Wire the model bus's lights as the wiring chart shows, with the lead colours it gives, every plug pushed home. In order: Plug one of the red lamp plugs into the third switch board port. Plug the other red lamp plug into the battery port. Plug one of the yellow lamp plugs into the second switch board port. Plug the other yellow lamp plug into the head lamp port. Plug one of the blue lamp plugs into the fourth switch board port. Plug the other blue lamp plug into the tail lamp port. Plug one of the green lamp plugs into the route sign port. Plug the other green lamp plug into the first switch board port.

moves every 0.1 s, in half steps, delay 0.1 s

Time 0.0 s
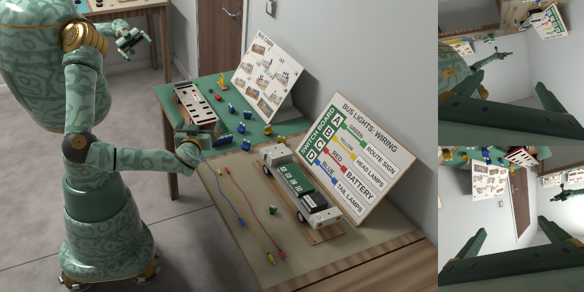C540 R486697514517507598402507516110e407674453 L418693631555507417577458547110e316686669

hold
B500499500
B501495499
B501491497
B501486496
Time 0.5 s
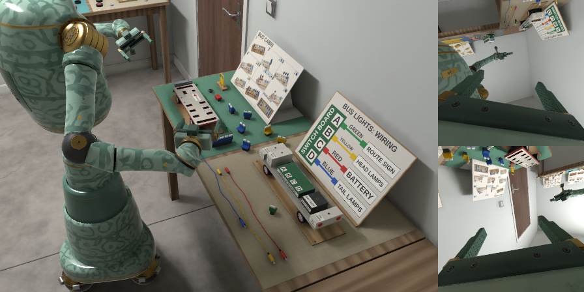C540 R487696512517507598402507517110e408674452 L419693629555507417577458547110e317686668

B502481495
R500500498 B503477494
B503473493
B504468492
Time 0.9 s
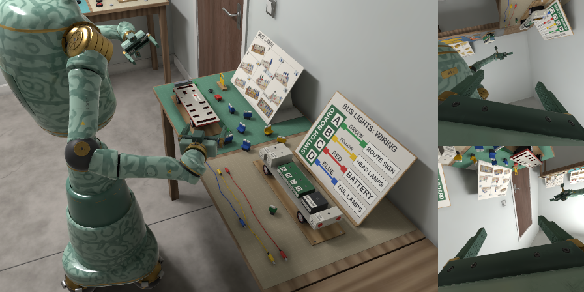C540 R491697504519507598402507518110e411674447 L426693623553507416578458546110e323686664

B504464491
B504461490
B504457489
B505454488
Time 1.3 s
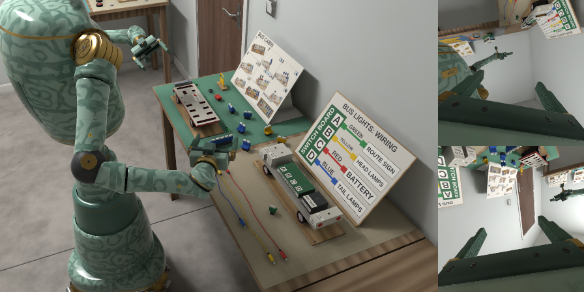C540 R502696487522507597403507521110e421674431 L440693607551507414580458544110e340686651

B505451487
B506449487
B506448487
B506446486
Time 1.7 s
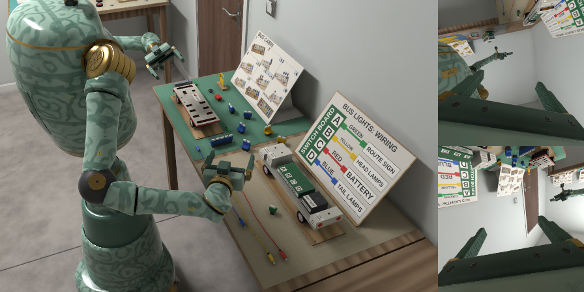C540 R513697469525507597403507524110e428674418 L455693591548507412581458541110e354686640

B505444485
B506443485
B506443486
B506444486
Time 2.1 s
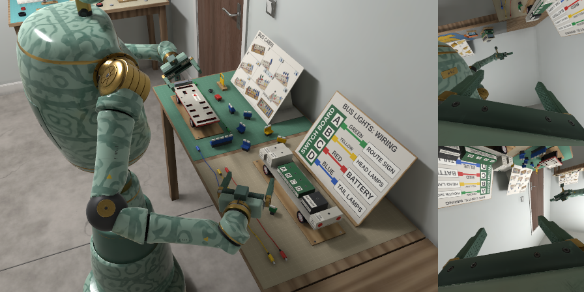C540 R525697445529507595404507529110e438674398 L473693569544507410583458537110e374686623

B506444485
B506445485
B505446486
B505447487
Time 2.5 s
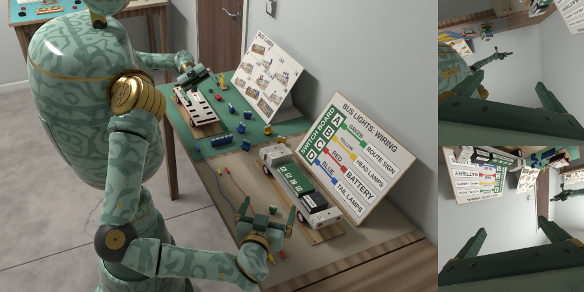C540 R536697421533507594406507533110e447674377 L489693548540507409584458534110e393686605

B506449487
B505452488
B505455488
B505458489
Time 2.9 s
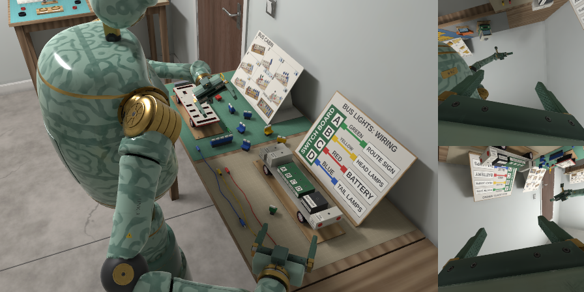C540 R546697396537507593407507537110e457674354 L505694525536507407586458530110e413686584

B504461490
B503465491
B503470492
B503473493
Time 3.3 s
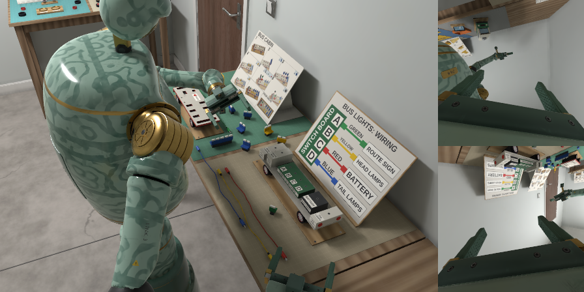C540 R552697381539507592408507539110e460674343 L513693511534507406586458528110e422686574

B503478494
B502482495
B502487497
B501492498
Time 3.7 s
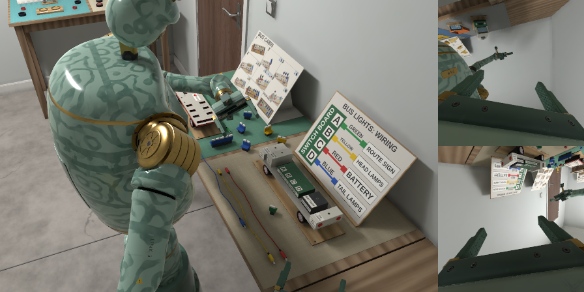C540 R555697371541507591409507540110e464674333 L519693502532507406587458526110e430686565

B500496499
hold
hold
hold
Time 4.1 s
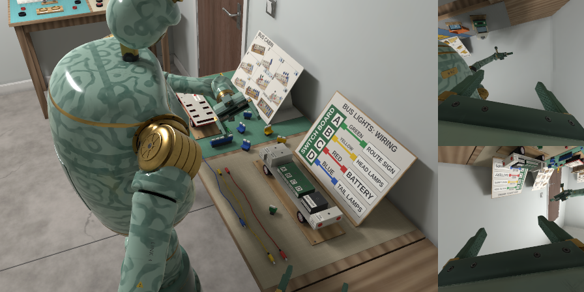C540 R555697371541507591409507541110e464674332 L520693501532507406587458526110e430686564

E501500
E516500
E545501
E577502
E600503
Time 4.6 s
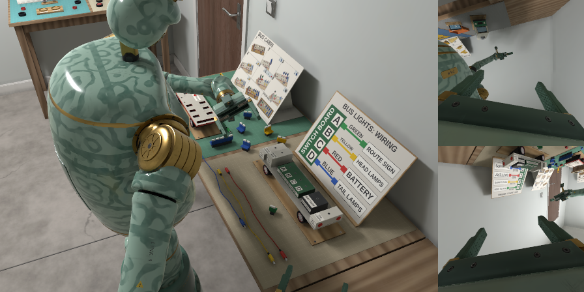C540 R555697371541507591409507541110e464674332 L519693501532507406587458526110e430686564

E604503
E587503
E555502
hold
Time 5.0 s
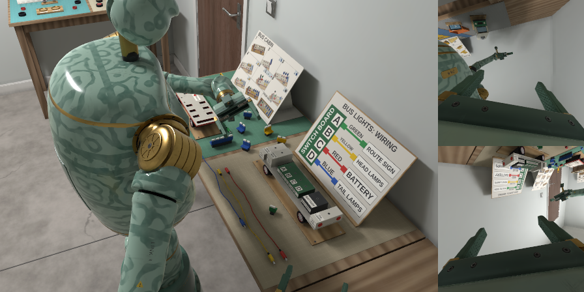C540 R555697371541507591409507541110e464674332 L519693501532507406587458526110e430686564

hold
hold
hold
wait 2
R522488518509506505460 L496500495486498510460
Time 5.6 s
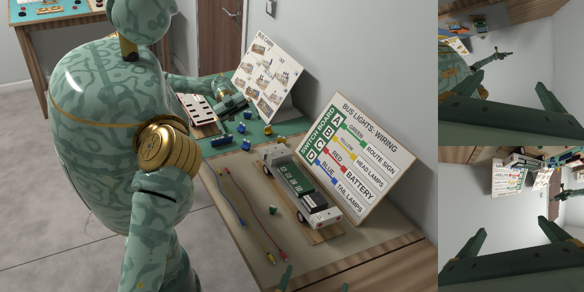C540 R555697371541507591409507541110e464674332 L520693501532507406587458526110e430686564

R544476539517512510460 L492500490471496524460
R570458562530516516460 L490500489455496538460
R585440579542522523460 L495498490443494547460
R590426583552522530464 L506496494435492552467
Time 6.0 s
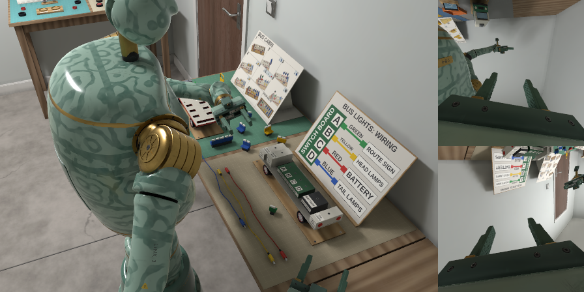C540 R567690380549496587413491548044e470682337 L518693499535491407592485536042e427691559

R582422581558522536500 L519494500432490552500
R571426575563518543500 L545488504434486551500
R560434570564516549500 L571480506434482551500
R549452565562512555500 L600470510435482552500
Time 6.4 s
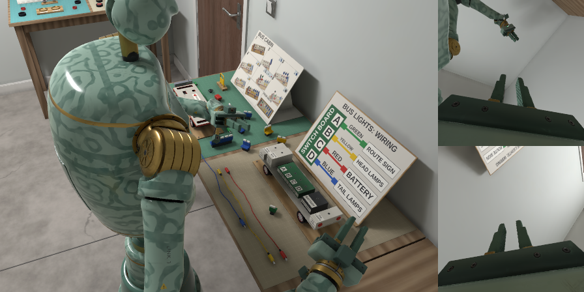C540 R582677395562480576426454548023e477688342 L523692499548468419587532538023e425697551

R539472562559510560500 L617466509437482553500
R528502557553510566500 L622468507437484553500
R520526552549510570500 L617478504436486554500
R518542544544512574500 L610488500436488554500
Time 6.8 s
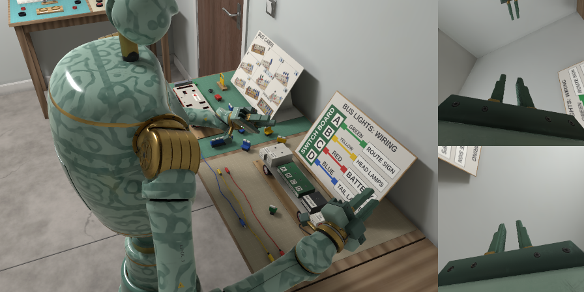C540 R591671408576480561458412524023e485687342 L546686501571458444561576521023e435703540

R521544534541514575500e557468484 L601496492438490556500
R535526524543518571500e567476499 L593508482438492558500
R548506518545520568500e574484513 L582520470439496561500
R548494518546522566500e579482520 L569532456442498563500
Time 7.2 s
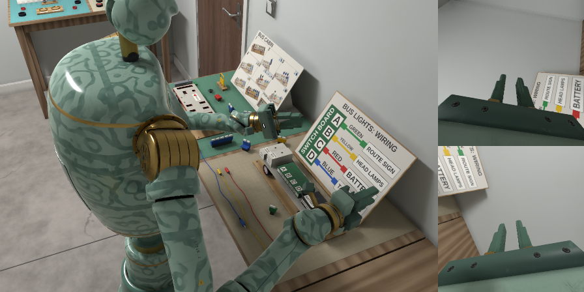C540 R597678416586505550510401493023e496682340 L568685499589470466525595482023e448704532

R538494519543522567500e578482527 L558542444447500566500
R522492518537522570500 L541548426453504569500
R506492518530520570500 L522554410458508573500e561476486
R489488514522520567500 L498558396464514577500e558476479
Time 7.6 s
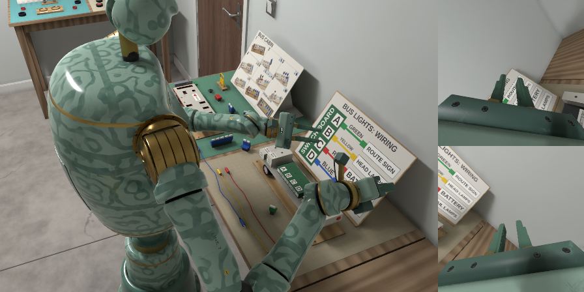C540 R605677421583537541554429455023e516677347 L581695485595508470475578442023e463699527

R477484507516522566500 L475558384472518579500e557474476
R469476490507526561500 L448552379481524580500e555472475
R464470475500528557500 L427546378488528580500
R467472466496526545500 L403538386498532576500
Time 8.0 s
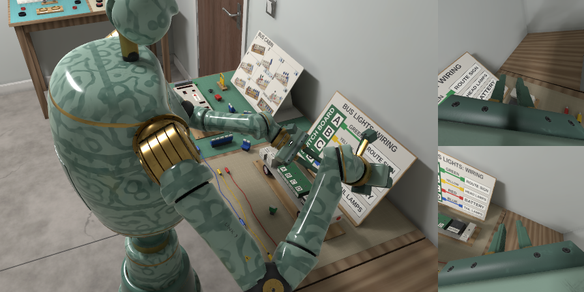C540 R601674421568564535569459440023e526671350 L576706464577546456437544436023e472695523

R476476466494520529500 L393528403505534571500
R487486480496512514500 L404516431510530556500
R495496492 L428508460512524538500
R498502499499500502500 L459504482508514521500
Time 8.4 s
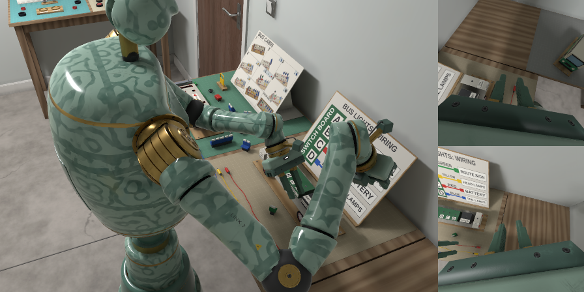C540 R596669415556579524567474431023e532661349 L553713442532577445411505455023e481689516

L487500494504506509500
hold
R500498500
L499500502
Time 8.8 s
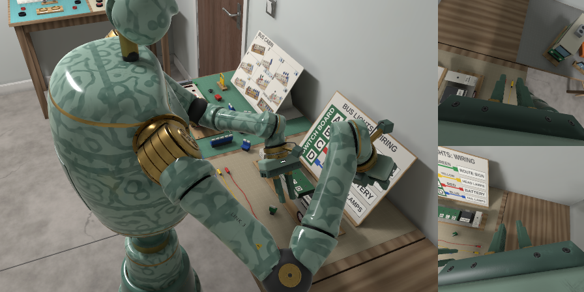C540 R596669415555580524567474431023e532661349 L550713441524581446409500459023e483688515

R500506500e500494493 L499506502e501504506
R500518500e499494486 L500516500e505512510
R500528500e501502484 L500528500e509522512
R500540500e501512484 L500540500e508532514
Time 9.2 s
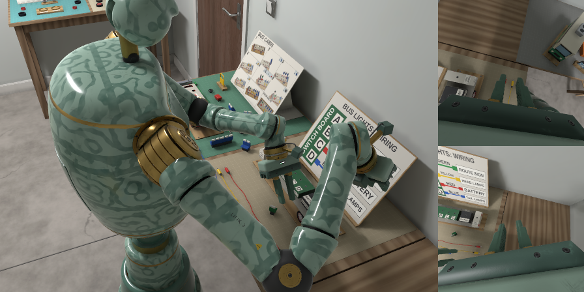C540 R596672415556580523567473431023e532660347 L550716441524581446409500459023e484690517

R500550500e499520486 L500548500e508538514
R497552501e498526487 L500552500e507542511
R498548499e501528491 L499548502e507542511
R500542500e501530494 L499544502e507540511
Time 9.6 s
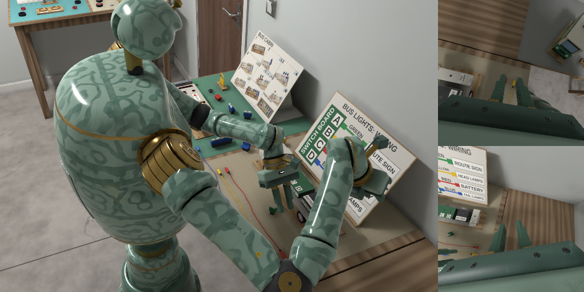C540 R596682416555580524567474431023e532665344 L550726441524581446409500459023e485699519

R500542500e503530495 L500542500e506540509
R499542502e503530495 L500542500e507540507
R498538499e505532496 L498540499e509540508
R498542499e503534495 L498542499e508542510
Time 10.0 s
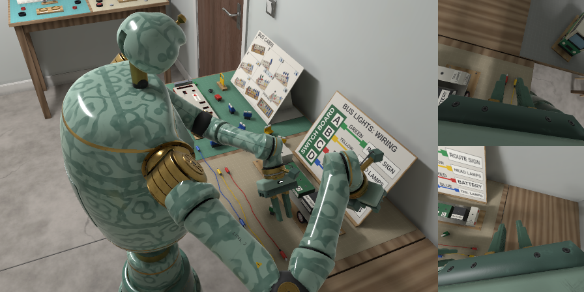C540 R596690415555580523567474431023e532670343 L550735441524581446409500459023e486705521

R499544502499500502500e503534495 L500542500e508542510
R500544500e505532496 L500542500e508542510
R500538500500500500500e503532495 L499540502e511540509
R497540501e503534495 L499540502e510540511
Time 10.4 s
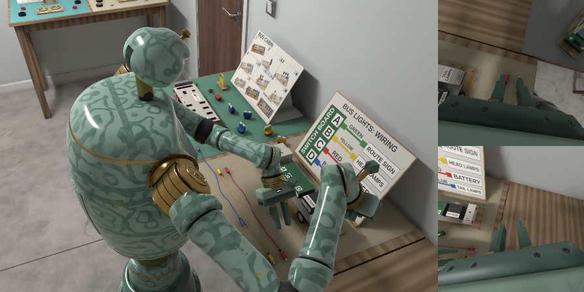C540 R596701415555580523567474431023e533679342 L550745441524580446409500459023e489716523

R497542501e501534494 L500542500e511540509
R500540500e503532495 L500540500e511540509
R500536500e503530495 L500538500e513538510
R498530499e503528495 L498532499e515534514
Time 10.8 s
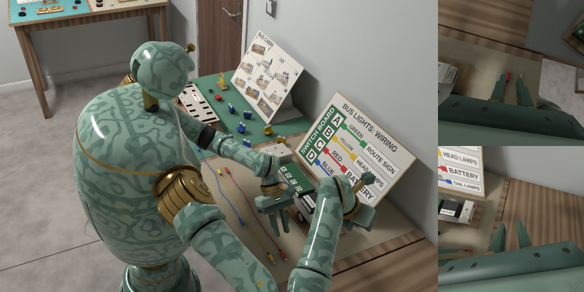C540 R596709415555580523567474431023e533685341 L550753441524581446409500459023e490723525

R497522501e503524495 L498520499e518526513
Le513508510
R498500499
hold
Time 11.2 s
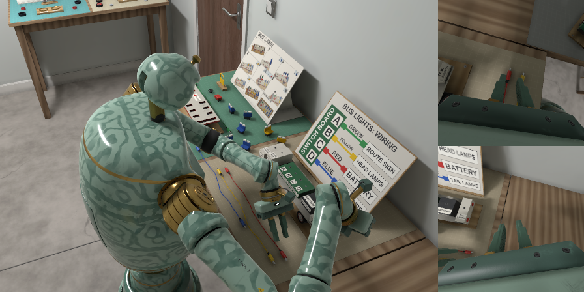C540 R596713416555580523567474431023e534689341 L550758441524581446409500459023e494728527

hold
hold
L501512498
L503526495
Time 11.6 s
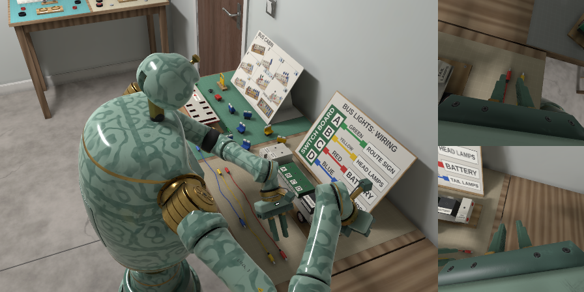C540 R596713415555580523567474431023e534689340 L550757441524581446409500459023e494727527

L505540491498502499500
L507548488
L506548487
L505542489
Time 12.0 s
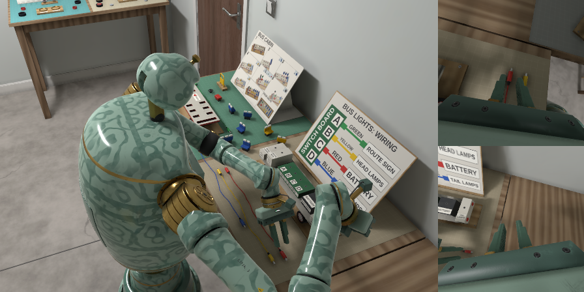C540 R596713415555580523567474431023e534689340 L551765439524580445408500460023e492730524

L502534492
L503522495
L502512497
L499508497
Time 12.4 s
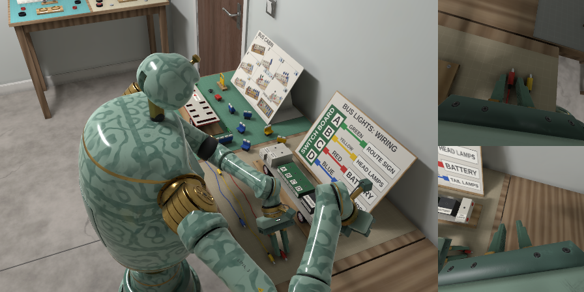C540 R596713415555580523567474431023e534689340 L553772437524580445408500460023e491732521

hold
hold
L500504500499502502477
L498502499
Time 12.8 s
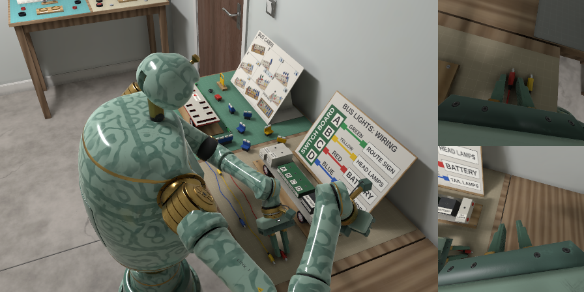C540 R596713415555580523567474431023e534689340 L553773437524580445408500460023e491732521

hold
hold
L498502499
hold
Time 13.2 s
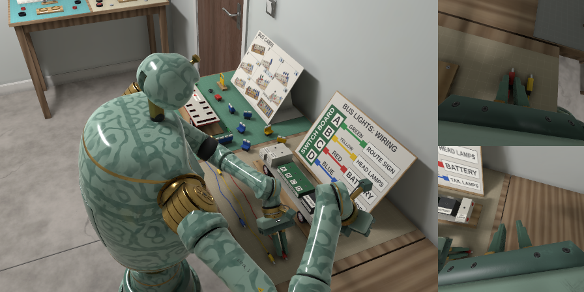C540 R596713415555580523567474431023e534689340 L553773437524580444408500461011e491732521

hold
hold
L494478513
L487450529504502498500
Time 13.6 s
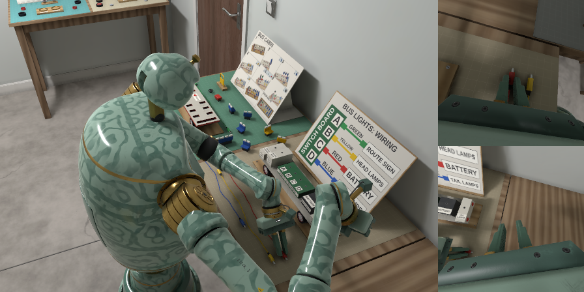C540 R596713415555580523567474431023e534689340 L553773437524580444408500461011e491732521

L483420546520514491500
L481402554536528484500
L484398553545534481500
L484406549549536478500
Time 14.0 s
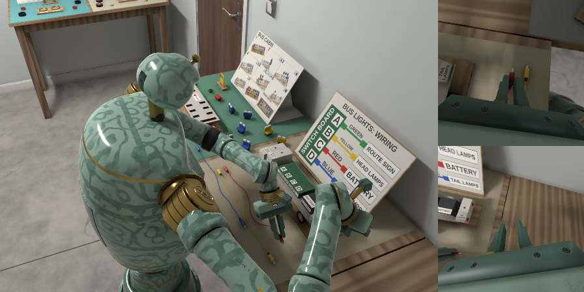C540 R596713415555580523567474431023e534689340 L550758446524585453405511470011e495725530

L486412545549536478500
L485416543550536479500
L488420539550538479500
L489424540550538477500
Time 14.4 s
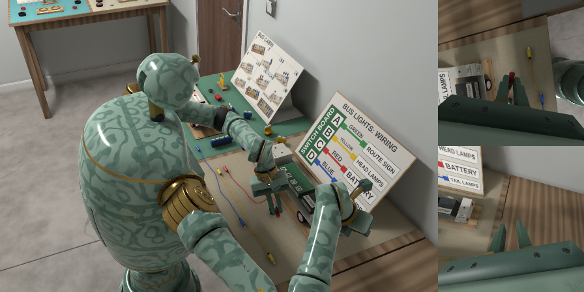C540 R596713415555580523567474431023e534689340 L547739456530592476405532503011e505706534

L492428544550536477500
L496434549550536477500
L501442552549536478500e506432509
L508448556549536478500e501446514
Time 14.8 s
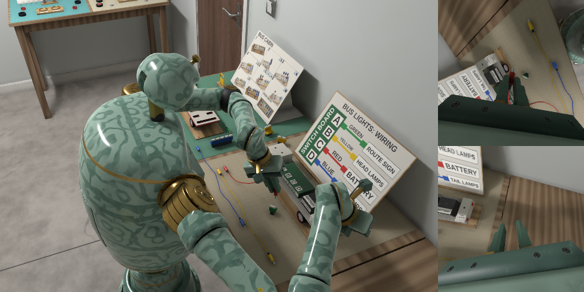C540 R596713415555580523567474431023e534689340 L545725465543590499417540540011e510687536

L513460562550536477500e495462520
L518472565550536477500e489482529
L527490566550536477500
L535510566550536477500
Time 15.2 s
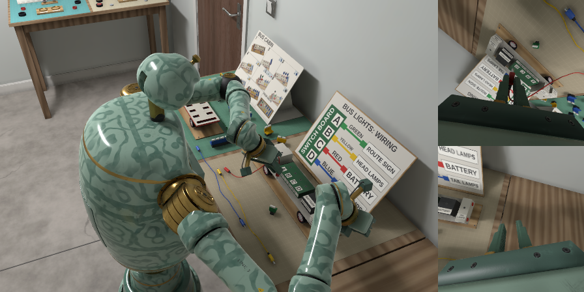C540 R596713415555580524568474431023e534689340 L548716477559579516439532572011e509679541

L541534558548536476500
L548556548547534477500
L554582538540528480500
L559596530528522485500e483536516
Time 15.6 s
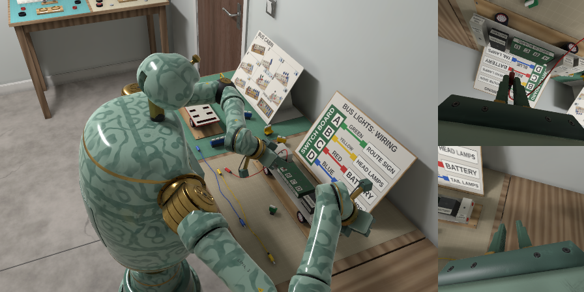C540 R596713415555580523568474431023e534689340 L557723489576561523464510593011e504690549

L550586522515514491500e491520506
L537564516
L519534507
hold
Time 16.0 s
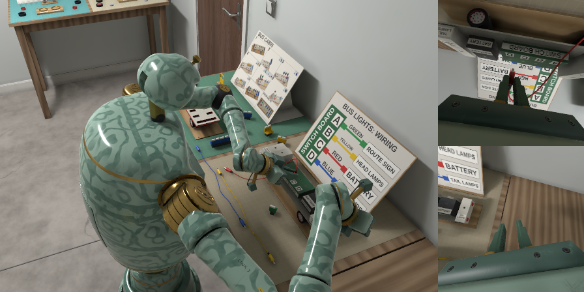C540 R596713415555580523567474431023e534689340 L568742495583552523474499597011e502697550

hold
hold
L507504519498500503500
L516510538499500506500
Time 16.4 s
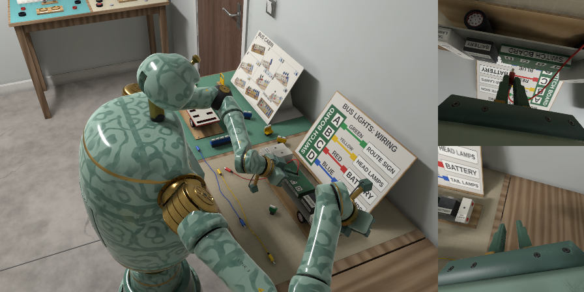C540 R596713415555580523567474431023e534689340 L568742495583552522474499597011e502697550

L528512543499500509500
L530512535498500508500
L521512520
L506512509
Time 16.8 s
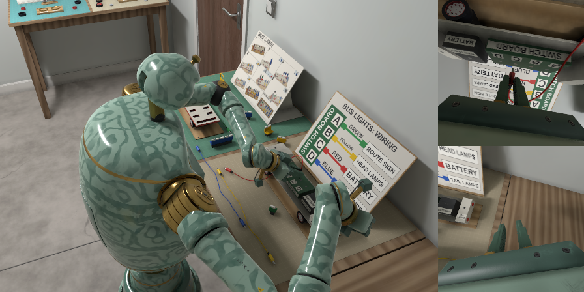C540 R596713415555580523567474431023e534689340 L574745502580557522474499597011e500694554

L499510502502500501500
L498510499
L498510499
L498510499
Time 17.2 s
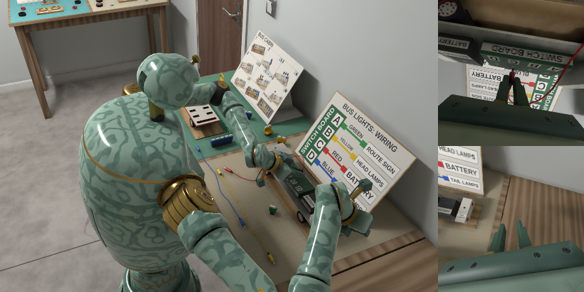C540 R596713415555580523567474431023e534689340 L575747503579557522474498597011e500695553

hold
hold
hold
hold
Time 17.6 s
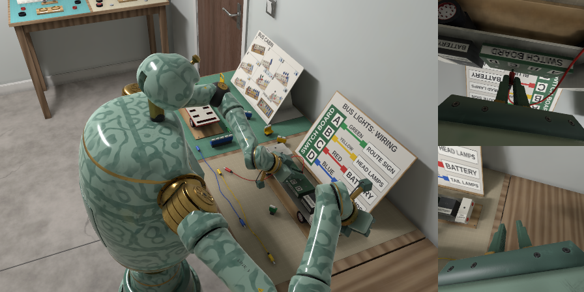C540 R596713415555580523567474431023e534689340 L575748503579557522474499597011e500695553

hold
L500506500
L500510500
L500512500
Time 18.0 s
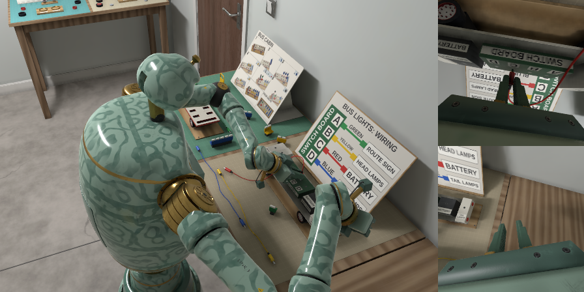C540 R596713415555580523567474431023e534689340 L575748503579557522474499597011e500696553

L500514500
L500516500
L499516502499500502500
L499514502
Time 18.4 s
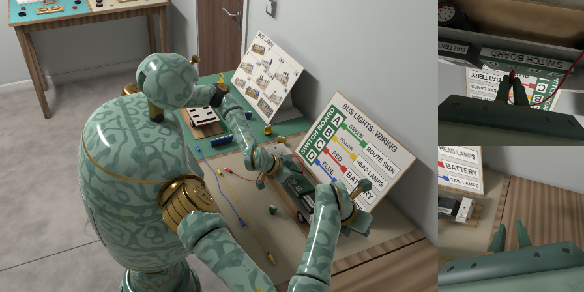C540 R596713415555580523567474431023e534689340 L575749503580556522474499597011e500696553

hold
hold
L500510500
L500512500
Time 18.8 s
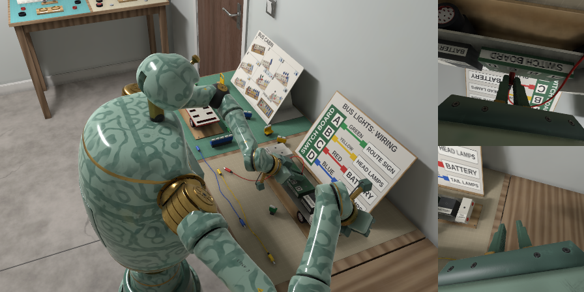C540 R596713415555580523567474431023e534689340 L575750503580556522474499597011e500697553

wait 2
L500510500
L499506502
L499502502
L500498500
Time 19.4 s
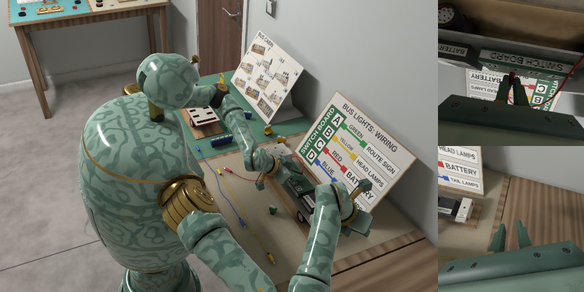C540 R596713415555580523567474431023e534689340 L575750503580556522474499597011e500697553

hold
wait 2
L498496499
hold
hold
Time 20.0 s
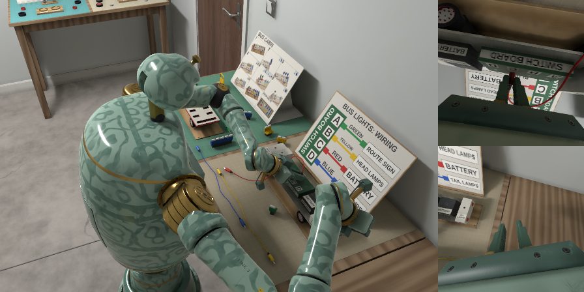C540 R596713415555580523567474431023e534689340 L575750503579557522474499597011e500697553

hold
L498496499500500500512
hold
hold
hold
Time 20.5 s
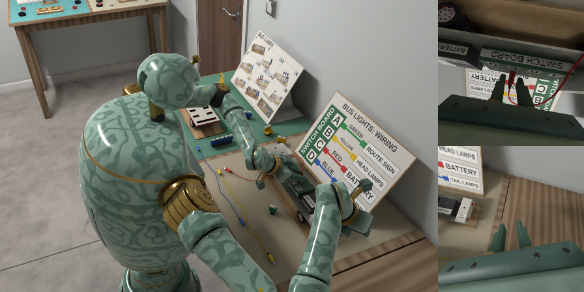C540 R596713415555580523567474431023e534689340 L575750503579557522474499597023e500696553

L499500502
hold
R490500513500496500500 L496498500
R475504534500492500500 L492494498
R453510561501484503500 L482486496
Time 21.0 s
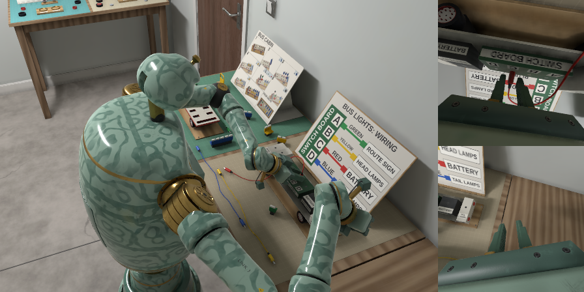C540 R594714418554580525569474433023e535690342 L574749503579557522474499597023e500696553

R434514588501474506500 L469478493
R420516603501464506500 L451460488e494486513
R417518608500460507500 L432436484e494478517
R417518608502456508500 L424414491489490498500e489480521
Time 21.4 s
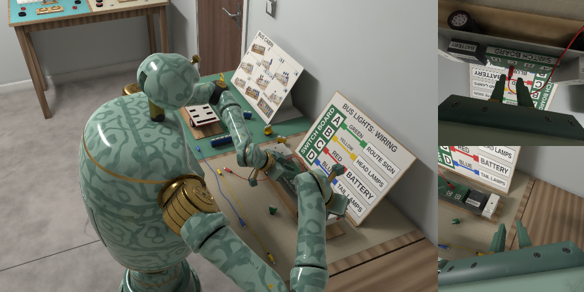C540 R578717439544582537584477451023e543697352 L564740501579557521475499597023e498693556

R417518608502454508500 L428404503468470494500e486488522
R418520609502452508500 L438410525451456488500e478492529
R420522611501450510500 L447432552442448488500
R422526612501448510500 L456456572439446488500
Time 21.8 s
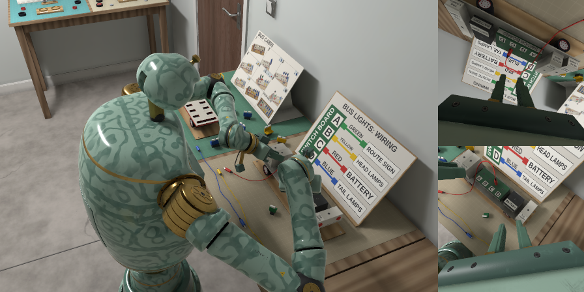C540 R561721462523584549597484483023e550705369 L550723506577559524451530582023e493691563

R425528611501448510500 L465474580439446488500
R428534609501448510500e506548605 L474486580439444488500
R430536610504448509500e495550607 L481490580439444488500
R433538609504450509500e488544608 L486492580440446487500
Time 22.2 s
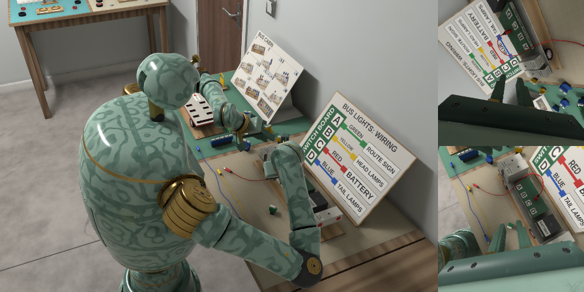C540 R548727483500584554598490516023e553712386 L545719520572564525432560543023e483692572

R435538610502450508500e481534611 L483492581440446487500
R436542608502452508500e474528611 L478494581440446487500
R438546605502456508500e464526607 L474492580442444488500
R437554598502458508500 L470492580444442489500
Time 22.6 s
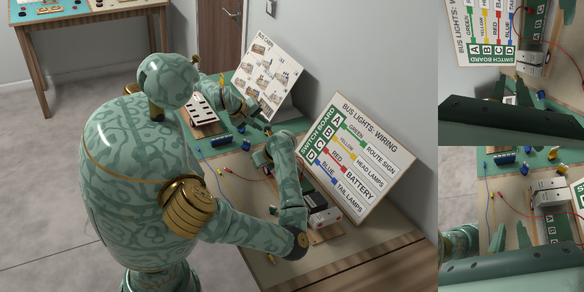C540 R534736506476583550586495550023e549719409 L541718537569569524433573484023e466693582

R436562592502460508500 L466492582448440489500
R437574583503464507500 L462494585450438490500
R440586574501468506500 L462494589449438492500
R447584559502476504500 L462494596449438492500
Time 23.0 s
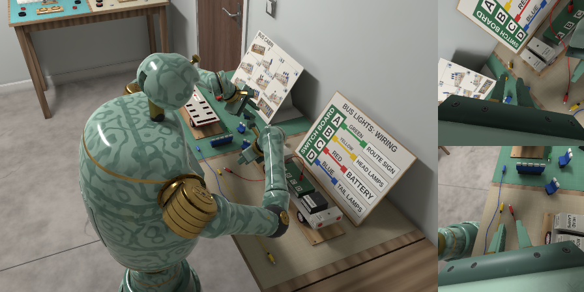C540 R520750525457581541568499573023e540723430 L534716555562574526458560432023e448690587

R460568541502488501500 L462494603450438490500
R477546521 L465494598456446492500
R493522507 L471494581466460493500
L481496554479476496500
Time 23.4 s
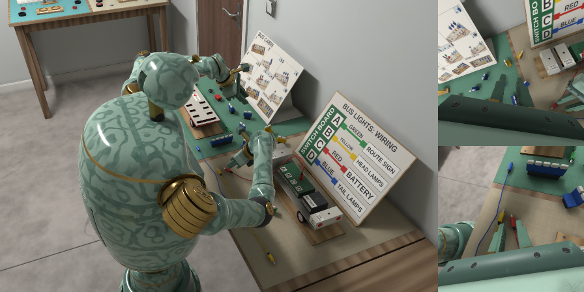C540 R512762533453580537561500579023e529726441 L526716578556579523498529404023e428683589

hold
R501500498500500500500 L497498505500498500500
hold
hold
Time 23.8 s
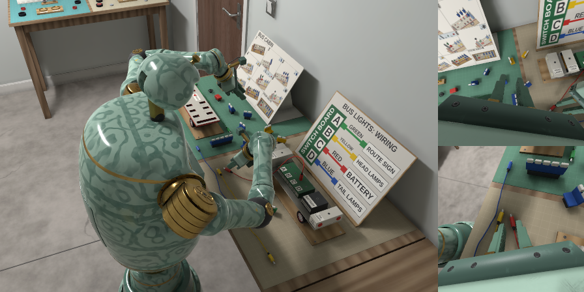C540 R513762533453580537562500579023e529726441 L525715581555580523503526403023e426682588

R499510502
R495524504 L501500498
R491534506
R490536508501498503500
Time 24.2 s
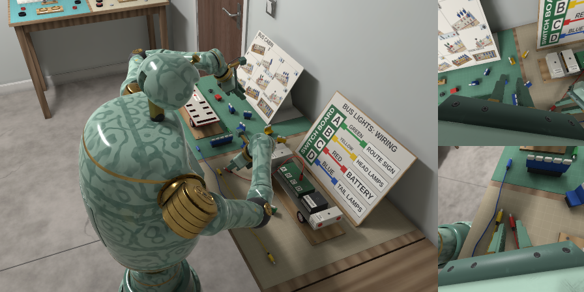C540 R512766534453580537562500579023e528726441 L525715581555580523503526404023e426682588

R491532506
R495522504500500500500
R496512502
R497508501
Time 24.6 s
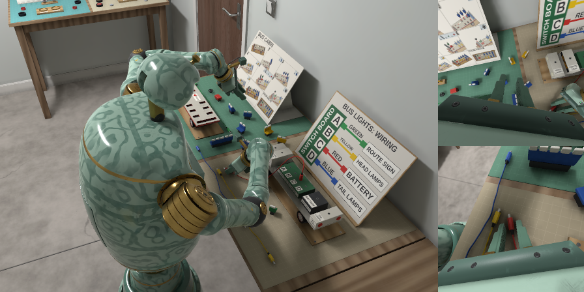C540 R511772535452579537561500579023e525727443 L525715581555580523503526404023e426682588

R497504501
hold
hold
R500502500
R501504498
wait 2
R501502498500500500477
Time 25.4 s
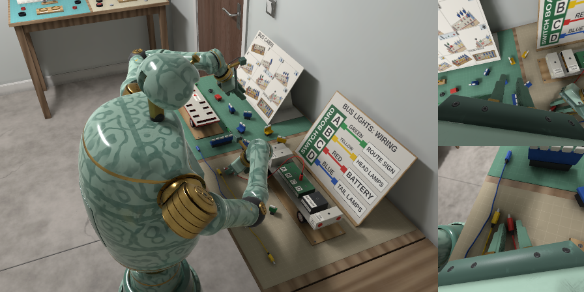C540 R510772535452579537561500579023e525728443 L525715581555580523503526404023e426682588

R498500499
R500498500
hold
hold
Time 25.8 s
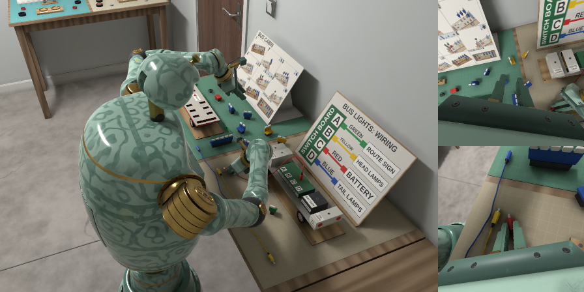C540 R510772535452579537561500579011e525728443 L525715581555580523503526404023e426682588

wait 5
R498498499
hold
hold
hold
R499472497
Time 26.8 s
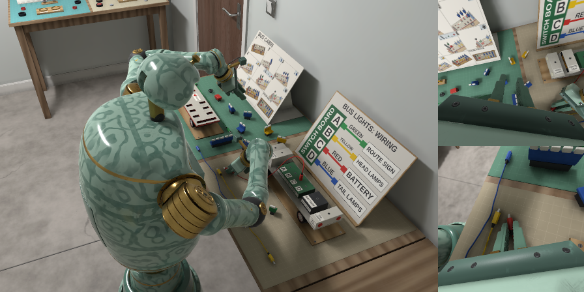C540 R510772535452579537561500579011e525728443 L525715581555580523503526404023e426682588

R501442498499500497500
R502410497498494487500
R504388498496488476500
R503374499496482469500
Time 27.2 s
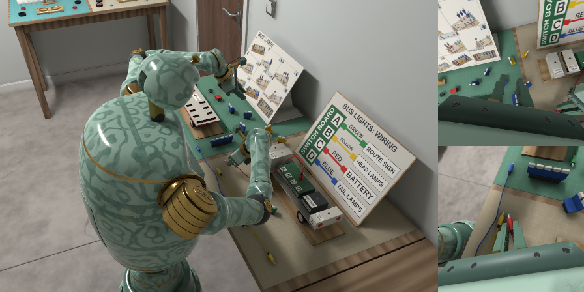C540 R511758535456582536559497581011e529725443 L525715581555580523503526404023e426682588

R503374499494480464500
R511376490493478458500e531404538
R523378474493476454500e534400525
R542396451493474451500
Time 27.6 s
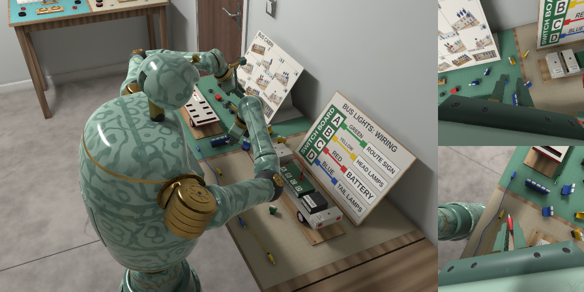C540 R513732533476593527544485589011e536707450 L525716581555580523503526404023e426682588

R557420430492474448500
R569450418490472447500
R572470413490472447500
R573480411490472447500e545464438
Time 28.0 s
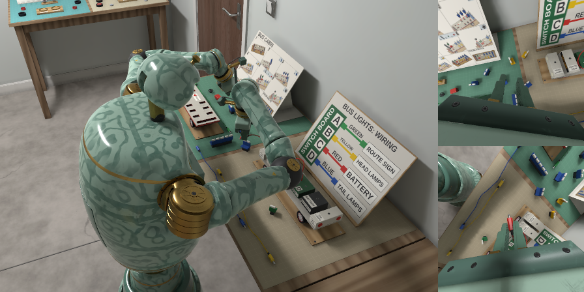C540 R525718519508597521518477596011e547690446 L525715581555580523503526404023e426682588

R573484409491474445500e541472434
R574488407491474445500e541476426
R574490407491474445500e539470418
R581496407490474447500e534482406
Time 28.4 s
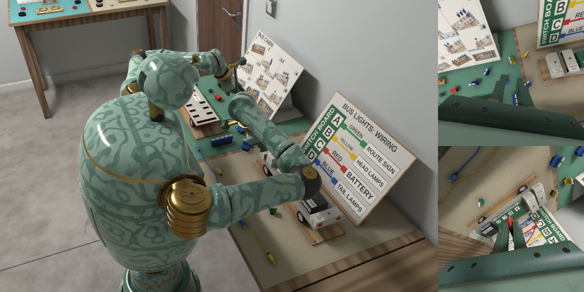C540 R540715500541588522490480597011e556684431 L525716581555580523503526403023e426682588

R587508408490474447500e525524395
R591538425491476450500
R591564448492480455500
R586586475494486468500
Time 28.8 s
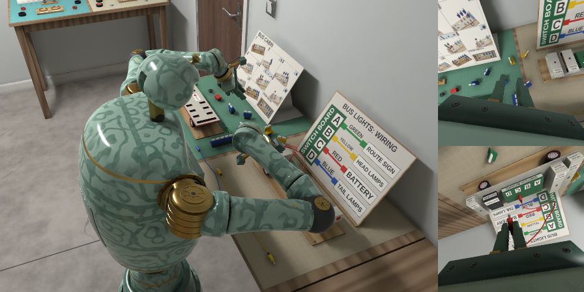C540 R561722482568568528466495594011e560697405 L525715581555580523503526404023e426682588

R579594494498490477500
R562582503498494487500
R543560503499496494500
R522532502
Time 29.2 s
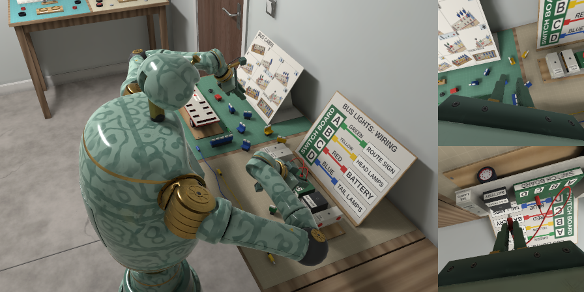C540 R573737482573561530462500592011e557706397 L525715581555580523503526404023e426682588

hold
hold
hold
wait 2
R519506493
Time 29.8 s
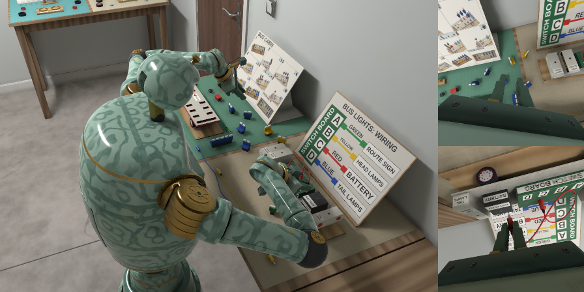C540 R575740482573561531461500592011e557706396 L525715581555580523503526404023e426682588

R537514485501500498500
R547518489
R543518496
R526516500502498501500
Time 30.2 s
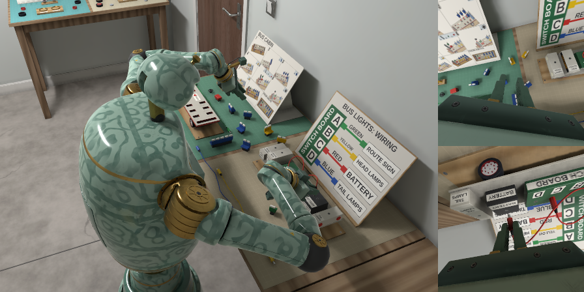C540 R584743480573561531461500592011e557705392 L525715581555580523503526404023e426682588

R508512498
R499510497
R498510499
R499510502
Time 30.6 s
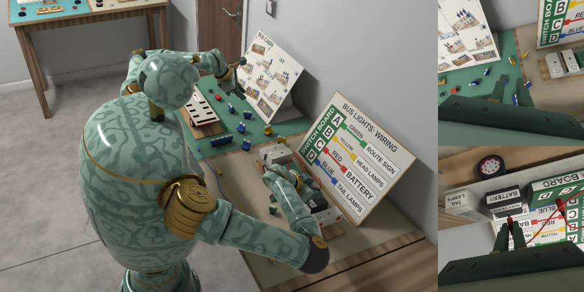C540 R585746480573561532460499592011e557705391 L525715581555580523503526404023e426682588

R500510500
R500508500
hold
R500506500
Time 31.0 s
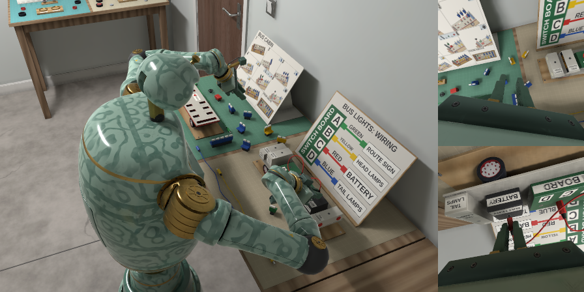C540 R585747480573560532460500592011e557706391 L525715581555580523503526404023e426682588

hold
hold
R500508500
R500510500
R498514499
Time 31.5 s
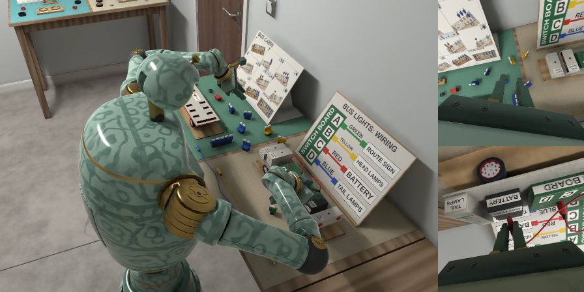C540 R585747480573560532460499592011e557706391 L525715581555580523503526404023e426682588

R498516499
R498518499
R500516500
hold
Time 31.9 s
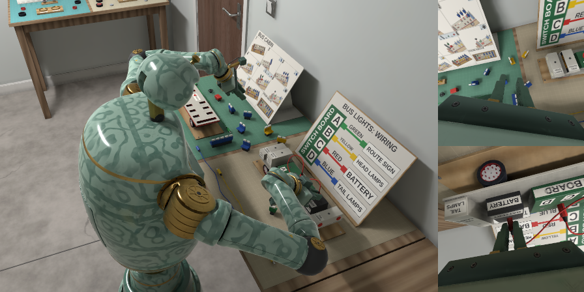C540 R585748480574560532460499592011e556707391 L525715581555580523503526404023e426682588

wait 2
R500510500
R500506500
R500502500
R500498500
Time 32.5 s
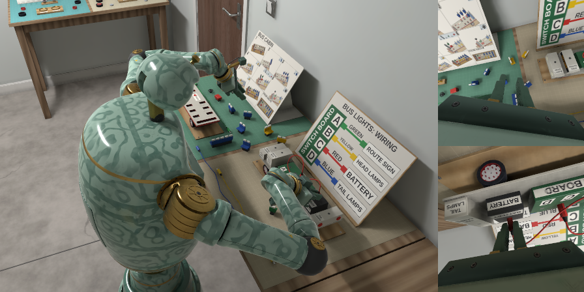C540 R585748480574560532460499592011e556707391 L525715581555580523503526404023e426682588

hold
hold
R500498500500500500512
hold
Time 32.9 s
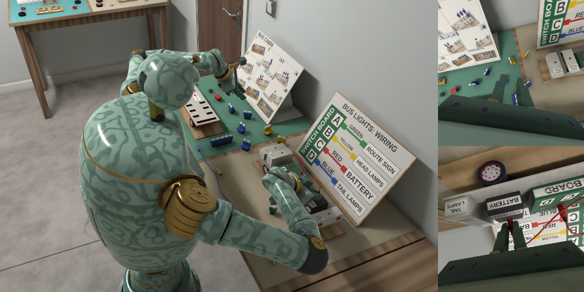C540 R585748480573561532460499592011e556707391 L525715581555580523503526404023e426682588

hold
hold
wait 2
R497498498
R492494498
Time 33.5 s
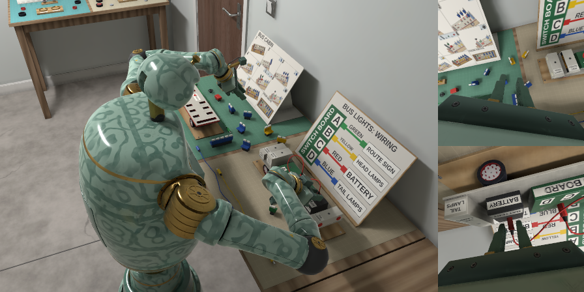C540 R585748480573561532460500592023e556707391 L525715581555580523503526404023e426682588

R484486492
R472476488
R454458483
R432438481
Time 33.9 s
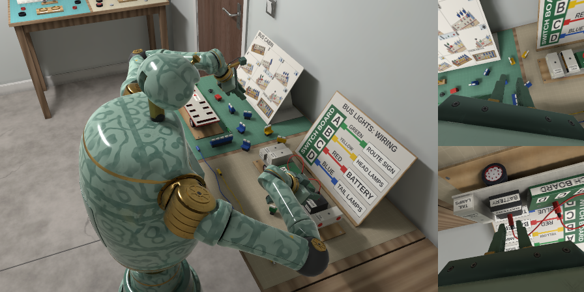C540 R580744478573561532460499592023e556706390 L525715581555580523503526404023e426682588

R416422491504508509500
R409414510509520524500e506498570
R406426531515528537500e515462601
R401450550518534544500e525406612
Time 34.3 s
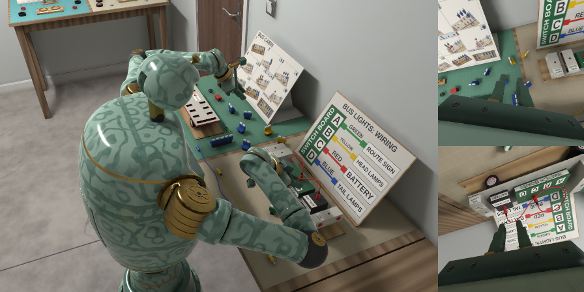C540 R560726479566570528472488595023e558704401 L525715581555580523503526404023e426682588

R404474556518538547500e519390606
R410492555519538549500
R414506552518538551500
R419514551518536551500
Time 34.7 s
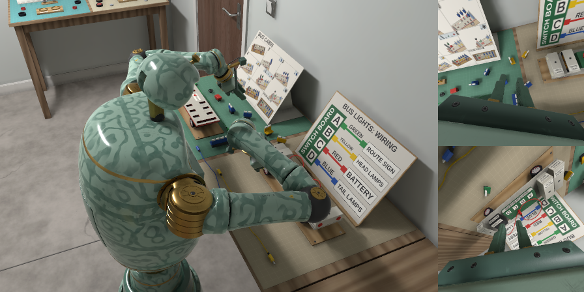C540 R541724490546586523506471596023e559688420 L525715581555580523503526404023e426682588

R423522549521536550500
R427528546521536550500e481548531
R429534546521538550500e476564523
R432538545521538550500
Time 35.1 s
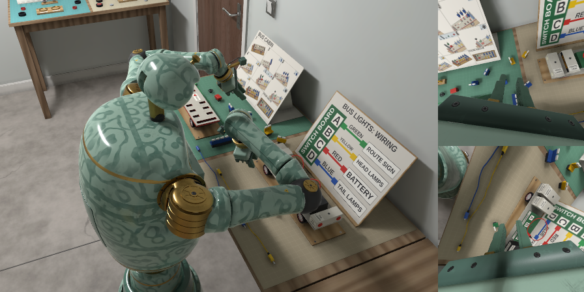C540 R528729499524594526537466587023e557692426 L525715581555580523503526404023e426682588

R434542546521536550500
R438550547521536550500
R443556550522536549500
R447564556522538549500e441608489
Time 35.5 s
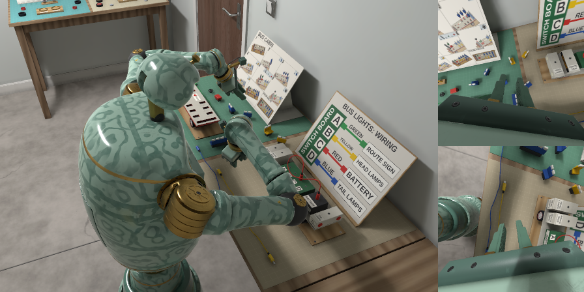C540 R515738509498593536569475568023e550707429 L525715581555580523503526404023e426682588

R450574563521538550500e426610487
R455588569522536549500
R465586565518530539500
R473570551512518522500
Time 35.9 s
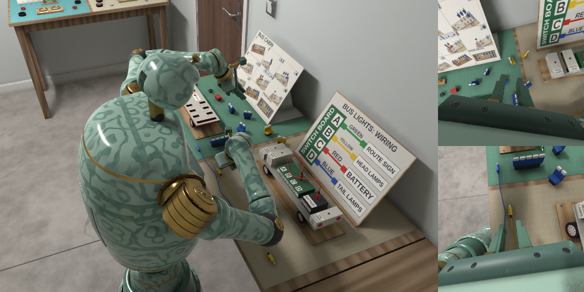C540 R505755523479583552590495544023e536729427 L525715581555580523503526404023e426682588

R483544534506508509500
R492520516
hold
hold
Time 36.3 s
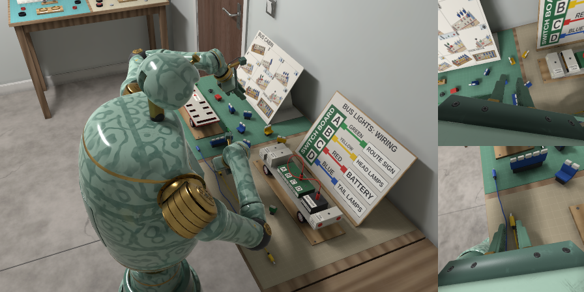C540 R502762529476579556592500539023e528735428 L525715581555580523503526404023e426682588

hold
R500510504
R500522512
R498534515
R498540515
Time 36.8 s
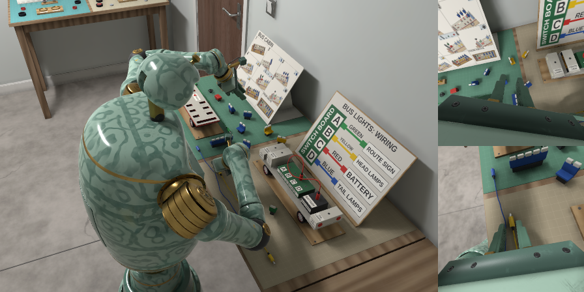C540 R502765530476579556592500539023e526736429 L525715581555580523503526404023e426682588

R498534511
R499522506
R498514503
R499508502
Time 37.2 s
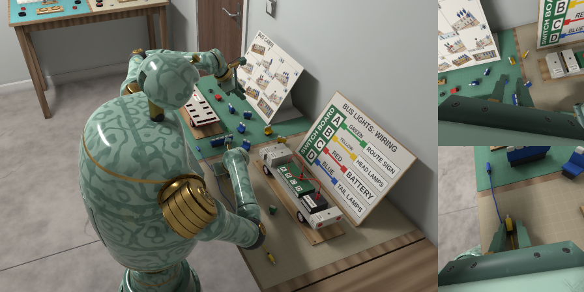C540 R502772533476579556592500539023e524737430 L525715581555580523503526404023e426682588

R499506502
hold
hold
hold
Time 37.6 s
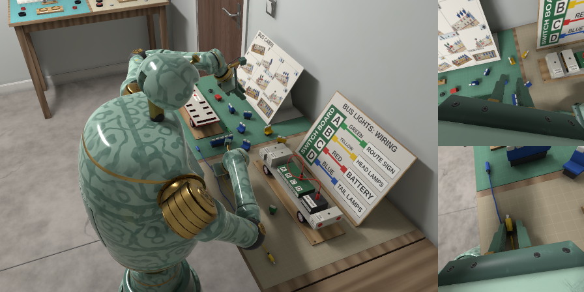C540 R502772533476579556592500539023e524737430 L525715581555580523503526404023e426682588

hold
R499502502500502500477
R499498502
hold
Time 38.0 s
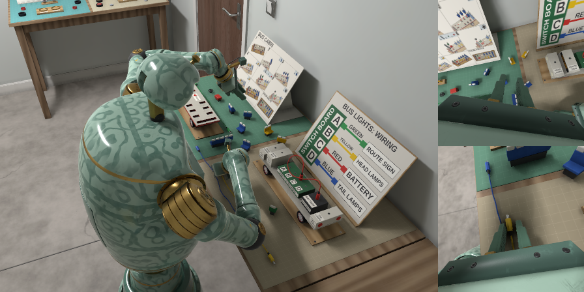C540 R502772533476579556592500539011e524737430 L525715581555580523503526404023e426682588

hold
hold
hold
hold
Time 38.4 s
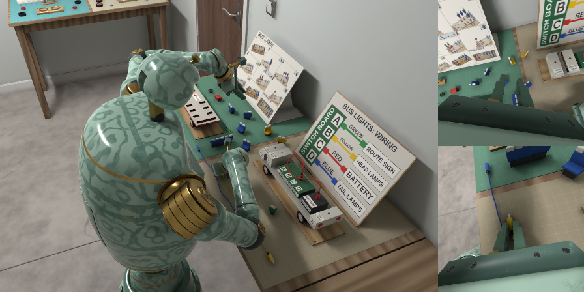C540 R502772533476579557592500538011e524737430 L525715581555580523503526404023e426682588

R506478483
R516452463499496497500
R527422441494486482500
R536402430489474468500
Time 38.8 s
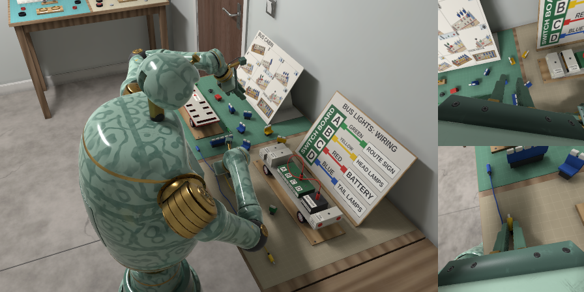C540 R504767529477579556592499539011e527736427 L525715581555580523503526403023e426682588

R538394427486464458500
R537396429483460455500
R536400433484460450500
R537406440484460450500
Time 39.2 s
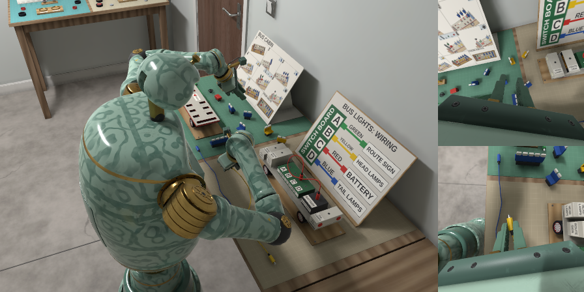C540 R512744513491589544574476563011e547716426 L525715581555580523503526404023e426682588

R536410445484460450500e550390514
R537412448482460449500e541388509
R538414450484460450500
R540416454484460450500
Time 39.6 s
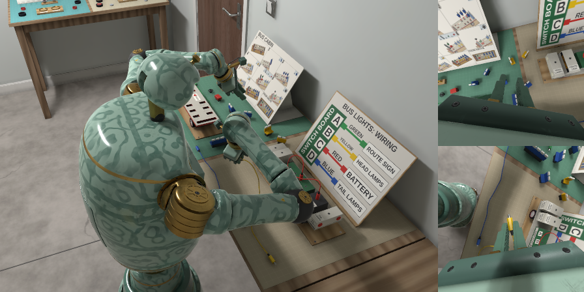C540 R519728503511593536546463581011e554699427 L525715581555580523503526404023e426682588

R549422459484460450500
R559430468482460449500e512426484
R573450489484462450500e508472484
R585474510484462450500e505516489
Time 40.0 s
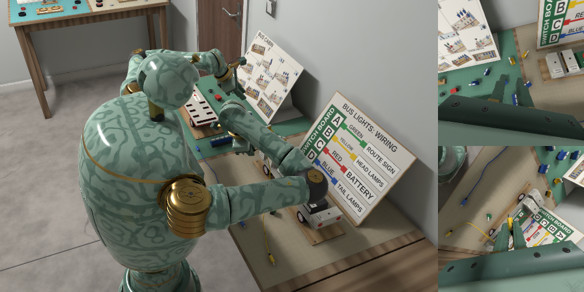C540 R531710494537587532501465594011e559679424 L525715581555580523503526404023e426682588

R589504531484460450500e495564497
R587530546487460449500e489584498
R575558553488460448500e482600496
R564584556487462449500e473608490
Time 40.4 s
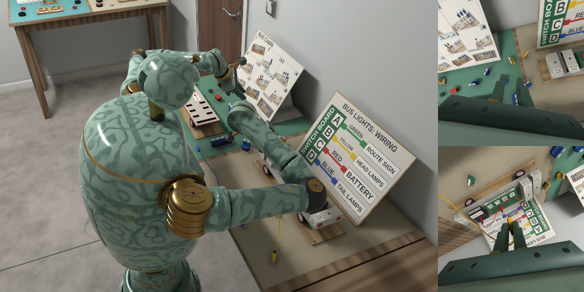C540 R547712500553577536469479593011e558689423 L525715581555580523503526404023e426682588

R550604552490468459500e472588488
R535612545495476471500
R521598534498486485500
R513574525
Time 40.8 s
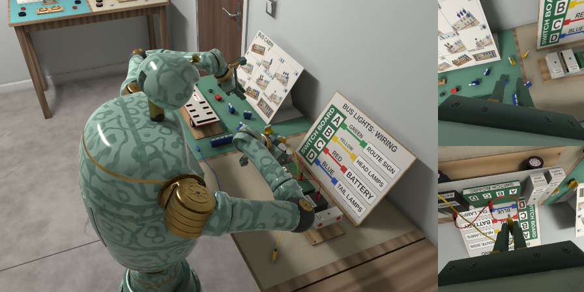C540 R559732511565563543446499584011e553707422 L525715581555580523503526404023e426682588

R506540513
hold
hold
hold
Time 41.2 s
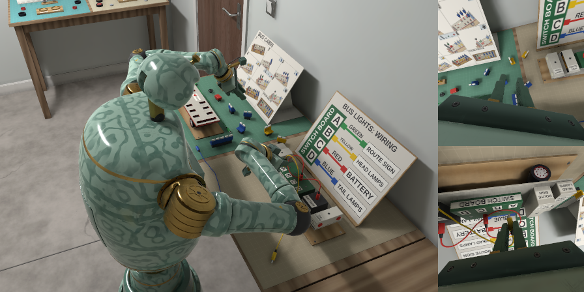C540 R561742514565561544444500583011e552710422 L525715581555580523503526404023e426682588

hold
hold
hold
hold
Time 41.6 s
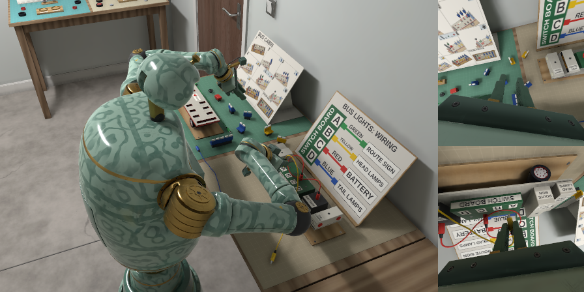C540 R561742514565561545444500583011e552710422 L525715581555580523503526404023e426682588

hold
hold
hold
hold
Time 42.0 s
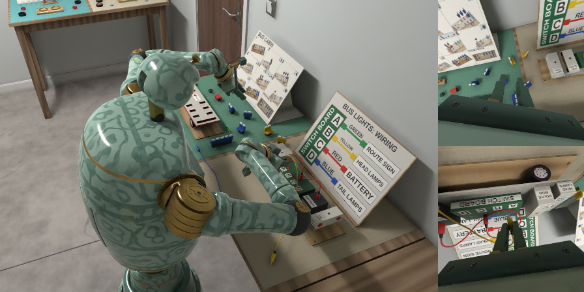C540 R561742514565561545444500583011e552710422 L525715581555580523503526404023e426682588

hold
hold
hold
hold
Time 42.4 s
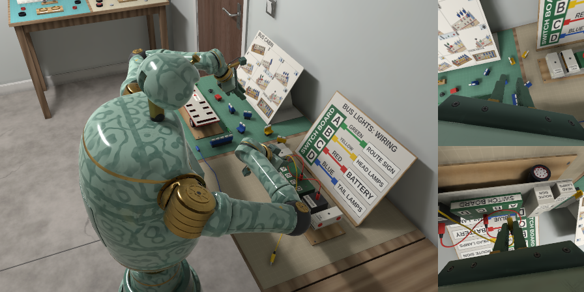C540 R561742514565561545444500583011e552710422 L525715581555580523503526404023e426682588

hold
hold
hold
hold
hold
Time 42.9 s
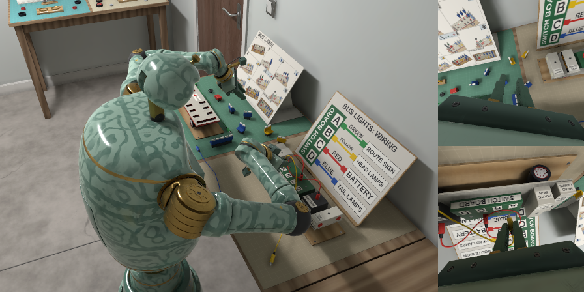C540 R561742514565561545444500583011e552710422 L525715581555580523503526404023e426682588

hold
hold
hold
hold
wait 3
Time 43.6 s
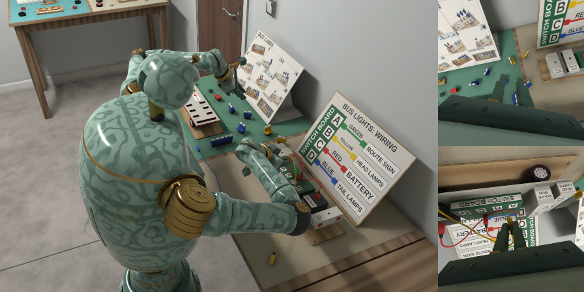C540 R561742514565561545444500583011e552710422 L525715581555580523503526404023e426682588

hold
R520506491
R539512486
R550514491
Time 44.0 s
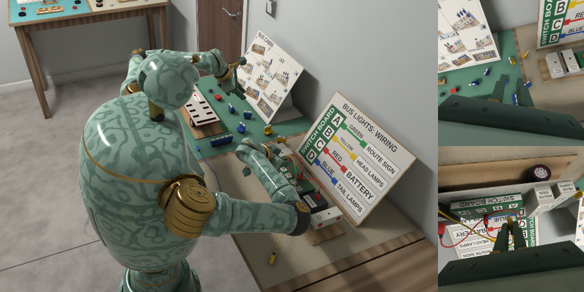C540 R563743513565561544444500583011e553709420 L525715581555580523503526404023e426682588

R546516498
R528514501
R509512501
R501510498
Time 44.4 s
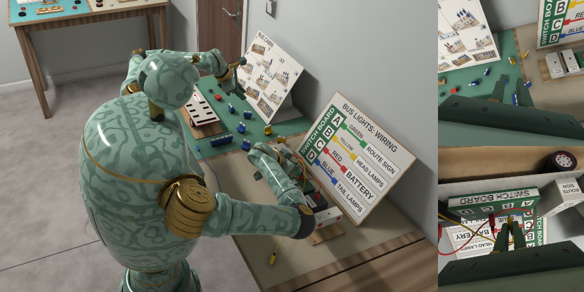C540 R571746513565562544444500583011e554708418 L525715581555580523503526404023e426682588

R498510499
R498510499
R498512499
R498512499
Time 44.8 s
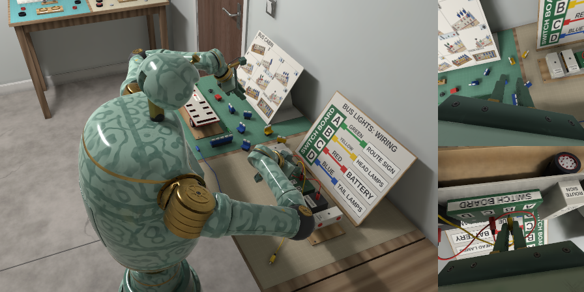C540 R571748513565561545444500583011e553709418 L525715581555580523503526404023e426682588

hold
hold
hold
hold
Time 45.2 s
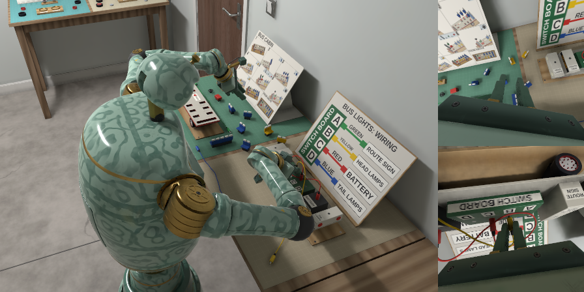C540 R571748513566560545444500583011e553709418 L525715581555580523503526404023e426682588

hold
R498510499
R498512499
R498516499
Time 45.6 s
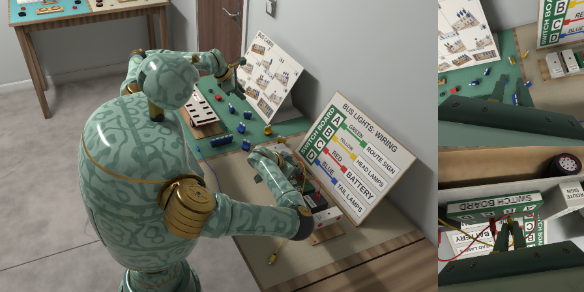C540 R571749513566560545444500583011e553709418 L525715581555580523503526404023e426682588

R498518499
R500518500
R500514500
hold
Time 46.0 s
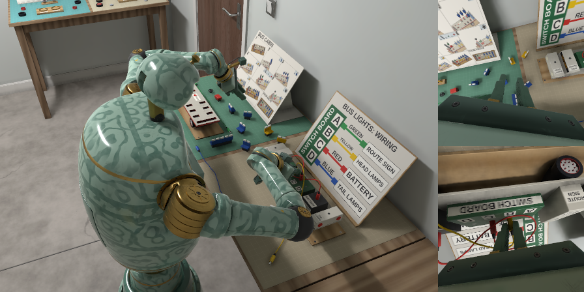C540 R571750513566560545444500583011e553710418 L525715581555580523503526404023e426682588

hold
L502500501
hold
R500510500
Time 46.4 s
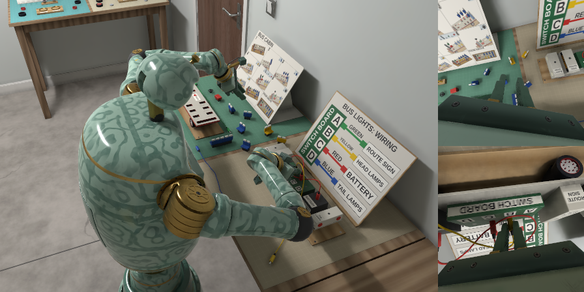C540 R571750513566560545444500583011e553710418 L525715581555580523503526404023e426682588

R500506500
R500500500
R500498500
R500496500
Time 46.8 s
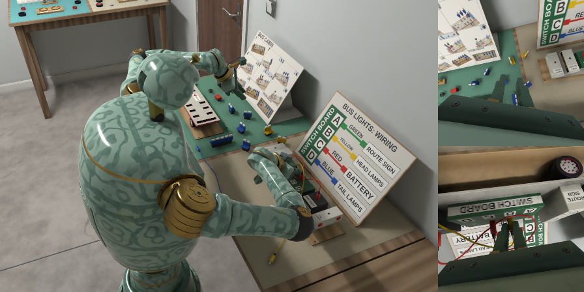C540 R571750513565561545444500583011e553710418 L525715581555580523503526404023e426682588

hold
hold
R500496500501500498512
hold
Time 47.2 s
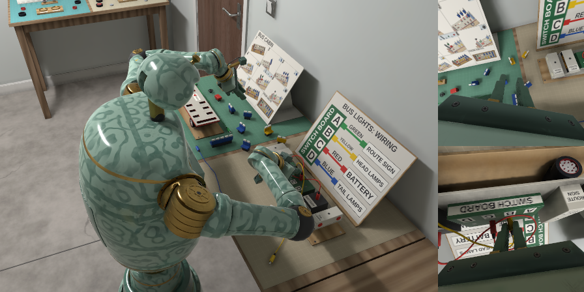C540 R571750513565562544444500583011e553709418 L525715581555580523503526404023e426682588

hold
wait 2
R498500499
R497498498
R493494496
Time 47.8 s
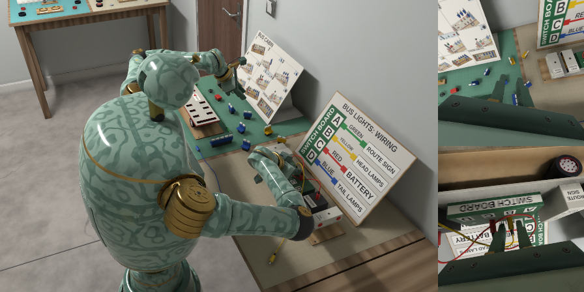C540 R571749513565561545444500583023e553709418 L525715581555580523503526404023e426682588

R486486489 L502500485500504500500
R474476482 L507504458499510502500
R460456470 L514508420496520502500
R444432458 L519510385496534502500
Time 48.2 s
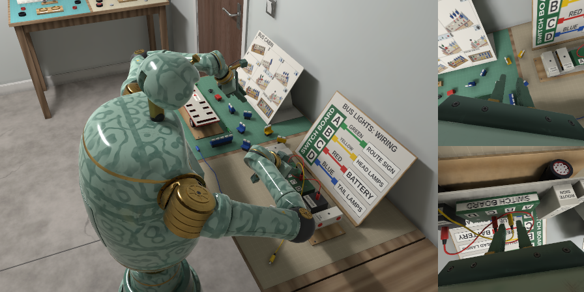C540 R565744509565561545443500582023e554709416 L527716572556581518495525403023e429684589

R441412447507512507500e504498486 L522512365495544504500
R448400440525530520500e497510493 L524512358494550506500
R472410431539546529500 L526512359494554506500
R503436415546556533500 L525514356494558506500
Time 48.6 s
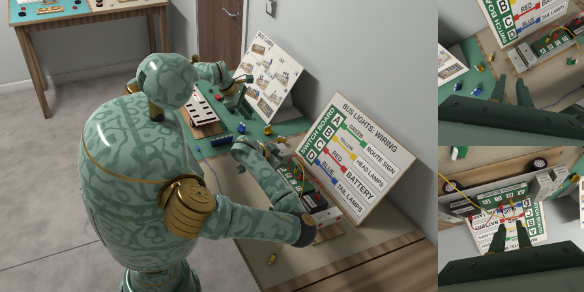C540 R555725496565562543460480590023e554712412 L532719543556583495461521410023e444689588

R526462408548558537500 L526516359493560507500
R537478410548558537500 L527518361493562507500
R543486416548560537500 L527520364493564507500
R544492421548560537500 L527524369491562506500
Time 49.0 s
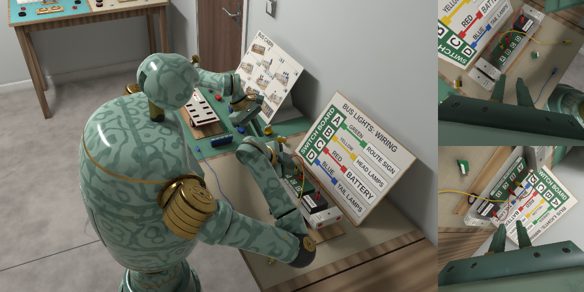C540 R562719478565566538508444583023e552717398 L537723514542585469425514436023e465696581

R546494422548558537500 L530528371491562506500
R547494423548558537500 L532534372492562505500
R547494423546558536500e483502428 L535534374492562505500
R546494422546560533500e480500429 L534536376494560506500
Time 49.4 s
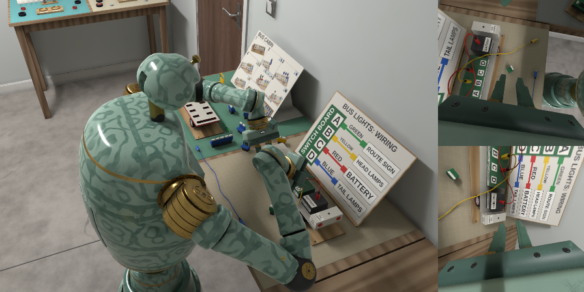C540 R572718462562570535555430545023e549718382 L544730487519584450403507476023e486703566

R543494419545562530500e480494429 L533540377494558506500
R542492413543564529500e479486428 L530544375492556505500
R544492410542564531500e477482427 L523552378492552505500
R546494406540564530500e472478427 L512564385495548504500
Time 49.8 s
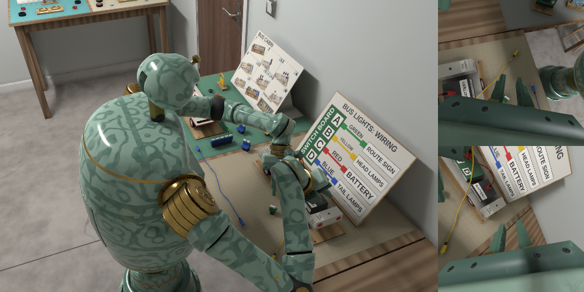C540 R580716446561573530577437498023e545716371 L549737464495582444401503513023e499707547

R549496401540566530500e468476426 L498578393495544504500
R553494394542566528500e464472426 L484586403495540504500
R550494399535556524500e464474436 L477586420496530502500
R541494417526540518500e470480453 L476572443498516499500
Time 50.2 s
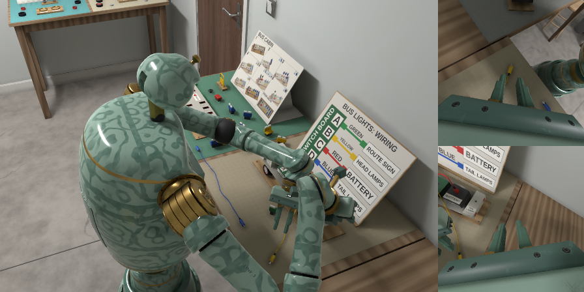C540 R592716422557579524573466441023e537710352 L547756439472579446411499546023e506713515

R527496449514524511500 L484546469499506497500
R511498479505510503500 L492522490
hold
hold
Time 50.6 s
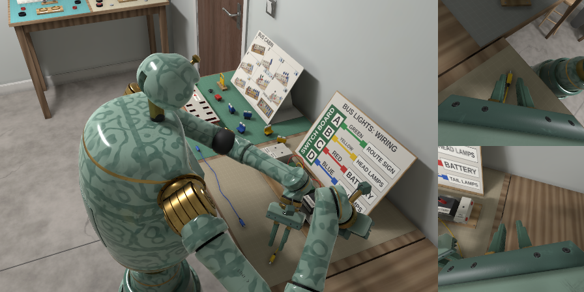C540 R596715415555580524567474431023e534708348 L545762435471579447413501549023e505715510

R497498501500500500500
hold
hold
L499512502502500501500
L497526501502502501500
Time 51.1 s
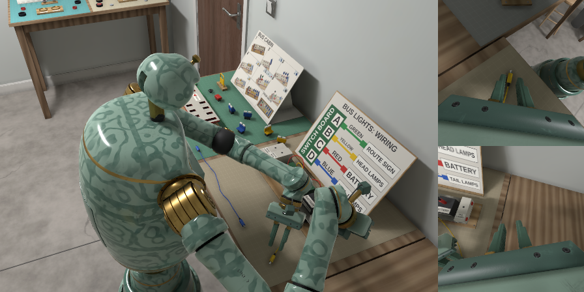C540 R596715415556580524567474431023e534708348 L545762435471580447412501548023e505715511

R500500500 L495538497502506501500
L494544494503506499500
L496538495
L496526495
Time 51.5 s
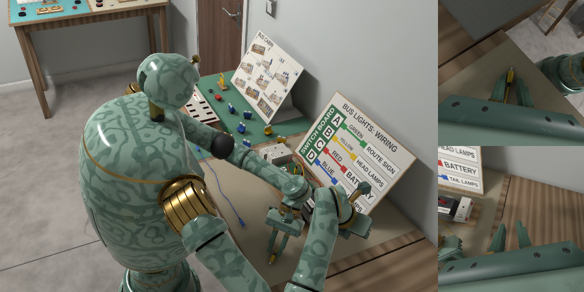C540 R596715415556580524567474431023e534708348 L544770435469580449414499551023e504716506

L497514498
L498508499
hold
hold
hold
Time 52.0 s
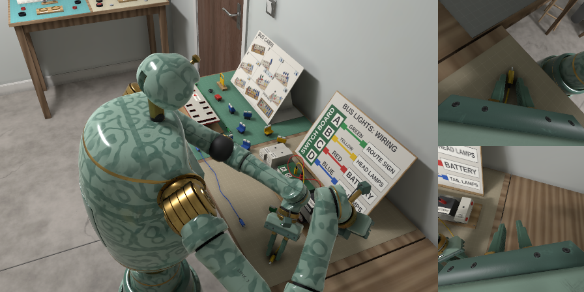C540 R596715415556580524567474431023e534708348 L544773434469580449414500551023e503717504

L500500500500500500477
hold
hold
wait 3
L497470501
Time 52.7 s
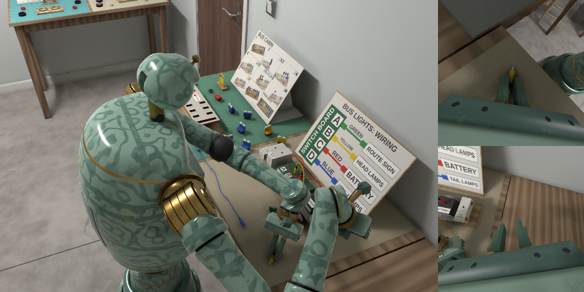C540 R596715415556580524567474431023e534708348 L544773434469580449414500551011e503718504

L497438501501502498500
L499402502507504493500
L499376502514508485500
L499364502520510479500
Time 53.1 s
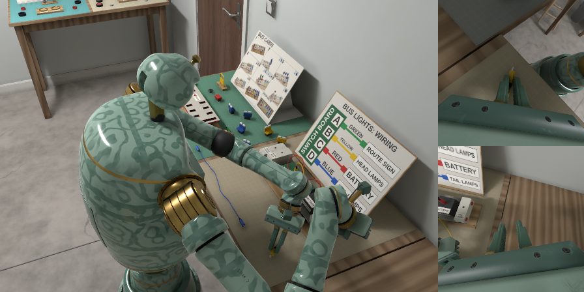C540 R596715415556580524567474431023e534708348 L544758435472583452415502552011e507711511

L497364505522512476500
L494368525527514472500
L493378550528514470500
L492402585532514468500
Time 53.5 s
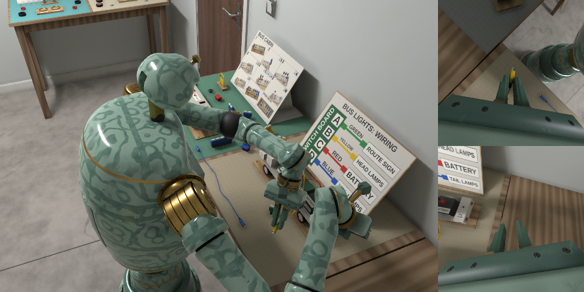C540 R596715415556580524567474431023e534708348 L544730438487594470421508560011e513691517

L491432617535516463500
L489458636539518460500
L488474645541518460500
L487482647541518460500
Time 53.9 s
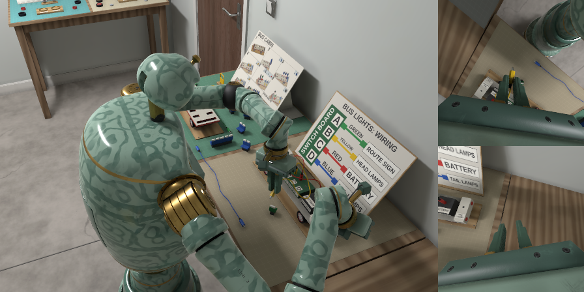C540 R596715415555580524567474431023e534708348 L542718459509599490430513570011e512679531

L487484647540518459500
L485486646540518459500e445482597
L485488646541516460500e437498595
L491494645537514462500e424526597
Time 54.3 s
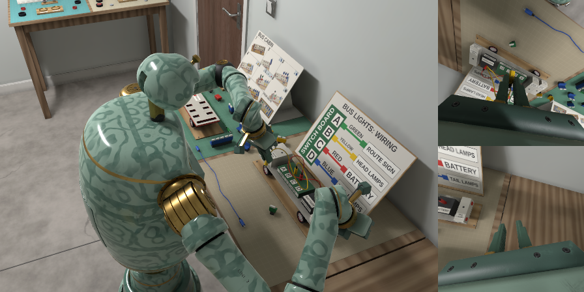C540 R596715415556580524568474431023e534708348 L539714494543589516446511583011e499673558

L500504641534514464500
L514532633533512466500
L530560619529510468500
L542584596524508477500
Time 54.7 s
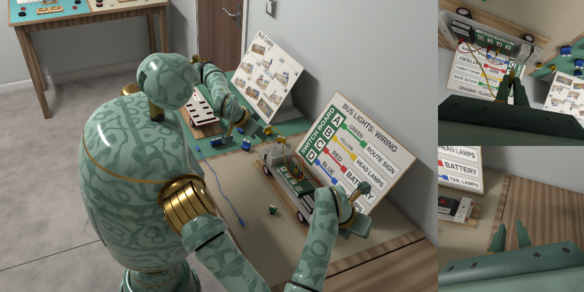C540 R596715415556580524568474431023e534708348 L540716519564572528456505590011e484685573

L546594573518508483500
L542584550
L531564533e481516505
L516534517501500498500
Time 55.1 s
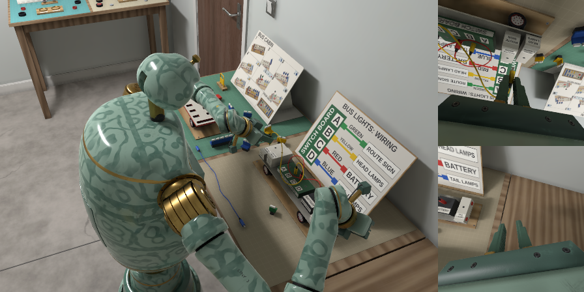C540 R596715415555580524567474431023e534708348 L549734535573560532460499592011e470700578

L506512506
hold
hold
hold
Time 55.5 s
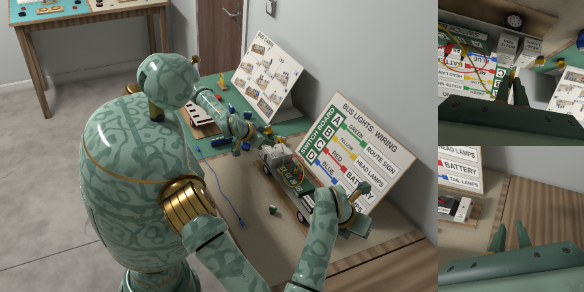C540 R596715415556580524567474431023e534708348 L552738537574559532460499592011e469701578

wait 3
L502504515
L507510530500502500500
L511512535499502502500
L515514533
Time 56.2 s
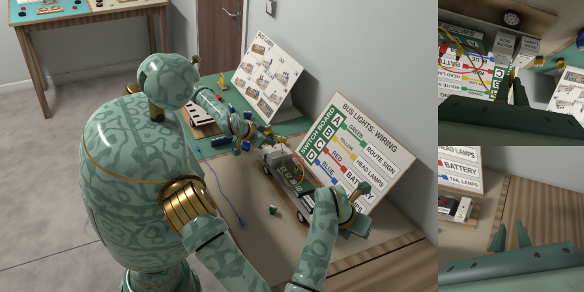C540 R596715415556580524567474431023e534708348 L552740540574559532461499592011e467700579

L518516528497500501500
L519516523
L510514514
L504512505
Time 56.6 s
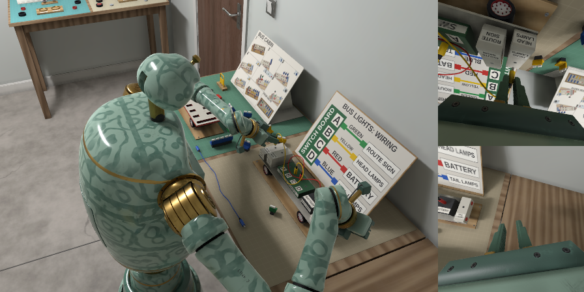C540 R596715415556580524567474431023e534708348 L556743546573561531461500592011e466700580

L500510500
L498510499
L498510499
L500508500
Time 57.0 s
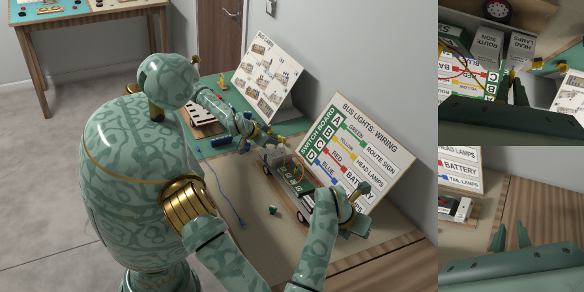C540 R596715415556580524567474431023e534708348 L557746546573561531461500592011e466701580

L500506500
hold
L500504500
hold
hold
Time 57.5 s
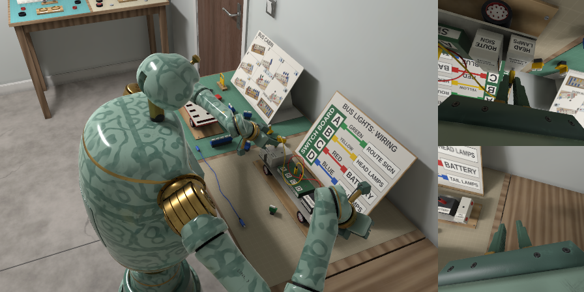C540 R596715415556580524567474431023e534708348 L557747546574560531461500592011e466701580

L500506500
L500510500
L500512500
L500514500
L500516500
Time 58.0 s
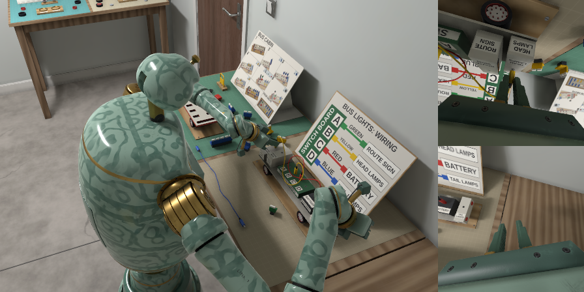C540 R596715415556580524567474431023e534708348 L557747546574559531461500592011e465702579

L498518499
hold
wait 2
L497512501
L497514501
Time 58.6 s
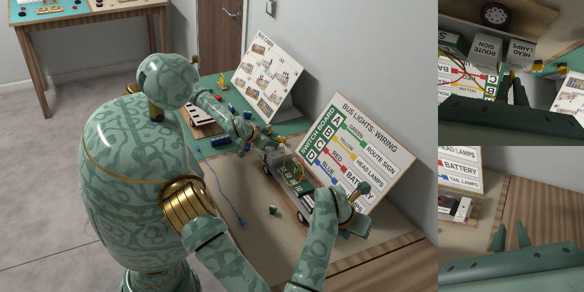C540 R596715415556580524567474431023e534708348 L557748546574559531461500592011e465702579

hold
L497514501499500506500
hold
hold
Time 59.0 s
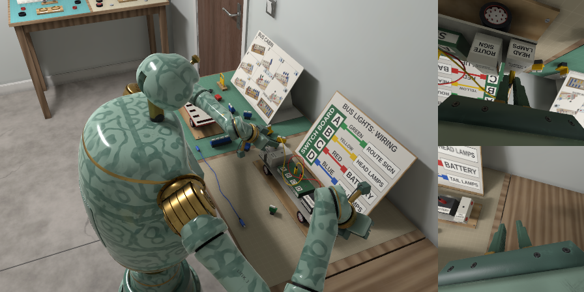C540 R596715415556580524567474431023e534708348 L557748546574559531461500592011e465702579

L497510501
L497506501
L497502501
L497498501
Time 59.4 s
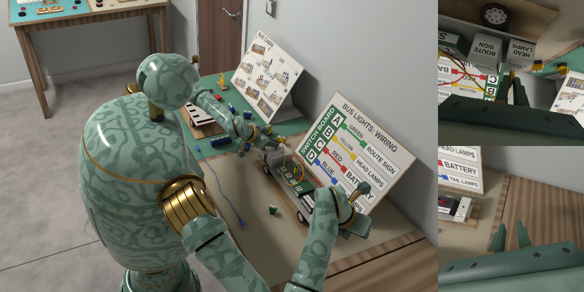C540 R596715415556580524567474431023e534708348 L557748546574560531461500592011e465702579

hold
hold
L500498500500500500512
hold
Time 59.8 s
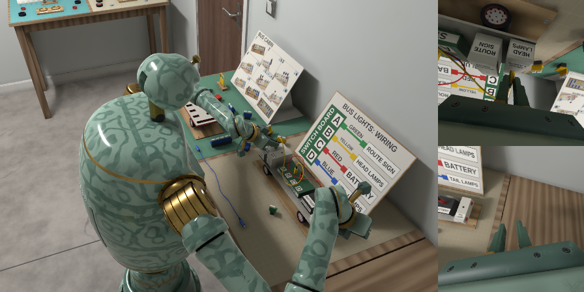C540 R596715415555580524567474431023e534708348 L557748546573561531461500592011e466702579

L498498499
hold
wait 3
L496496500
L489490495
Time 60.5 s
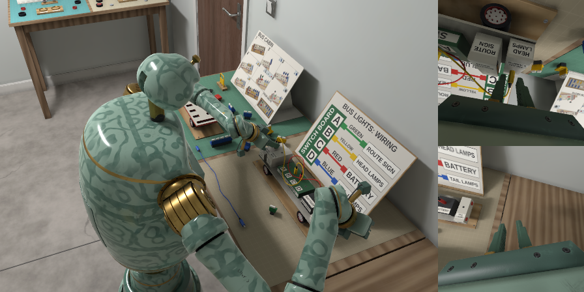C540 R596715415556580524567474431023e534708348 L557748546573561531461500592023e466702579

L477480491
L467470485
L451450472
L441432459497498501500
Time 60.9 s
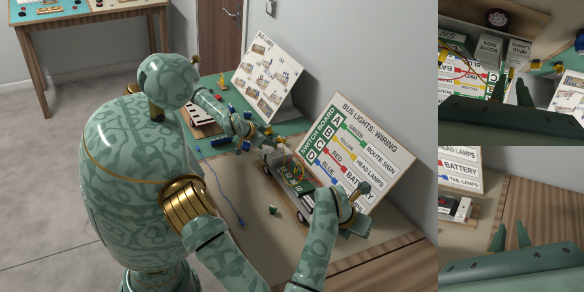C540 R596715415556580524567474431023e534708348 L552744544573561531461500592023e464701581

L445420445484486507500e527474498
L457418433468474513500e561464486
L464436421459468517500e580458474
L463460416455464519500
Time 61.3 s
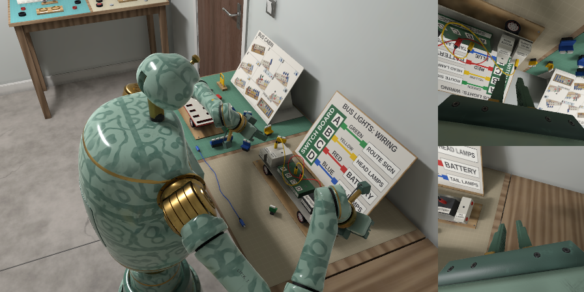C540 R596715415556580524567474431023e534708348 L541728534568567530453509588023e468695580

L458484415454462521500
L456498419452462520500
L456510423452462520500
L457520429452462520500
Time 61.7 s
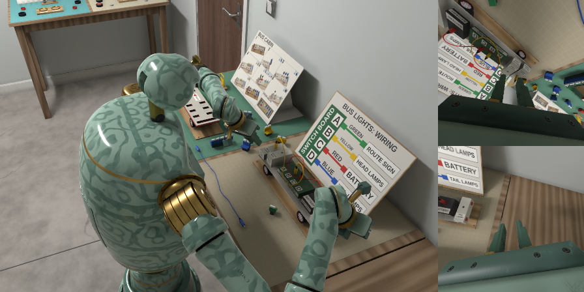C540 R596715415556580524567474431023e534708348 L533724517551584520430527566023e482687574

L459528433451462522500
L463534437451462522500
L466540441451462519500
L466544444451462519500e479566499
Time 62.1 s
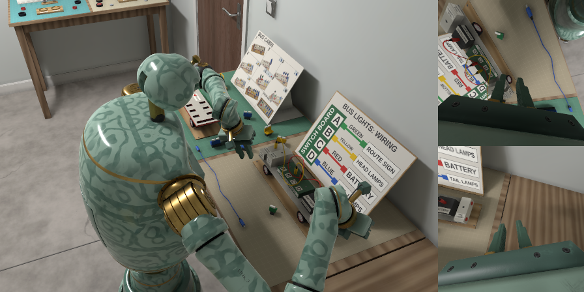C540 R596715415556580524567474431023e534708348 L524729503535594502412532533023e486688571

L468548445451462519500e468578499
L471554444452462520500
L478560444453464518500
L486566442452464517500
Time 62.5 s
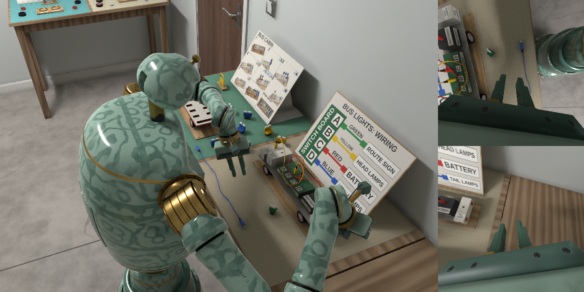C540 R596715415556580524567474431023e534708348 L518739491525594477403524497023e480702571

L500574439452462517500
L513580437455464517500
L517572445469476512500
L516558456483488504500
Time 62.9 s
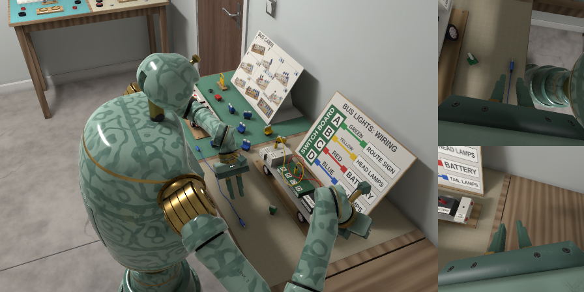C540 R596715415555580524567474431023e534708348 L517754478522585452406505466023e470721566

L510532476
hold
hold
hold
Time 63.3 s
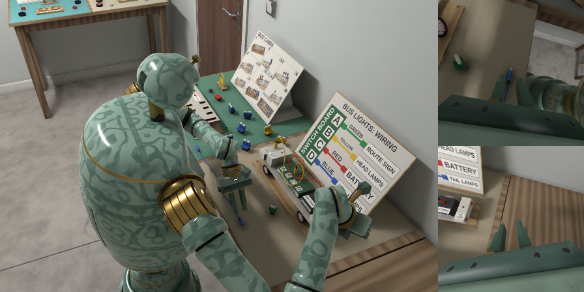C540 R596715415556580524567474431023e534708348 L519762472523582447408500461023e467728561

L500512496
L502526492
L505536489500498500500
L505540489
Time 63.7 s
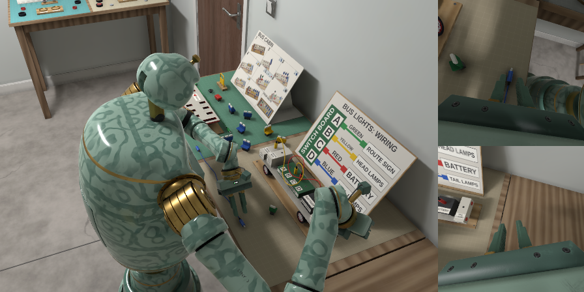C540 R596715415556580524567474431023e534708348 L520766471523582447408500461023e467729560

L504534490
L502524492
L502516497
L501508498
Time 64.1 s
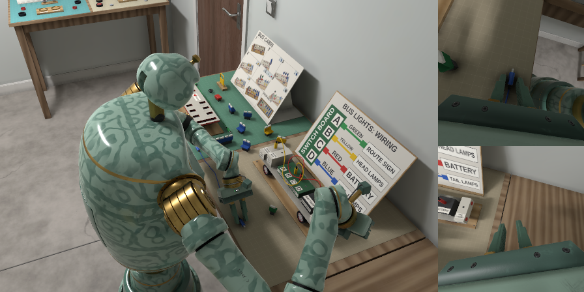C540 R596715415556580524567474431023e534708348 L521772469523582447408500460023e466733557

L500504500
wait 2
L500502500502500501477
L500500500
hold
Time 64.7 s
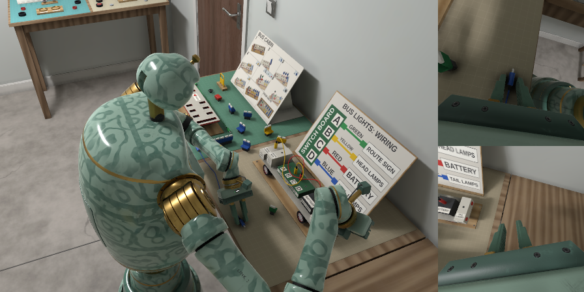C540 R596715415556580524567474431023e534708348 L521773469523582448408500460016e466733557

hold
hold
hold
L507474504
L516446508501502498500e526480507
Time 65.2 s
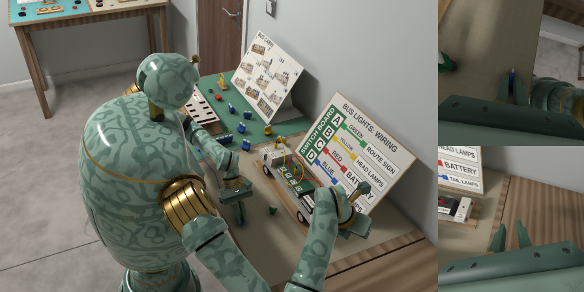C540 R596715415556580524567474431023e534708348 L521773469523582448408500460011e466733557

L523428509517516492500e556462504
L527426510534530483500
L528430508543538480500
L526436507544540478500
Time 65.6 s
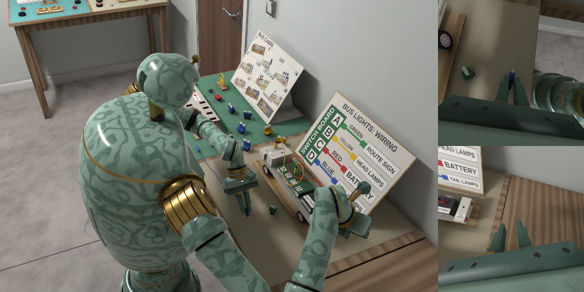C540 R596715415556580524567474431023e534708348 L525760471523586455405511471011e477725558

L527442510545540476500
L527448510547538477500
L530452509546538479500
L530456509544538478500
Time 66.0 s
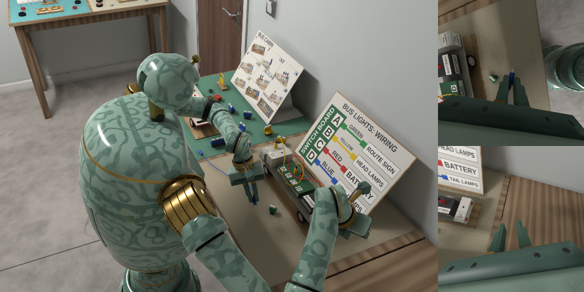C540 R596715415556580524567474431023e534708348 L531748473529593478405531505011e493710553

L531460510544538478500
L531464510544538478500
L533468511545540476500e526462474
L537472513545538476500e519474477
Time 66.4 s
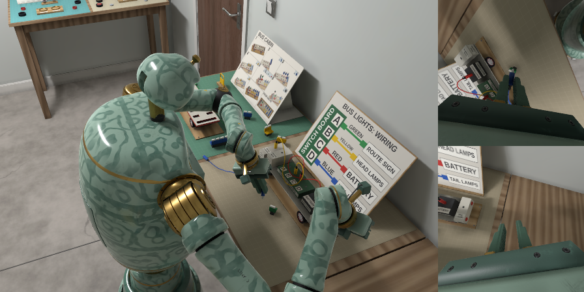C540 R596715415556580524567474431023e534708348 L538739476541591498418538543011e503697548

L538476514544538478500
L538482514544538478500
L540486515544538475500
L540490515544538475500
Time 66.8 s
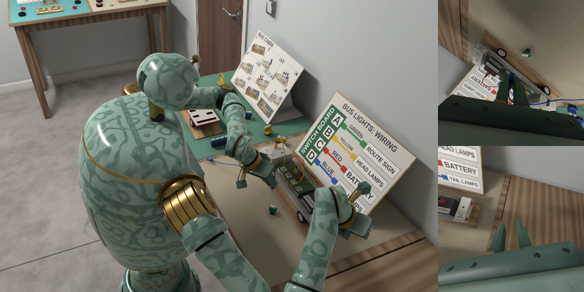C540 R596715415556580524567474431023e534708348 L547734478557581513441530575011e506692543

L544496516544538478500
L551502517542538477500
L565516524536532480500
L575530527526524485500
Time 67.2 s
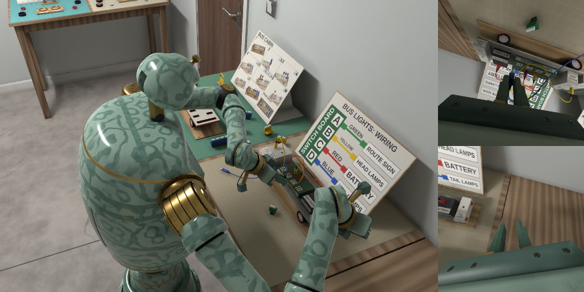C540 R596715415556580524567474431023e534708348 L556733481574564518469510594011e506692544

L570538524514514492500
L555538517
L530524509
hold
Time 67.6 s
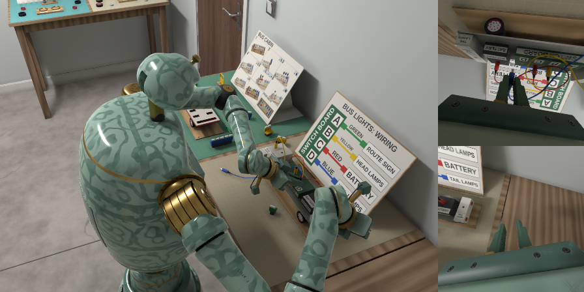C540 R596715415556580524567474431023e534708348 L571741486580557517480499598011e505693544

hold
L498500499
hold
hold
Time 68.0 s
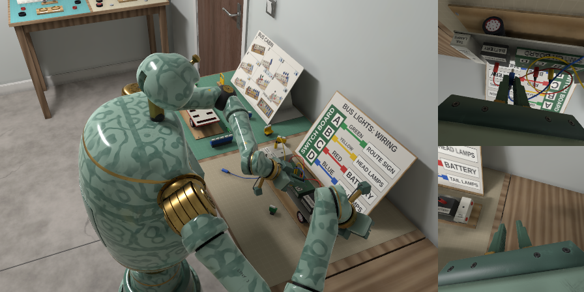C540 R596715415556580524567474431023e534708348 L572742487581557516480500598011e505693545

hold
L507504519
L516512538498500499500
L527516545
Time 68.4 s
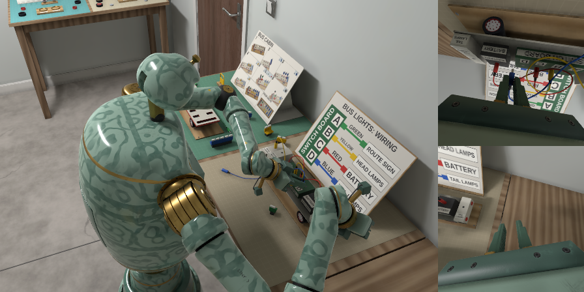C540 R596715415556580524567474431023e534708348 L573742488580557516480500598011e505693545

L530516535
L521514520
L506512506
L498510499
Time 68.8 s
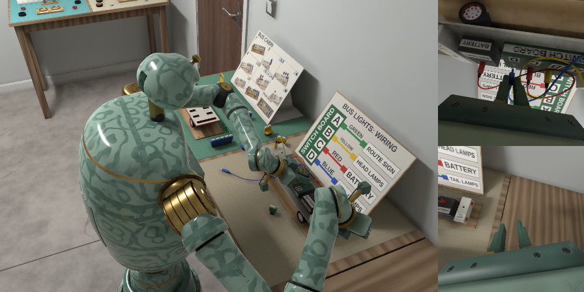C540 R596715415555580524567474431023e534708348 L578746495581557516480500598011e503694549

L498510499
L500510500
L498510499
hold
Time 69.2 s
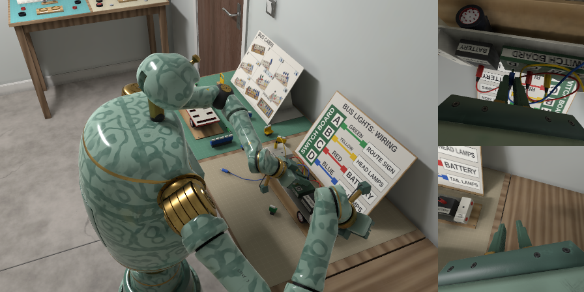C540 R596715415556580524567474431023e534708348 L578748495581557516480500598011e503695548

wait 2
L500504500
hold
L500508500
L500510500
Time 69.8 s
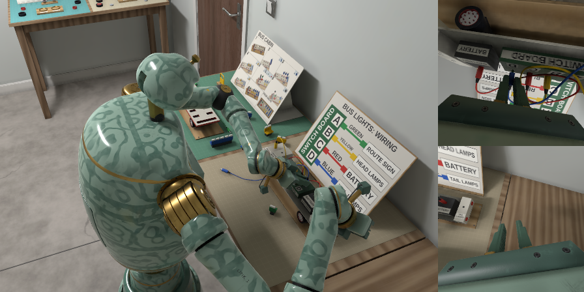C540 R596715415556580524567474431023e534708348 L578749495581556516480500598011e503695548

L500514500
L500516500e502498497
L500518500
L500518500
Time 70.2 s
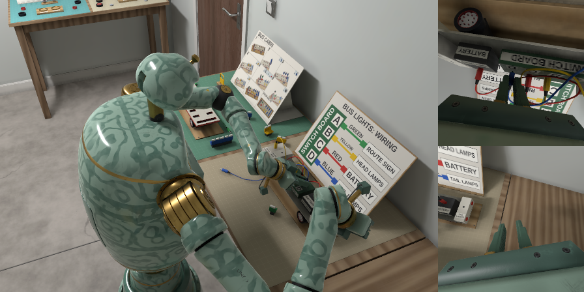C540 R596715415556580524567474431023e534708348 L578750495581556516480500598011e503695548

hold
hold
L500514500
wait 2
L500510500
L500506500
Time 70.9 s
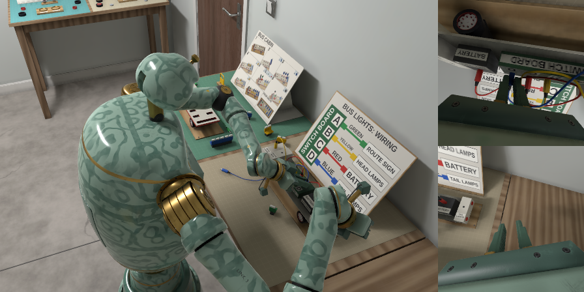C540 R596715415556580524567474431023e534708348 L578750495582555516480500598011e503695547

L500502500
L500498500
hold
hold
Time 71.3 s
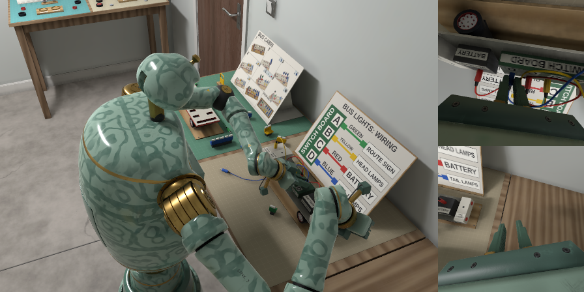C540 R596715415555580524567474431023e534708348 L578750495581557516480500598011e503695548

L500498500500500500512
hold
hold
hold
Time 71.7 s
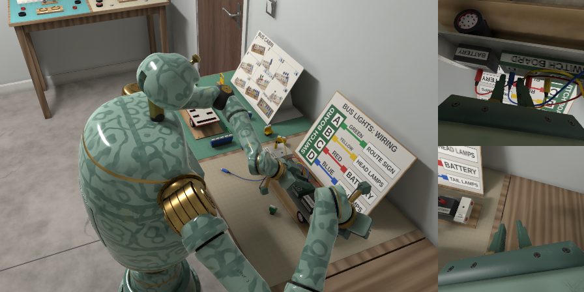C540 R596715415556580524567474431023e534708348 L578750495581557516480500598023e503695547

hold
hold
R490502513500496500500 L496498500
R475504534499492502500 L491494499
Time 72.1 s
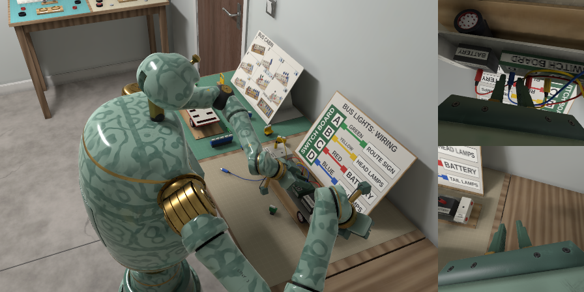C540 R596715415556580524567474431023e534708348 L578750495581557516480500598023e503695548

R452506562501482503500 L480486497
R434510588501472506500e524518538 L468476494
R422512604500464507500e531524552 L450458490
R418512609500460507500e535524561 L429434489
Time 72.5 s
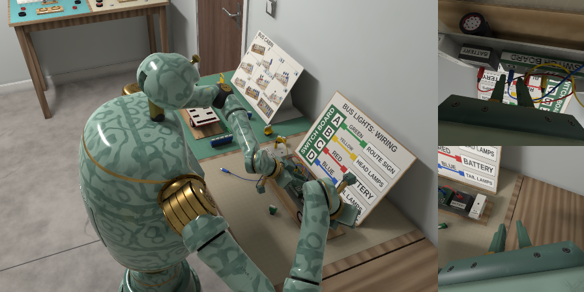C540 R587717427550581531576475440023e537710353 L574747494581557516480500598023e503694549

R416514610502456508500e531526568 L420412496487490499500
R413514611501452510500e528528576 L424398505467470496500
R416516613501448510500e525530586 L434406530450454493500
R419520612501446510500e519534591 L444432560441446492500
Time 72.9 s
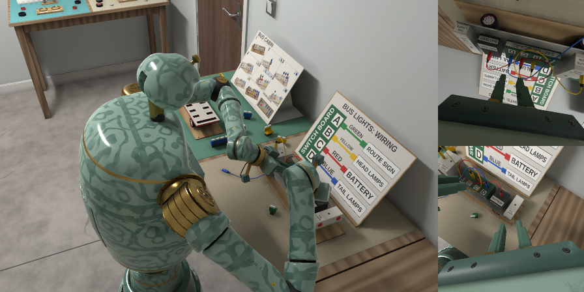C540 R569720451534583544592480467023e544715367 L559730494580558517472512595023e500690555

R421524613501446510500e508538597 L454460582438444490500
R425526614503446511500e501538602 L462478589438444490500
R426530612503446511500e490536604 L467486588437444492500
R430536610501446510500e483534604 L474492588439444493500
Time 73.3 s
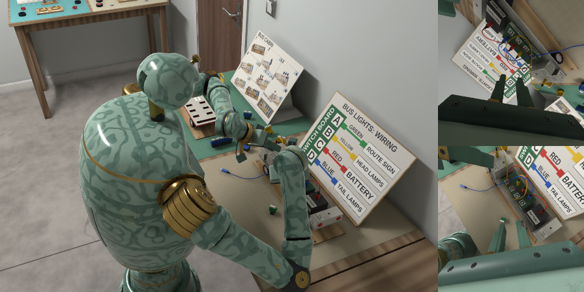C540 R553725475508584553599487505023e547722388 L549720509576561520442551564023e489691567

R432536611502446508500e476530607 L477494587439444493500
R433538612504448509500e469524608 L479494588437444492500
R435542610504450509500e463518606 L477492587438442490500
R434546603502452508500e455512604 L474492588442442490500
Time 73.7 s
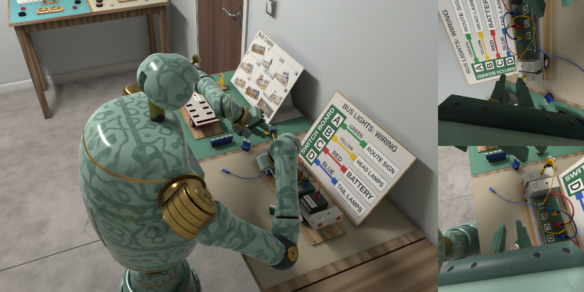C540 R539732498481584552590494543023e543728411 L544718527571567521430571507023e472693579

R433554597502456508500e448510600 L469494589444440491500
R433562590502460508500e442506591 L466494589449438492500
R432574580501464506500 L462494592450436493500
R432586568501466506500 L462492596449436492500
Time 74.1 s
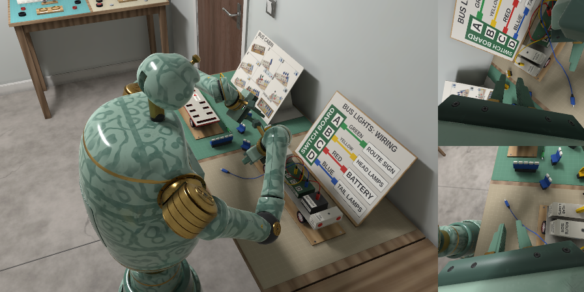C540 R524743519460581542571499570023e532730432 L538717546566572522445566449023e454690586

R439584554502474504500 L461494605449436492500
R452568536502486501500e466504528 L460496614450436493500
R471546520e489502510 L462496608457444494500
L469496584468460494500
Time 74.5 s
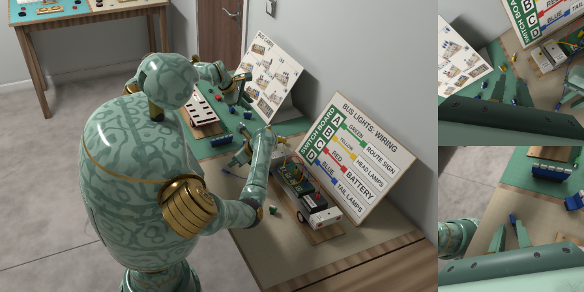C540 R511759532450580534556500583023e522729444 L530716568558578524483541410023e435685589

R500506500 L481496554482476496500
L490498524
R501500498 L497498505
hold
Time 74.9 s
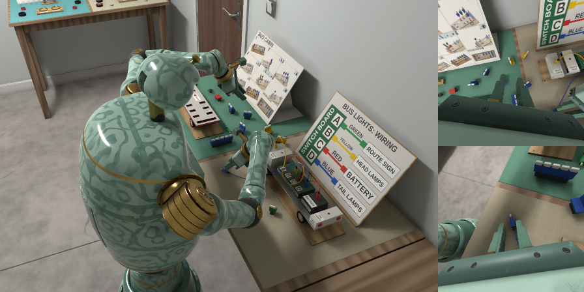C540 R510762533450580534556500583023e522730444 L525716581556580523503525403023e426682588

hold
hold
hold
L499500497
hold
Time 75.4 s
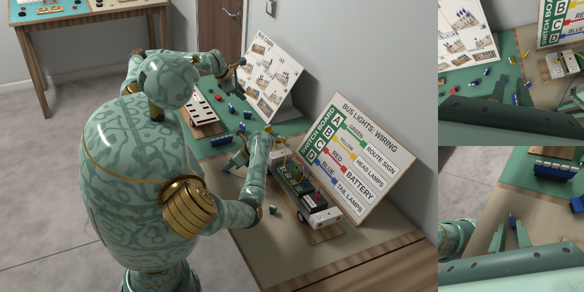C540 R510762532450580534556500583023e522730444 L525716581556580523503526403023e426682588

hold
L500500500
hold
R498502499
R496510502499498502500
R493522503499496502500
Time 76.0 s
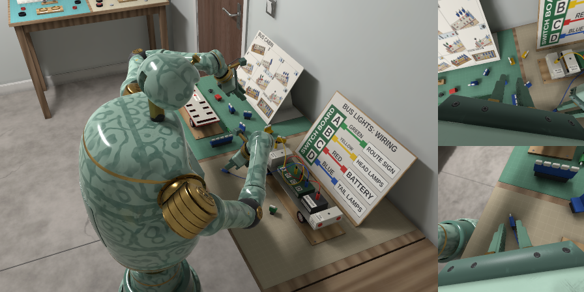C540 R510763533450580534556500583023e522730444 L526716581556580523503526403023e426682588

R490532505502496501500
R488538504502496501500
R490532505500496500500
R493522503
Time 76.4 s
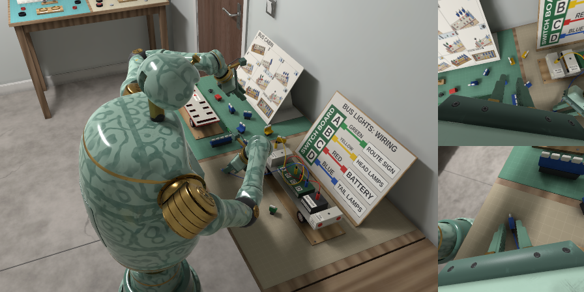C540 R508770534448579532553500585023e520730445 L526716581556580523503526403023e426682588

R497514501
R498508499
hold
hold
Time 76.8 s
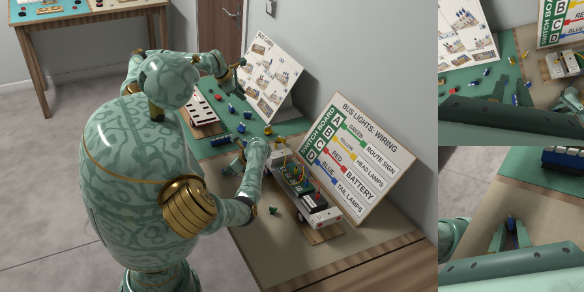C540 R507772534448579532553500585023e518730446 L526716581556580523503526403023e426682588

R499500502500500500477
Re507494500
R498498499
hold
hold
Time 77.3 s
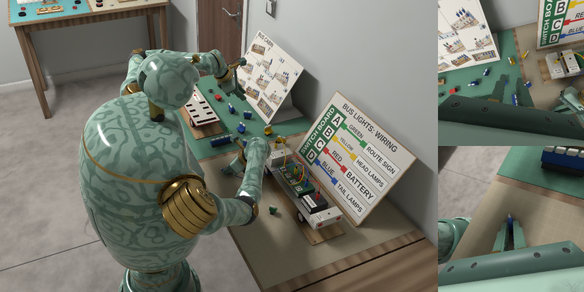C540 R507772534448579532553500585011e519730446 L526716581556580523503526403023e426682588

hold
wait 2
R501470498
R501436498501500498500
R502402497504498486500
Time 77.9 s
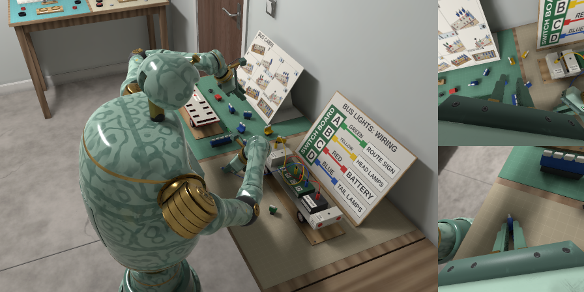C540 R508766534449580532553499585011e521729445 L526716581556580523503526403023e426682588

R502376497506496471500
R501362494508494460500
R504362490510492457500
R518370474512490451500e554432508
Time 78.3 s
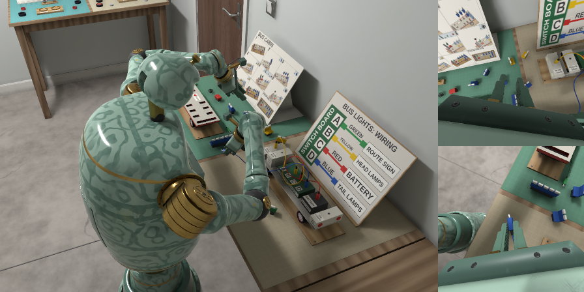C540 R508742533467587536549484586011e528723446 L526716581556580523503526403023e426682588

R539382451512492446500e565430490
R558410425512492442500e572444460
R572442406513490437500e571462434
R581468395514490436500e563482412
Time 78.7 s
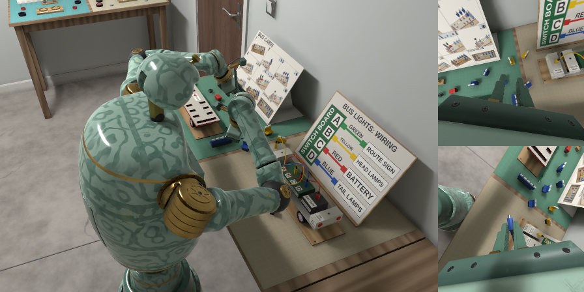C540 R517721521500590544532458585011e541710443 L526716581556580523503526403023e426682588

R582482393514492436500e552500400
R583488396512492435500e535518394
R582488400508490437500e521526390
R587488408489488442500e523500401
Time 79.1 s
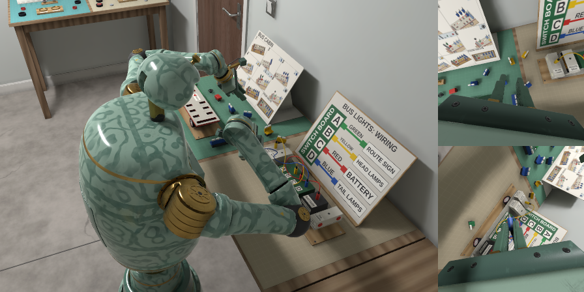C540 R534717499537576554502441581011e552711422 L526716581556580523503526403023e426682588

R596488413468486450500e527470418
R603492413457486452500e524466416
R603502409454486453500e510482408
R603530413456488457500
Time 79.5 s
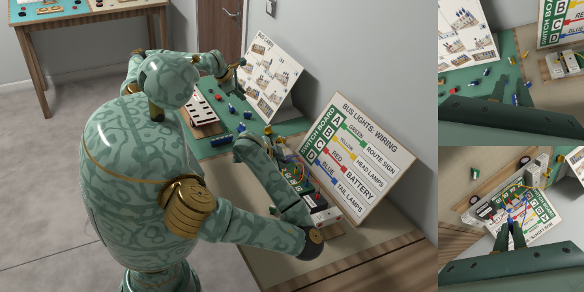C540 R554715481558569544474464590011e556708402 L526716581556580523503526403023e426682588

R600562425460490461500
R589590454471492470500
R575602478480492478500
R556588492488496488500
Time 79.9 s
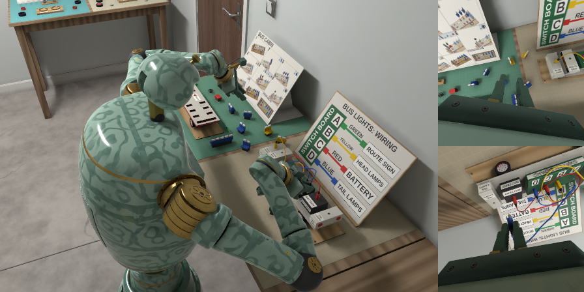C540 R574729468571563532462495593011e552712383 L526716581556580523503526403023e426682588

R542566497496498495500
R523536500
hold
hold
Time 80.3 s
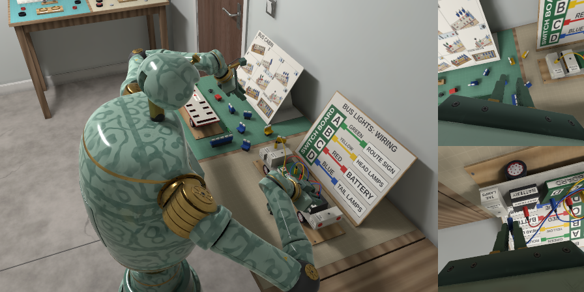C540 R581741468573561531461500592011e550714378 L526716581556580523503526403023e426682588

hold
hold
hold
R519504488
R536510480501500498500
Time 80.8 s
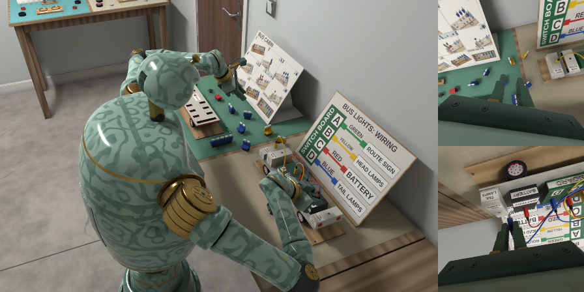C540 R582741467573561531461500592011e550714378 L526716581556580523503526403023e426682588

R547514482
R547514489501500498500
R528512496
R510512499
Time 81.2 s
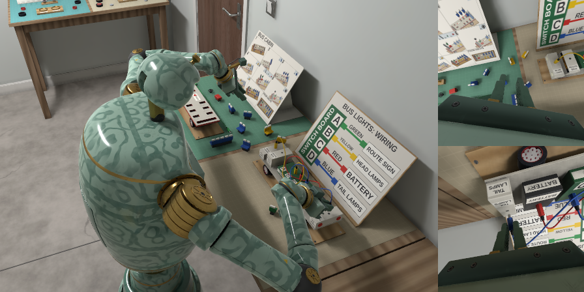C540 R591744464574560531461500592011e550711374 L526716581556580523503526403023e426682588

R500512500
R498510499
R498510499
R498510499
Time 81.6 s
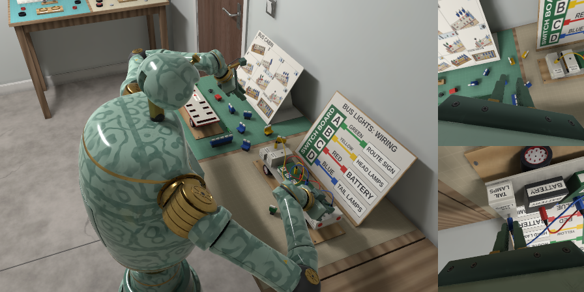C540 R592746464574560532461500592011e549712374 L526716581556580523503526403023e426682588

hold
R500506500
hold
hold
R500508500
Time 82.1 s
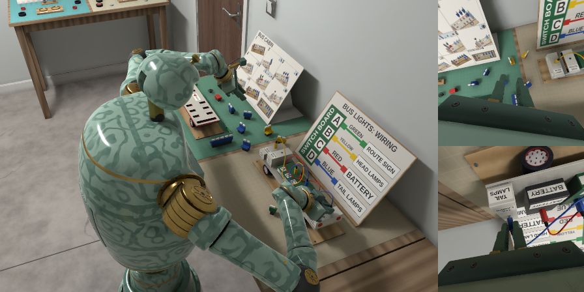C540 R592747464574559532461500592011e549712374 L525716581556580523503526403023e426682588

R500510500
R500514500
R500516500
R500518500
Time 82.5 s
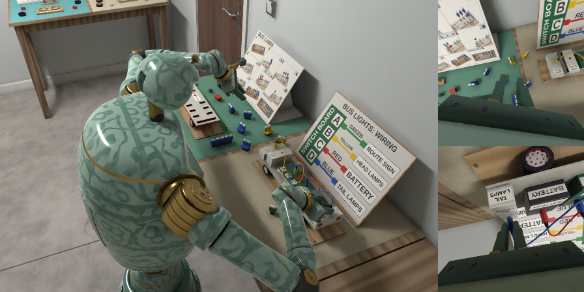C540 R592748464574559532461500592011e549713374 L525716581556580523503526403023e426682588

R500516500
R500512500
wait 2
R500508500
R500506500
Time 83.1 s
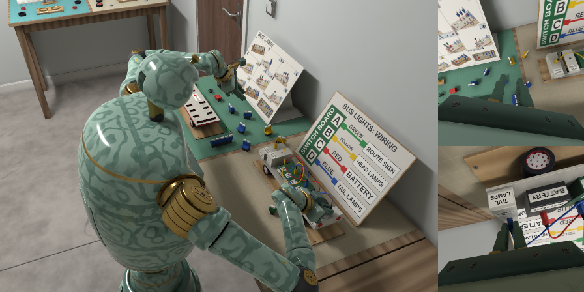C540 R592749464574559532461500592011e549713374 L525716581556580523503526403023e426682588

R500502500
R500498500
hold
hold
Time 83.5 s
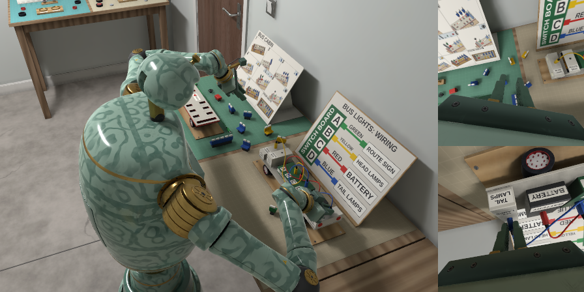C540 R592749464574560531461500592011e549713374 L526716581556580523503526403023e426682588

hold
R498498499500500500512
hold
hold
hold
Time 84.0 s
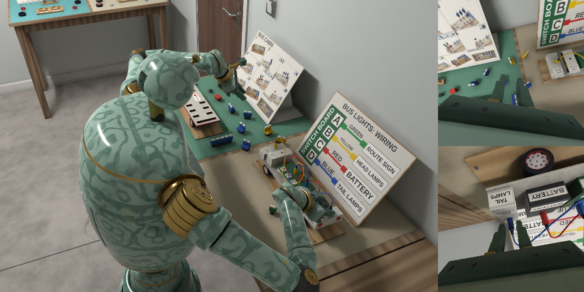C540 R591749464573560532461500592023e549713374 L526716581556580523503526403023e426682588

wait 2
R498498499
R494494499
R485486493
R474478489
R459462482
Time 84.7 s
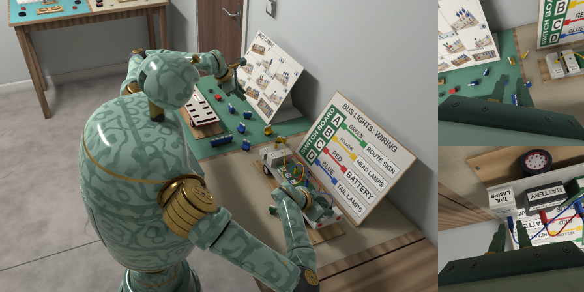C540 R590747464574560531461500592023e549713374 L526716581556580523503526403023e426682588

R444442473
R446432469509508505500
R460430473525526513500
R480438478539540521500e505494503
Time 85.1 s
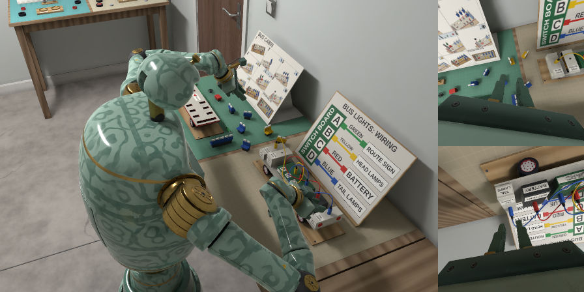C540 R580736458573560532463497593023e548710369 L526716581556580523503526403023e426682588

R500448481547548527500
R513458475551552527500
R519468469553552528500
R520474463553552528500
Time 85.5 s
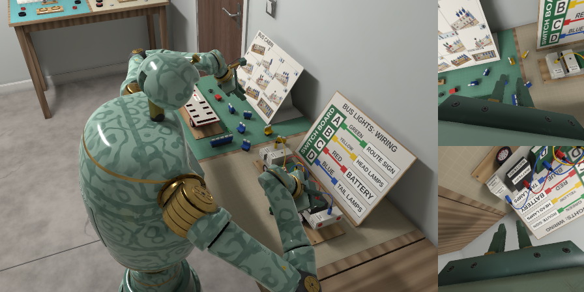C540 R579725454572563528497462593023e548709369 L526716581556580523503526403023e426682588

R520478460553550528500
R517480457551550527500
R516482456551552527500
R512484453551552527500
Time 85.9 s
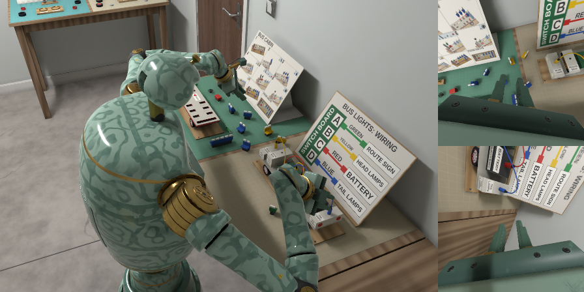C540 R583720444568568527544433560023e545706360 L526716581556580523503526403023e426682588

R511488452551552527500
R511488452549554528500
R511490452546556528500
R515492453543558529500
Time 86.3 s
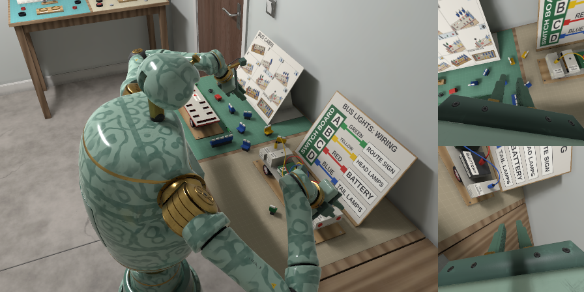C540 R586717434564572527572431510023e541702351 L526716581556580523503526403023e426682588

R520494452543558529500
R527494449543558529500
R532494444544558527500
R531494446539552524500
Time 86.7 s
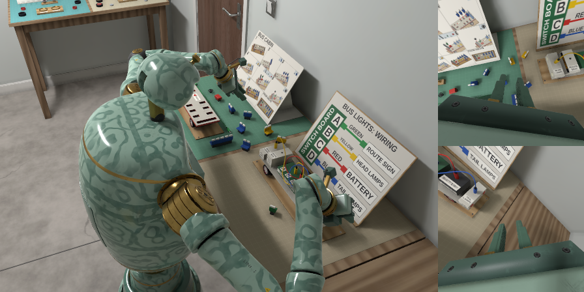C540 R590716425560576524579450464023e538697346 L526716581556580523503526403023e426682588

R527496453530542521500
R519496469518526513500
R508498486509510505500
hold
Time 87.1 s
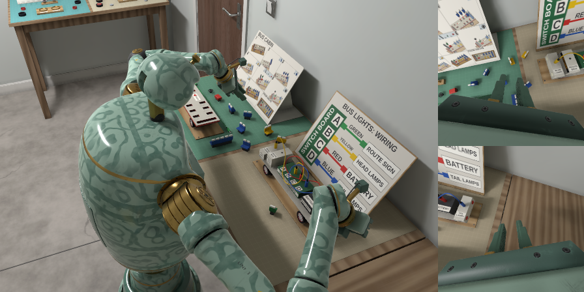C540 R596715416555580524568473432023e534693341 L526716581556580523503526403023e426682588

hold
R498500499498500499500
hold
hold
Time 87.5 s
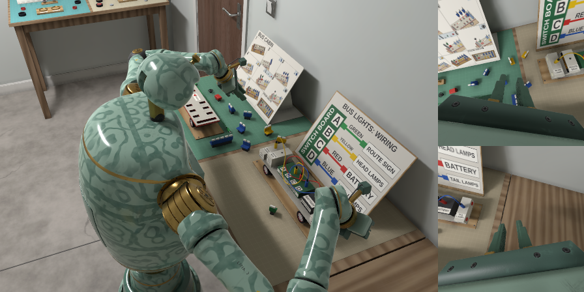C540 R596715415555580524567474431023e533692341 L526716581556580523503526403023e426682588

R499498502 B500503500
B500511500
B500523499
B500534499
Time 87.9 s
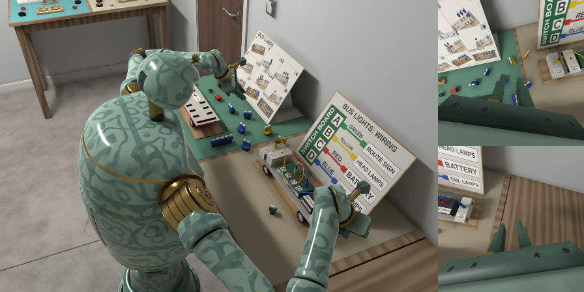C540 R595715418555580524567474431023e531692345 L525716583556580523503526404023e424682593

B500543499
B499548499
B499550498
B500548498
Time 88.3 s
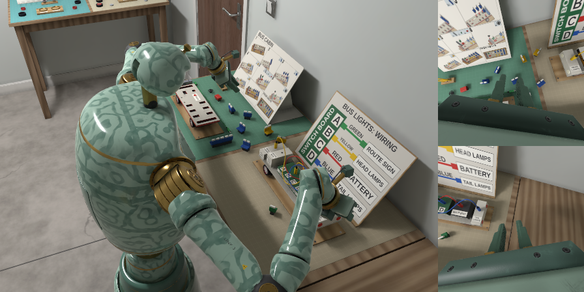C540 R588715432556580523567474431023e525692358 L519716598556580523503526403023e419682606

B500544499
B500535500
B500525500
B500512499
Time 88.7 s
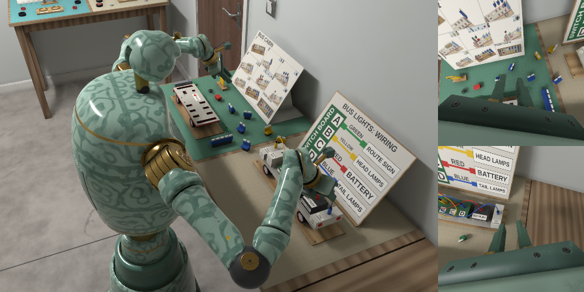C540 R580715450556580523567473431023e517692376 L511716616556580522502526403023e411682625

hold
hold
hold
hold
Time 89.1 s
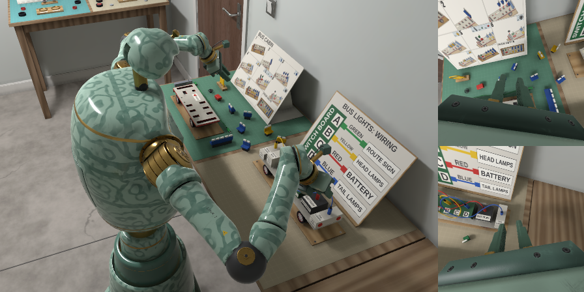C540 R580715451556580523567474430023e516692377 L511716617556580523502526403023e411682625

hold
hold
L488516500499512502500
L477536503497526505500
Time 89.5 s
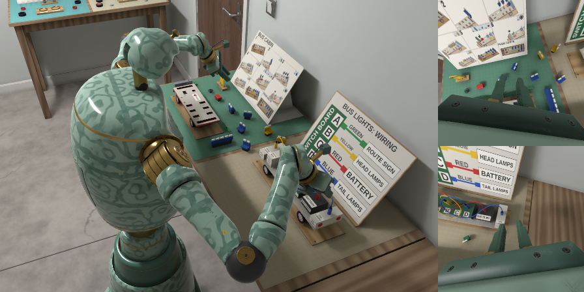C540 R580715451556580523567474430023e516692377 L511716617556580522501526403023e409681625

L474554501495542509500
L478564494494554510500
L486566489493558512500
L494564487493558512500
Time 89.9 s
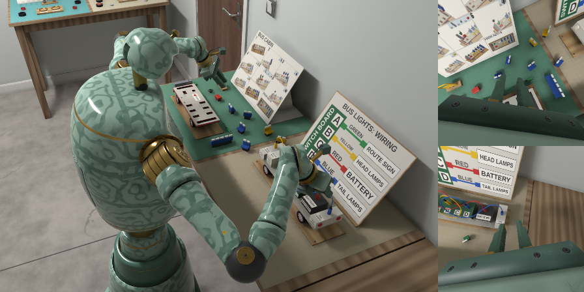C540 R580715451556580523567473431023e516692377 L506727617555584504473522406023e404681624

L500560484493560512500
L502560480493560512500
L506560478493560512500
L510562476493560512500
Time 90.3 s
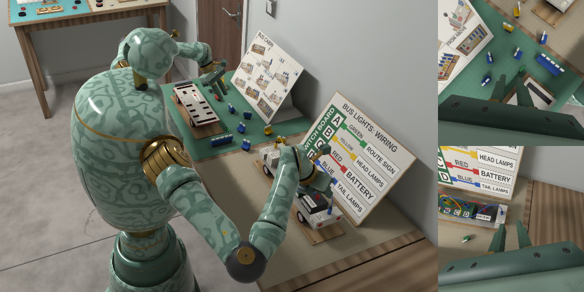C540 R580715451556580523567473430023e516692377 L506740613542588477435512425023e410686625

L514568473493560512500
L515572472494556510500
L517568473496538507500
L515556479500518504500
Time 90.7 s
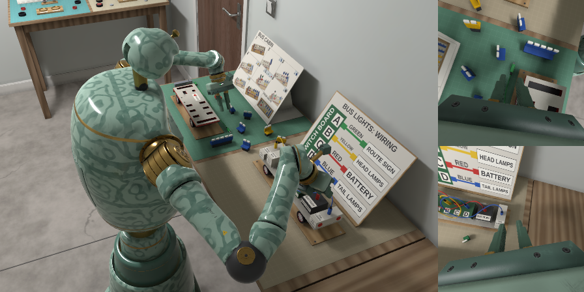C540 R580715451556580523567473430023e516692377 L508755608520588457408502460023e426696623

L507532488
hold
L500500500
hold
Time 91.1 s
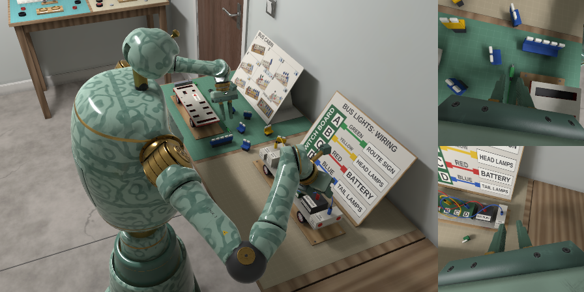C540 R580715451556580523567473431023e516692377 L510762605515588456405500468023e431701622

hold
L500510496
L501522491
L504536486
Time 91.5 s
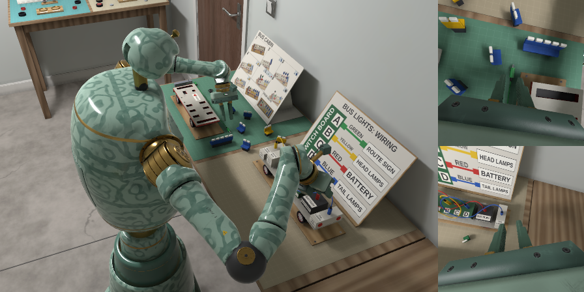C540 R580715451556580523567473430023e516692377 L511764604515588456406500467023e431701621

L505540484501500498500e509514494
L503536488e505508496
L501524491e505508496
L500514496
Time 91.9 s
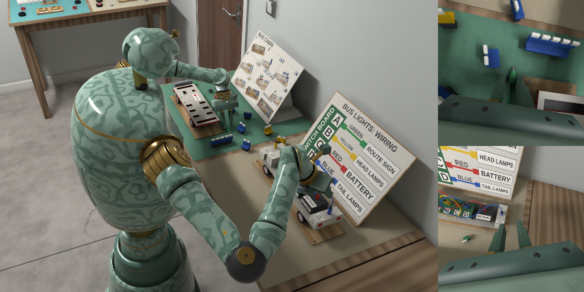C540 R580715451556580523567473430023e516692377 L511772602516588456405500467023e433704620

L501508498
L500504500
hold
hold
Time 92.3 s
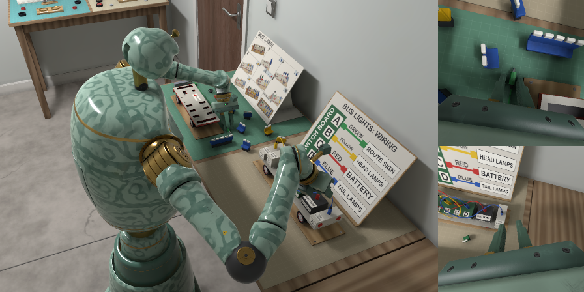C540 R580715451556580523567473430023e516692377 L511774601516588456405500467023e433705620

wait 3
L499498502
hold
L499498502
hold
hold
L500504496
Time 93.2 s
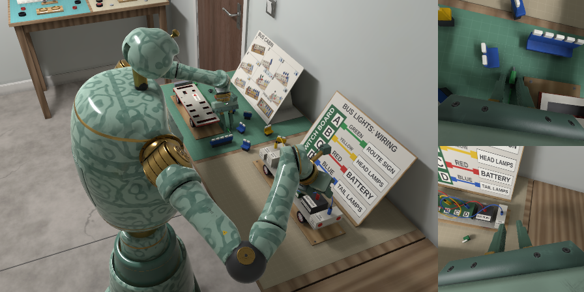C540 R580715451556580523567473430023e516692377 L511773601516588456405500467023e433705620

L501506494
L500504496
L500504496
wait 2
L500502496498500499477
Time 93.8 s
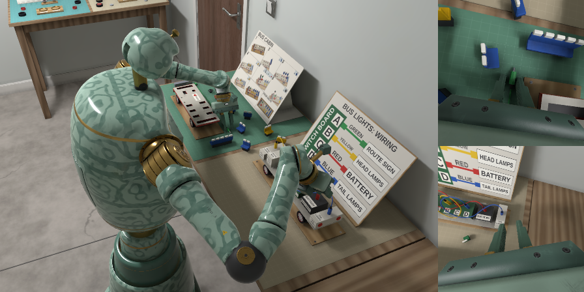C540 R580715451556580523567473431023e516692377 L511774601516589456406500467023e433705620

L500498496
hold
hold
hold
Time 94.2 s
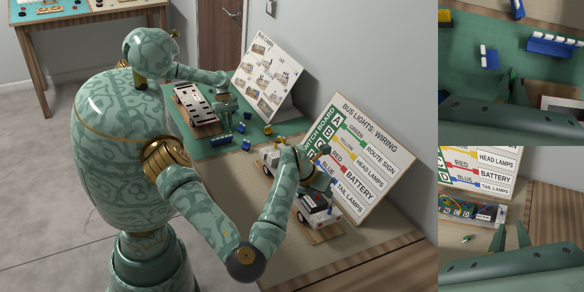C540 R580715451556580523567473430023e516692377 L512774601516588456406500467011e433705620

hold
hold
hold
L498474499
L498444499
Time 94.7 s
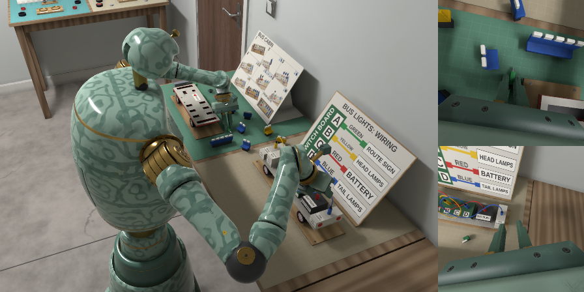C540 R580715451556580523567473430023e516692377 L512773600516588455406500467011e433705620

L500416500
L499402497499502497500
L498384499502502492500
L498372499503500488500
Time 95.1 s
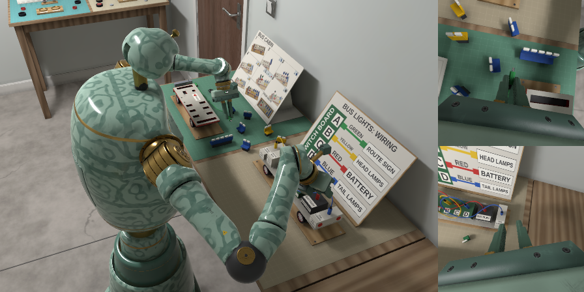C540 R580715451556580523567473430023e516692377 L512752601519588457406504467011e429696623

L498362499502500480500
L498358499505500473500
L498358499508500467500
L499362497507500465500
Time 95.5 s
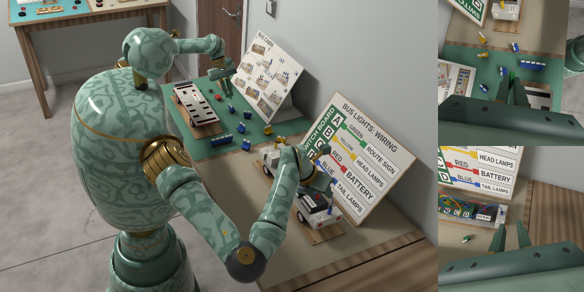C540 R580715451556580523567473431023e516692377 L512726601532586460408520467011e423689625

L498372499508500463500
L497384501508500460500
L494404513509500459500
L487424529510500460500
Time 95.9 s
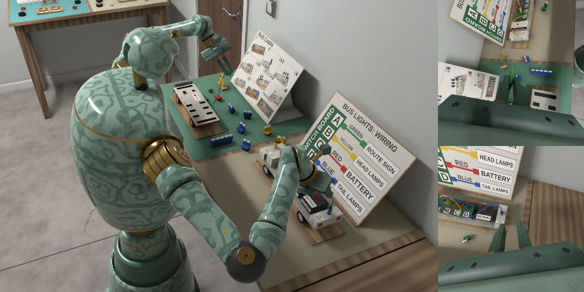C540 R580715451556580523567474431023e516692377 L511698602558574466419550470011e410680625

L477448554508500463500
L468466576509500466500
L462472594507500469500
L458472601507500474500e442476479
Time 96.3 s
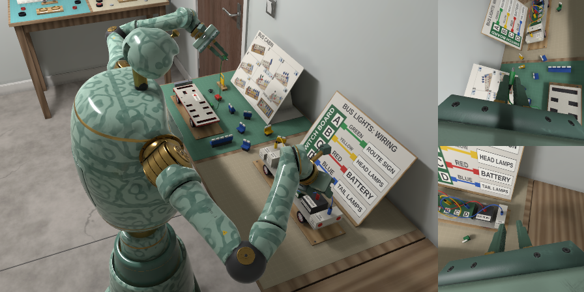C540 R580715451556580523567474431023e516692377 L506690614573561470432568473011e398674623

L457468602506498483500
L458466596504498489500
L465464582
L471456564501500498500
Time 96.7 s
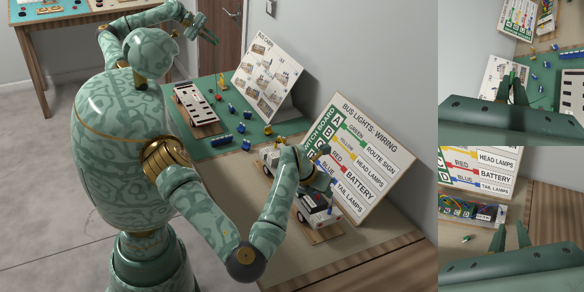C540 R580715451556580523567473430023e516692377 L497682637580552472441577475011e390671619

L482440538
L492426516
L498414503
L499406497
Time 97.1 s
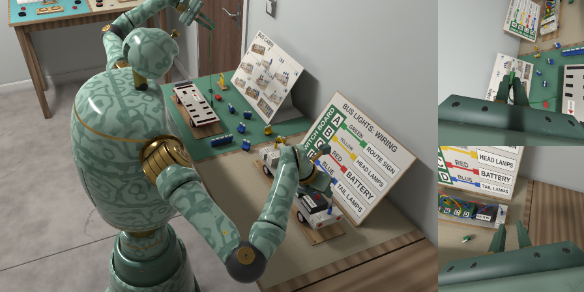C540 R580715451556580523567473430023e516692377 L494667642580552472441577475011e397673622

L501410487499502502500
L502420473497502505500
L503442453495500509500
L504464432496500511500
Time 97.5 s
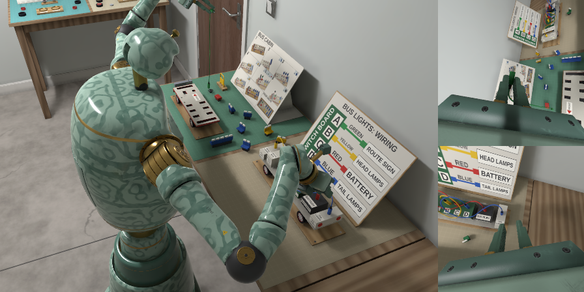C540 R580715451556580523567473430023e516692377 L495652639579554471439575474011e407673625

L504484409493500515500
L505496391490502520500
L506500370488502523500
Re500500500 L506500354486502527500e534480502
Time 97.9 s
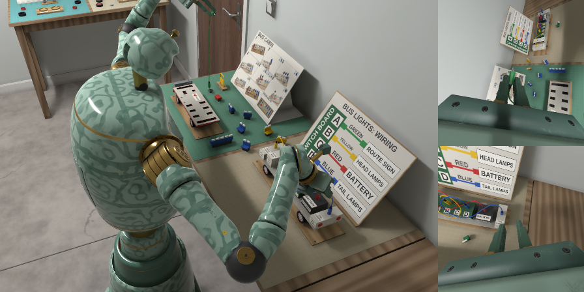C540 R580715451556580523567473430023e516692377 L495649619572562469431566470011e411671625

L507500345487502529500e548472498
L508500344487504529500
L508500344487504529500
L506500343485502528500
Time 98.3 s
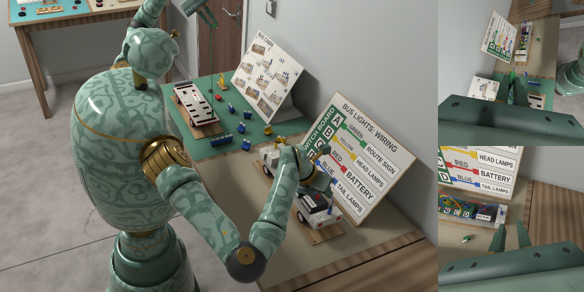C540 R580715451556580523567473430023e516692377 L497649587558572463419548465011e420666625

L506502347486502527500
L505506353486502527500
L505514368487502525500
L506522386489502522500
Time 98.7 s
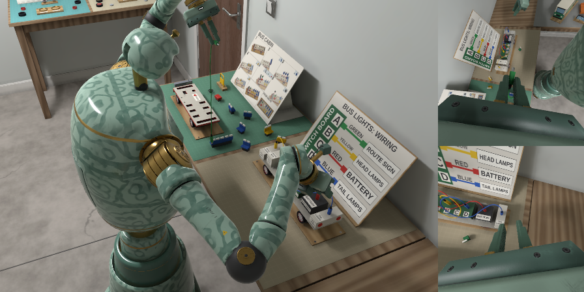C540 R580715451556580523567473430023e516692377 L498650556543579457412528462011e438656622

L504526412491502515500
L501526433493500512500
L501520456495500509500
L499512474
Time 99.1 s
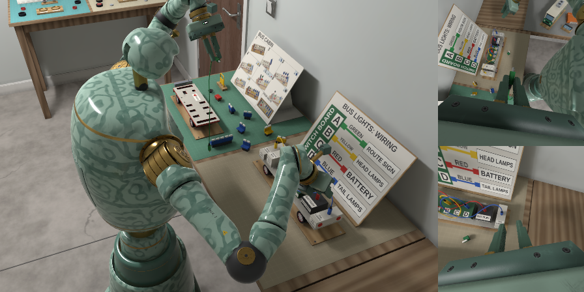C540 R580715451556580523567473430023e516692377 L499656538535581453409516461011e449652617

L500506488
L500502496499500502500
hold
hold
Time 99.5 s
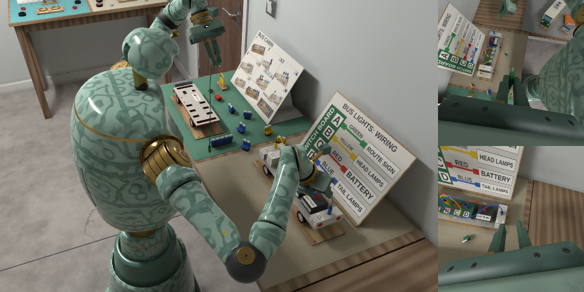C540 R580715451556580523567473430023e516692377 L499657536533581452409514461011e452652616

hold
hold
hold
L500526496
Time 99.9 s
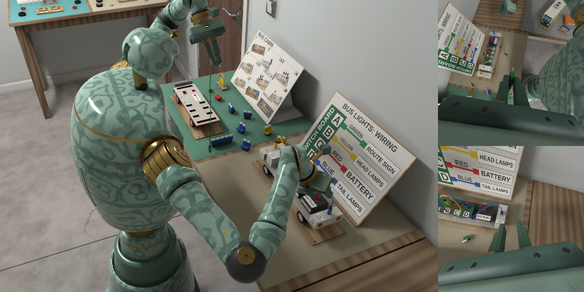C540 R580715451556580523567473430023e516692377 L499657536533581452409514461011e452652616

L504556489
L516584470
L528598447
L536592421
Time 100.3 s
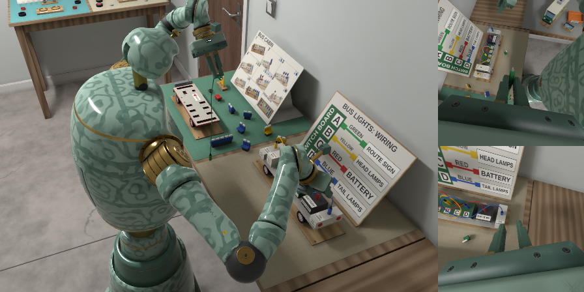C540 R580715451556580523567473430023e516692377 L501670532533581452409514461011e454657616

L544576405
L551568400
L555566405502502497500
L554562434518512490500
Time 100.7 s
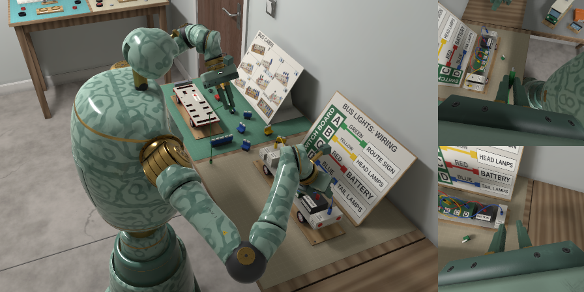C540 R580715451556580523567473430023e516692377 L511687512532582452409514462011e471664607

L551556466535524484500
L546550493546530479500
L540544508548532478500
L535538516548532478500e524498463
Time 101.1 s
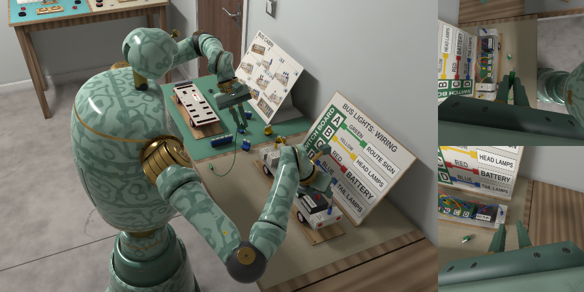C540 R580715451556580523567473430023e517692377 L521699506535588467406532485011e484665594

L531534521548532478500
L528532524548532478500
L526530523551534477500
L523528521551534477500
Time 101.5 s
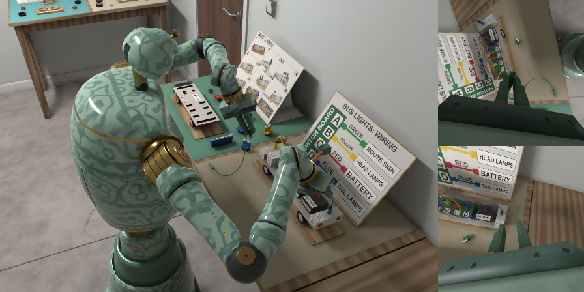C540 R580715451556580523567473430023e516692377 L529707511545589492415546526011e489665586

L524528519550532479500
L522528518547532480500
L522530518547532480500
L520532517548534478500
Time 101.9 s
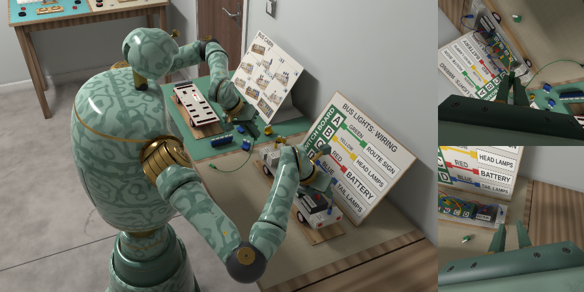C540 R580715451556580523567473430023e516692377 L533713514557582508430543557011e491665582

L520532517548534478500
L520534517548532478500
L522536518547532480500
L525540520547532480500
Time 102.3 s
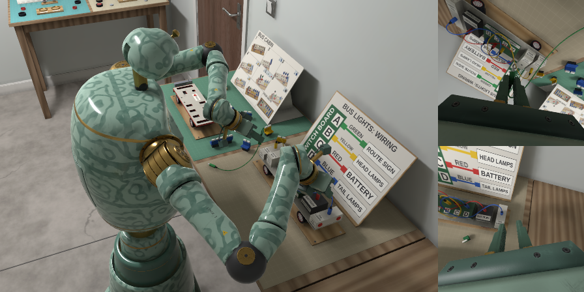C540 R580715451556580523567473430023e516692377 L539721518574564519457524587011e493671578

L531544521547532480500
L546554528538526483500
L558560535529520487500
L561550535514512492500
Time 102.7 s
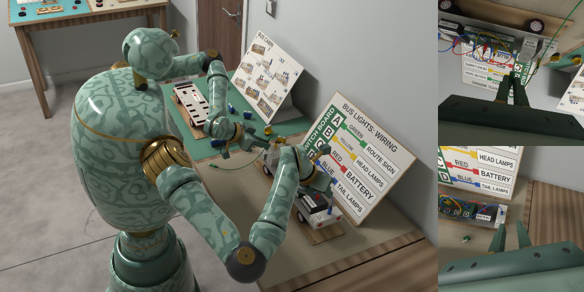C540 R580715451556580523567473430023e516692377 L546730523584550520475503597011e493676579

L554534526
L531516514
hold
hold
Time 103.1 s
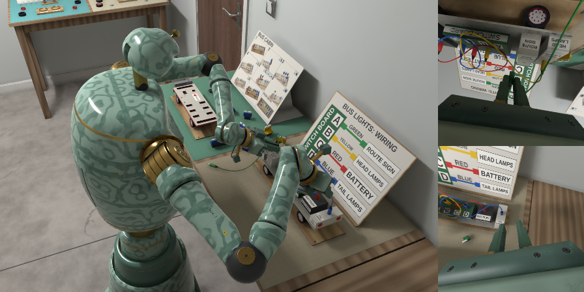C540 R580715451556580523567473430023e516692377 L555737527586547519479500598011e493680580

L500498500500500500500
hold
L500500500
hold
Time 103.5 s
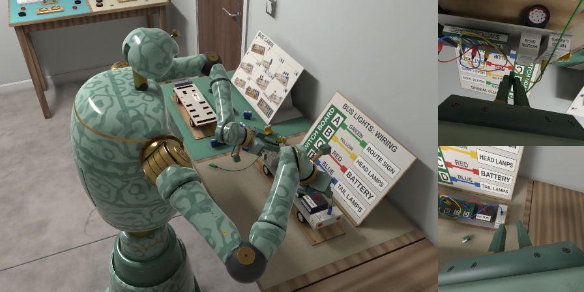C540 R580715451556580523567473430023e516692377 L556737527586547519479500598011e492680580

L500500504
L509506520
L518512536
L527516540
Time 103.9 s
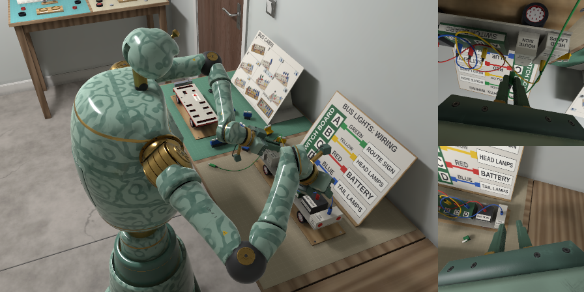C540 R580715451556580523567474430023e516692377 L557738530586547519479500598011e492680581

L530516535499500502500
L521514520
L506512506500500500500
L498512499
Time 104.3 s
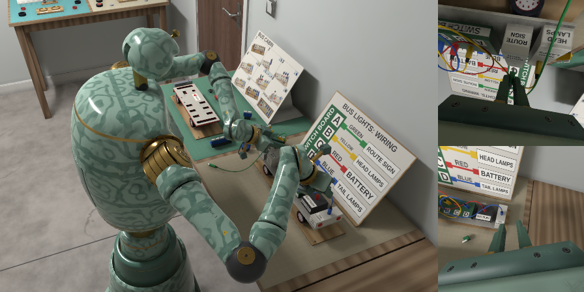C540 R580715451556580523567473430023e516692377 L562742535586548519479500598011e491680584

L498510499
L498510499
L498510499
hold
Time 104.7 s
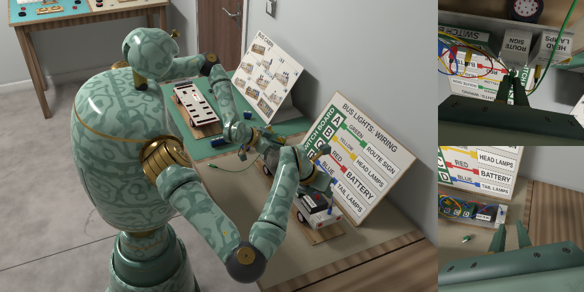C540 R580715451556580523567473430023e516692377 L562743535586547519478500598011e491682584

hold
hold
hold
hold
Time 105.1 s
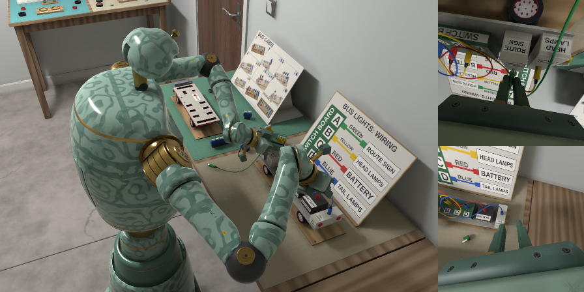C540 R580715451556580523567473430023e516692377 L562744535586547519478500598011e491682584

L500508500
L500512500
L500514500
L500514500
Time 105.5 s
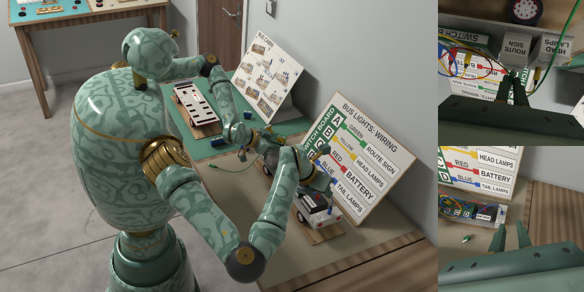C540 R579715451556580523567473430023e516692377 L562744535586547519478500598011e491683583

L500516500
L500518500
hold
hold
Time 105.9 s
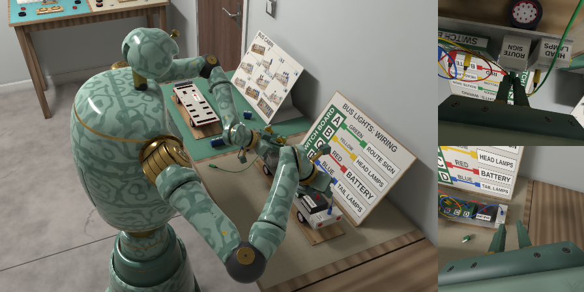C540 R579715451556580523567473430023e516692377 L562745535587546519479500598011e491684583

hold
L500512500
L500514500
hold
hold
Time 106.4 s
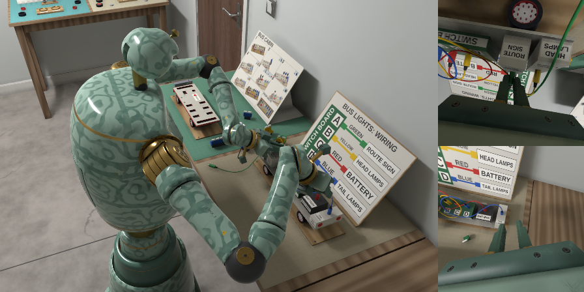C540 R579715451556580523567473430023e516692377 L562745535587546519478500598011e491684583

L500510500
L500506500e502492497
L500502500
L500498500
hold
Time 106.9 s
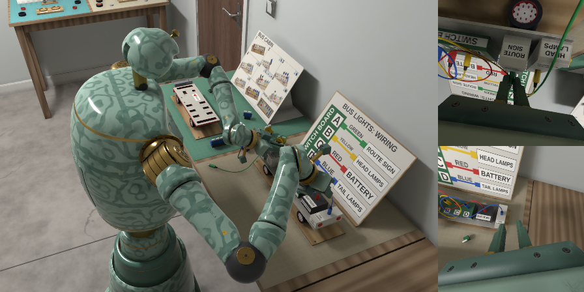C540 R580715451556580523567473430023e516692377 L562745535586547519479500598011e491683583

hold
hold
L500496500500500500512
hold
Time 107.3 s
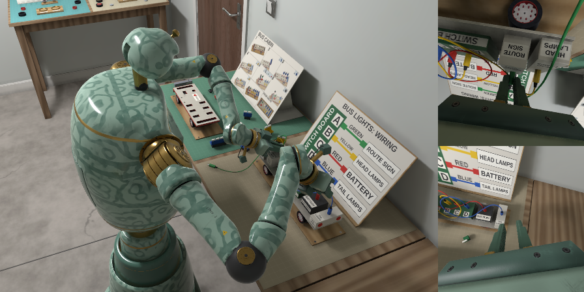C540 R580715451556580523567473430023e516692377 L562745535586548519479500598011e491682583

hold
L497500501
hold
hold
R488502512500496500500 L498498499
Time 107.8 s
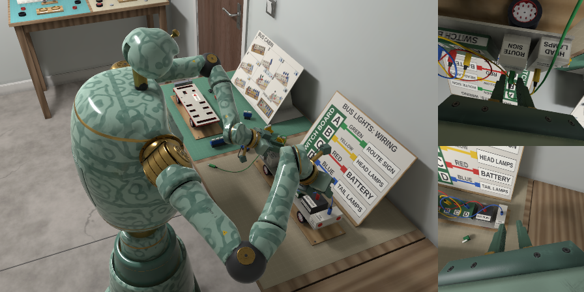C540 R580715451556580523567473430023e516692377 L562745535586548519479500598023e491682583

R473504533499488502500 L492496498
R452508560500476504500 L481488496
R432512585500464507500 L466480494
R419516598500454507500 L445464490
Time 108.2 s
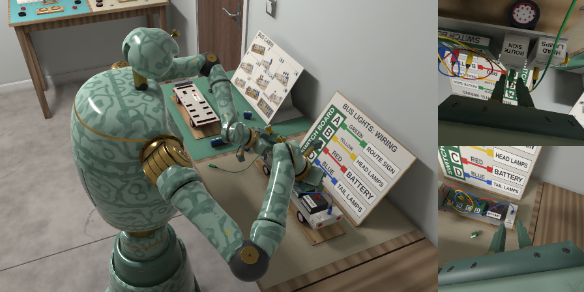C540 R573717460551581529575475439023e518694379 L559743535586548519479500598023e491682584

R414518604499446509500 L424444487
R413518602498442511500 L414424495488490497500e485474528
R417520599498442511500 L420412512465472495500e477478538
R421524595499440509500e531546572 L433422537446458493500e464492551
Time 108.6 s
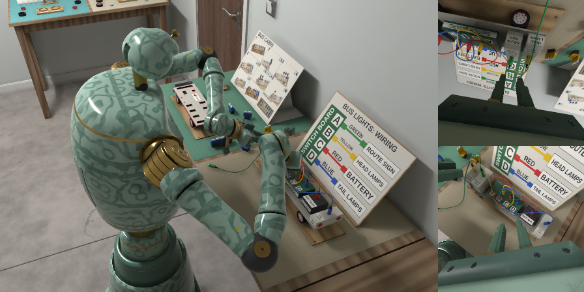C540 R555720481530584545594480474023e525702389 L543730533585548519474507596023e488678589

R424526592499440509500e526546577 L447446564438452491500e451502566
R425530590500442512500e521544581 L460470581435450491500
R427532589500442512500e518538586 L473484587433450490500
R429536586498440511500e513538590 L482492585433450490500
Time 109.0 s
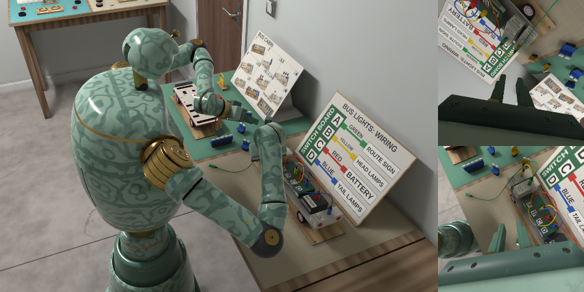C540 R537727503499586552597488522023e532713410 L533720549580555525444553564023e474678606

R428538585499440509500e508536596 L486494581433450490500
R426542584499442509500e499536598 L488494582435450491500
R424550583498442511500e490536601 L484492584435450491500
R424558580499444509500e479536600 L479492585436450489500
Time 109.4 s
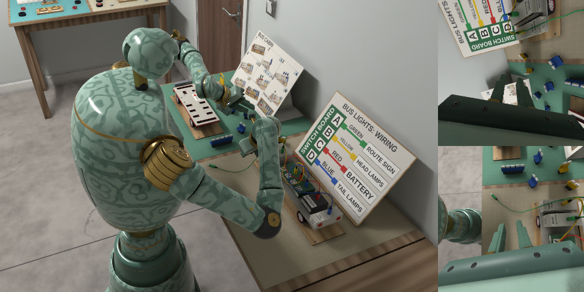C540 R523735519474585546582494557023e533719426 L531719564575561525434574516023e461680615

R421566573499446509500e471538595 L472490586438448491500
R421576562499450509500e460540586 L464490586440446492500
R422584551500456507500 L458490585444442492500
R432580539500468504500 L454490584448438494500
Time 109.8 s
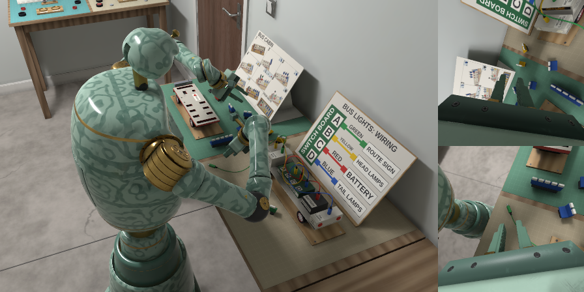C540 R507750534453583531554499584023e528726447 L524717583569568524445571457023e441681624

R449566526501484503500 L450492587448438494500
R468542514500494500500 L450492594448438494500
R485520505 L451494604447438496500
L457496598454446495500
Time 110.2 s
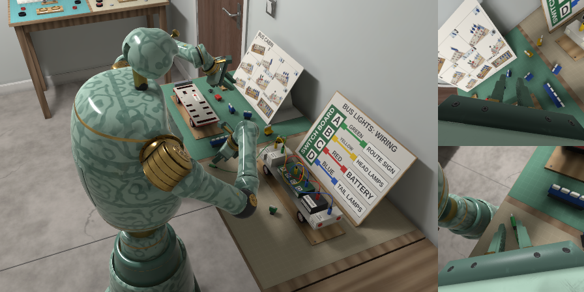C540 R497762540448582524542500591023e519732456 L514716602561575526478547414023e422679626

L466496583466460498500
L479496555479476499500
hold
L498500503
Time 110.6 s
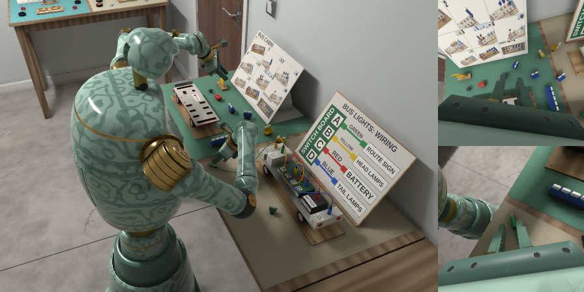C540 R497762540448582524543500590023e519733456 L508715618555580523503526403023e409677625

R501498498
hold
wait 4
R496512502
R495524504
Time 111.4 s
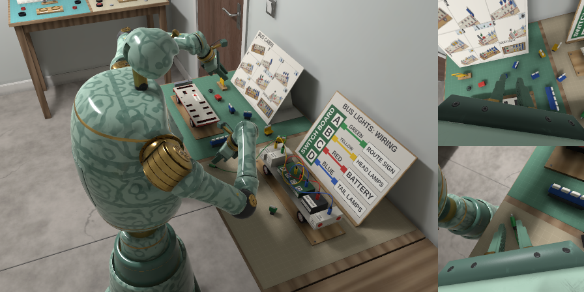C540 R497762540448582525543500590023e519733455 L508715618555580524503526404023e409677625

R491534506502500501500
R489538507
R490534505
R493524503e480514502
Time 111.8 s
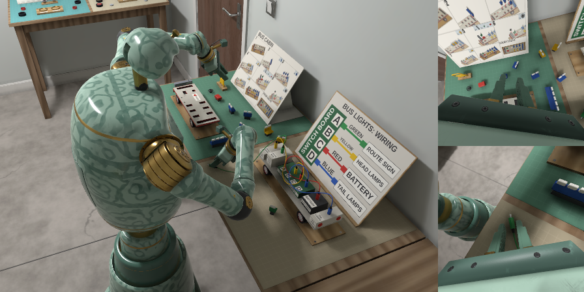C540 R495769541448582525543500590023e515736456 L508715618555580524503526404023e409677625

R497514501
R497508501500502500500
R497504501
hold
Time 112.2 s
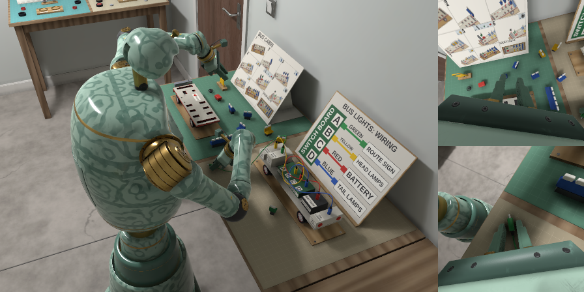C540 R495772541448582525544500590023e513738456 L508715618555580524503527404023e409677625

L498500499
hold
R498502499500500500477
R498500499
hold
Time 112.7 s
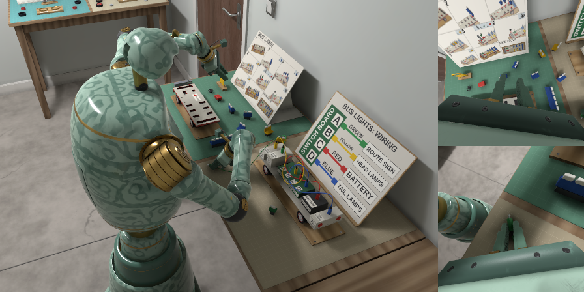C540 R495772541448582525544500590011e513738456 L508715617555580524503527404023e409677625

hold
R509474496
R523446493500498496500
R536416491500490477500
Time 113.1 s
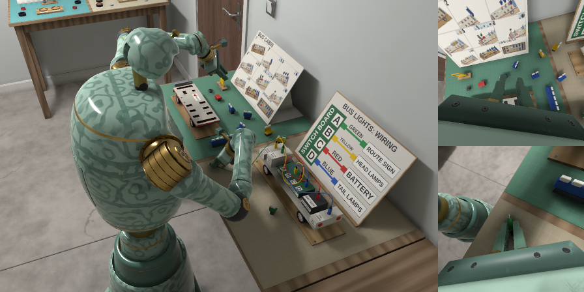C540 R496769541448582526544500590011e514737456 L508715618555580524503526404023e408677625

R543400491498482457500
R546402490498478445500
R548416487497476442500e556418527
R550428483497476442500e546424521
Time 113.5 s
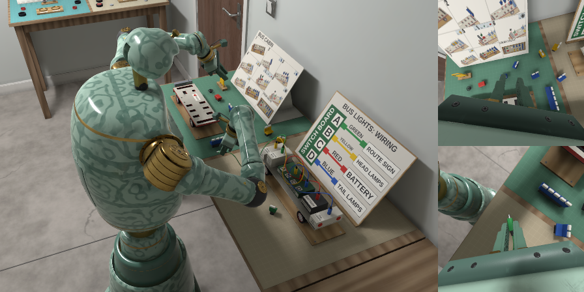C540 R505750539474594520530488595011e527723459 L508715618555580524503526404023e408677625

R551438482497476442500e538426514
R553450478497476442500e532434505
R554458477496476441500e526446499
R555468475496476441500
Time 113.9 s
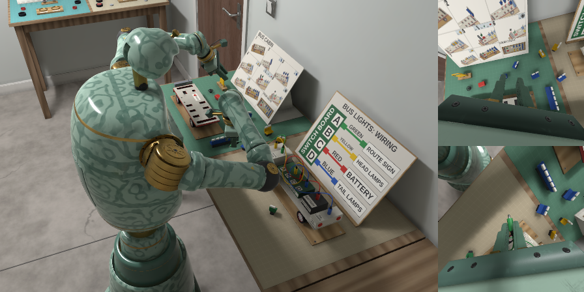C540 R517737534517597517503482598011e536706461 L508715617555580524503526404023e409677625

R556474473498476441500
R558480470498476441500e517478473
R559486468498476441500e516482465
R565492469497476442500
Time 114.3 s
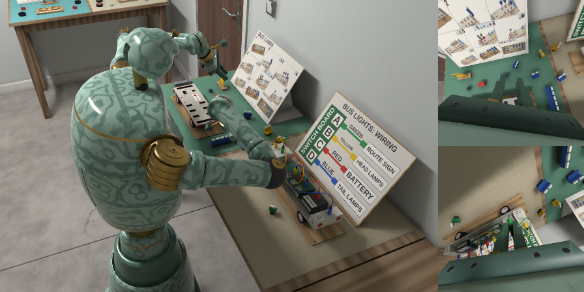C540 R528733529549584522481486597011e539702458 L508715617555580523503526404023e408677625

R573498472498478445500
R591512478498482452500
R603526485498486464500
R588534497501492479500
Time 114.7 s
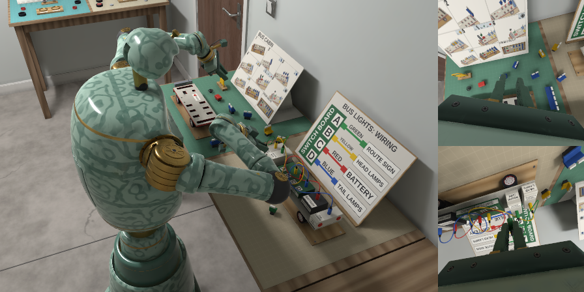C540 R546735523573562530464498593011e541704446 L508715617555580523503526404023e408677625

R564530506
R534518506
R512506503
hold
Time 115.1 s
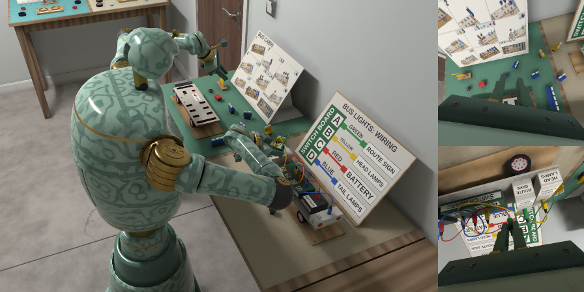C540 R558740524576557532461500592011e542703439 L508715617555580524503526404023e408677625

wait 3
R497500501
hold
R499500502
hold
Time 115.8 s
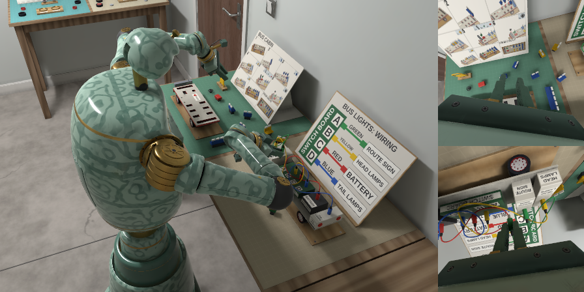C540 R557740524575558532462499592011e542703439 L508715617555580524503527404023e409677625

hold
hold
R511504490500498500500
R524510484
R530514481
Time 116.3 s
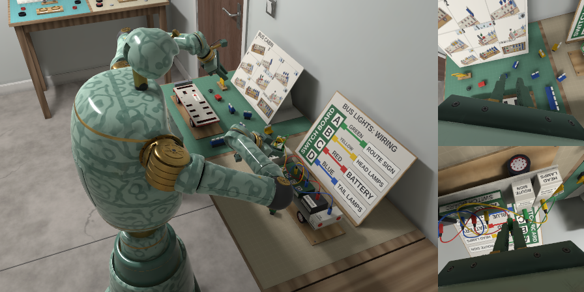C540 R559741523575558532461500592011e542702437 L508715618555580523503526404023e408677625

R533516485
R531518491499500502500
R528518496
R517514499
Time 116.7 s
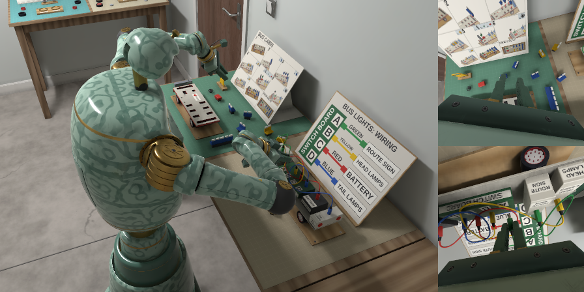C540 R565744521575558532461500592011e542702434 L508715617555580524503527404023e408677625

R505512499
R500510500
R500510500
R498510499
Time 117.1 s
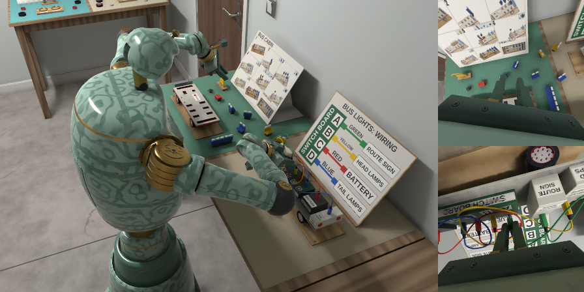C540 R567747521575558532461500592011e542702433 L508715617555580524503527404023e408677625

R498510499
R498508499
hold
hold
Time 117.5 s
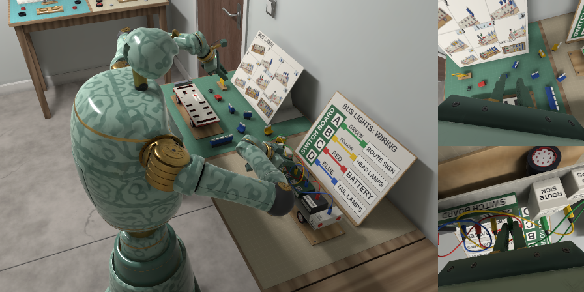C540 R567748521575558532461500592011e542703433 L508715617555580524503527404023e408677625

R498508499
R498510499
R498512499
R498514499
R498516499
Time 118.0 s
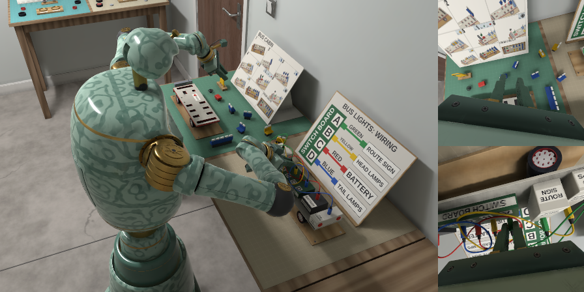C540 R567749521575557532461500592011e542703433 L508715617555580524503527404023e409677625

R498518499
hold
hold
R498510499
hold
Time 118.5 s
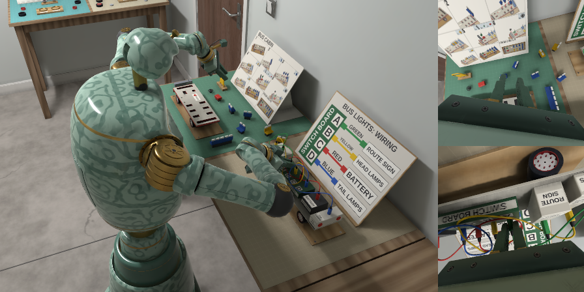C540 R567750521576557532461500592011e541704434 L508715617555580524503527404023e409677625

hold
R498512499
hold
R498514499
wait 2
R498510499
R498504499
R498500499
R498496499
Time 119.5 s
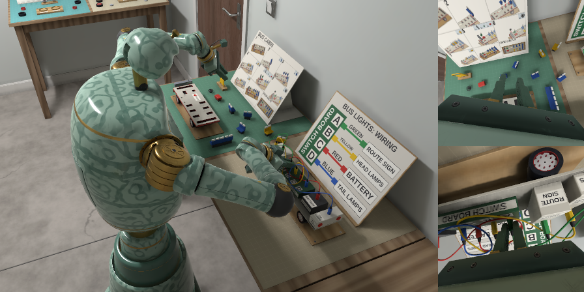C540 R567750521575558532461500592011e541704434 L508715617555580524503526404023e409677625

hold
hold
R498496499498500499512
hold
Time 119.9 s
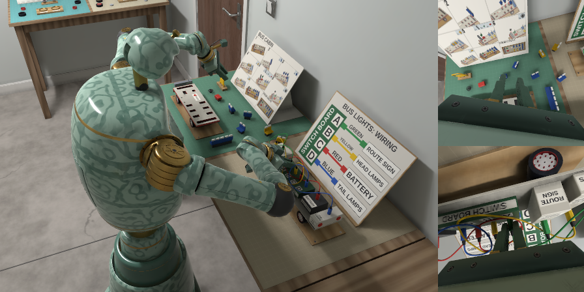C540 R568750521575558532461500592022e542704434 L508715617555580524503526404023e408677625

hold
hold
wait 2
R496498500
R492494498
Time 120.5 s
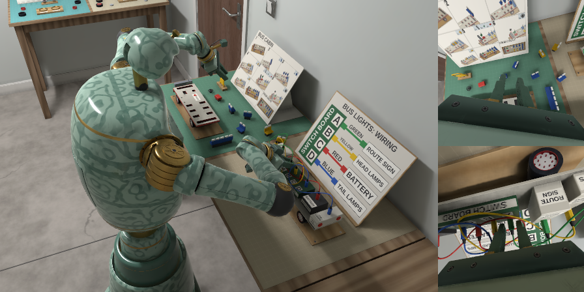C540 R567750521575558532461501592023e542703434 L508715617555580524503527404023e408677625

R482486491
R472476485
R453456477
R437432464
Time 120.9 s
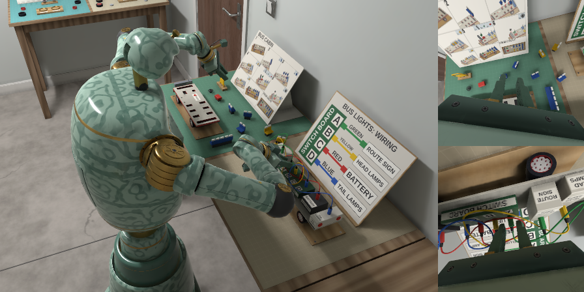C540 R564747519575558532461500592023e542703432 L508715617555580524503526404023e408677625

R438410451506506501500
R456396441516516508500e504476470
R490404424525528513500
R527428404530536516500
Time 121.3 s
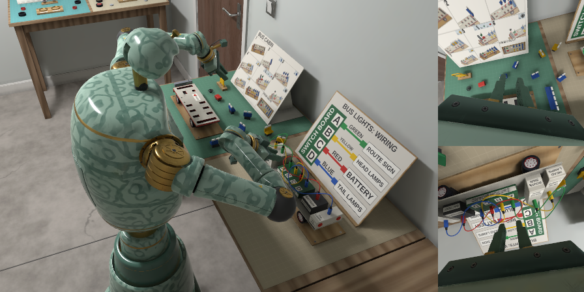C540 R552729510575558532465494593023e542701427 L508715617555580523503526404023e408677625

R552450387535540516500
R563466377536542517500
R560476370536540517500
R554478364533538515500
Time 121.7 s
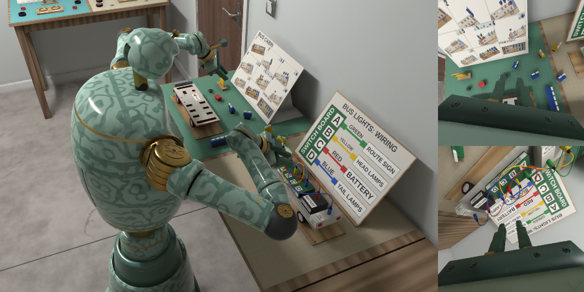C540 R561717487575561526493468595023e537694404 L508715617555580523503526404023e408677625

R538480376527530514500
R519482399518520509500
R506488436510512503500
R502494473
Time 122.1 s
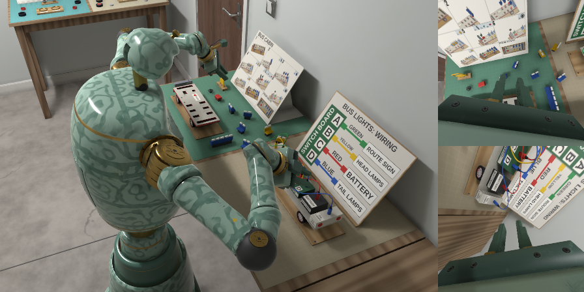C540 R569713462574563522517450585023e520684378 L508715617555580524503527404023e408677625

hold
hold
hold
R498500499
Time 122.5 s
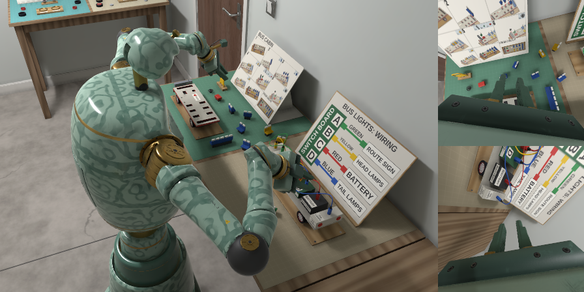C540 R569713459575563521519449584023e517683376 L508715617555580524503526404023e408677625

hold
hold
hold
hold
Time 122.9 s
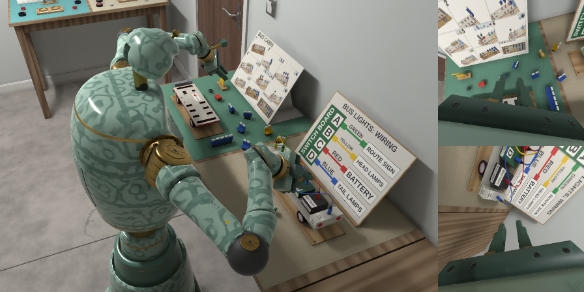C540 R569713459575563521519449584023e517683376 L508715617555580524503527404023e409677625

hold
hold
hold
hold
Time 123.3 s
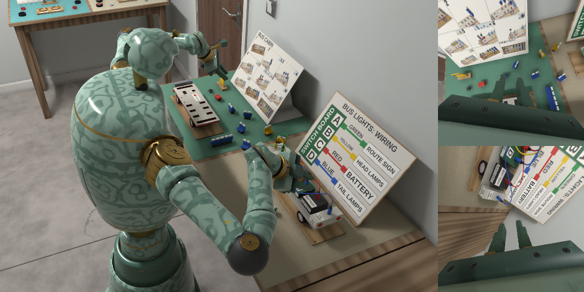C540 R569713459575563521519449584023e517683376 L508715617555580524503527404023e409677625

done
